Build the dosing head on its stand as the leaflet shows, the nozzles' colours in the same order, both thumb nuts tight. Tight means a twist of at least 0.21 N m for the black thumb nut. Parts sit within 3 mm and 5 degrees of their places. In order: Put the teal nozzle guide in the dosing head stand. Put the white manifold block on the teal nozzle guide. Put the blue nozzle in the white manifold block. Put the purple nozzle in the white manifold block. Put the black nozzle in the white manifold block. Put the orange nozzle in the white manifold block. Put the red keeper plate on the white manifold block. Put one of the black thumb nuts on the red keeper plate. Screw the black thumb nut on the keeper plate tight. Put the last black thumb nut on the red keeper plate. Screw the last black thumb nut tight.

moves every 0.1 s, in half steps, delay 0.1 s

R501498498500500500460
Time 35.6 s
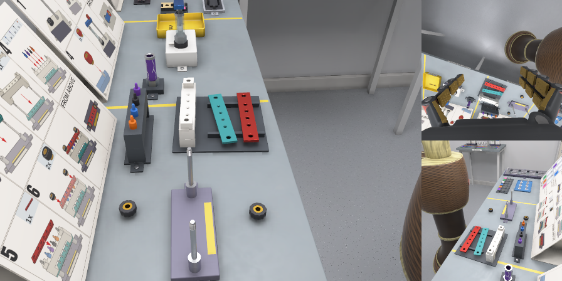C540 R567546448500600500546500411132e598417368

R492502493500496500460
R478510486500490500460
R456524475500480500500
R434536464500470500500
R416544456500464500500
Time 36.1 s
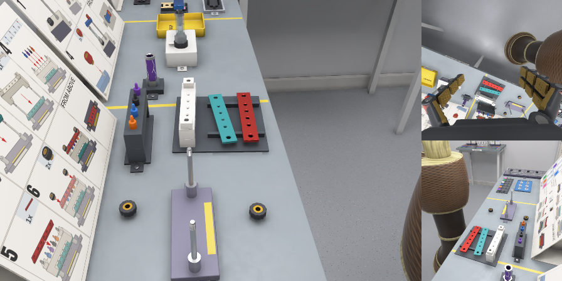C540 R561550445500600500554500416130e596418368

R409548452502462501460
R407552448500460503460
R409552450500458503460
R409550452499458502460
R409550452499460502460
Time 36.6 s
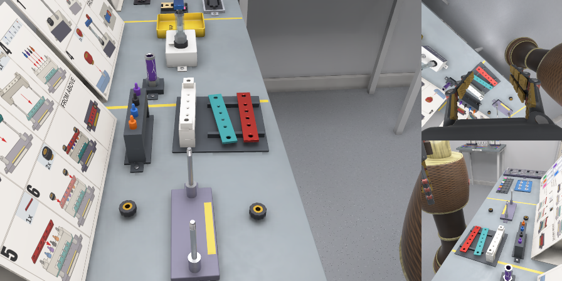C540 R537563434501600501580500439089e584423370

R410552451500460503461
R412556452500460503500
R417564455500458503500
R423572460500458503500
R432582465500458503500
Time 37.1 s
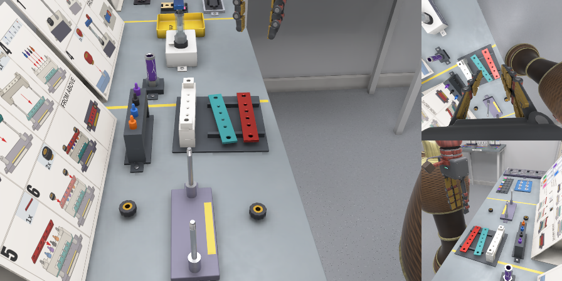C540 R515578422501600501596500471047e568431372

R441592470500460503500
R457600476499460502500
R470602482500460503500
R481592489500466503500
R491572495500474503500
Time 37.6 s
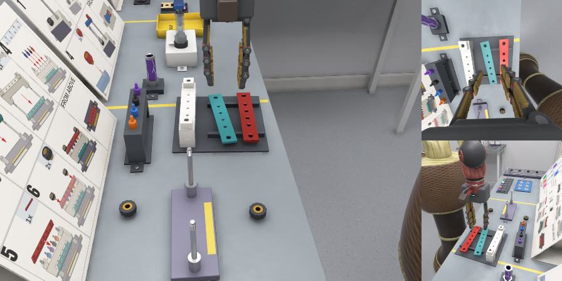C540 R502603416501600500600499505047e552447377

R498548499502482501500
R503530500502488501500
R503518500502492501500
R503510500
hold
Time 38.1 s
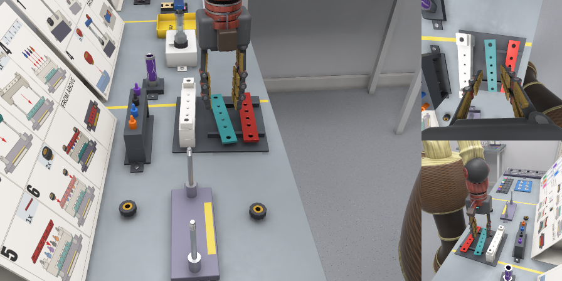C540 R501613415500600501598500518047e546456380

R501498498
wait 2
R503496500
R503496500499498502500
R503496500499498502491
R503498500
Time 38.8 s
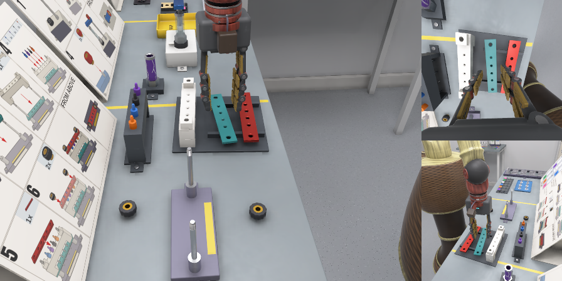C540 R501614415500600501598500519047e546456380

R503502500
R501506498
R501508498
R503508500
R503512500
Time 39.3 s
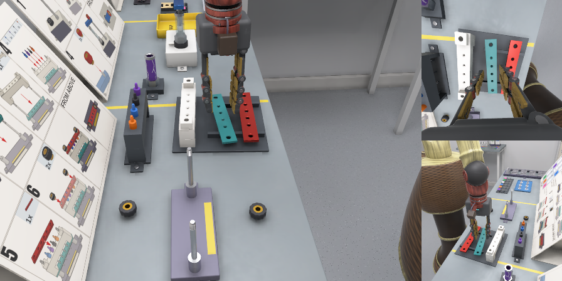C540 R501616415500600500598500519038e546458381

R503514500
R504516498
R504516498
R504514498
R501512498
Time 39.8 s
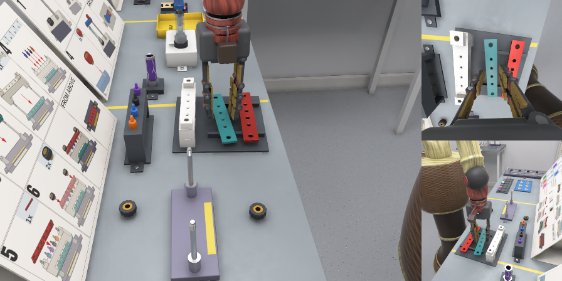C540 R501620416500600500598500519038e544461382

R501508498
R503506500
R503502500
hold
R503496500500500500481
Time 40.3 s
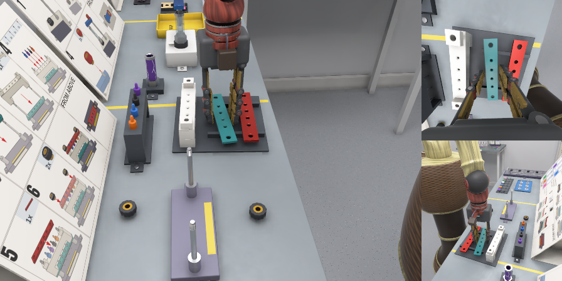C540 R501623416500600500598500519038e543463383

hold
hold
hold
hold
hold
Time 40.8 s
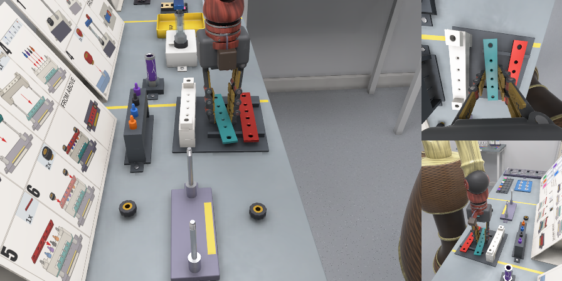C540 R501623416500600500598500519030e543463383

hold
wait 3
R504496498
R505494497
hold
hold
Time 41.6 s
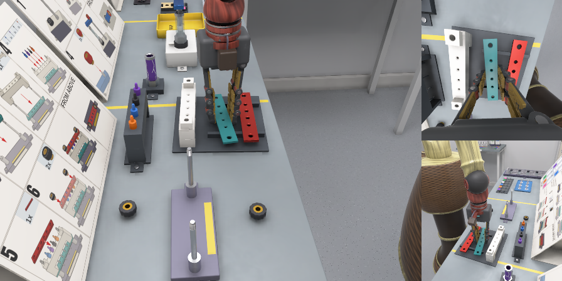C540 R501623416500600500598500519029e543463383

hold
hold
R503478500
R501456498
R499426492502502501500
R501412477
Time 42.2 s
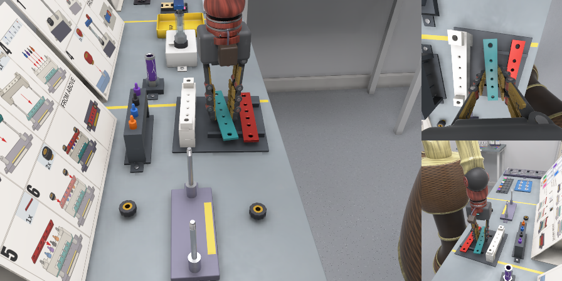C540 R501619416500600501598500519029e545460382

R495414448500504500500
R490430420
R486452400498504499500
R484464393498504499500
R485470389498504499500
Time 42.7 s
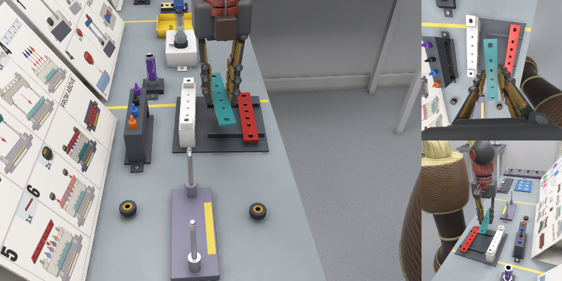C540 R499601401499600501599501516029e549445369

R485470389
R486470388499504502500
R486472388497504500500
R484472388497504500500
R484472388497504500500
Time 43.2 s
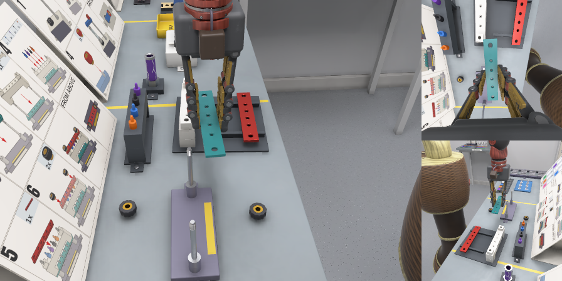C540 R494594374499600502599500513029e550438352

R485472392
R487476399499504502500
R489492421
R493508447498504499500
R498518472
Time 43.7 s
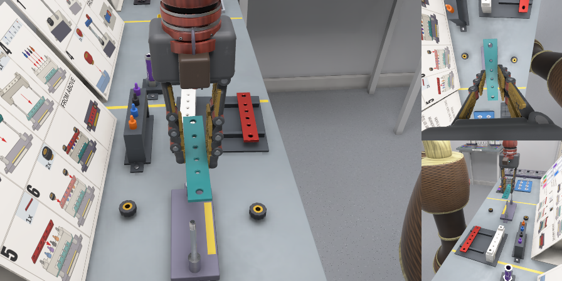C540 R490589348499600502600501510029e550434338

R499518489
R503514497499500502500
R504508498
hold
hold
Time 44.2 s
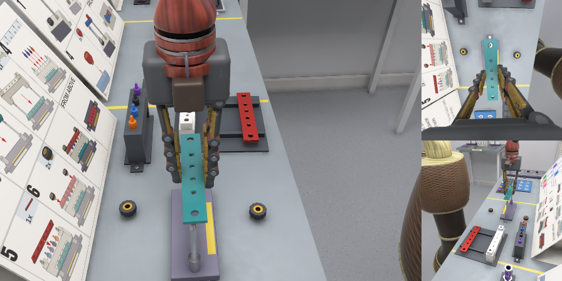C540 R489594345500600501600500509029e547437337

R501496498
hold
hold
R500504500
R497510500498502499500
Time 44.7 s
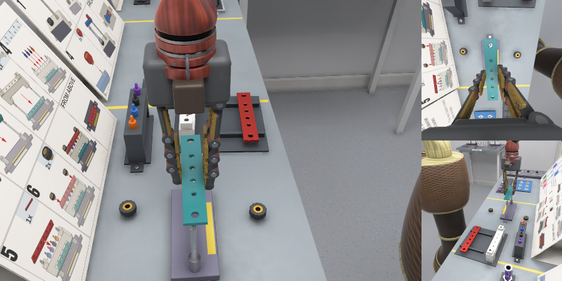C540 R489594344500600501600500509029e547437337

R499514502
R500512500
R501510498
R504512498
R504526498
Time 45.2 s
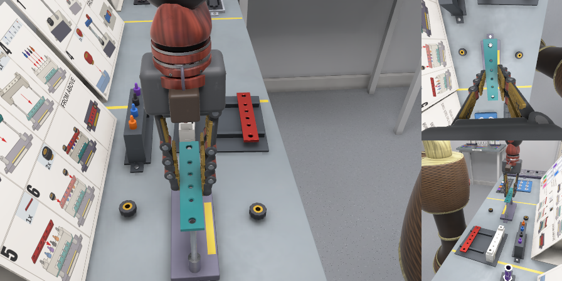C540 R488598345501600500600499508029e544440338

R503542500
R503554500
R503558500
R503550500
R504538498
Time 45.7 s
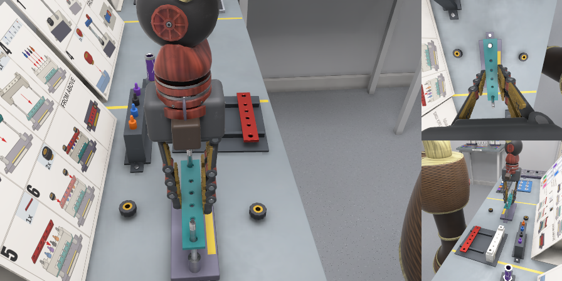C540 R488609345501600500600499508029e538447339

R503524500
R504514498
R503508500
R503504500
R503502500
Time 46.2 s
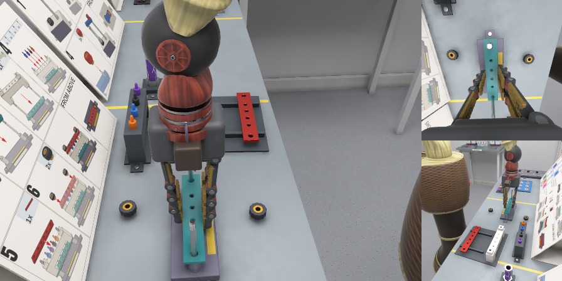C540 R489616345500600500600500508029e534453339

hold
hold
hold
R503496500500500500517
hold
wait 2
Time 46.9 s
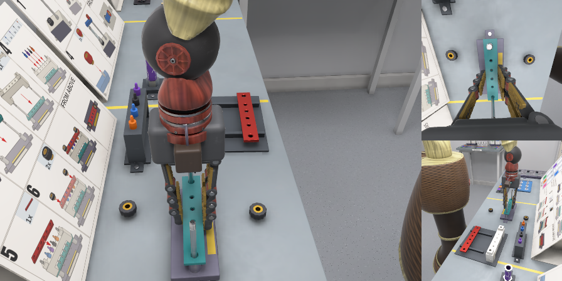C540 R489617345501600500600499508030e534453339

hold
hold
hold
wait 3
R504480498
R503460500
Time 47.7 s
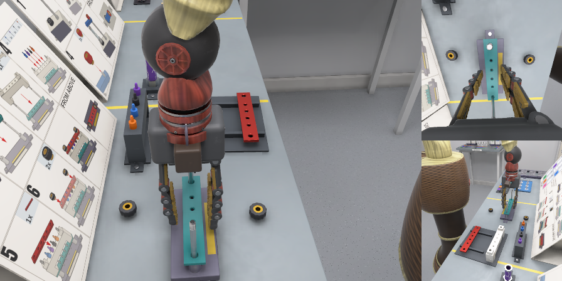C540 R489617345501600500600499508046e534453339

R501432508
R502420525
R498428557500502500500
R496452587500502500500
R493478605500502500500
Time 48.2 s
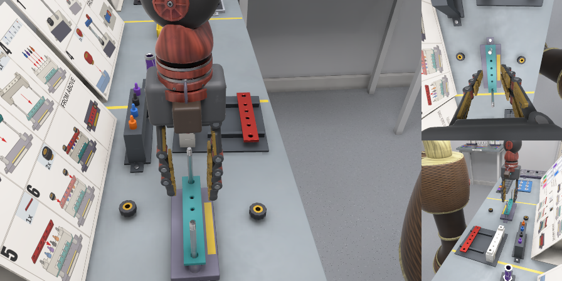C540 R488602350500600500600500507046e542443341

R491492611
R494498611501502498500
R494496611503502500500
R495494610
R495494610502502501500
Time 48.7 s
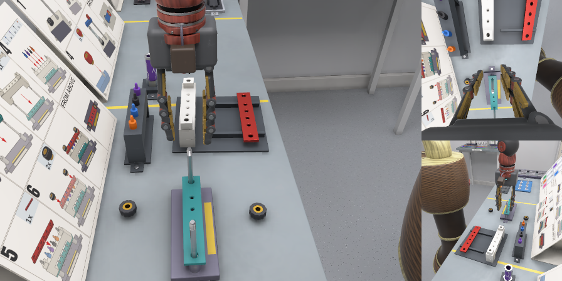C540 R486600377500600499600500506046e543445356

R494496611502502501500
R494498611502502501500
R493500605503502500500
R495506594503502500500
R498516567
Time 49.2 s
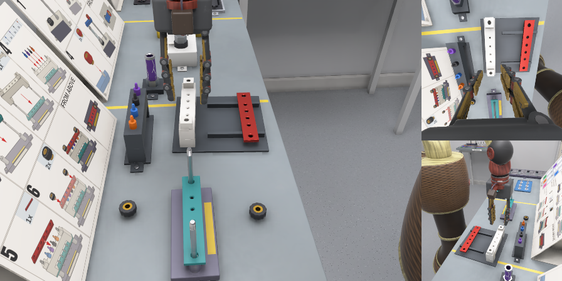C540 R484600405500600499600500504046e543450371

R500526540502502501500
R502526515
R502518504
R503510500
R503506500
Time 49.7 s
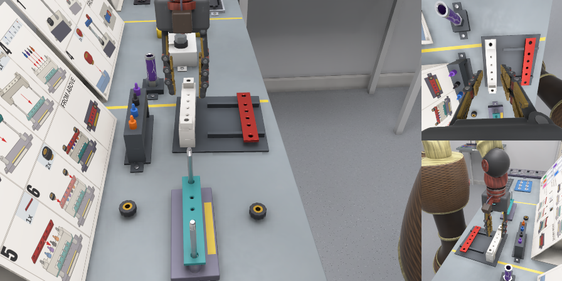C540 R483606416500600500600500503046e541457377

R503502500
hold
hold
hold
R501510498
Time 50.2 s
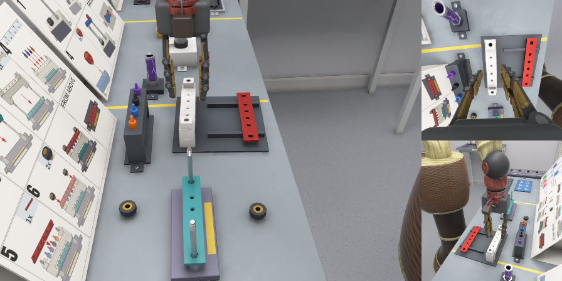C540 R483607416500600500600500503046e540458378

R501526498
R503538500
R503536500502500501500
R503528500
R503518497
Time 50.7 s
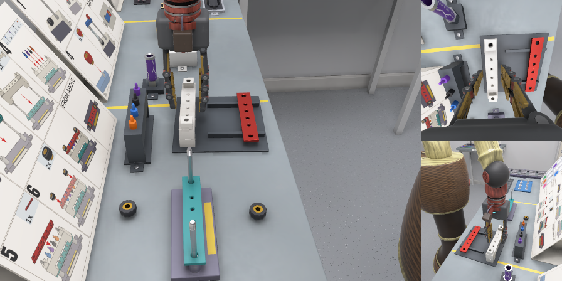C540 R483615416500600501600500503046e538462379

R501508498
R503504500
hold
R503498500
R501496498500500500472
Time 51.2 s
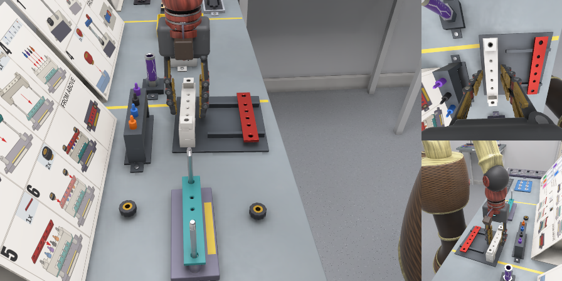C540 R483617416500600501600500503046e537465380

hold
R503496500
hold
hold
hold
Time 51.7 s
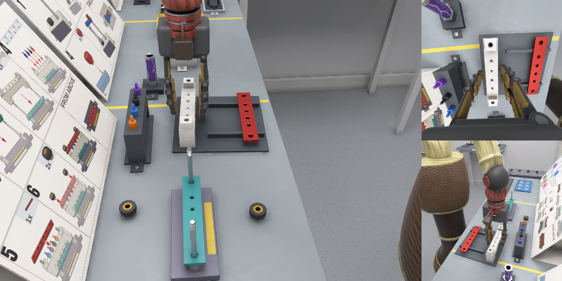C540 R483617416500600501600500503043e537465380

hold
hold
hold
hold
hold
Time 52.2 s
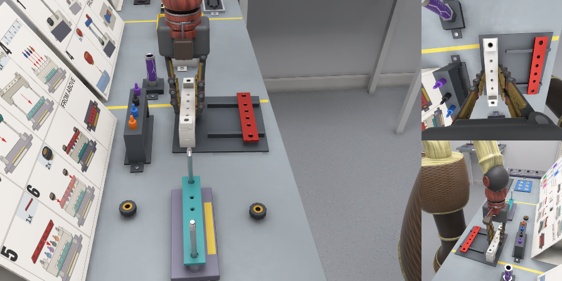C540 R483617416500600501600500503030e537465380

hold
R501480498
R503460497
R503428497
R506408490
R505398470500498500500
R508406446
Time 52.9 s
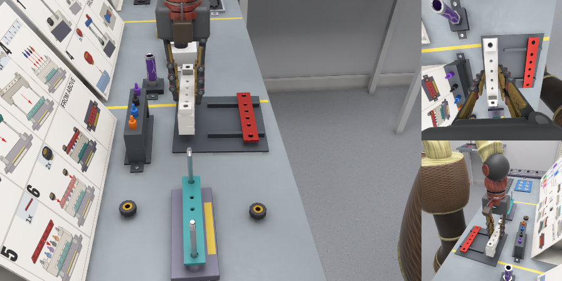C540 R483606415499600501600501503030e541456377

R509426420
R510446403498498499500
R511460393
R511466393498498499500
R511466393498498499500
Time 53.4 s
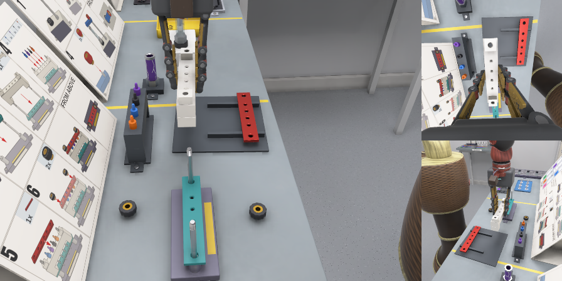C540 R485590395500600501600500505030e547442363

R512468391
R512466391497498500500
R512466391497496500500
R512466391
R511468393
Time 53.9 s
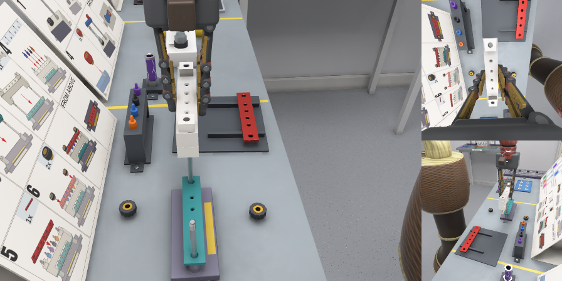C540 R487582369500600501600500507030e552433348

R510480397498498499500
R509494407
R508516436
R505530467
R505532491
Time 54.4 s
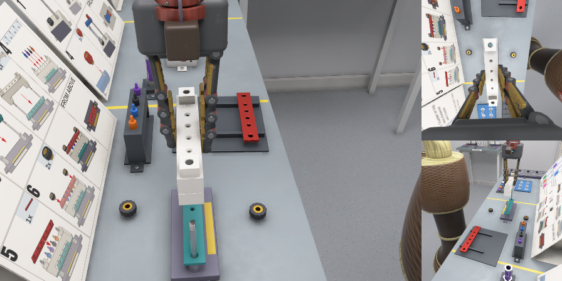C540 R489580345500600501600500508030e555430336

R503522500
R503510500
R504504498
hold
hold
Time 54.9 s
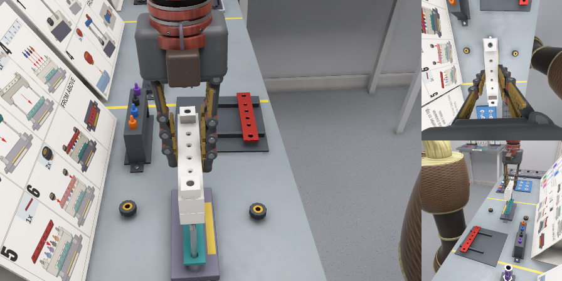C540 R489586344500600500600500508030e552433336

hold
hold
R502504501
R502514501
R502516501
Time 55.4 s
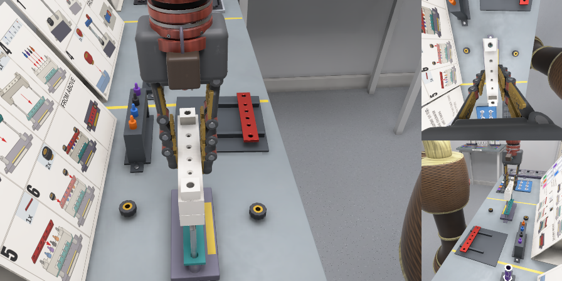C540 R489587344500600500600500508030e551433337

R501512498
R504514498
R506522500
R503538500
R503552500
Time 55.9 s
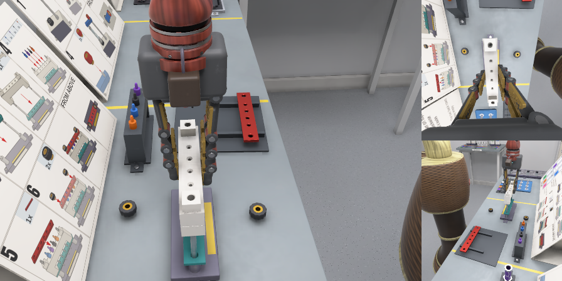C540 R489593345500600500600500508030e548436337

R503558500
R503552500
R504536498
R504520498
R503508500
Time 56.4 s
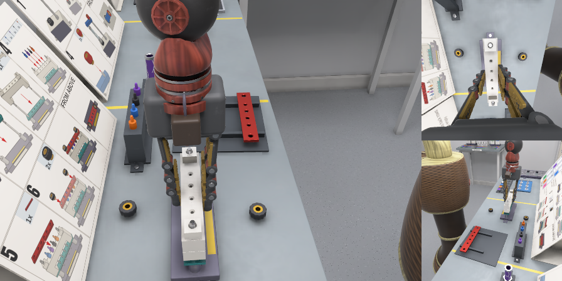C540 R489606344500600500600500508030e540445338

R503504500
hold
hold
hold
R503498500502498501516
hold
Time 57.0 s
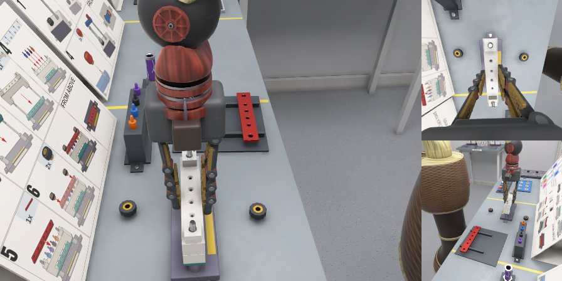C540 R488607345500600500600500508030e539446338

hold
hold
hold
hold
R504496498
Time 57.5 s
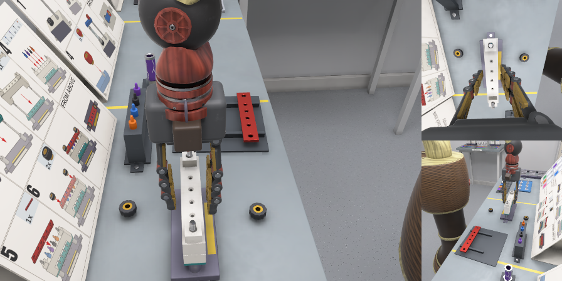C540 R488608345500600501600500509046e539447338

hold
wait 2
R503480500
R503458500
R499428504500498500500
R494412513500494500478
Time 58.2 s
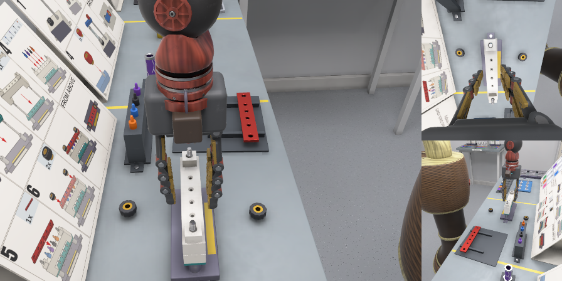C540 R488603345500600501600500509046e541444338

R477420541500490500500
R464442569498486499500
R451474593500484497500
R445494600500486500500
R446504602502486501500
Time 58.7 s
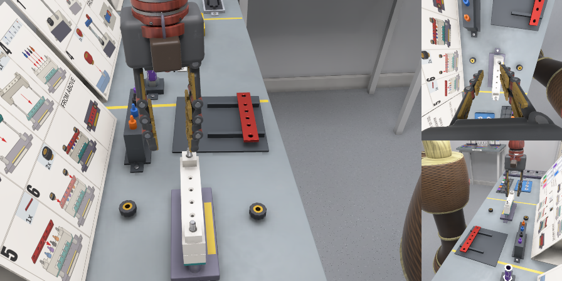C540 R480589359501600500598499520039e546438343

R447502600502486501500
R450500597502486501500
R450502597503486503500
R450506594503486503500
R454512587502486501500
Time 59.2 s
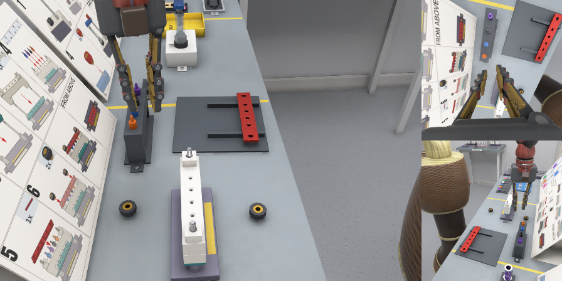C540 R467590384500600500595500531024e538447357

R466522563502490501500
R481530537502492501500
R494526513
R499518504502496501500
R503510500
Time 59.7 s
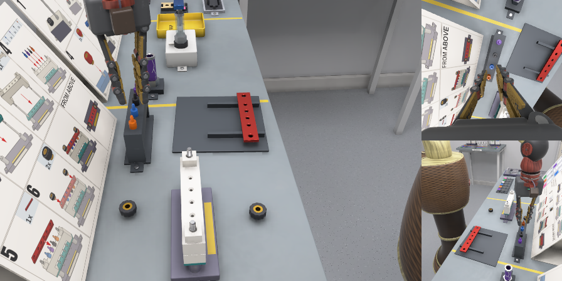C540 R460597396500600500592500538024e532456365

R503506500
hold
hold
hold
hold
R504508498
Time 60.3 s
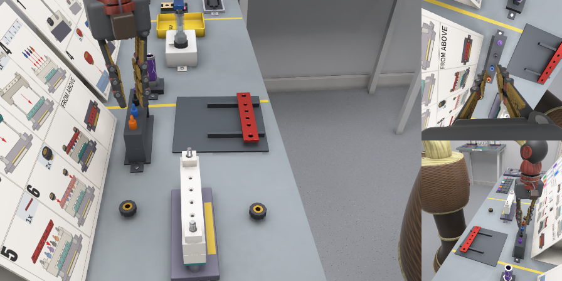C540 R460599397500600501592500539024e531458365

R506520500
R506528500
R503524500
R501518498
R504512498
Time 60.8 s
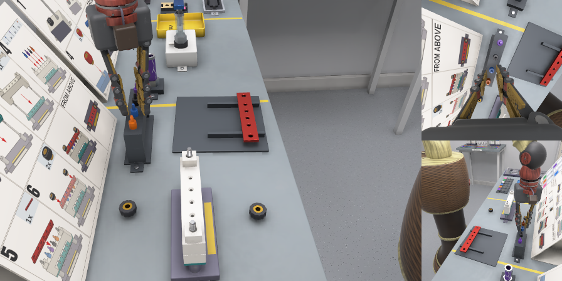C540 R460604397500600501592500539024e530461366

R504506498
R504502498
hold
hold
R503496500502500501476
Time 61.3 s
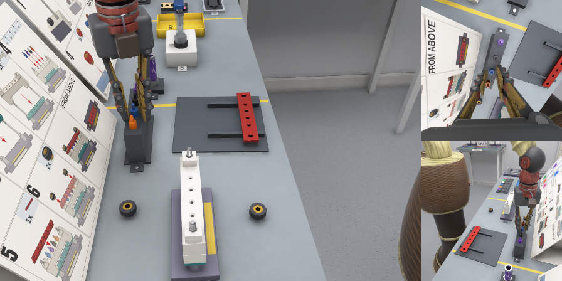C540 R460606396500600501592500539024e529463366

hold
hold
hold
hold
hold
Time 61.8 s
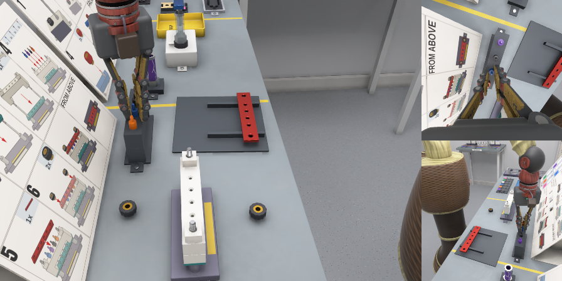C540 R460606397499600501592500539013e529463366

hold
hold
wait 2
R503480500
R503460500
R501428498
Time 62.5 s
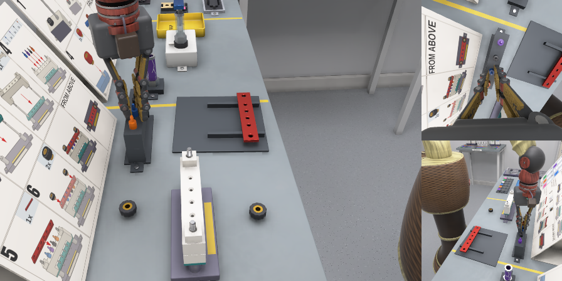C540 R460606397500600501592500539012e529462366

R505410497
R505392494
R512392484
R521410457
R535438430
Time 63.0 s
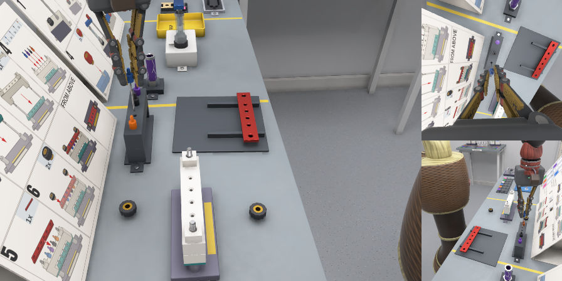C540 R461584395499600501592501539012e537448362

R546470407
R550486400498500499500
R552498397
R553498400
R553498400
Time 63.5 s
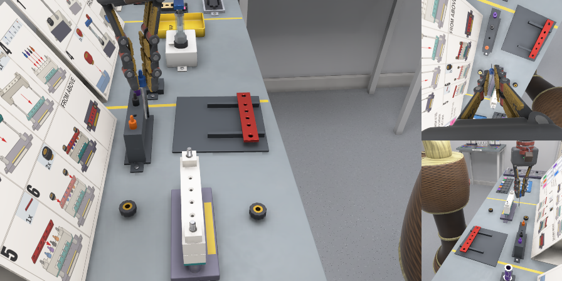C540 R471577374499600502592500539012e546437350

R553498400
R551498399
R551498399
R549500404
R546504413
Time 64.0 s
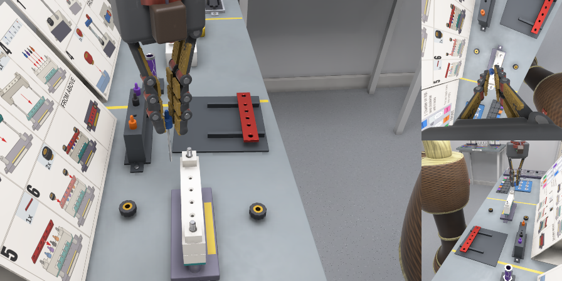C540 R483577349499600502592500539012e554430338

R535512435
R521520457
R511524481
R505520494
R503512500
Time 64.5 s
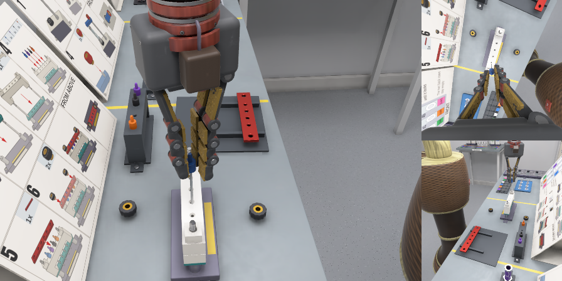C540 R490581334500600501592500539012e555430331

R503506500
hold
hold
hold
R500504500500500497500
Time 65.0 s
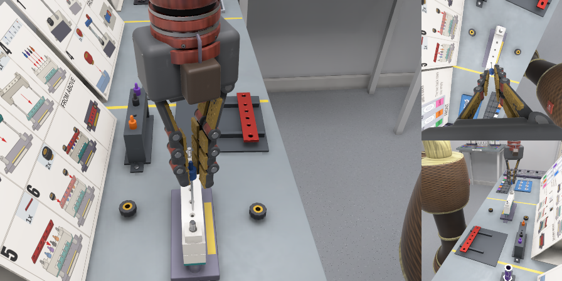C540 R490583334500600501592500539012e554431331

R497514500
R497518500
R500516500
R503520500
R506532500
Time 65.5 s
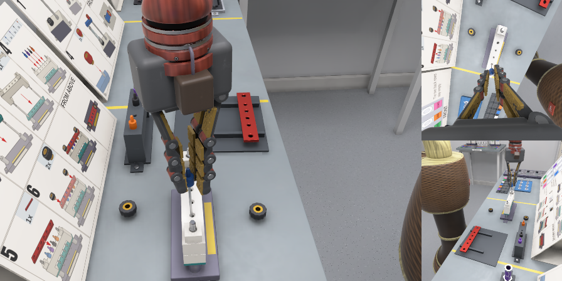C540 R489587334501600500592499539012e551433332

R506542500
R504546498
R503542500
R503536500
R503526500
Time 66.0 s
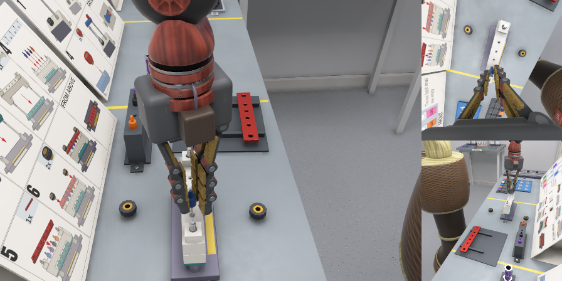C540 R490597334501600500592499539012e545439332

R504518498
R504508498
R504504498
R503500500
hold
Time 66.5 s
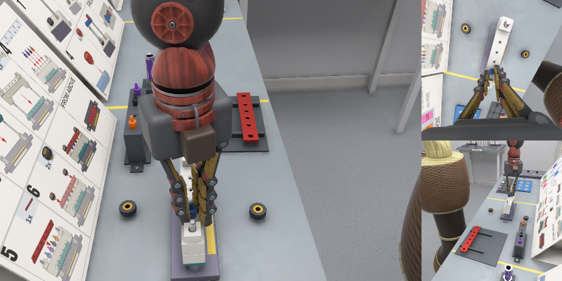C540 R490602334501600501592499539012e542443332

hold
R503500500500500500512
hold
hold
hold
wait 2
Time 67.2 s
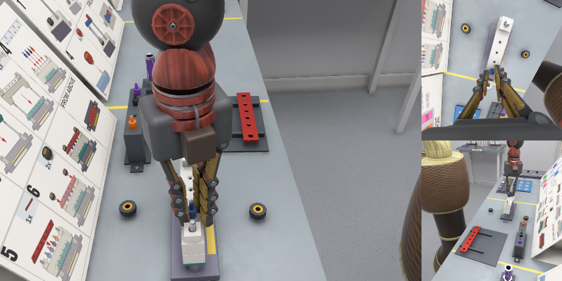C540 R490603334501600500592499539018e542443332

hold
hold
hold
hold
R503478500
R502458501
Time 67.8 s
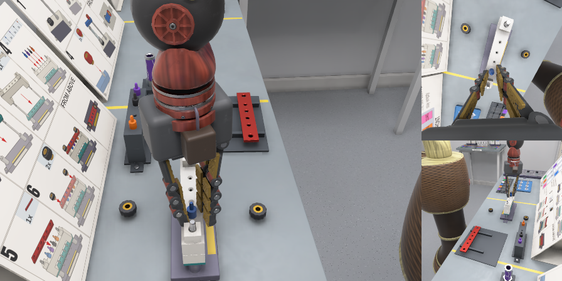C540 R490603334501600500592499539024e542443332

R498428509500502500500
R496414520
R481426552500504500500
R470456583500506500500
R460488603500508500500
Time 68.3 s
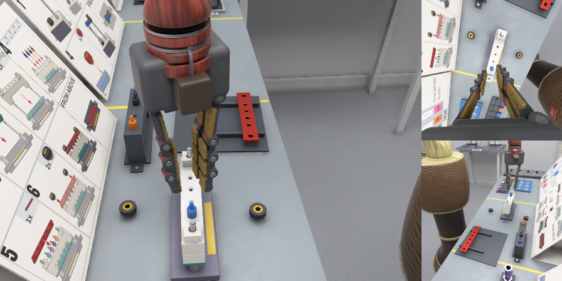C540 R488587339500600500593500538024e550434334

R455500609500506500500
R458508609500506500500
R459506608502506501500
R461506606503506503500
R462504605502506501500
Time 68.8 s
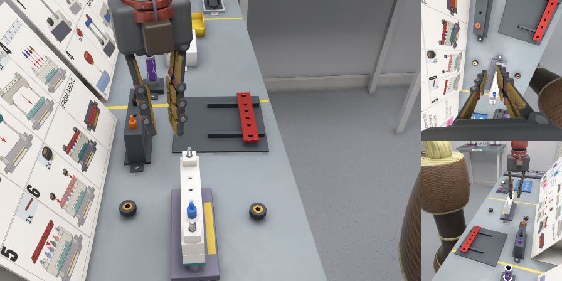C540 R477587366501600499595499532024e544439348

R461506606502506501500
R459506608502506501500
R459506608503506503500
R459506608503506503500
R462508602503506503500
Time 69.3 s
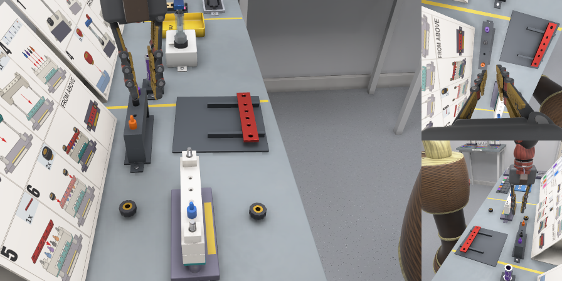C540 R466589393500600499596500528024e538449362

R465512595502506501500
R474520570
R486530544502504501500
R496530517
R500522506
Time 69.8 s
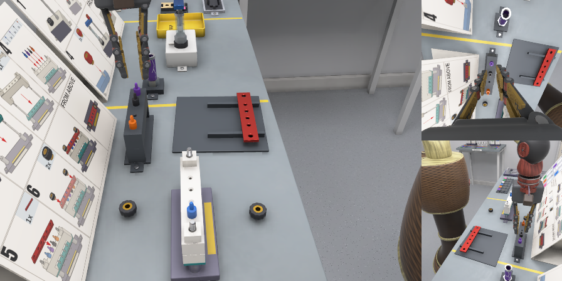C540 R458595414500600500597500523024e532461373

R503512500
R503506500
hold
hold
hold
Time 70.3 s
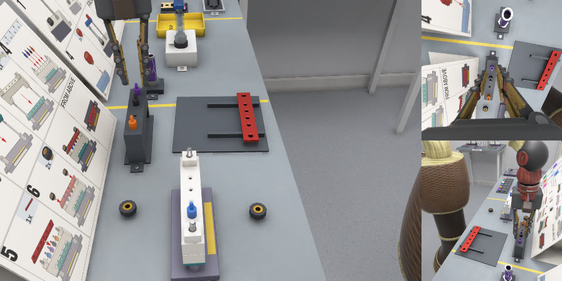C540 R458599415500600500597500523024e531464374

hold
R504508498
R504520498
R505526497500502500500
R503522500
R503514500
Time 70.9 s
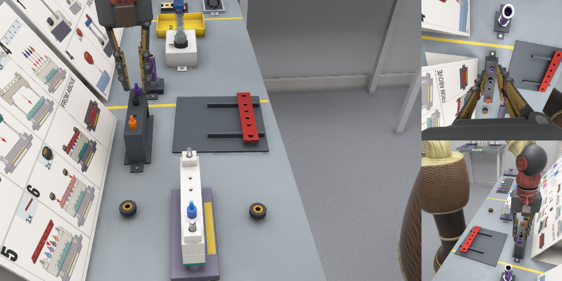C540 R458602414500600500597500523024e530466375

R503510500
R504506498
R504504498
hold
hold
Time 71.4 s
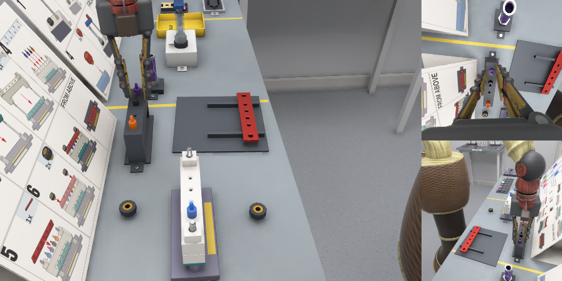C540 R458606414500600500598500522024e529468375

R501496498500500500476
hold
hold
hold
hold
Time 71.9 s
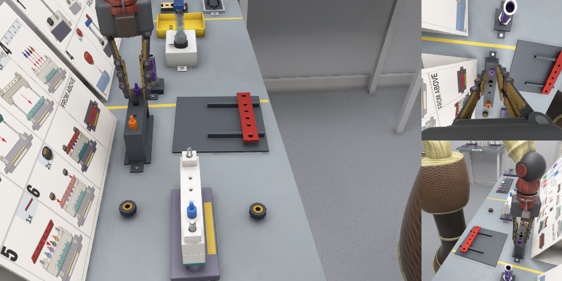C540 R458606414500600500598500522024e529468375

hold
hold
hold
hold
hold
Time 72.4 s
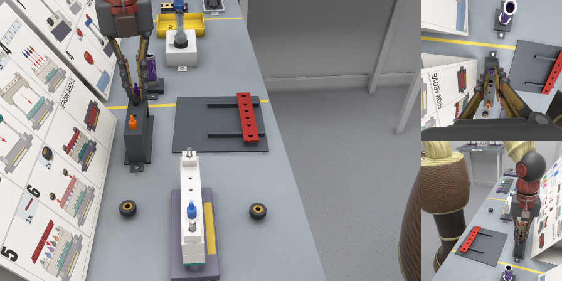C540 R458606414500600500598500522012e529468375

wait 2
R504476498
R504452498
R503418500
R505398497
R508386488
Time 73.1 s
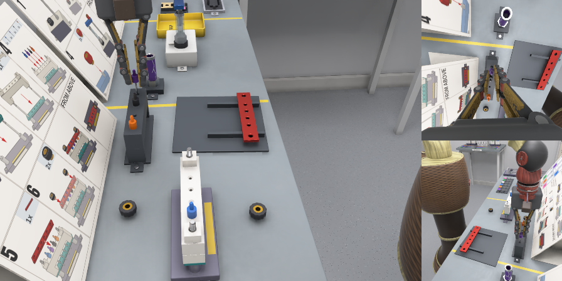C540 R458596414499600501598501522012e531463374

R514390472
R527418439
R539452409
R549484389
R549494386
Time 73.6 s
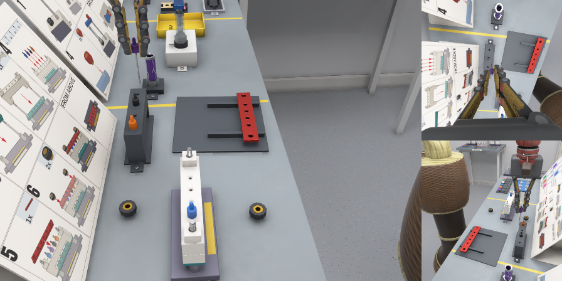C540 R464577401499600501598501522012e540446365

R550498387498498499500
R549498389
R549500389
R549498389498500499500
R550498387
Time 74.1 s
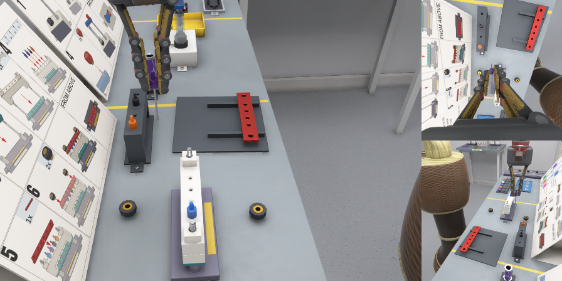C540 R475577373499600501597500523012e548436351

R550498387
R549500389
R545500396498500499500
R535510417
R526520443
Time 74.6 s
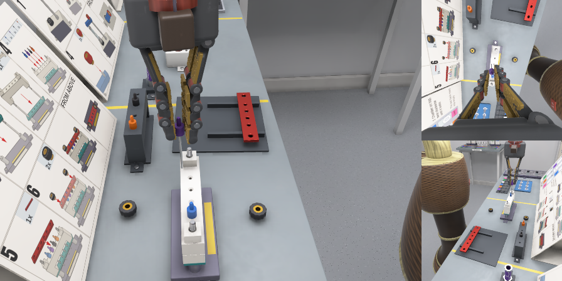C540 R487577346500600501597500523012e555430337

R515526471
R508522488
R503516497
R501508498
hold
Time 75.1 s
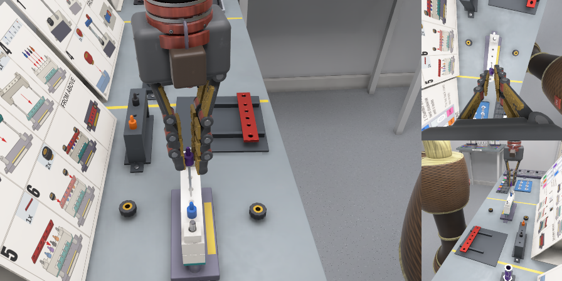C540 R489583340501600500597499523012e554431334

hold
R504496498
hold
hold
R502506501
R502514501498500499500
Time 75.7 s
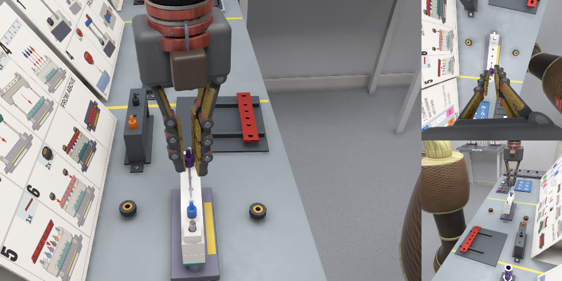C540 R489584340500600501597500523012e553432334

R503520500
R501522498
R504534498
R504546498
R506552500
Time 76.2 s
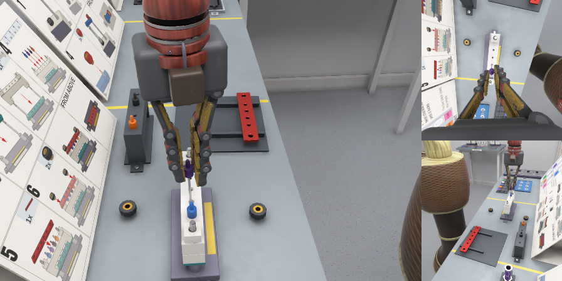C540 R489590340501600500597499523012e549435335

R503550500
R503536500
R504526498
R504514498
R504508498
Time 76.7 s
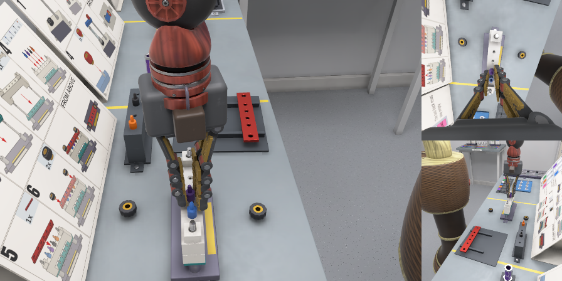C540 R489601340501600500597499523012e543442335

hold
R503498500
hold
hold
R503498500500500500512
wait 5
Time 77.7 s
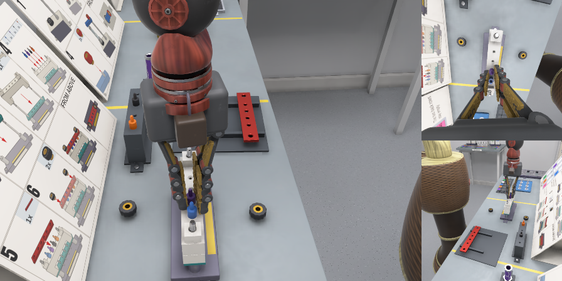C540 R489602340501600500597499523012e542443336

hold
hold
hold
hold
hold
hold
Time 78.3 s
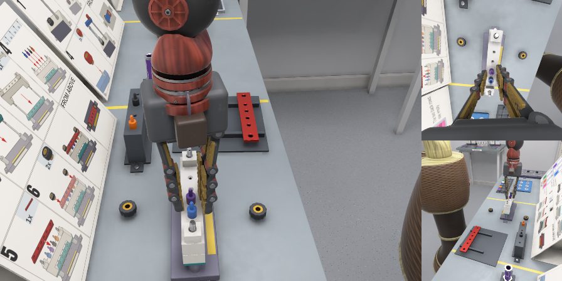C540 R489603340501600500597499523024e542443336

R503480500
R503458500
R498428506
R497414516
R481426547
R467452577
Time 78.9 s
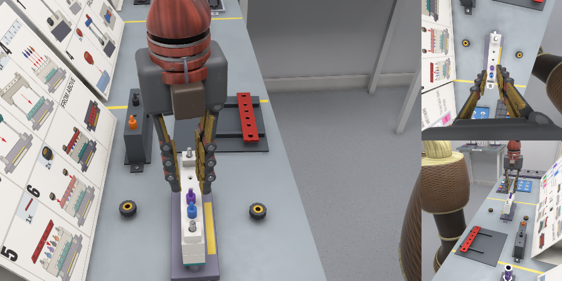C540 R488591341501600500597499523024e548436336

R456486599
R452502604
R453510605503500500500
R455508604503500503500
R459508602
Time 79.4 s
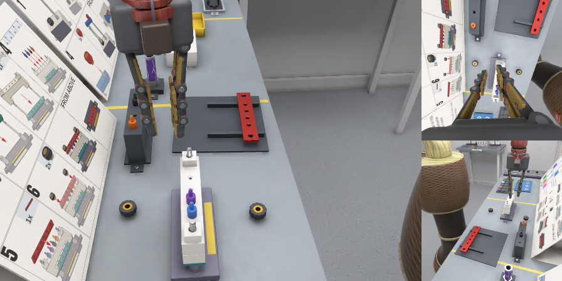C540 R477587364501600499597499523024e545439347

R459508602
R455508604
R453512602
R456514599
R462516589
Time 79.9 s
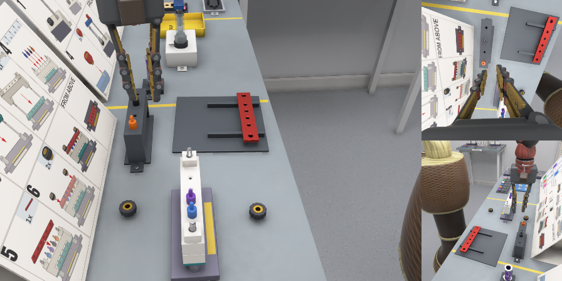C540 R466589390501600500597499523024e537449361

R472522566
R484530539
R497530516
R502522504
R501512498
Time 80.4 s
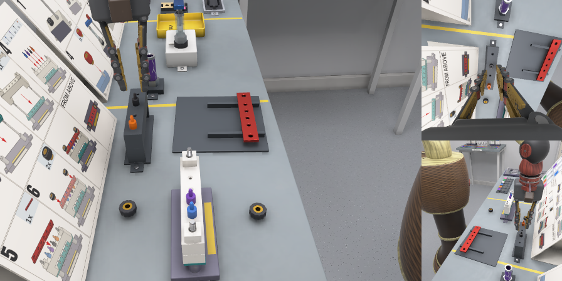C540 R459596405501600500597499523024e532459369

R503506500
hold
R503498500
hold
hold
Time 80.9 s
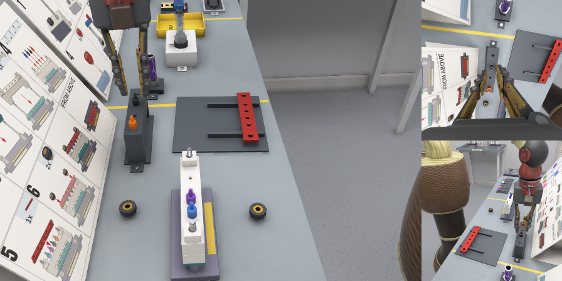C540 R459599406500600501597500523024e531461370

hold
R503506500502502501500
R503518500
R504526498
R501524498
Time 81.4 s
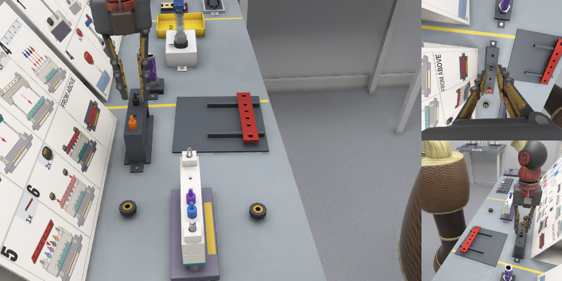C540 R459602406500600501598500522024e530462370

R501518498
R504512498
R504504498
R504500498
R503498500
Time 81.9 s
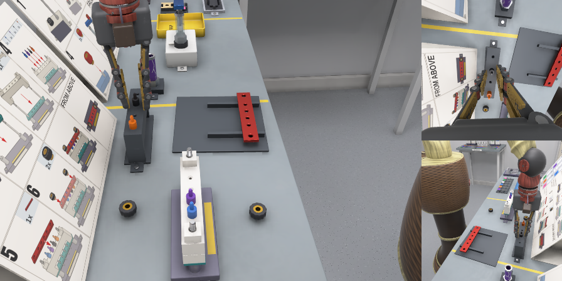C540 R459606405500600501598500522024e529465370

R503498500499500502476
hold
hold
hold
hold
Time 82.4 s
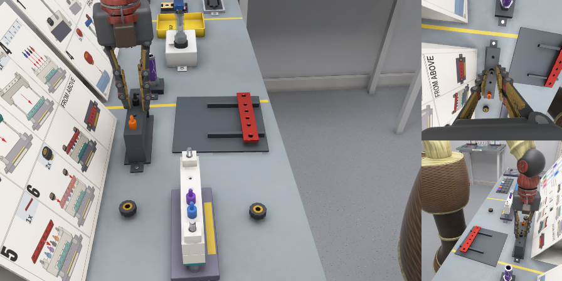C540 R459606406499600501598500522019e529465371

hold
hold
hold
hold
hold
R503476500
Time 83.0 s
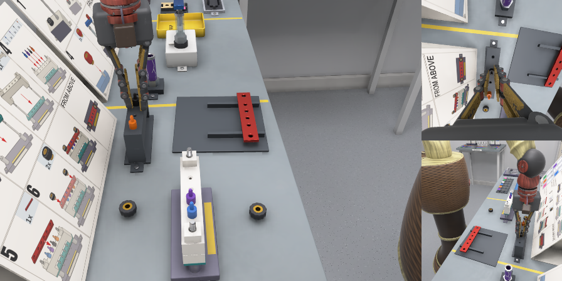C540 R459606406499600501598500522012e529465371

R504454498
R501420498
R504402495
R506386490
R517390475
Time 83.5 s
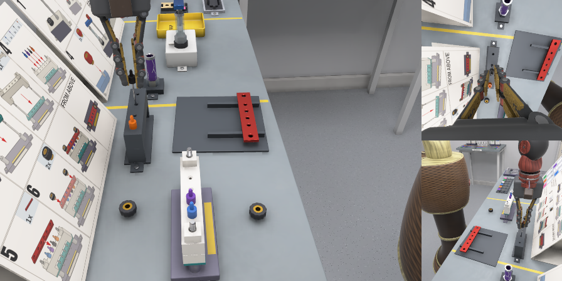C540 R459591405499600501598501522012e533457369

R529416446
R544448416500500497500
R554480396
R555492391
R556498393
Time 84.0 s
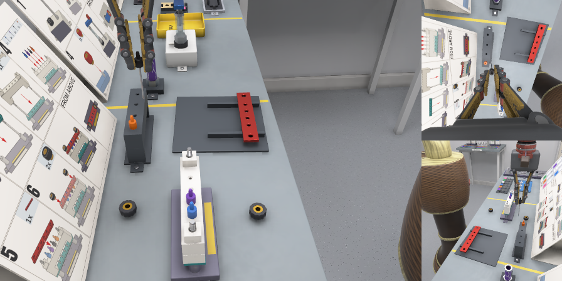C540 R468576388499600501598500522012e543441358

R558500394
R558500394
R556500393
R555498394
R550500400
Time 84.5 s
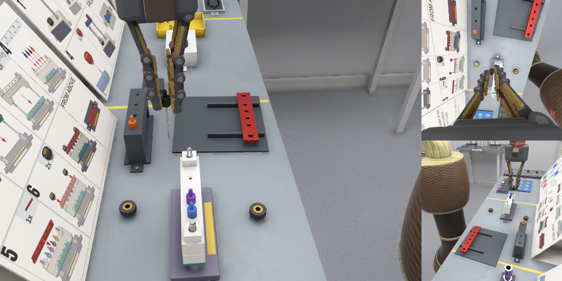C540 R481577361500600501598500522012e551432345

R541510422
R529522448
R515526473
R508524488
R503514497498500499500
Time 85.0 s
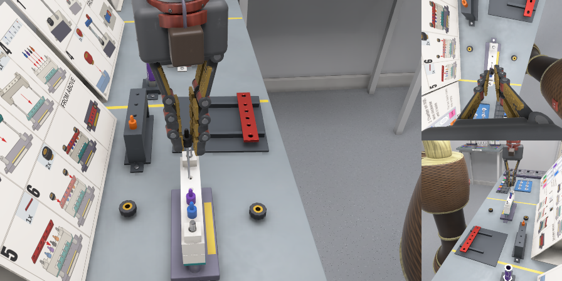C540 R488581346500600501598500522012e554431337

R503506500
hold
R504498498
hold
hold
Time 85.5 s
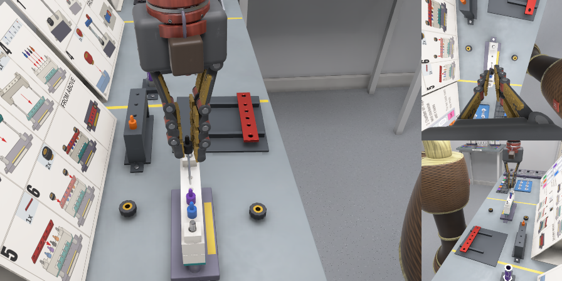C540 R488583346501600500598499522012e553432337

hold
R503504500
R504512501497500500500
R504516501
R502516501
R503522500
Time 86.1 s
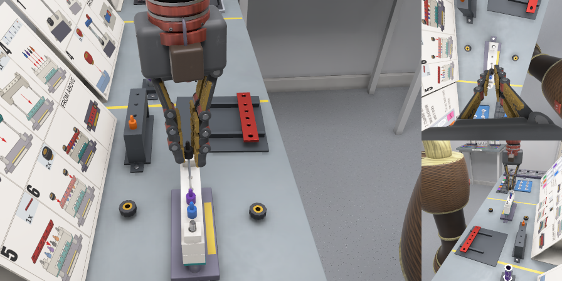C540 R488586346501600499598499522012e551433338

R504532498
R504542498
R503546500
R503544500
R503536500
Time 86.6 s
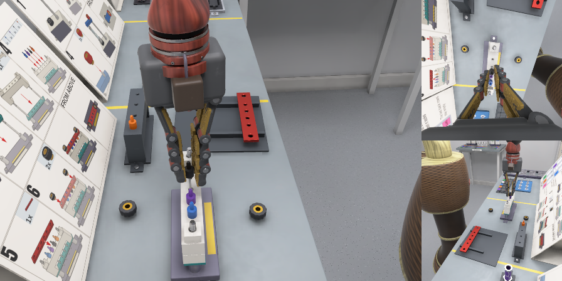C540 R488596346501600499598499522012e546439339

R504526498
R504516498
R503510500
R501504498
hold
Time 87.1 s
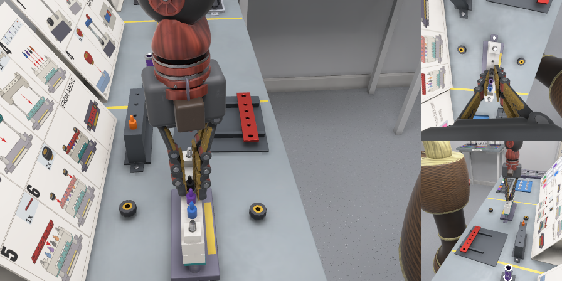C540 R488602346501600499598499522012e542443339

hold
R503498500
hold
hold
R503498500500500500512
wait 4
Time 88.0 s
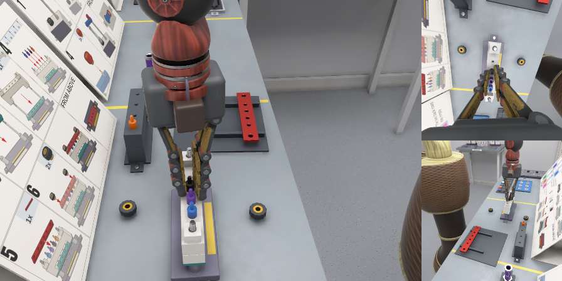C540 R488602346501600499598499522014e542444339

hold
hold
hold
R503480500
R503458500
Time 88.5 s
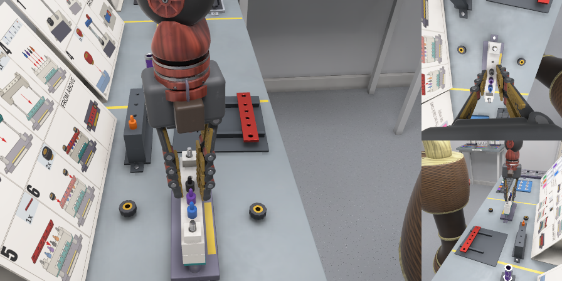C540 R488603346501600499598499522024e542444339

R496428507
R490416518
R471430546502500501500
R453462573
R440492591
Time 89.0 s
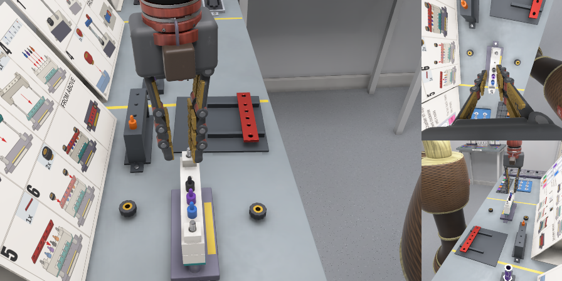C540 R485587352500600500598500522024e549436340

R433508595
R437514597
R440512594503500503500
R444512589
R449516580
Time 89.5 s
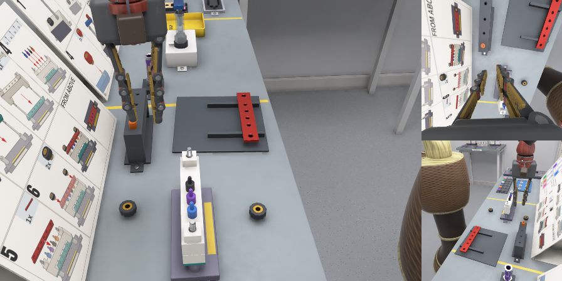C540 R468590376500600500598500522024e539444352

R463526561
R477534536
R493532515
R499520504
R503510500
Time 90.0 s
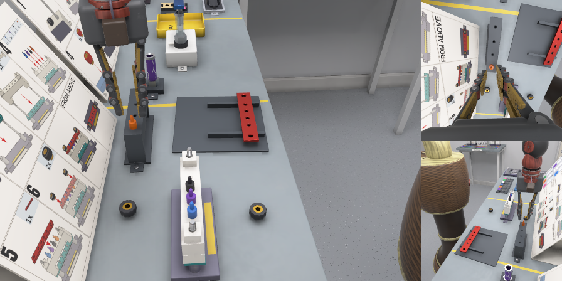C540 R460597388500600500598500522024e532455360

R503506500
hold
hold
hold
hold
R503508497
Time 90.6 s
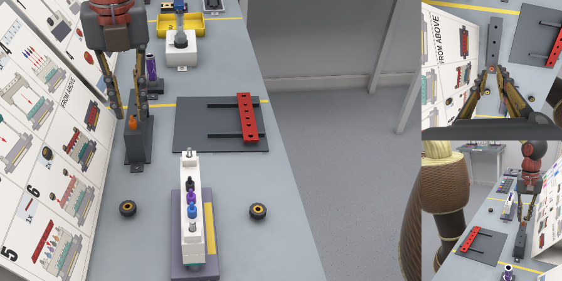C540 R460599388500600501598500522024e531456360

R504520495
R505528497
R503524500
R503516500
R503510500
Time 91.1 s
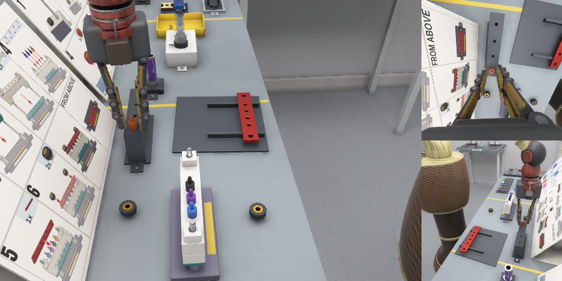C540 R460605388500600501598500522024e530459361

R504506498
R504504498
hold
hold
R503496500502500501476
hold
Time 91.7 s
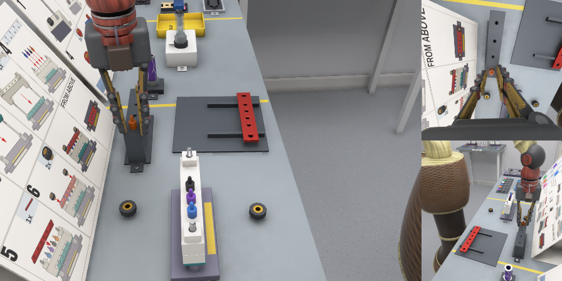C540 R460606387500600501598500522024e529461361

R504496498500500500500
hold
hold
hold
hold
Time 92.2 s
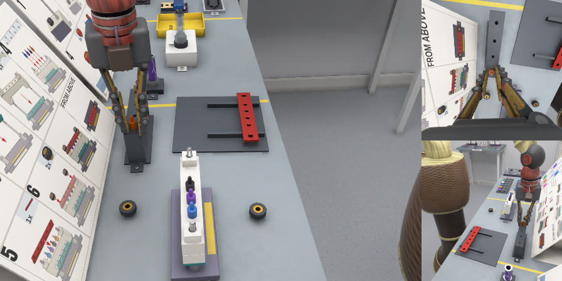C540 R460606387500600501598500522014e529461361

hold
hold
hold
R501476498
R501454498
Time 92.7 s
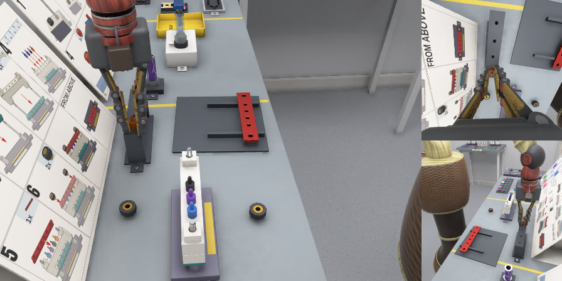C540 R460606387500600501598500522012e529461361

R501418498
R505398497
R512382489
R522390474
R543418447
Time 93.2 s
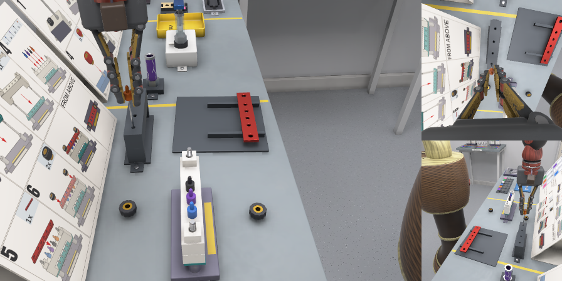C540 R461588387499600501598501522012e536449358

R563454422
R577484405
R577494402
R576498404
R572502411497500497500
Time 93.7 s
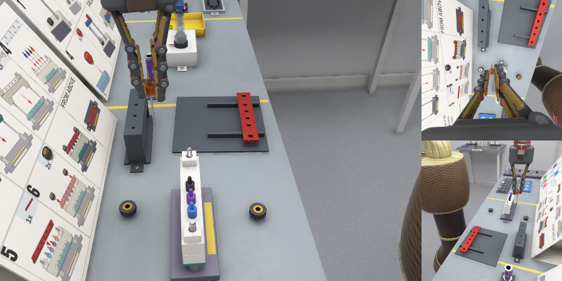C540 R475577368499600502598501522012e549434347

R559510429
R543522450
R524526473
R510524488
R504514495
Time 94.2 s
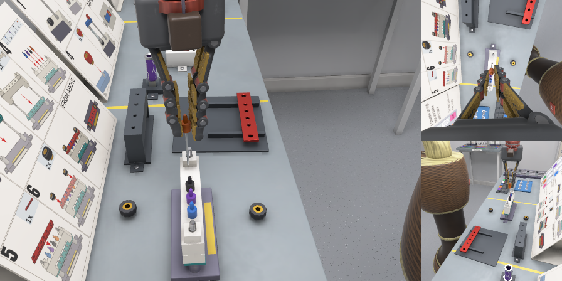C540 R488581352500600501598500522012e554431340

R503506497
R504500498
hold
hold
hold
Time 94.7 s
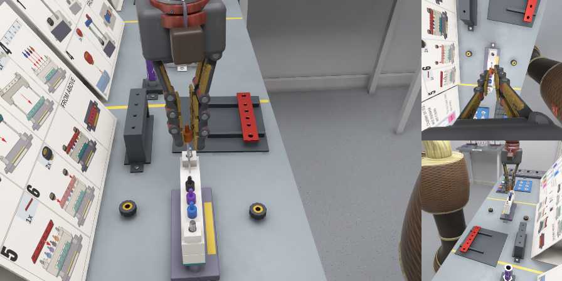C540 R488583352500600500598500522012e553432340

R500506500
R501512498
R503516500
R503514500
R506522500
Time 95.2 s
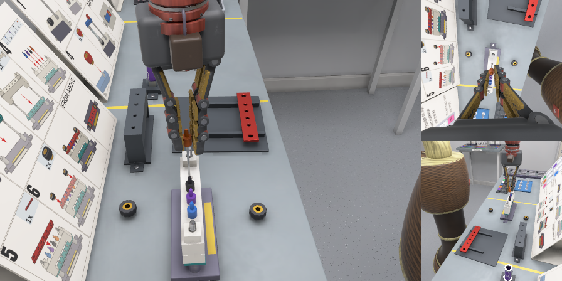C540 R488586352500600500598500522012e551434340

R504532498
R504544498
R503546500
R503542500500500500500
R503534500
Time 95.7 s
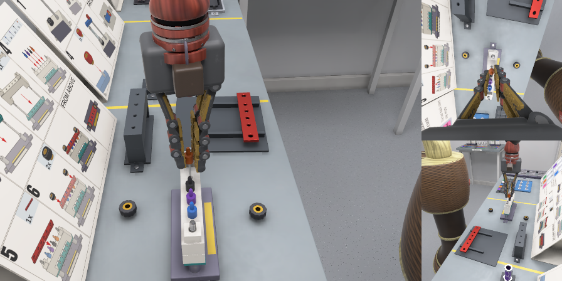C540 R488595352500600500598499522012e546439341

R504526498
R504518498
R503508500
R503504500
hold
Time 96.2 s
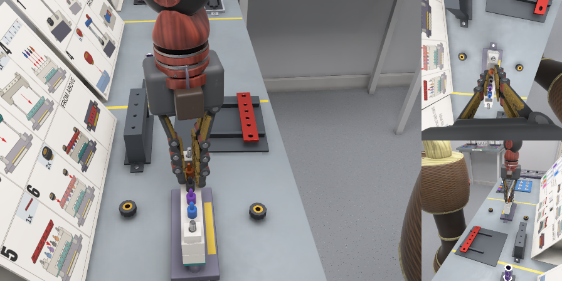C540 R488602352501600500598499522012e542444342

hold
hold
R501498498500500500512
hold
hold
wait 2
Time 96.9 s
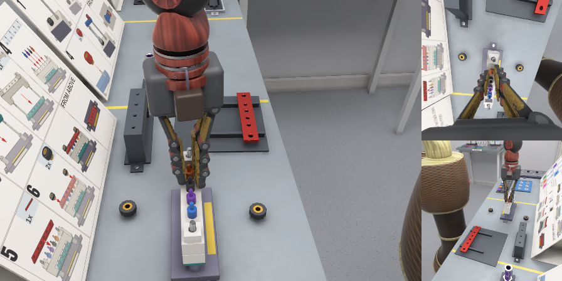C540 R488603352501600500598499522014e542444342

hold
hold
hold
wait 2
R503478500
R504458501
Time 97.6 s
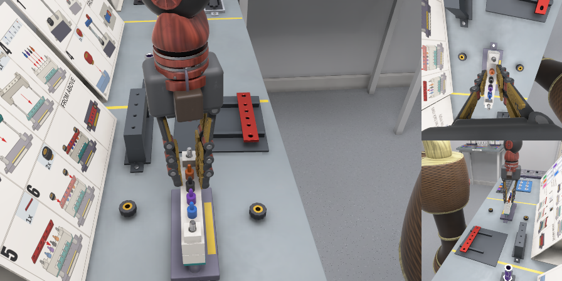C540 R488603352501600500598499522024e542444342

R505428507
R514416517500502500522
R523436549500506500500
R535474581500508500500
R542512601500508500500
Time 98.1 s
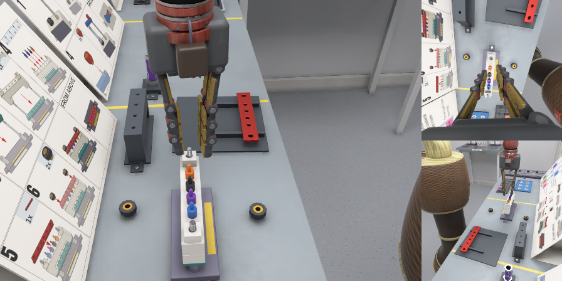C540 R489588356500600500598500521024e551435343

R541526605500506500500
R544534602501506498500
R544534602503508500500
R547534599503508500500
R547532602503506500500
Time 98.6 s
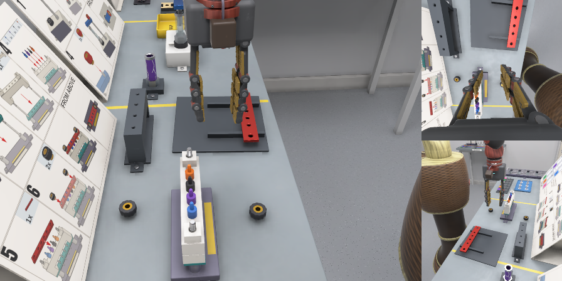C540 R499594382500600500599500514046e553438357

R547534602503506500500
R544536602502508501500
R541538596502508501500
R537538588503506500500
R530540563503504500500
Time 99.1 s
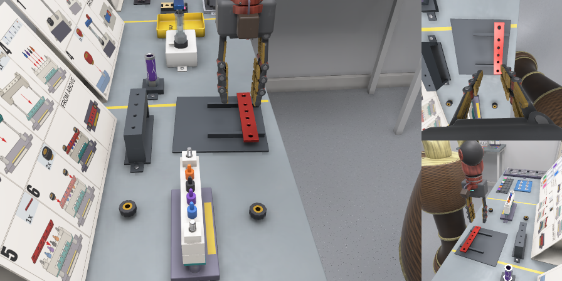C540 R510603407499600500600501508046e555445374

R518540537503504500500
R511534515
R505524504
R503514500
R503506500
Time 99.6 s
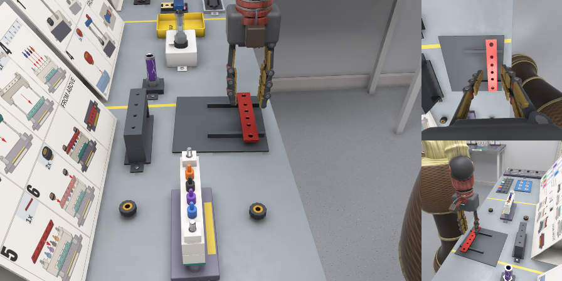C540 R514613417500600500600500506046e554452381

R504500501
R504498501500502500500
hold
hold
hold
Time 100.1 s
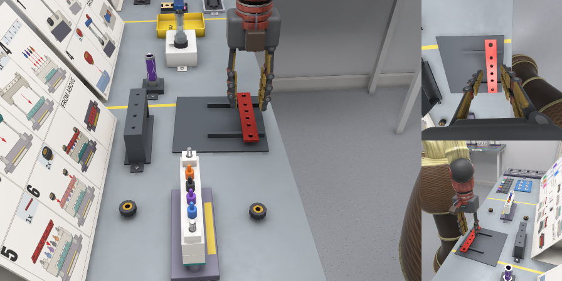C540 R514614417500600501600500505046e553453382

R503510497
R503524497
R503532497
R502530501
R503522500
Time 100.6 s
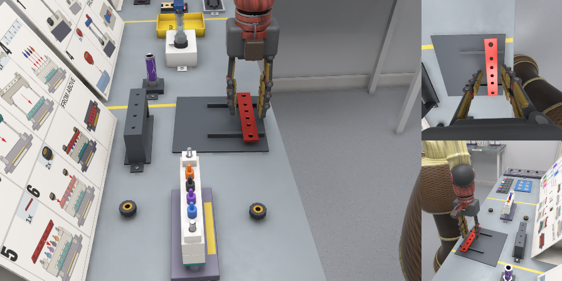C540 R514619417500600501600500505046e551457383

R504514498
R501506498
R503502500
R503500500
R503498500
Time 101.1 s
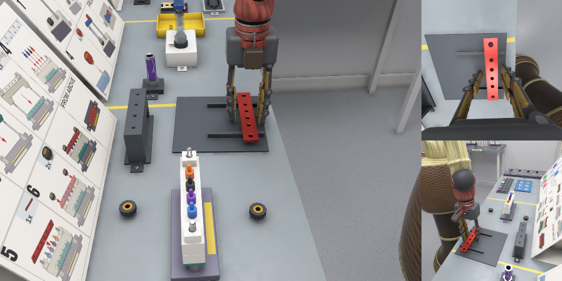C540 R514623417500600501600500505046e550460385

R501498498502500501472
hold
hold
hold
hold
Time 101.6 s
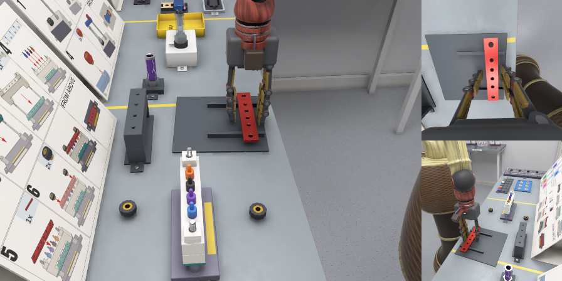C540 R514623417500600501600500505046e550460384

R503496500
hold
hold
hold
hold
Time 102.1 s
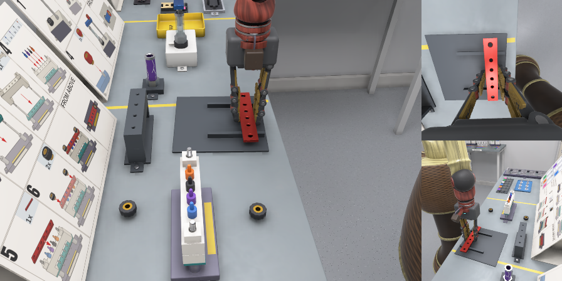C540 R514623417500600501600500505029e550460384

hold
hold
R503478500
R503456497
R499424489500498500500
R497408473
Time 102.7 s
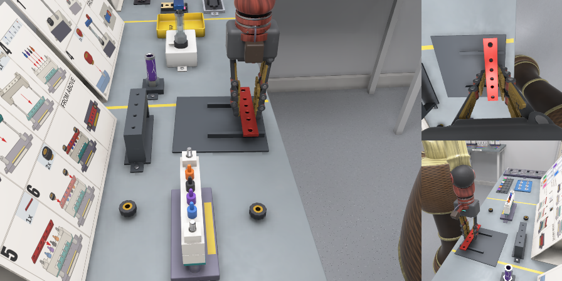C540 R514618417499600502600501505029e551457383

R483412446
R474432417
R467454397498498499500
R463466391
R464472389
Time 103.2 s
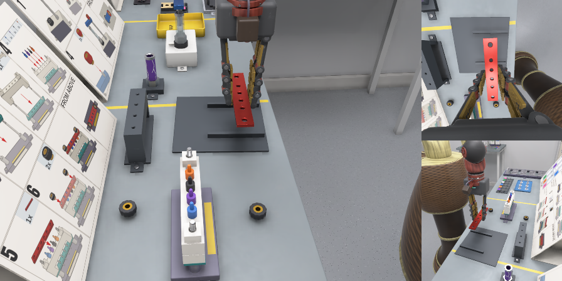C540 R508601399500600502600500506029e554443369

R464472389
R464470389497498500500
R464470389
R462470388497498500500
R464472389
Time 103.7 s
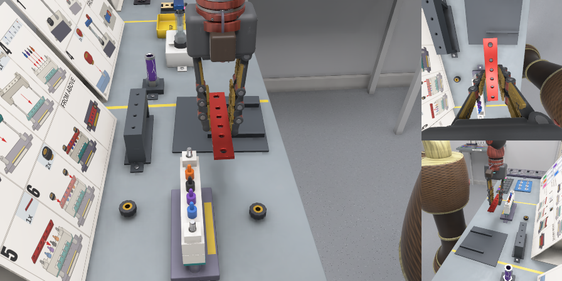C540 R498594372500600502600500507029e552438353

R465472390
R466474396497498500500
R473488415
R482506439
R492518467
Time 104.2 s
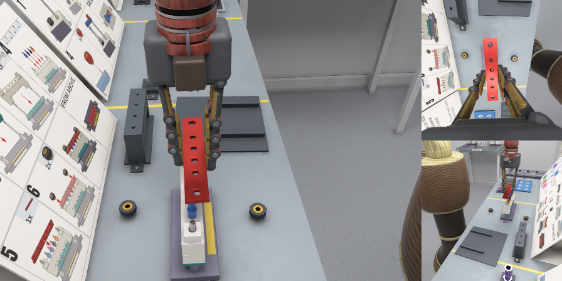C540 R490590347501600501600499509029e550435339

R496518486
R501514496
R501508498
hold
R504498498
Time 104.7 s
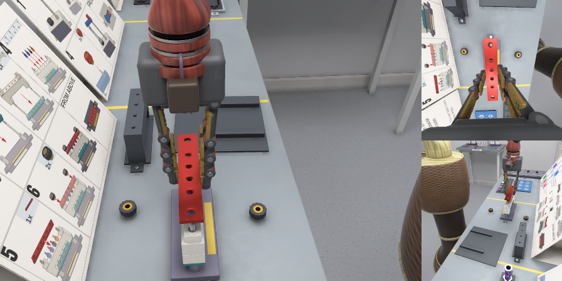C540 R488594345500600500600500509029e547438337

hold
hold
hold
R503504500502500501500
R504512498
R504514498
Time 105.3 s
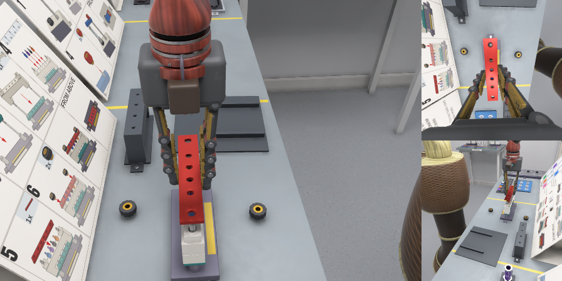C540 R488595344500600500600500509029e547438337

R504510498
R504510498
R504510498
R503510500
R503508500
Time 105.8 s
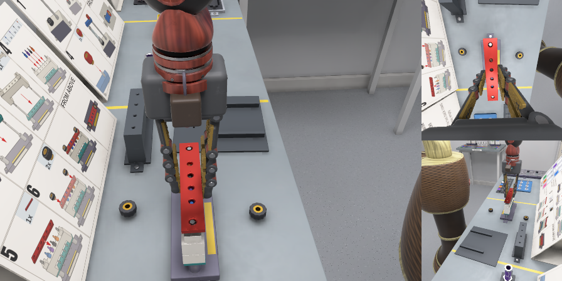C540 R489599344500600501600500509029e544441337

R503506500
R501504498
hold
hold
R503498500
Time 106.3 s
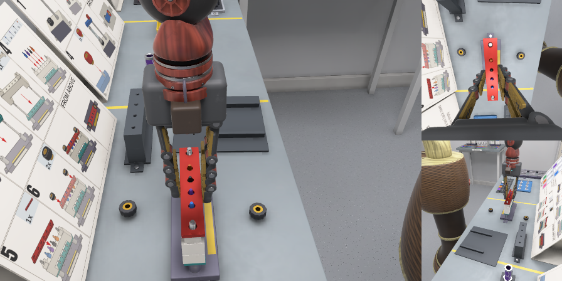C540 R489601344500600501600500509029e543442337

hold
R503498500500500500517
hold
hold
hold
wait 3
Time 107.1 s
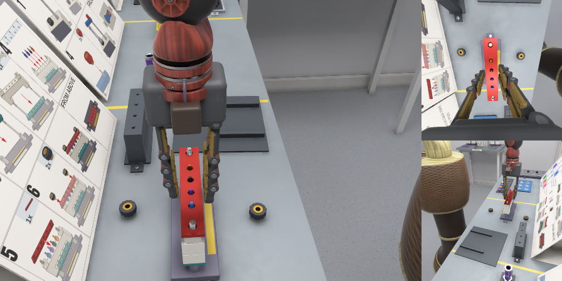C540 R489601344500600501600500508040e543442338

hold
hold
hold
R503480500
R501462498
R493438502502490501500
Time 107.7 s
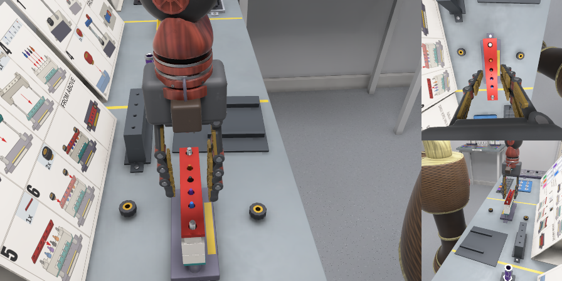C540 R489599344500600501600500508046e544442337

R485432505500478500497
R458452514500468500500
R434484524498464499500
R418516530500462497500
R416532530500462500500
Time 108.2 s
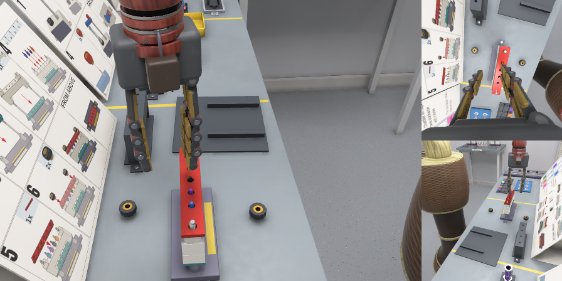C540 R479589348500600501595499531046e545438338

R427548526499462502500
R441556523500462503500
R460566516500464503500
R477568509500468503500
R492560503500478503500
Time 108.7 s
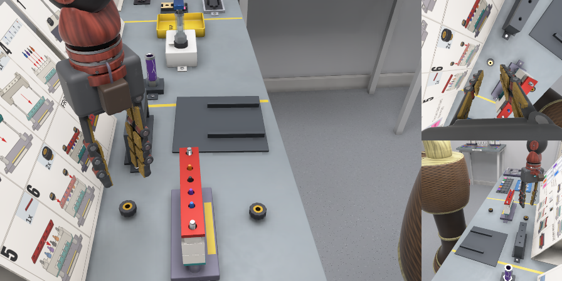C540 R462604354501600500580499559043e531453342

R497546500500488503500
R503530500
R504520498
R503510500
R504506498
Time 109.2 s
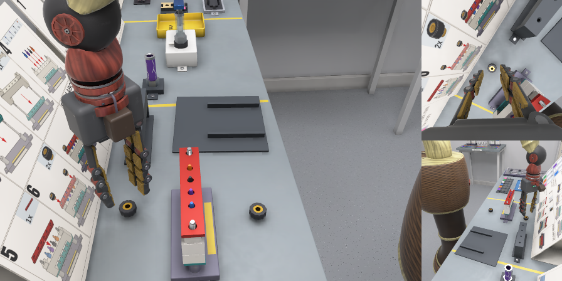C540 R461614354500600500576500566043e526461344

hold
hold
hold
R503510500
R503524503
R503532503
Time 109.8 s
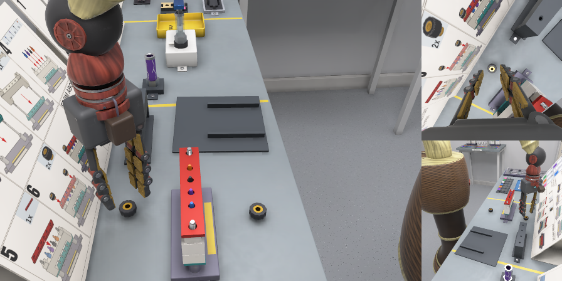C540 R461615354500600500576500565043e525462344

R500528503
R503522500
R504514498
R504506498
R503502500
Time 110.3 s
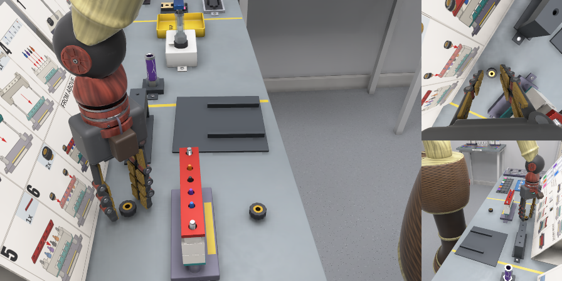C540 R461622354500600500576500565043e522468344

R503500500
hold
R501496498500498500472
hold
R503496500500500500500
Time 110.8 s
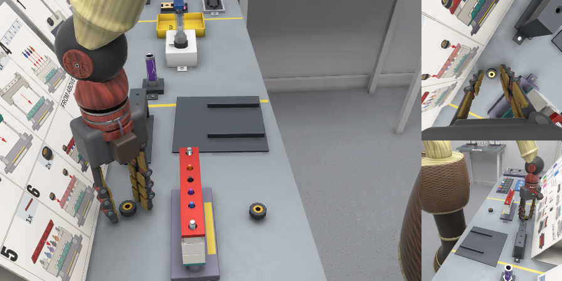C540 R461623354500600500575500566043e522469344

hold
hold
hold
hold
hold
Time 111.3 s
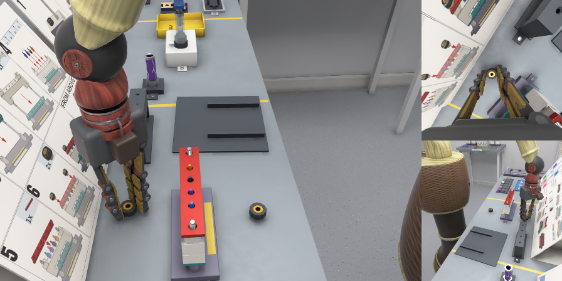C540 R461623355500600500575500566027e522469344

hold
hold
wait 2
R501478498
R501458498
R503428500500496500500
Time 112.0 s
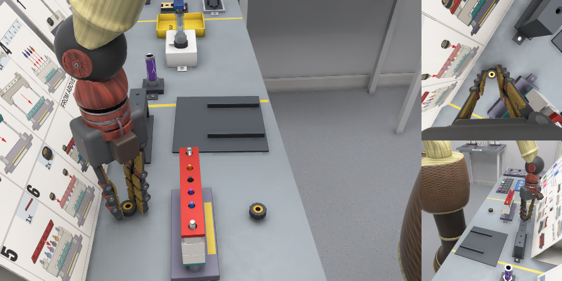C540 R461623354500600500575500566026e522468344

R510410501500492500500
R520394504500484500500
R537396509500480500500
R561408516500476497500
R577422522500476497500
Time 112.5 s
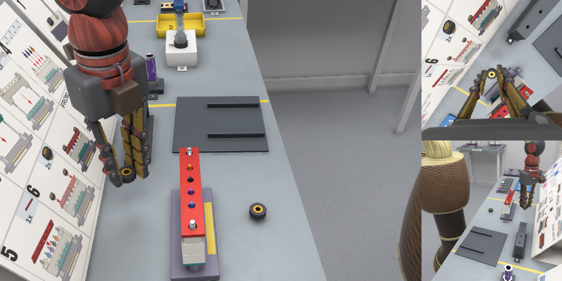C540 R464601355499600500569500573026e532451343

R587438525500476497500
R585450524500478497500
R572476518500482497500
R552498513501488498500
R529514506501492498500
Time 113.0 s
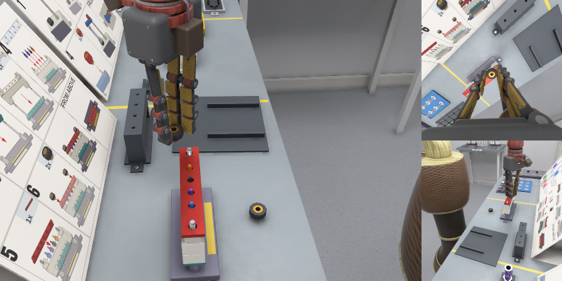C540 R483587361500600500554500584026e548437345

R511516502500494500500
R506512500
R506506500500498500500
R506500500
hold
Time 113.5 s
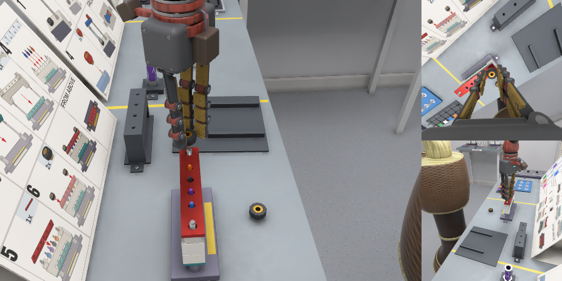C540 R487591362500600500550500587026e548438346

hold
hold
R501504498
R503510500
R504512498
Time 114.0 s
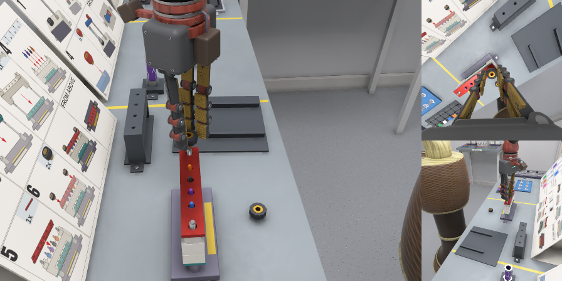C540 R487592362500600500550499587026e547438346

R503508500499500502500
R503504500
R503502500
hold
hold
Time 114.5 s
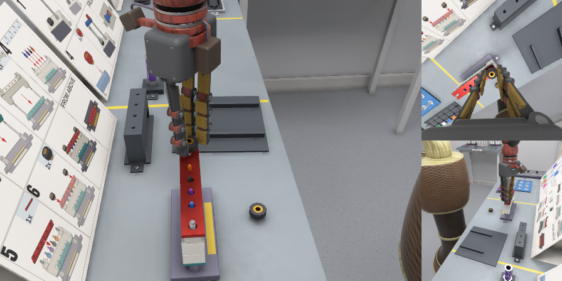C540 R487595362500600500550500587026e546440347

hold
R501498498500522500500
R501498498500550500500
R501498498502582501500
R501498498502604501500
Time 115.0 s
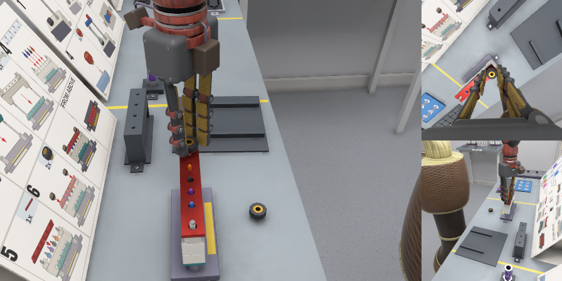C540 R487595362500600500562500578026e546440347

R501498498500618500500
R503498500500622500500
R503498500500622500500
R501498498501620498500
R501498498501620498500
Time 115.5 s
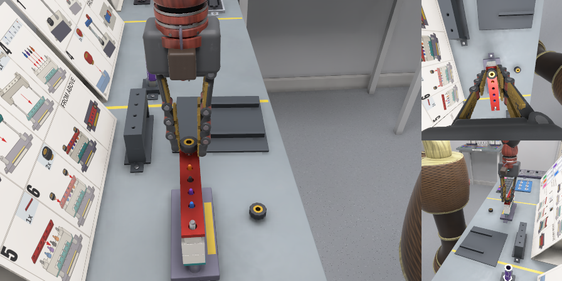C540 R487595362500600500600500493026e546440347

R501498498501620498500
R501498498500620500500
R501498498502620501500
R501498498502620501500
R501498498502620501500
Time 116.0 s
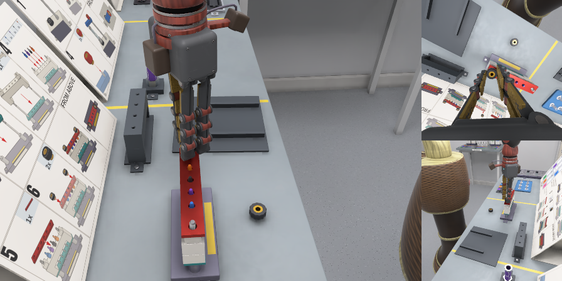C540 R487595362501600500545500411026e546440347

R501498498502620501500
R501498498502622501500
R501498498502622501500
R501498498502620501500
R501498498503620500500
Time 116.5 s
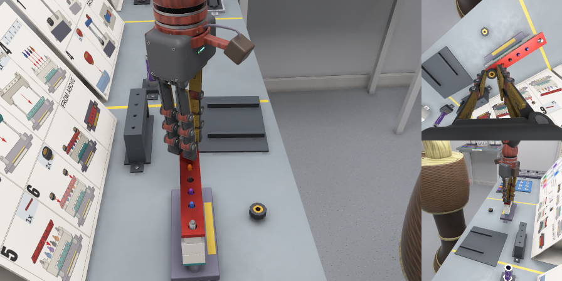C540 R487595362500600500445500416026e546440347

R501498498503620500500
R501498498502620501500
R501498498500620500500
R501498498500620500500
R501498498502620501500
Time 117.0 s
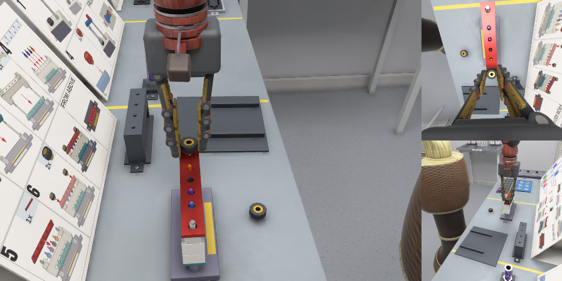C540 R487595362500600500400500504026e546440347

R501498498502620501500
R501498498502620501500
R501498498500622500500
R501498498500618500510
R501498498502598501500
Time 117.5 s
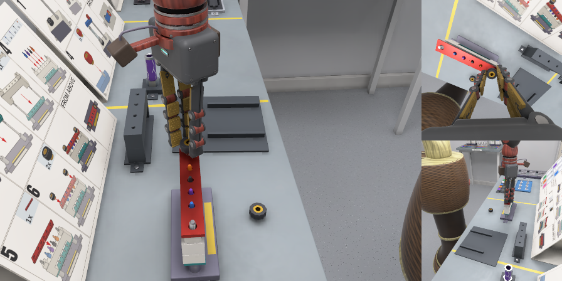C540 R487595362500600500453501588026e546440347

R501498498502568501500
R501498498500516500500
R503496500500466500500
R504496501500422500500
R506494500500394500500
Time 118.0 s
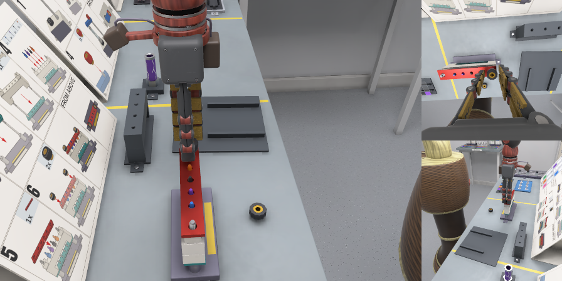C540 R487595362500600500490500599036e546440347

R504496498500382500500
R501496498500378500500
R503496500500378500500
R503496500498378499500
R503496500497380500500
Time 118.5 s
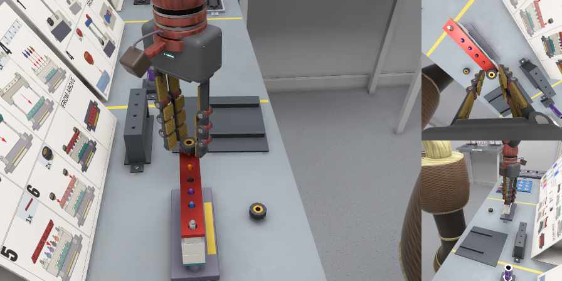C540 R487595362500600500412500547036e546440347

R504496498499380502500
R504496498499378502500
R504496498500378500500
R503496500500378500500
R503496500500380500500
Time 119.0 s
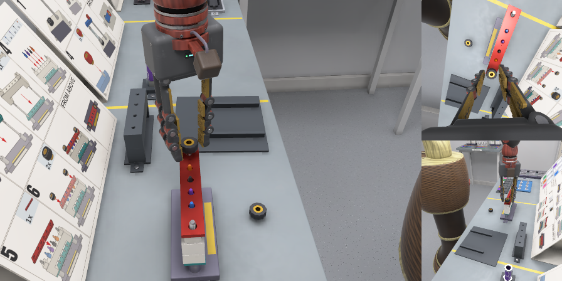C540 R487595362500600500415500447036e546440347

R503496500500380500500
R503496500500380500500
R503496500500378500500
R503496500500378500500
R503496497498378499500
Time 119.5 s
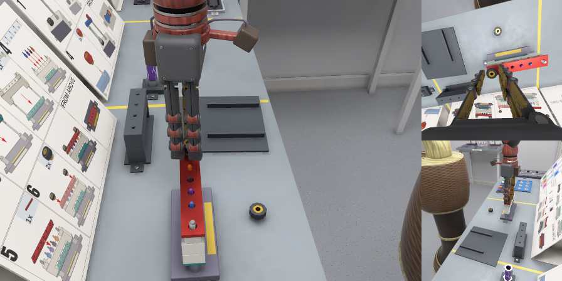C540 R487595362500600500503500400036e546440347

R503496497498380499500
R503496500499380502500
R503496500499378502500
R503496500499378502500
R503496500500378500500
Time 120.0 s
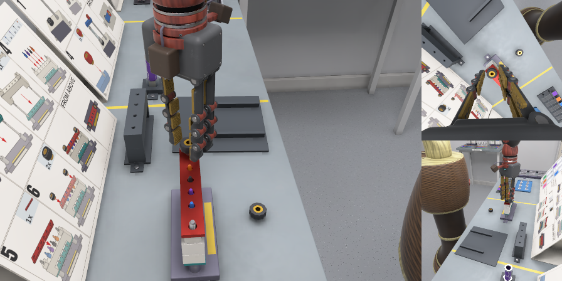C540 R487595362500600500588500453036e546440347

R503496500500380500500
R504496498500380500500
R503496497499380502500
R503496500499382502479
R503496500500402500500
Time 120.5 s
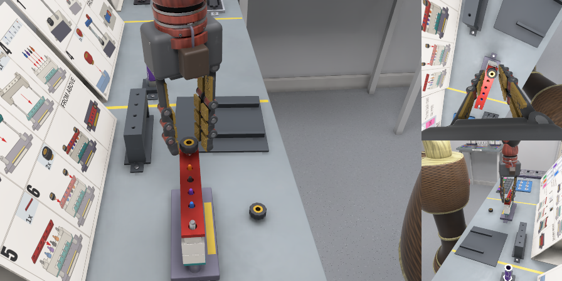C540 R487594362500600500585500553036e546440347

R503496500500426500500
R504498498500460500500
hold
R504496498500498500500
hold
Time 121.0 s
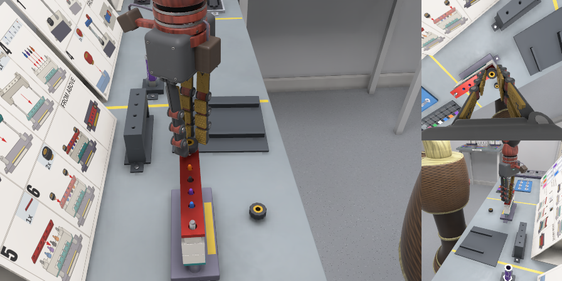C540 R487594362500600500545500589027e546440347

hold
hold
hold
R504496498500524500500
R504496498500550500500
R504498498500584500500
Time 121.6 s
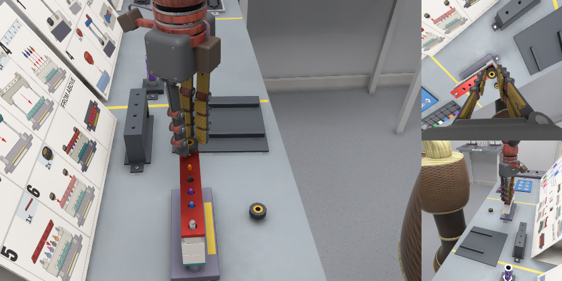C540 R487594362500600500549500587026e546439347

R504498498500606500500
R504498498500620500500
R504498498500622500500
R503498497501622498500
R503498497501622498500
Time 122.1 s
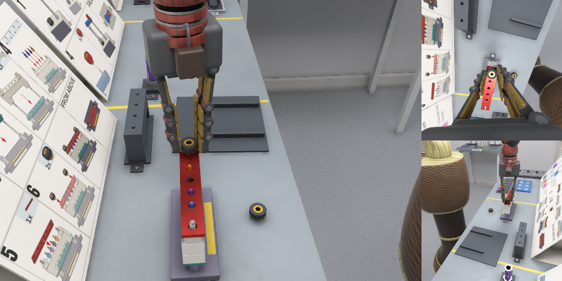C540 R487594362500600500598500518026e546440347

R503498497500624500500
R503498497500624500500
R503498497500622500500
R503498497500622500500
R501498498502622501500
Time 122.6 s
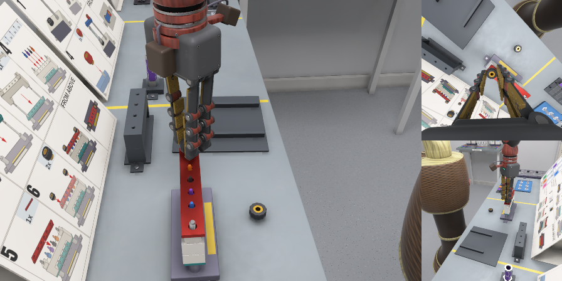C540 R487595362501600500565500424026e546440347

R501498498502624501500
R501498498502624501500
R501498498502622501500
R501498498502622501500
R501498498502622501500
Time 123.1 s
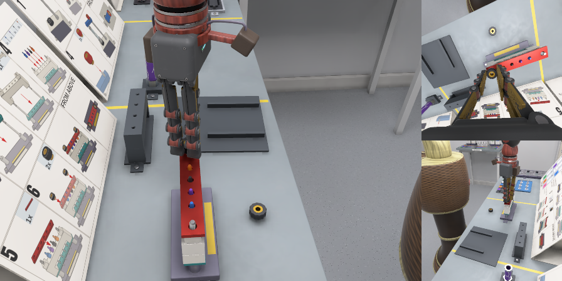C540 R487595362500600500467500406026e546440347

R501498498502622501500
R501498498500622500500
R501498498500622500500
R500498500500622500500
R501498498503622500500
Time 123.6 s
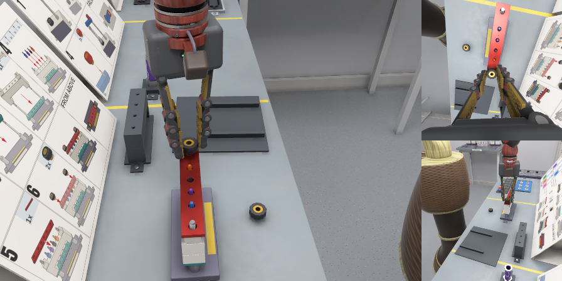C540 R487595362500600500402500482026e546440347

R501498498503622500500
R501498498501620498500
R503498500500620500500
R503498500502622501500
R503498500502618501510
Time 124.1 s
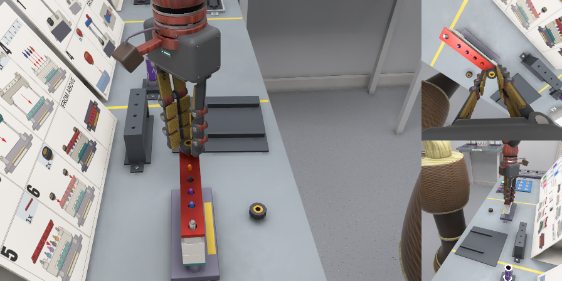C540 R487595362501600500435500576026e546440347

R503498500502598501500
R503496500500570500500
R503496500500518500500
R503496500500466500500
R503498500502420501500
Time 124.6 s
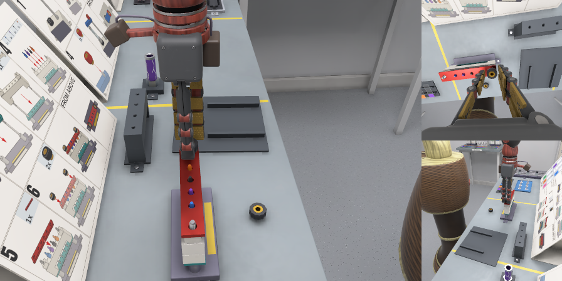C540 R487595362500600499499501600036e546440347

R504496498500394500500
R503496497500382500500
R501496498499380502500
R503498500499378502500
R504496501500378500500
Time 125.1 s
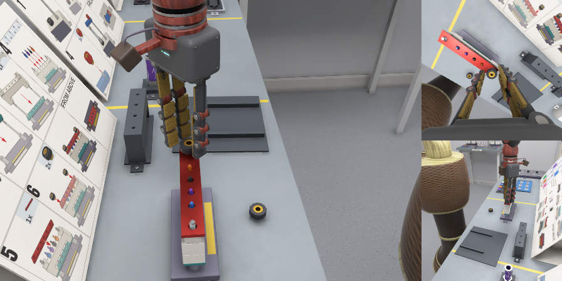C540 R487595362500600500424500564036e546440347

R503496500500378500500
R503496500498380499500
R503496500498380499500
R503496500500380500500
R503496500499378502500
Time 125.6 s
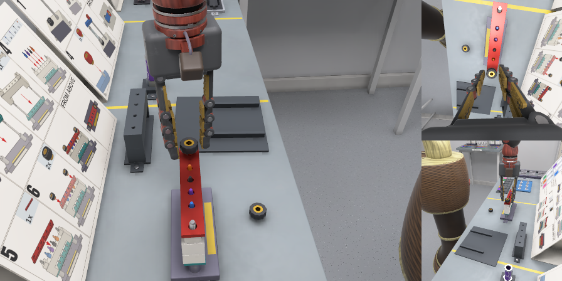C540 R487595362501600500406501466036e546440347

R504498498499378502500
R504498498500378500500
R504496498500380500500
R501496498500380500500
R503496500500378500500
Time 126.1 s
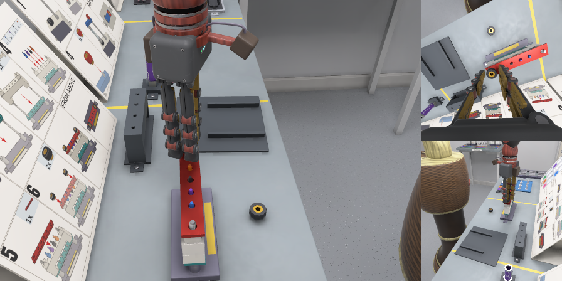C540 R487595362500600500483500402036e546440347

R503498500500378500500
R503496500500378500500
R503496500500380500500
R503496500500380500500
R504496498498378499500
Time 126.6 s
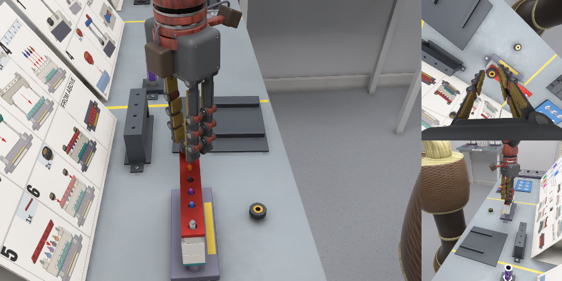C540 R487595362500600500577500436036e546440347

R503496497498378499500
R501496498499378502500
R503498500499380502500
R503496500499380502500
R504496498500382500479
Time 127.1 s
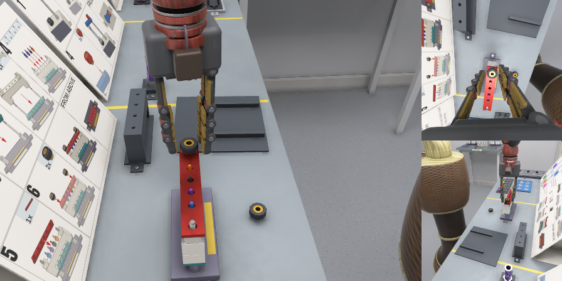C540 R487595362500600500594500534036e546440347

R503496500500402500500
R504498498500428500500
R503498500500460500500
hold
hold
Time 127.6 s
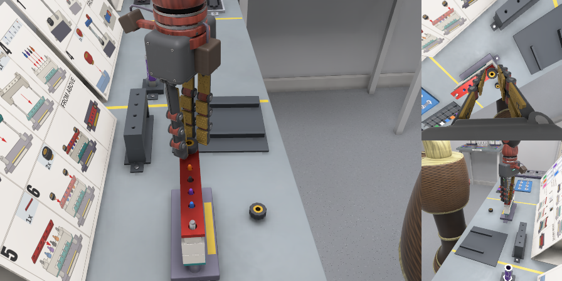C540 R487595362500600500546500589027e546440347

hold
hold
hold
R503496500500524500500
R503496500500550500500
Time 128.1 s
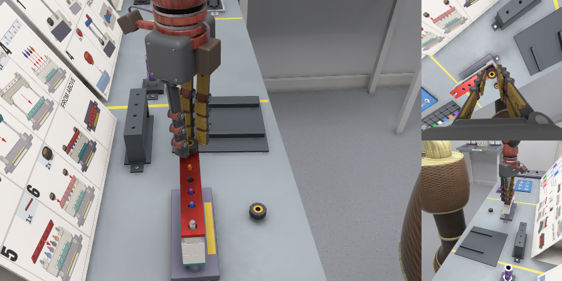C540 R487595362500600500545500589026e546440347

R503496500500582500500
R503496500500604500500
R503496500502618501500
R504496498502622501500
R504496498500622500500
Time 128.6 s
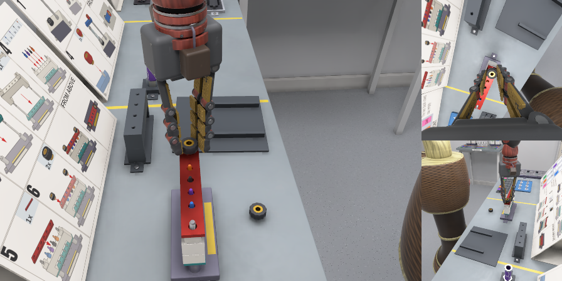C540 R487595362500600500593500538026e546440347

R504496498500622500500
R503496497500622500500
R503496497500620500500
R503496497500620500500
R503496497500622500500
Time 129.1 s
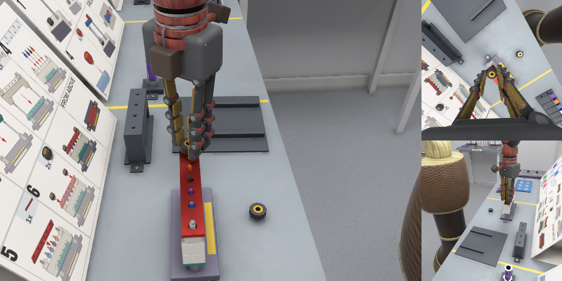C540 R487595362500600500579500439026e546440347

R503496497500622500500
R501496498500622500500
R501496498501622498500
R501496498501622498500
R501496498502620501500
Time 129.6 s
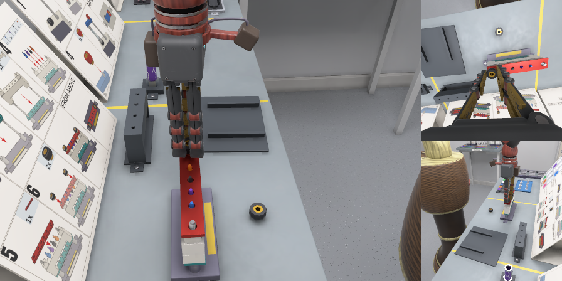C540 R487595362500600500486500401026e545440347

R501496498502620501500
R501496498502622501500
R501496498502622501500
R501496498503622500500
R501496498501622498500
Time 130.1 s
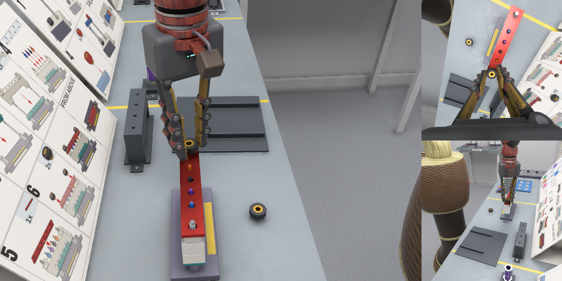C540 R487595362500600500407500462026e546440347

R501496498500622500500
R501496498500620500500
R501496498500620500500
R501496498502622501500
R501496498502622501500
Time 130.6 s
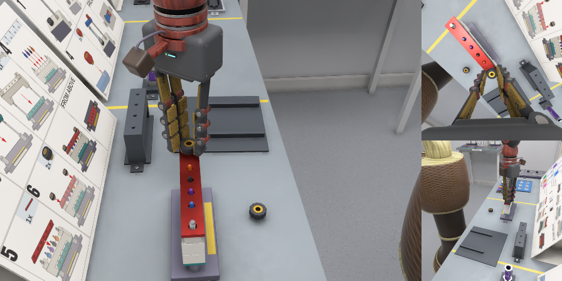C540 R487595362500600500421500561026e545440347

R501496498502618501510
R503496500502598501500
R503496500500570500500
R503496500500518500500
R503496500500466500500
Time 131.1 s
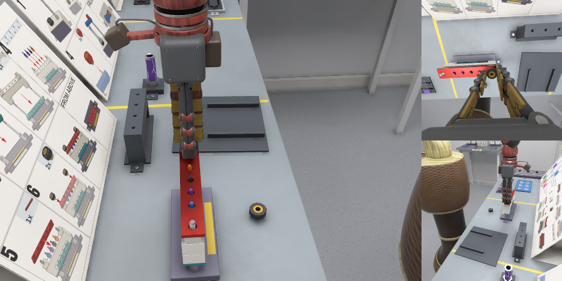C540 R487595362500600499497501600026e545440347

R503496500502420501500
R503496500500394500500
R504496498500382500500
R504496498500380500500
R503498500499378502500
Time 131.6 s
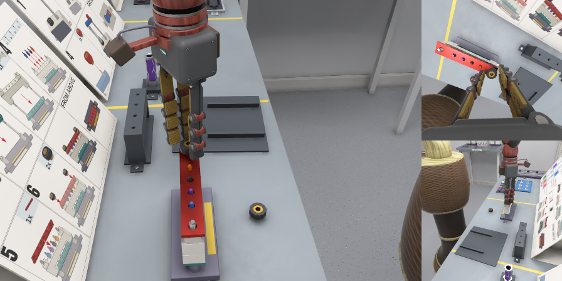C540 R487595362500600500438500579036e545440347

R503498500500378500500
R503498500498378499500
R504496498500380500500
R503496500499380502500
R503496500499378502500
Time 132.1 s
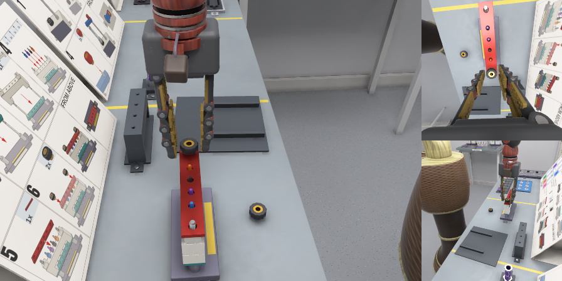C540 R487595362500600500401500486036e545440347

R503496500498378499500
R504496498500378500500
R501496498500380500500
R503496500500380500500
R503496500500380500500
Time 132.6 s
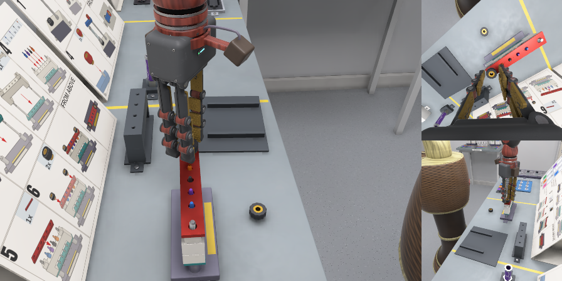C540 R487595362500600500463500407036e546440347

R504496498500378500500
R503496500499378502500
R503498500500378500500
R503498500500380500500
R503496497500380500500
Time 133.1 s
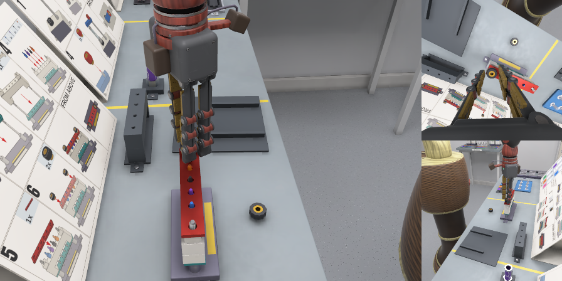C540 R487595362500600500562500421036e546440347

R503496497499378502500
R503496500499378502500
R503496500500378500500
R503496500500380500500
R504496498500380500500
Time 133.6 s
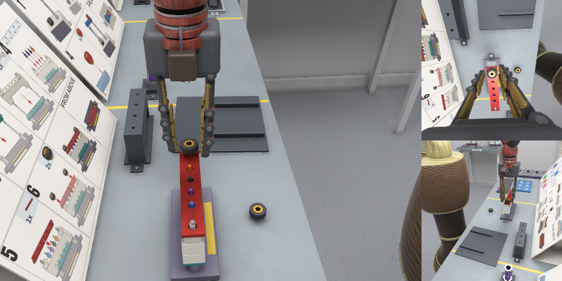C540 R487595362500600500599500514036e546440347

R504498498500382500479
R503496500500402500500
R503496500500428500500
R503496500500460500500
hold
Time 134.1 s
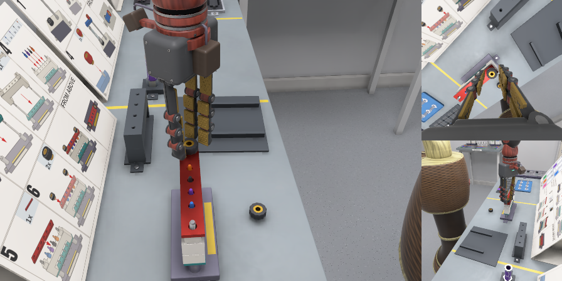C540 R487595362500600500551500586036e545440347

hold
hold
hold
hold
R503496500500524500500
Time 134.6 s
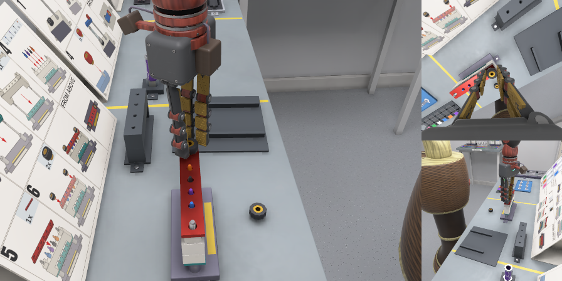C540 R487595362500600500545500589026e545440347

R503496500500550500500
R503496500500582500500
R503496500500604500500
R503496500500618500500
R503496500500622500500
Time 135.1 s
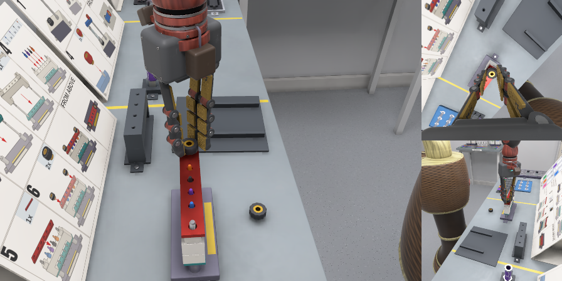C540 R487595362500600500583500556026e545440347

R503496500502622501500
R503496500503622500500
R503496497501622498500
R503496497500622500500
R503496497500620500500
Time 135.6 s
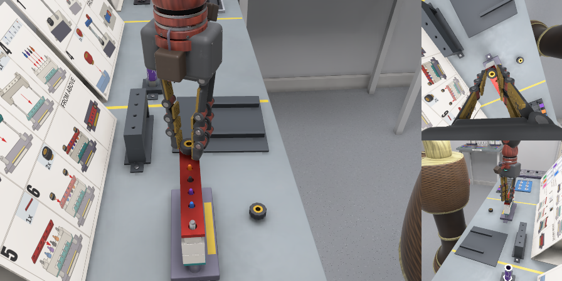C540 R487595362500600500590500456026e545440347

R501496498500620500500
R503496497500622500500
R501496498502622501500
R501496498502622501500
R501496498502622501500
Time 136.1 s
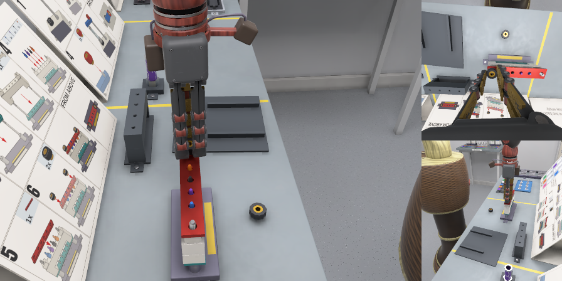C540 R487595362500600500507500400026e545440347

R501496498502622501500
R501496498502620501500
R501496498503620500500
R501496498501622498500
R501496498500622500500
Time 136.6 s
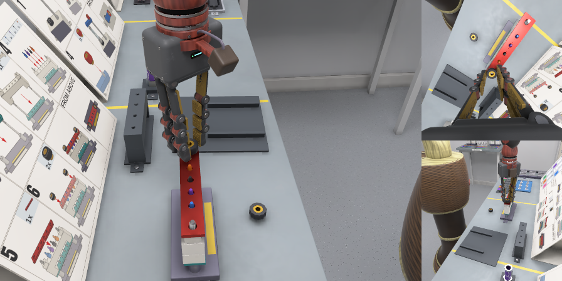C540 R487595362500600500418500443026e545440347

R501496498500622500500
R501496498502622501500
R501496498502622501500
R501496498503620500500
R501496498500620500500
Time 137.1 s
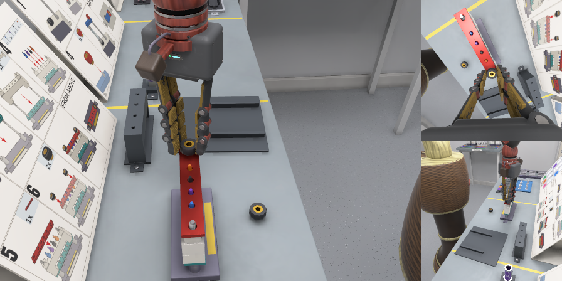C540 R487595362500600500410500543026e545440347

R501496498502622501500
R501496498502618501510
R501496498502598501500
R503496500500570500500
R503496500500518500500
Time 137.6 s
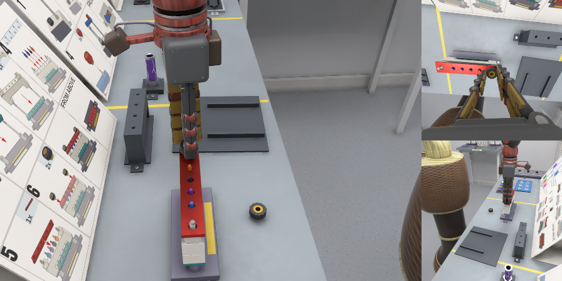C540 R487595362500600500487500599026e545440347

R503496500502470501500
R503496500502426501500
R504498498500400500500
R504498498498388499500
R503498500498386499500
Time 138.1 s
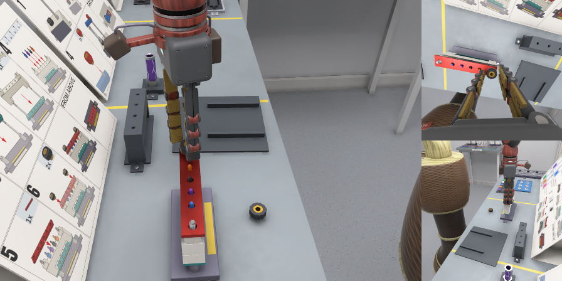C540 R487595362500600500458500591036e545440347

R503496500499384502500
R503496500499384502500
R504496498499386502500
R503496500500386500500
R503496500500386500500
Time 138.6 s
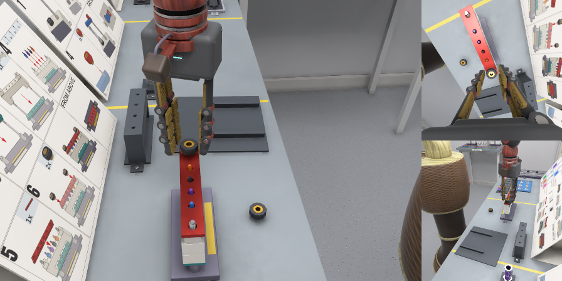C540 R487595362500600500401500515036e545440347

R503496500500384500500
R504498498498384499500
R504498498500386500500
R503496500500386500500
R503496500500386500500
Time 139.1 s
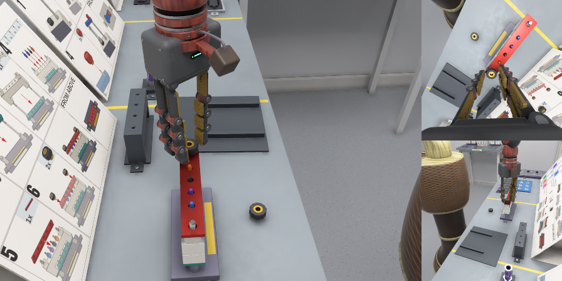C540 R487596362500600500434500425036e545440347

R503496500500386500500
R503496500500386500500
R501496498500384500500
R503496500498384499500
R504498498498384499500
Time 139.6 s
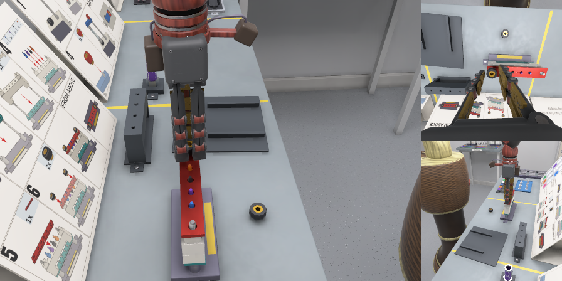C540 R487595362500600500526500403036e545440347

R503496500499386502500
R501496498499386502500
R503496500499386502500
R504496498500386500500
R503496500500388500479
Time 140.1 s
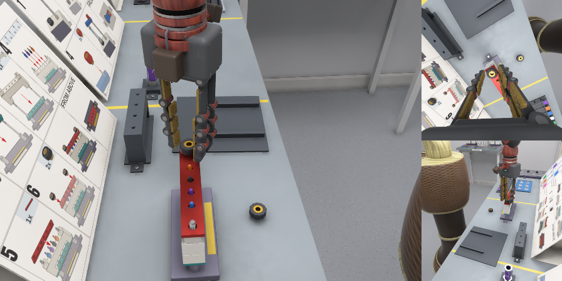C540 R487595362500600500595500469036e545440347

R501496498500406500500
R503498500500432500500
R504496498500462500500
R504496498
hold
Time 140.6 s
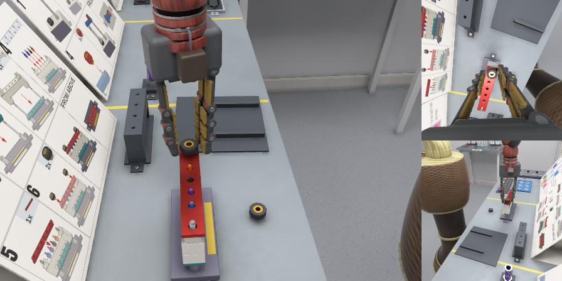C540 R487596362501600500593499538030e545440347

hold
hold
hold
R503496500500536500500
R503496500500574500500
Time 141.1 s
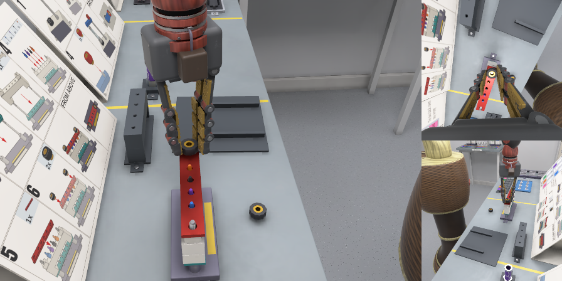C540 R487595362501600500592499539026e545440347

R503496500500594500500
R503496500502594501500
R503496500502594501500
R503496500502596501500
R503496500500596500500
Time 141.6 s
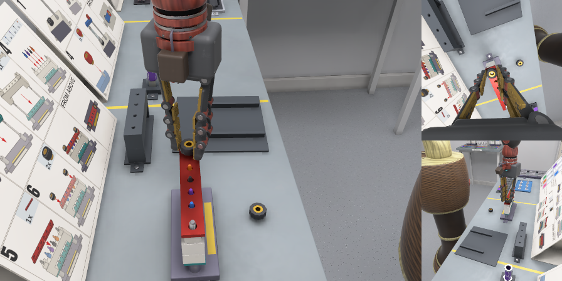C540 R487595362500600500595500468026e545440347

R504496498500596500500
R504496498502594501500
R503496497500594500500
R503496497500594500500
R503498497500596500500
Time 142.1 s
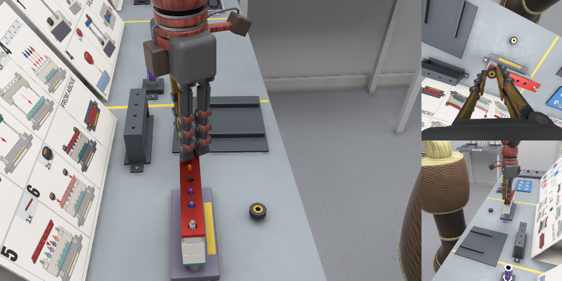C540 R487596362500600500541500409026e545440347

R503498497500596500500
R503498497501596498500
R503498497503596500500
R503498497502592501500
R503496500500496500500
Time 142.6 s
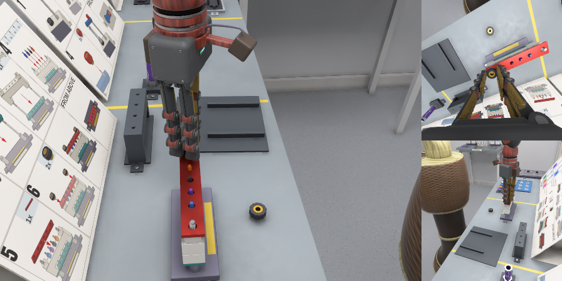C540 R487596362501600500461500408026e545440347

R503496500
hold
hold
hold
R503496500500530500500
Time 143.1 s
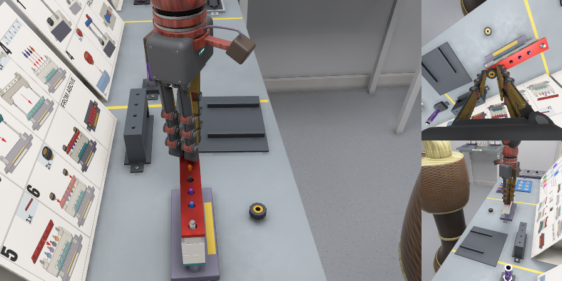C540 R487596362501600500463500407026e545440347

R503496500502562501500
R503496500502580501500
R503496500502576501500
R503496500500552500500
hold
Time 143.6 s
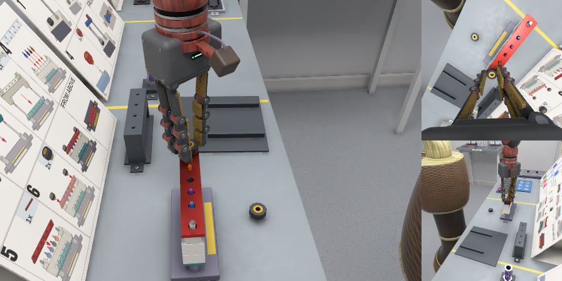C540 R488596362501600500423501437027e545440347

R502496501500506500500
hold
hold
R502496501502500501510
hold
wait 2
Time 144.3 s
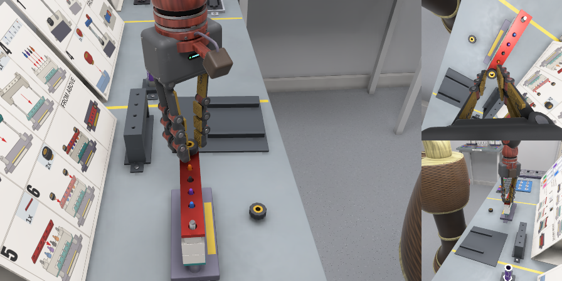C540 R487596362501600500419501441026e545440347

hold
hold
hold
hold
hold
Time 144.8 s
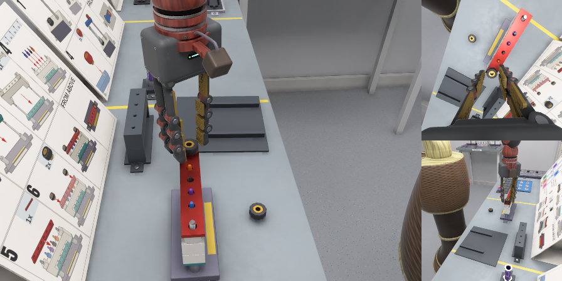C540 R487596362501600500419501441036e545440347

R504478498
R507456498500498500500
R519434493500484500500
R543436487500472500508
R568472480500462500500
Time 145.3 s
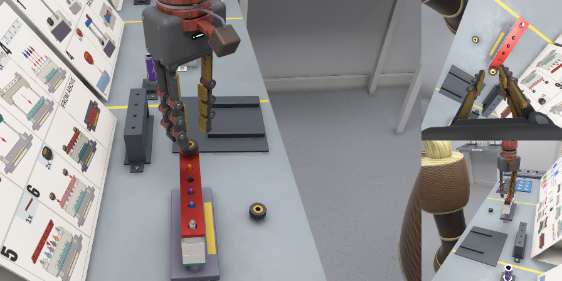C540 R489587361501600500423501436036e550436346

R589520474500460500500
R594556471498458499500
R587566473500458500500
R571578477500458500500
R555586482500460500500
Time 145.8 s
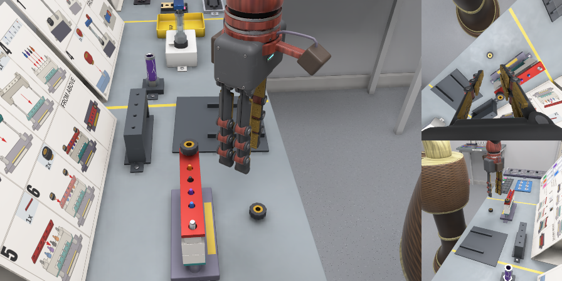C540 R510595355500600501450500413044e557433343

R532580491499470502500
R514562496499480502500
R504542498500490500500
R504526498500496500500
R504514498
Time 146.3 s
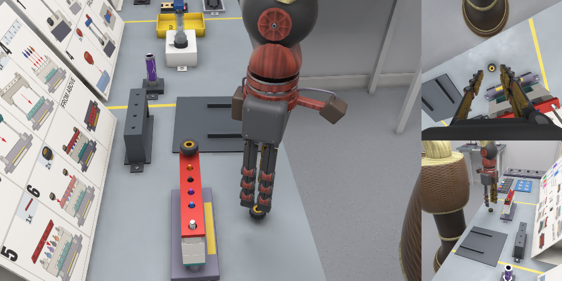C540 R515613354500600500468500405044e548444346

R504508498
hold
hold
hold
hold
R502510501
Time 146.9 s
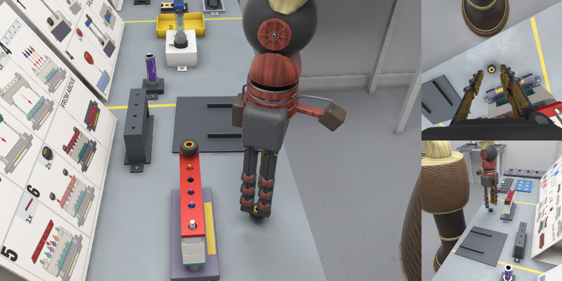C540 R515615353500600500468500405044e546446346

R502522501
R503532500
R501528498
R504522498
R503514500
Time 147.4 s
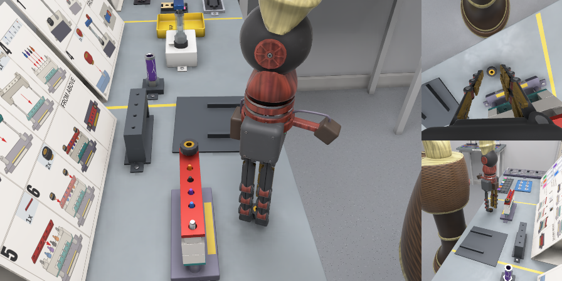C540 R514621354500600500468500405044e542450347

R503508500
hold
R503500500
R503498500500500500471
hold
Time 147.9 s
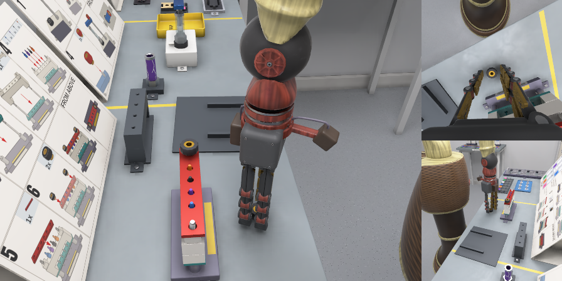C540 R515623354500600500468500405044e541453347

hold
hold
hold
hold
hold
hold
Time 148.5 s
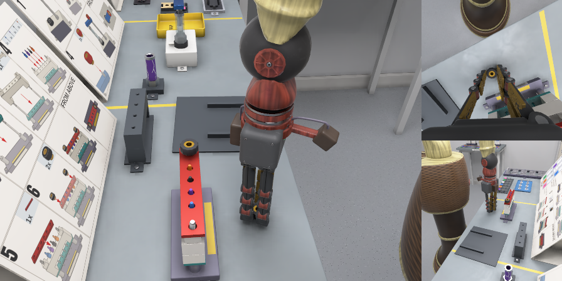C540 R515623354500600500468500405027e541453347

hold
hold
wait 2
R503478497
R503456497
R501426498500492500500
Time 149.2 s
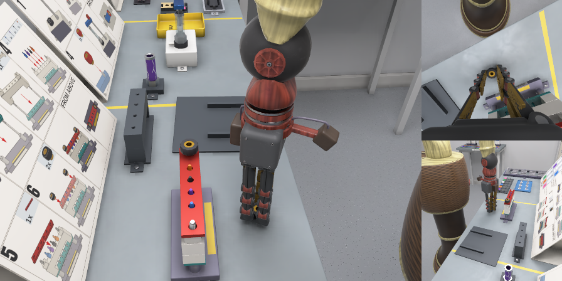C540 R515622354500600500468500405026e541452347

R500410497500484500500
R491402486500474500500
R478406473500464500500
R461420456500458497500
R448434444500458497500
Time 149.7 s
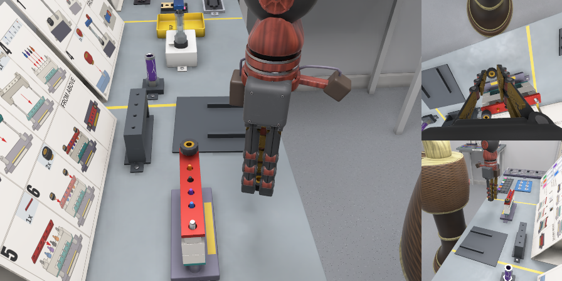C540 R513602351499600500484500401026e554436342

R439448436498460499500
R437458432500460500500
R440464432500460500500
R443468435499462502500
R454484447497468500500
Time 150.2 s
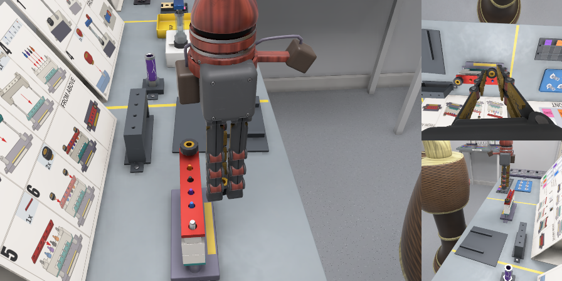C540 R498589336501600501520501402026e554432332

R469504462497476500500
R485518481497484500500
R494516492499490502500
R501510498500494500500
R503504500502496501500
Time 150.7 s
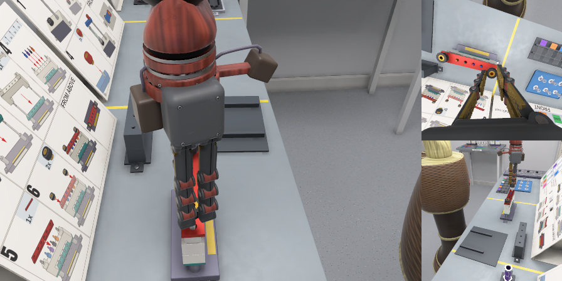C540 R490590327501600500539500408026e549435328

hold
hold
R503498500
hold
hold
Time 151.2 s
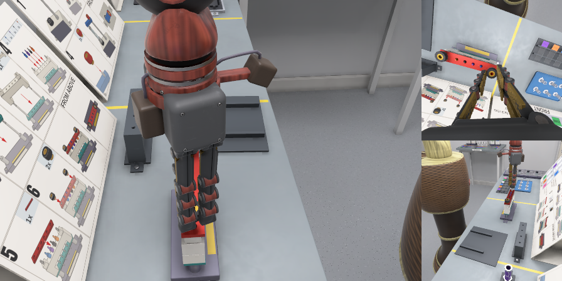C540 R490591327500600501540500408026e549435328

R503496500
hold
R503502500499500502500
R503508500496500502500
R503510500
R501508498
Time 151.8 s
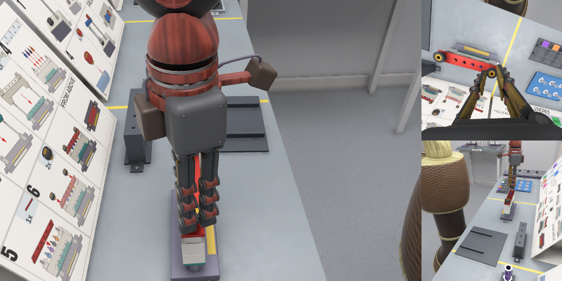C540 R490593327500600499540499408026e548436328

R501504498
R503502497
R503500500
hold
hold
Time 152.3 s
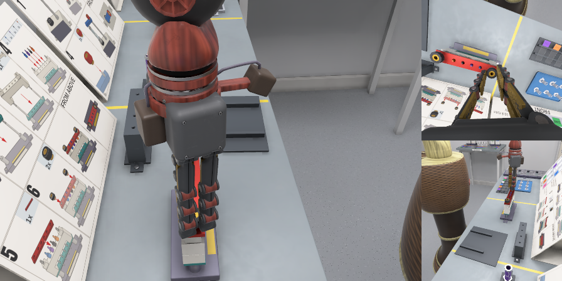C540 R490594327500600499540499408026e547437329

R503498500502520501500
R503498500500544500500
R503498500500574500500
R503498500500594500500
R503498500500606500500
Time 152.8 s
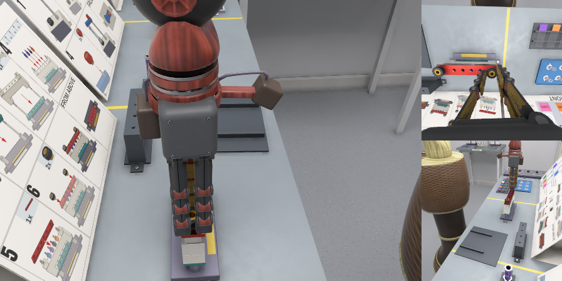C540 R490594327499600499506499400026e547437329

R501498498500608500500
R501498498500608500500
R501498498498608499500
R501498498498608499500
R501498498498608499500
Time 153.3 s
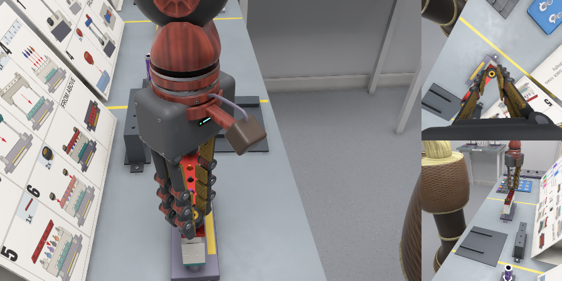C540 R490594327499600499423499436026e547437328

R501498498500608500500
R501498498501610498500
R501498498501610498500
R500498500500608500500
R500498500500608500500
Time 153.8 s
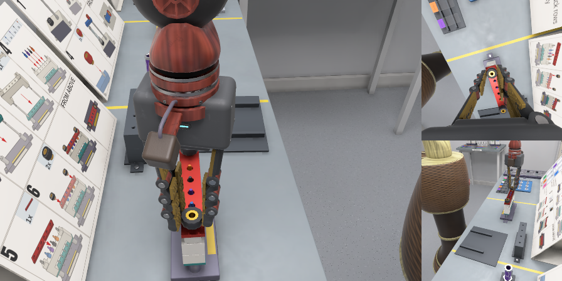C540 R490594327500600500403500524026e547437328

R500498500500608500500
R500498500500608500500
R500498500498604499510
R500498500498588499500
R500498500500562500500
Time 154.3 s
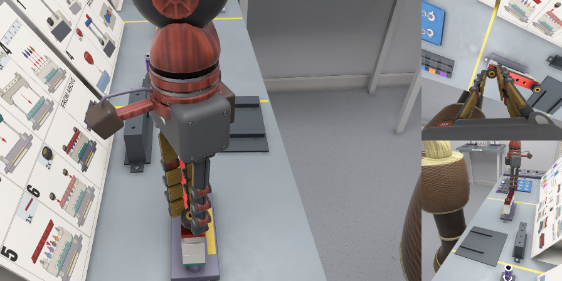C540 R490594327500600499460501591026e547437328

R500498500500514500500
R503498500500464500500
R504496501499420502500
R506496500500394503500
R504496498500382503500
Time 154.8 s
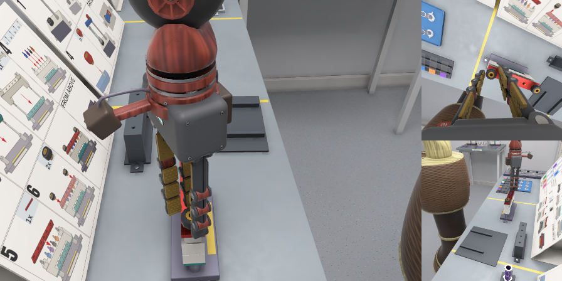C540 R490595327500600499444501583036e547437329

R503496497502380501500
R501496498500378500500
R503496500500378500500
R502496501499378502500
R503496500499380502500
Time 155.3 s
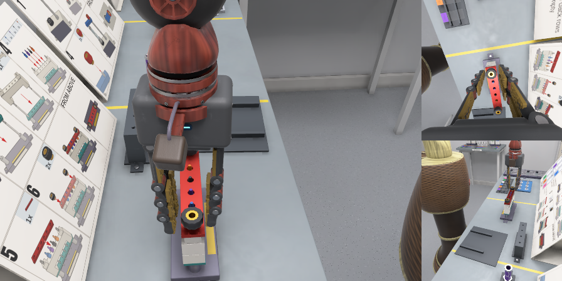C540 R490595327500600499400500493036e547437328

R503496500500380500500
R503496500502378501500
R503496500500378503500
R503496500499378502500
R503496500500380500500
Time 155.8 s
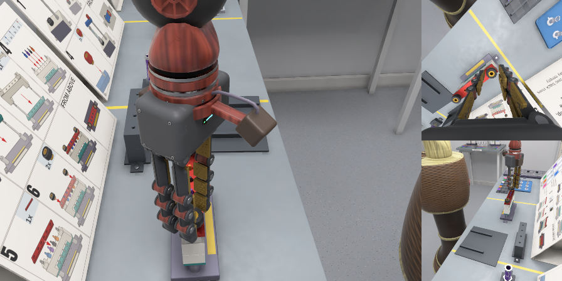C540 R490594327499600499456499410036e547437328

R503498500502380501500
R503498500502380501500
R503496500499378502500
R501496498499378502500
R503496500500378503500
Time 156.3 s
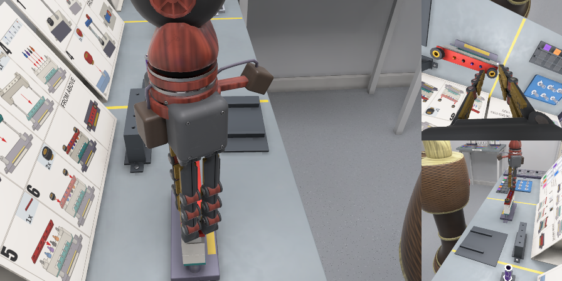C540 R490594327500600499556499417036e547437329

R504496498502378501500
R504496498502380501500
R503498500500380500500
R503498500500378500500
R503496500499378502500
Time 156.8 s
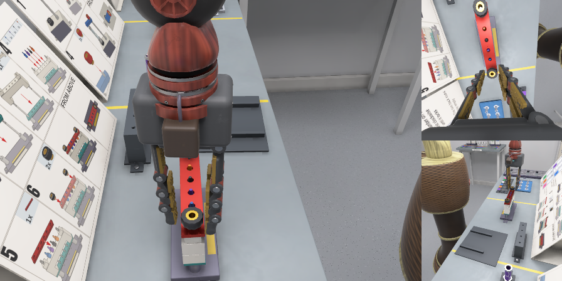C540 R490594327500600499600500506036e547437328

R503496500500378503500
R503496500500380503500
R504496498502384501479
R504496498500402500500
R503498500500426500500
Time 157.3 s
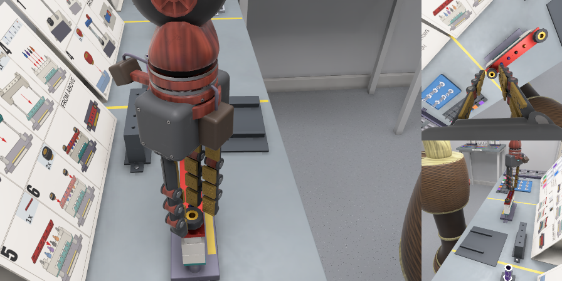C540 R490594327499600499546501589036e548437328

R503498500500460500500
hold
hold
hold
hold
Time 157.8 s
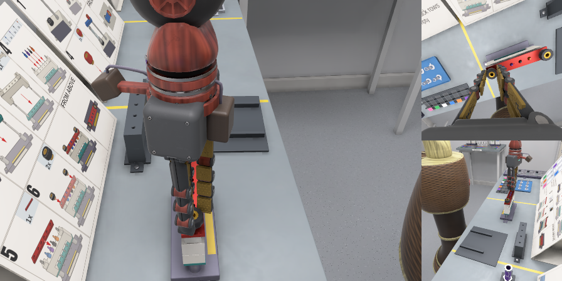C540 R490594327500600499523501597027e547437328

hold
R503496500500522500500
R503496500500550500500
R503496500500582500500
R503496500500606500500
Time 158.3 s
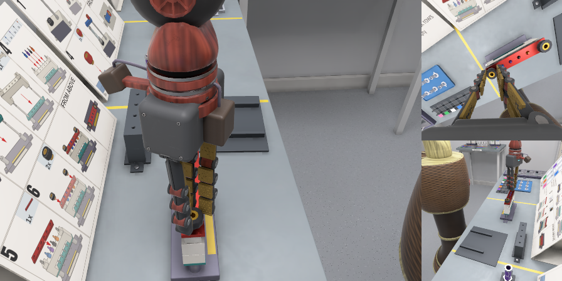C540 R490594327500600499544501590026e547437328

R503496500500618500500
R503496497500620500500
R503496497498620499500
R501496498498622499500
R501496498498622499500
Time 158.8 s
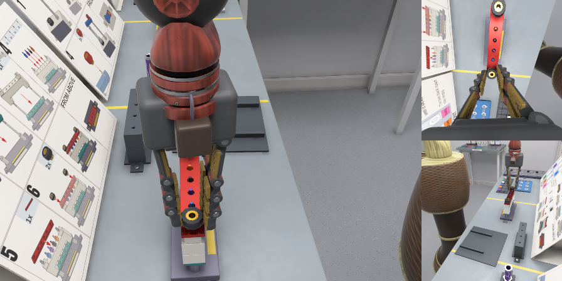C540 R490594327499600499599501511026e548437328

R500496497501622498500
R500496497500620497500
R500496497498620499500
R500496497497622500500
R498496499499622502500
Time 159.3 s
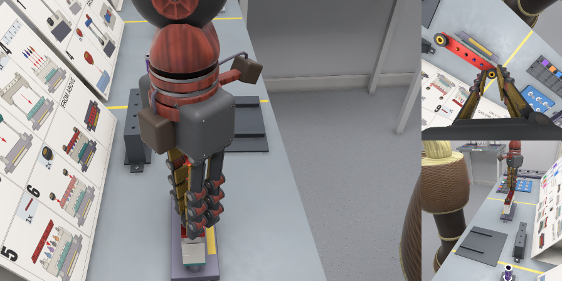C540 R490594327500600500559500420026e547437328

R498496499500622500500
R498496499500622500500
R498496499500622500500
R497496500499620502500
R499496502500620500500
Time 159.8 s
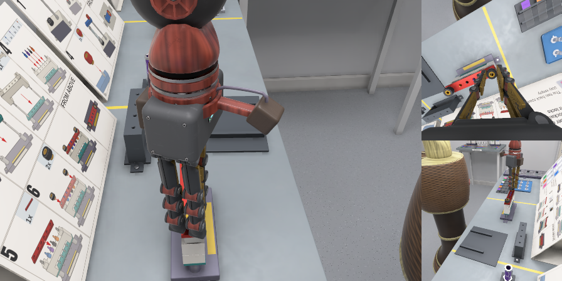C540 R490594327500600499460499408026e547437328

R499496502500622500500
R499496502502622501500
R499496502502622501500
R499496502500622500500
R500496503500622500500
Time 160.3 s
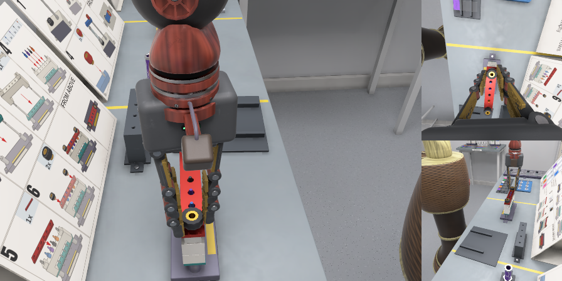C540 R490595327500600499401500489026e547437328

R500496503500620500500
R500496503501620498500
R502496501501622498500
R502496501500618497510
R502496501498598499500
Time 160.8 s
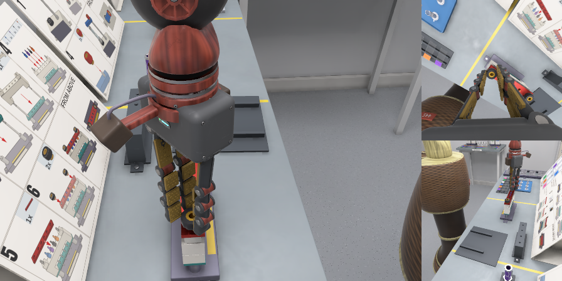C540 R490595327499600499440500580026e547437328

R503496503500568500500
R503496500500518500500
R503498500500468500500
R501498498500422500500
R503498500502394501500
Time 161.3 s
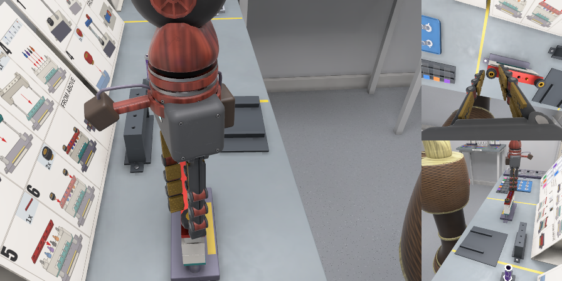C540 R490595327500600499460501592036e547437329

R503496500500380503500
R504496498499378502500
R503496500500378500500
R503496500500380500500
R501496498500380500500
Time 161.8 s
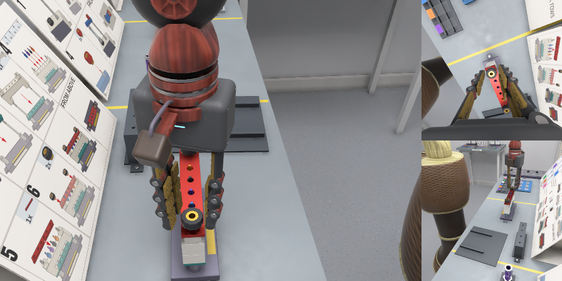C540 R490595327500600499401500513036e547437328

R503496500499378502500
R503496500500378503500
R504496501500378503500
R503496500502380501500
R503498500500380500500
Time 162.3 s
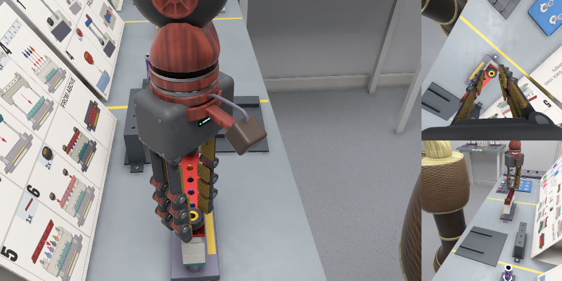C540 R490594327499600499439499421036e547437329

R501498498500378500500
R501498498500378500500
R503496500500378503500
R504496498499380502500
R504496498499380502500
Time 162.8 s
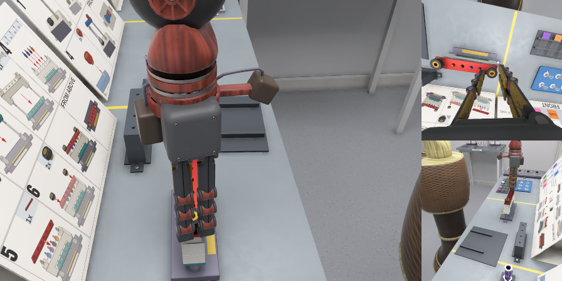C540 R490595327499600499538499408036e547437328

R503496500502380501500
R503498500502378501500
R503498500502378501500
R503498500500378500500
R503496500499378502500
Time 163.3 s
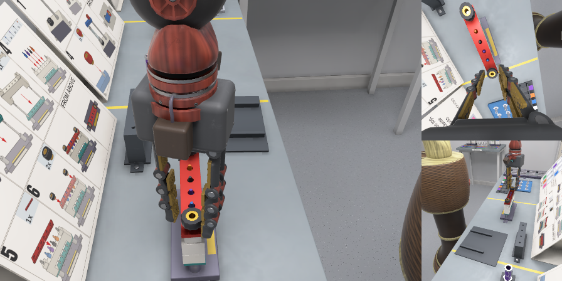C540 R490595327500600499599500487036e547437328

R503496500499380502500
R504496498500380503500
R504496498502380501500
R504496498502382501479
R503498500500402500500
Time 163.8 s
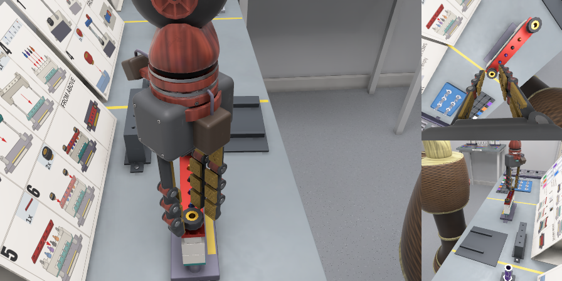C540 R490594327500600499562501579036e547437328

R503498500500428500500
R503498500500460500500
R503496500
hold
hold
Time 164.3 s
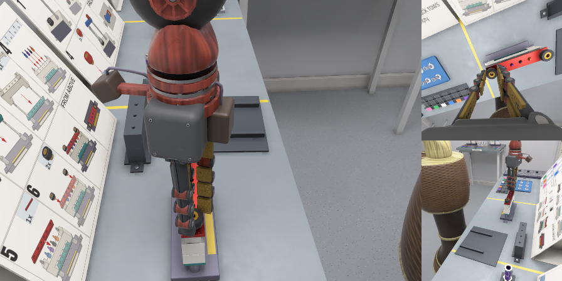C540 R490595327500600499522501598027e547437328

hold
hold
R503496500500522500500
R503496500500550500500
R503496500500582500500
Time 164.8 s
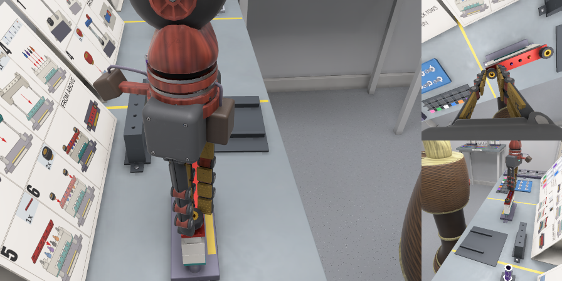C540 R490595327500600499531501595026e547437328

R503496500500606500500
R503496500500618500500
R501496498500620500500
R501496498498620499500
R501496498498622499500
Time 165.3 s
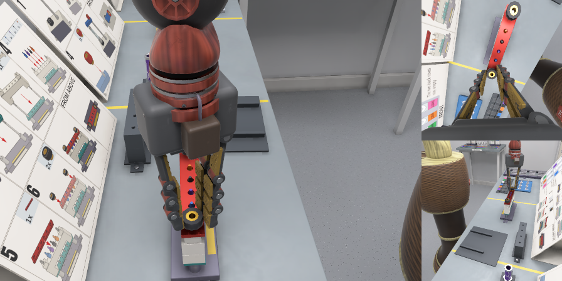C540 R490595327499600499595501532026e547437328

R501496498500622500500
R501496498501622498500
R501496498498622499500
R500496497498622499500
R500496497500622500500
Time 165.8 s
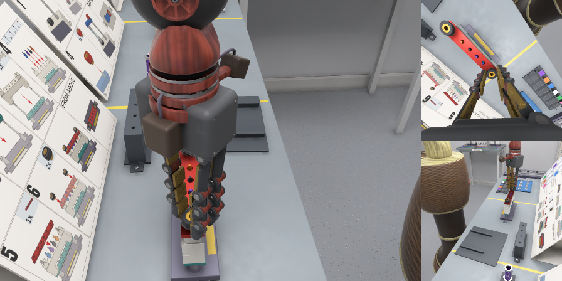C540 R490595327500600499575500434026e547437328

R498496499500620500500
R498496499499620502500
R498496499499622502500
R498496499500622500500
R500496500500622500500
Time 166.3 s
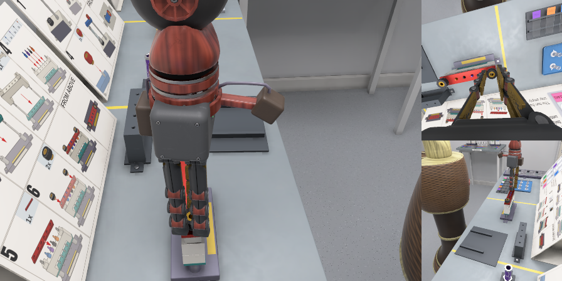C540 R490595327500600499480499402026e547437328

R500496500500622500500
R500496500500622500500
R500496500500620500500
R499496502500620500500
R499496502501622498500
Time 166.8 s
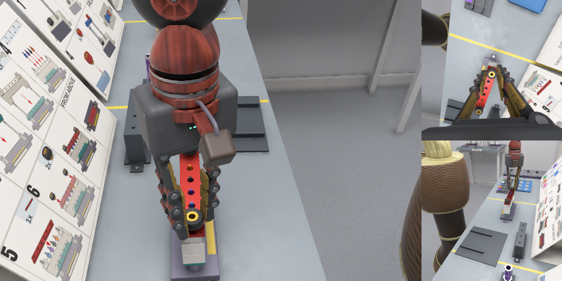C540 R490595327500600499405499468026e547437329

R500496500501622498500
R500496500501622498500
R502496501500620500500
R502496501500622500500
R502496501500618500510
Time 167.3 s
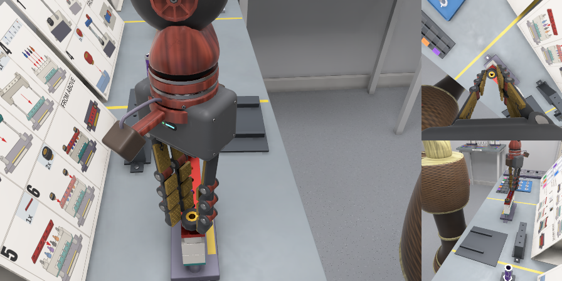C540 R490595327500600499425500566026e547437328

R502496501500598500500
R502496501500568500500
R502496501500516500500
R503498500500468500500
R504498498500422500500
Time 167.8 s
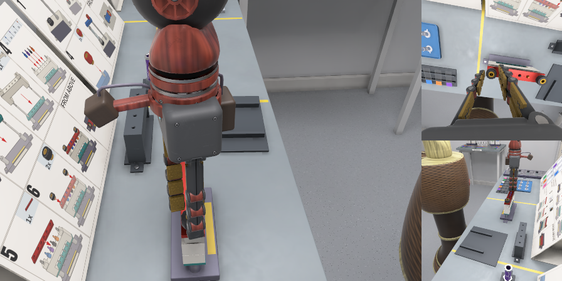C540 R490595327499600499470501595036e547437329

R504498498500394500500
R503496500500380500500
R503496500502380501500
R503496500500380503500
R504496498499378502500
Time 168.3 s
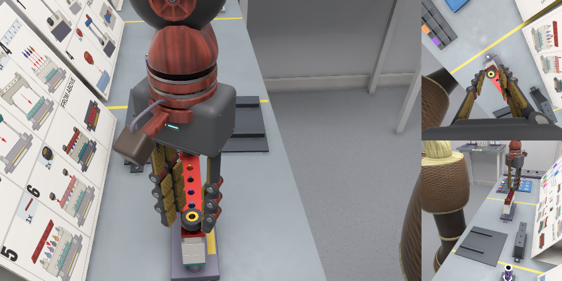C540 R490595327500600499406500534036e547437328

R503496500500378500500
R503496500500378500500
R501498498500380500500
R503498500499380502500
R503496500500378503500
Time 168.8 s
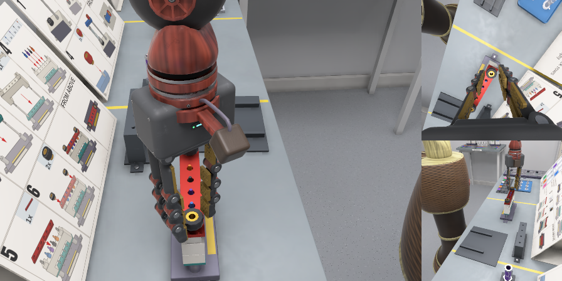C540 R490595327500600499424499435036e547437328

R503496500500378503500
R503496500502378501500
R503498500500380500500
R503496500500380500500
R503496500499380502500
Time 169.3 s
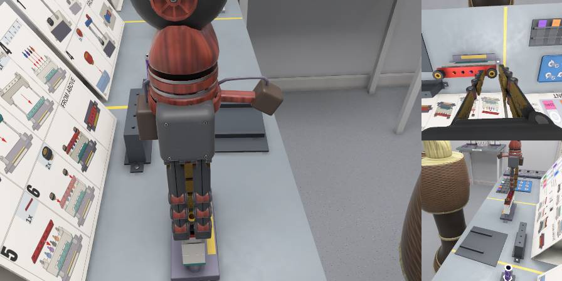C540 R490595327500600499518499402036e547437328

R503496500500378503500
R503498500502378501500
R504498498502378501500
R504498498500378500500
R503496500499380502500
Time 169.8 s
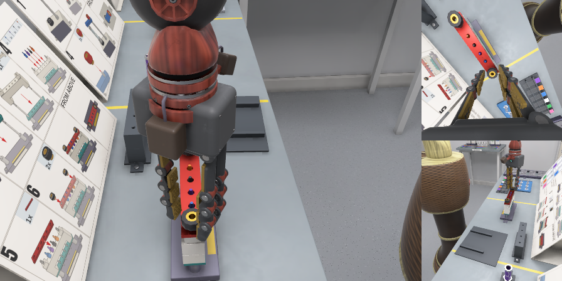C540 R490595327500600499594500467036e547437328

R503496500499380502500
R503496500500380503500
R504498498502378501500
R503496500502378501500
R503498500500382500479
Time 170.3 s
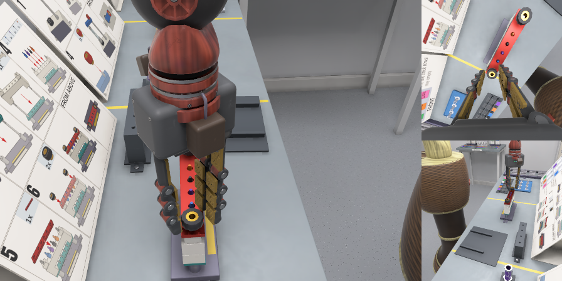C540 R490595327500600499576501565036e547437328

R503496500499402502500
R503496500499428502500
R503496500500460500500
hold
hold
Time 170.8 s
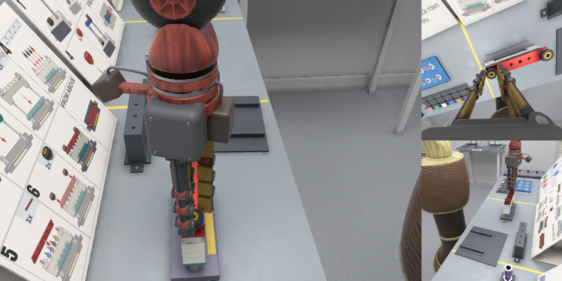C540 R490595327500600499522501598027e547438329

hold
hold
hold
R503498500502524501500
R503498500500550500500
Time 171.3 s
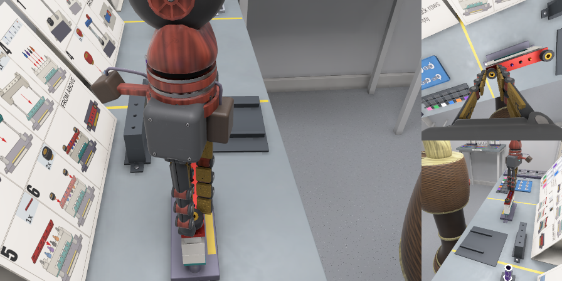C540 R490595327500600499522501597026e547438329

R503498500500582500500
R503498500500604500500
R503498500500618500500
R503498500501622498500
R501498498500622497500
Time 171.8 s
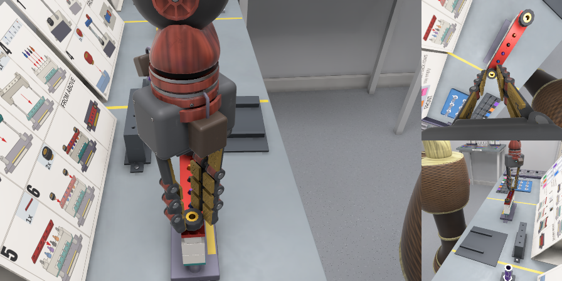C540 R490595327499600499586501551026e547437329

R501498498498622499500
R501498498498622499500
R501498498500622500500
R500498497500620500500
R500498497500620500500
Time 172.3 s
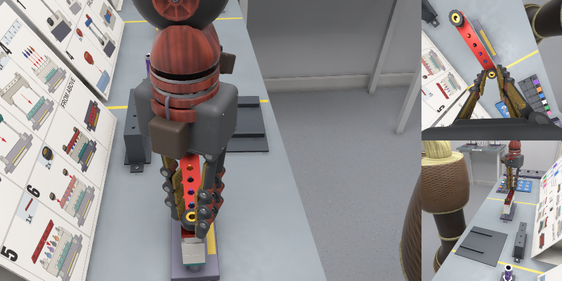C540 R490595327500600499587500451026e547437328

R500498497500622500500
R498498499500622500500
R498498499499622502500
R498498499499622502500
R498498499499622502500
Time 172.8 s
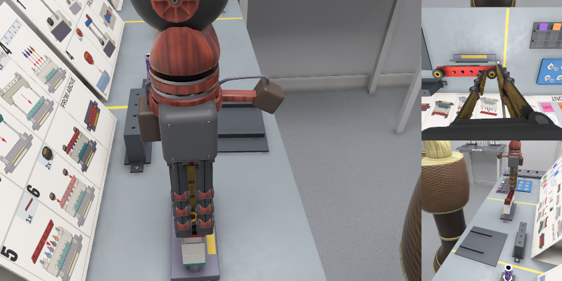C540 R490595327500600500501500400026e547438328

R498498499500622500500
R497498500500622500500
R499498502500620500500
R499498502500620500500
R499498502500622500500
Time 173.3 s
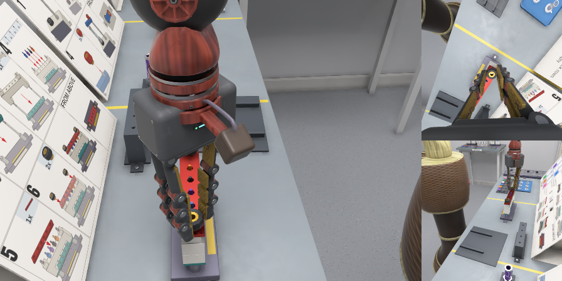C540 R490595327500600499414500448026e546438328

R499498502500622500500
R499498502500622500500
R500498503500622500500
R500498503501622498500
R502498501501622498500
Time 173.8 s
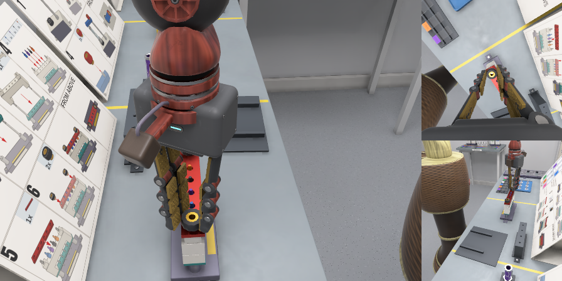C540 R490595327499600499413500549026e547437328

R502498501500618500510
R502498501500598500500
R502498501500568500500
R502498501500516500500
R502498501500468500500
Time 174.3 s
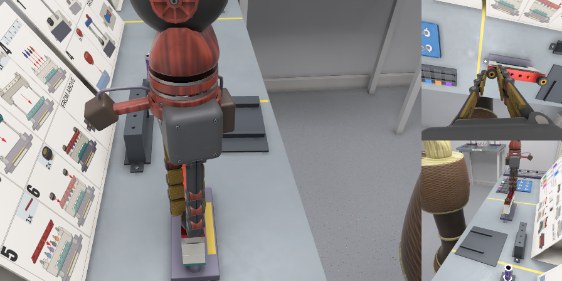C540 R490595327499600499475501597028e546437328

R503496500500422500500
R503494500500394500500
R503496500499382502500
R501496498499380502500
R503496500500380503500
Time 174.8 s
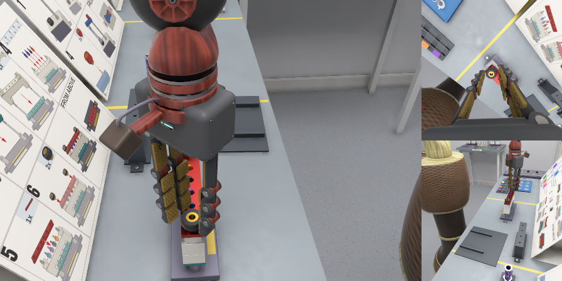C540 R490595327500600499415500552036e546437329

R501496498502378501500
R503498500500378500500
R501496498500378500500
R503496500499380502500
R503496500499380502500
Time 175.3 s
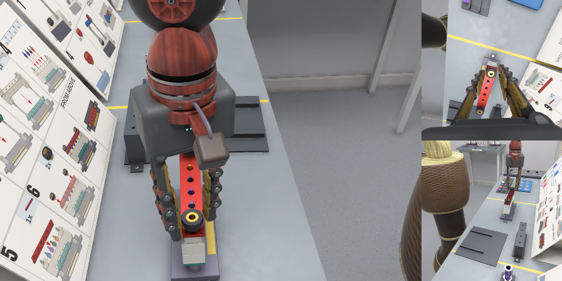C540 R489595327500600499412499452036e546438328

R504498501500380500500
R503496500502378501500
R504498498500378503500
R504496498499380502500
R503496500500380500500
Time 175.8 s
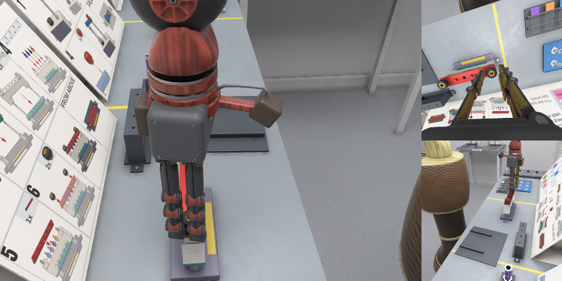C540 R490595327499600499497499400036e547438328

R502496501502380501500
R503498500500378503500
R504498498499378502500
R504496498500378500500
R503496500502380501500
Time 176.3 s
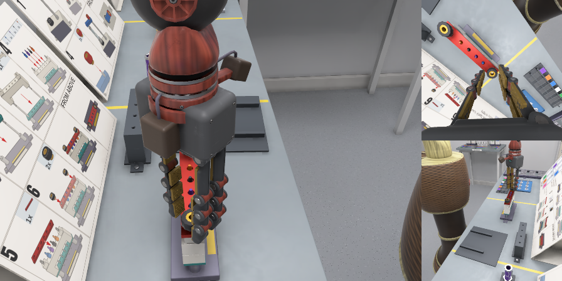C540 R490595327500600499585500447036e547438329

R503498500500380503500
R503498500499380502500
R503496500500378500500
R503496500502378501500
R504496498500380503500
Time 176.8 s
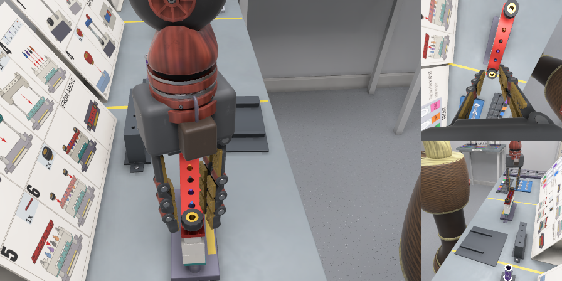C540 R490595327500600499588500547036e547438329

R504498498499384502479
R503496500500402500500
R503498500500428500500
R501496498502460501500
hold
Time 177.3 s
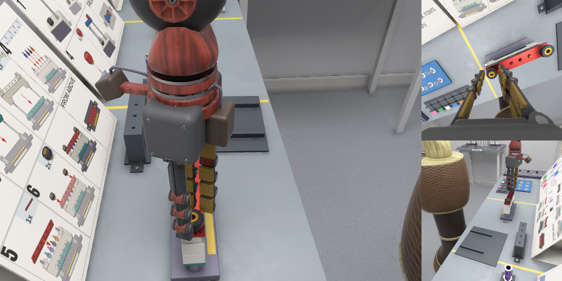C540 R490595327500600499526501597035e547438328

hold
hold
hold
hold
R503496500498536499500
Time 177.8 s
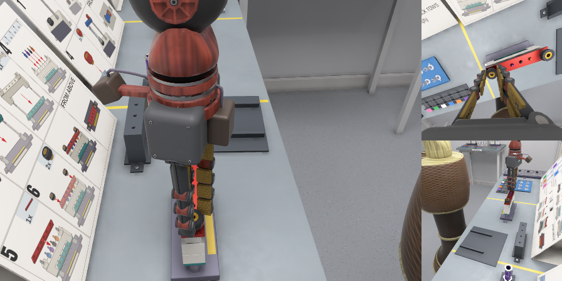C540 R490595327500600500523500597026e547438328

R503496500498574499500
R503496500500594500500
R503496500500594500500
R503496500500594500500
R501496498500596500500
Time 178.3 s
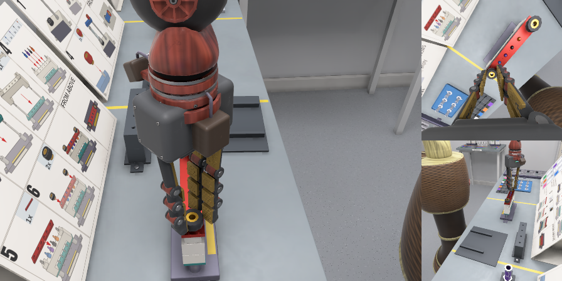C540 R490595327500600499577501564026e547438329

R501496498500596500500
R501496498500596500500
R501496498500596500500
R501496498498596499500
R501496498498596499500
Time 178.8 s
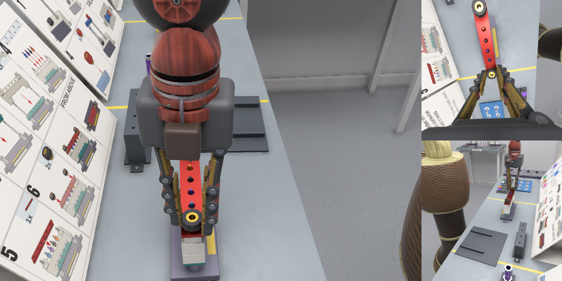C540 R490595327499600499599501487026e547438328

R500498497498596499500
R500498497500594500500
R500498497500594500500
R500498497500596500500
R498498499500596500500
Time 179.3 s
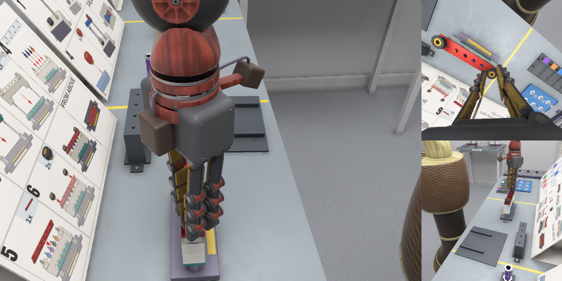C540 R490595327500600499558500418026e547438328

R498498499500596500500
R498498499499596502500
R498498499499596502500
R498498499500594500500
R498498499500594500500
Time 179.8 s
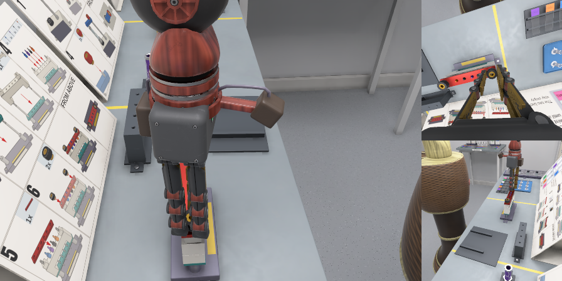C540 R490595327500600499479499402026e546438328

R500498500500596500500
R500498500502596501500
R500498500502596501500
R500498500502596501500
R499498502500596500500
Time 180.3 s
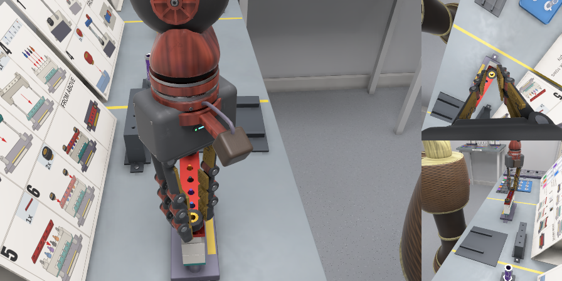C540 R490595327500600499414499449026e546438328

R499498502500594500500
R499498502500594500500
R500498500500596500500
R500498500500596500500
R502498501500596500500
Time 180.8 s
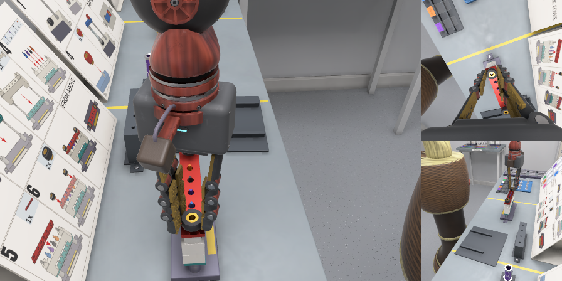C540 R490596327500600499404500529026e546438328

R502498501500590500500
R503496500500496500500
hold
hold
hold
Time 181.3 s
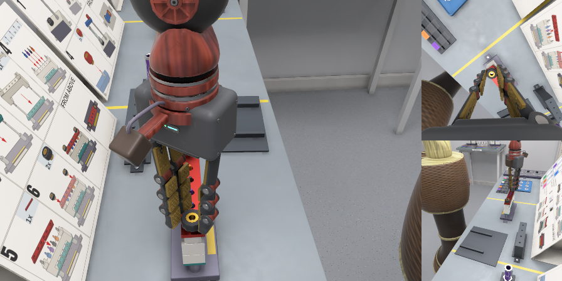C540 R490596327500600499413500550026e546438328

hold
R503496500500530500500
R503496500500562500500
R503498500500582500500
R503498500500578500500
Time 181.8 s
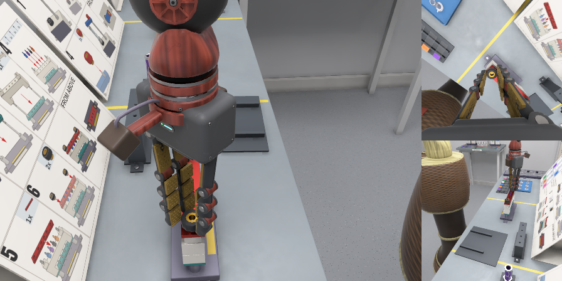C540 R490596327500600499428501570027e546438328

R501498498500552500500
hold
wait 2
R503496500500502500510
hold
hold
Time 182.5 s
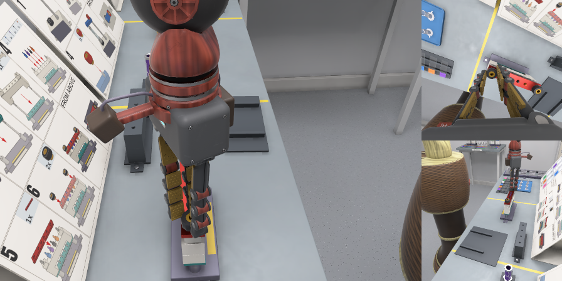C540 R490596327500600499452501588026e546438328

hold
hold
hold
hold
hold
R503480500
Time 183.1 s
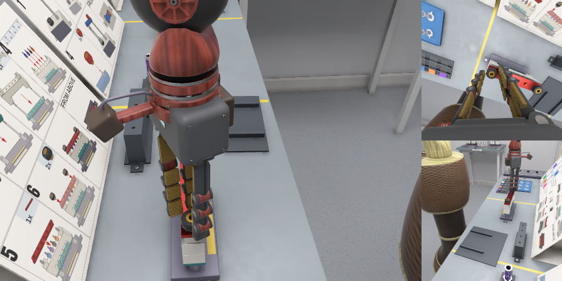C540 R490595327500600499452501588036e546437328

R503458500
R501430498
R506416500
R504418498
R503434500
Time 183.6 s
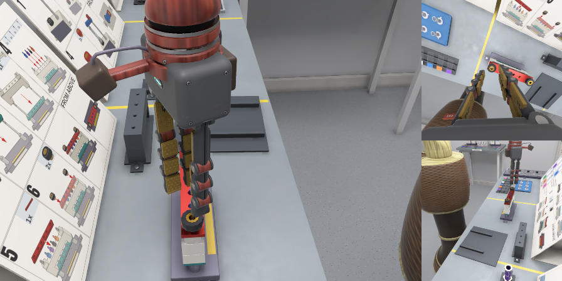C540 R490582327499600499452501588036e553431329

R501458498
R500470500
R503482500
R503486500
hold
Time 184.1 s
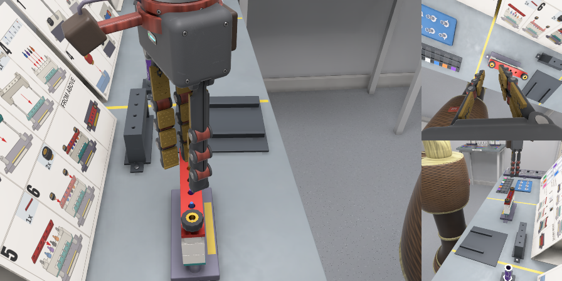C540 R490574327500600499452501588036e560426328

hold
hold
hold
hold
hold
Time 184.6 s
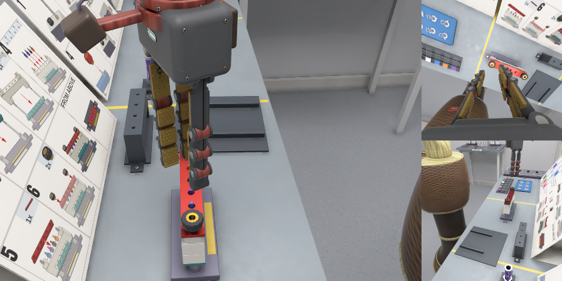C540 R490573327500600499452501588036e560425328

hold
hold
hold
hold
hold
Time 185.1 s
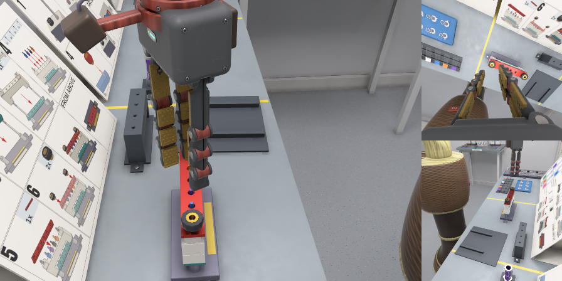C540 R490573327500600499452501588036e560425328

done
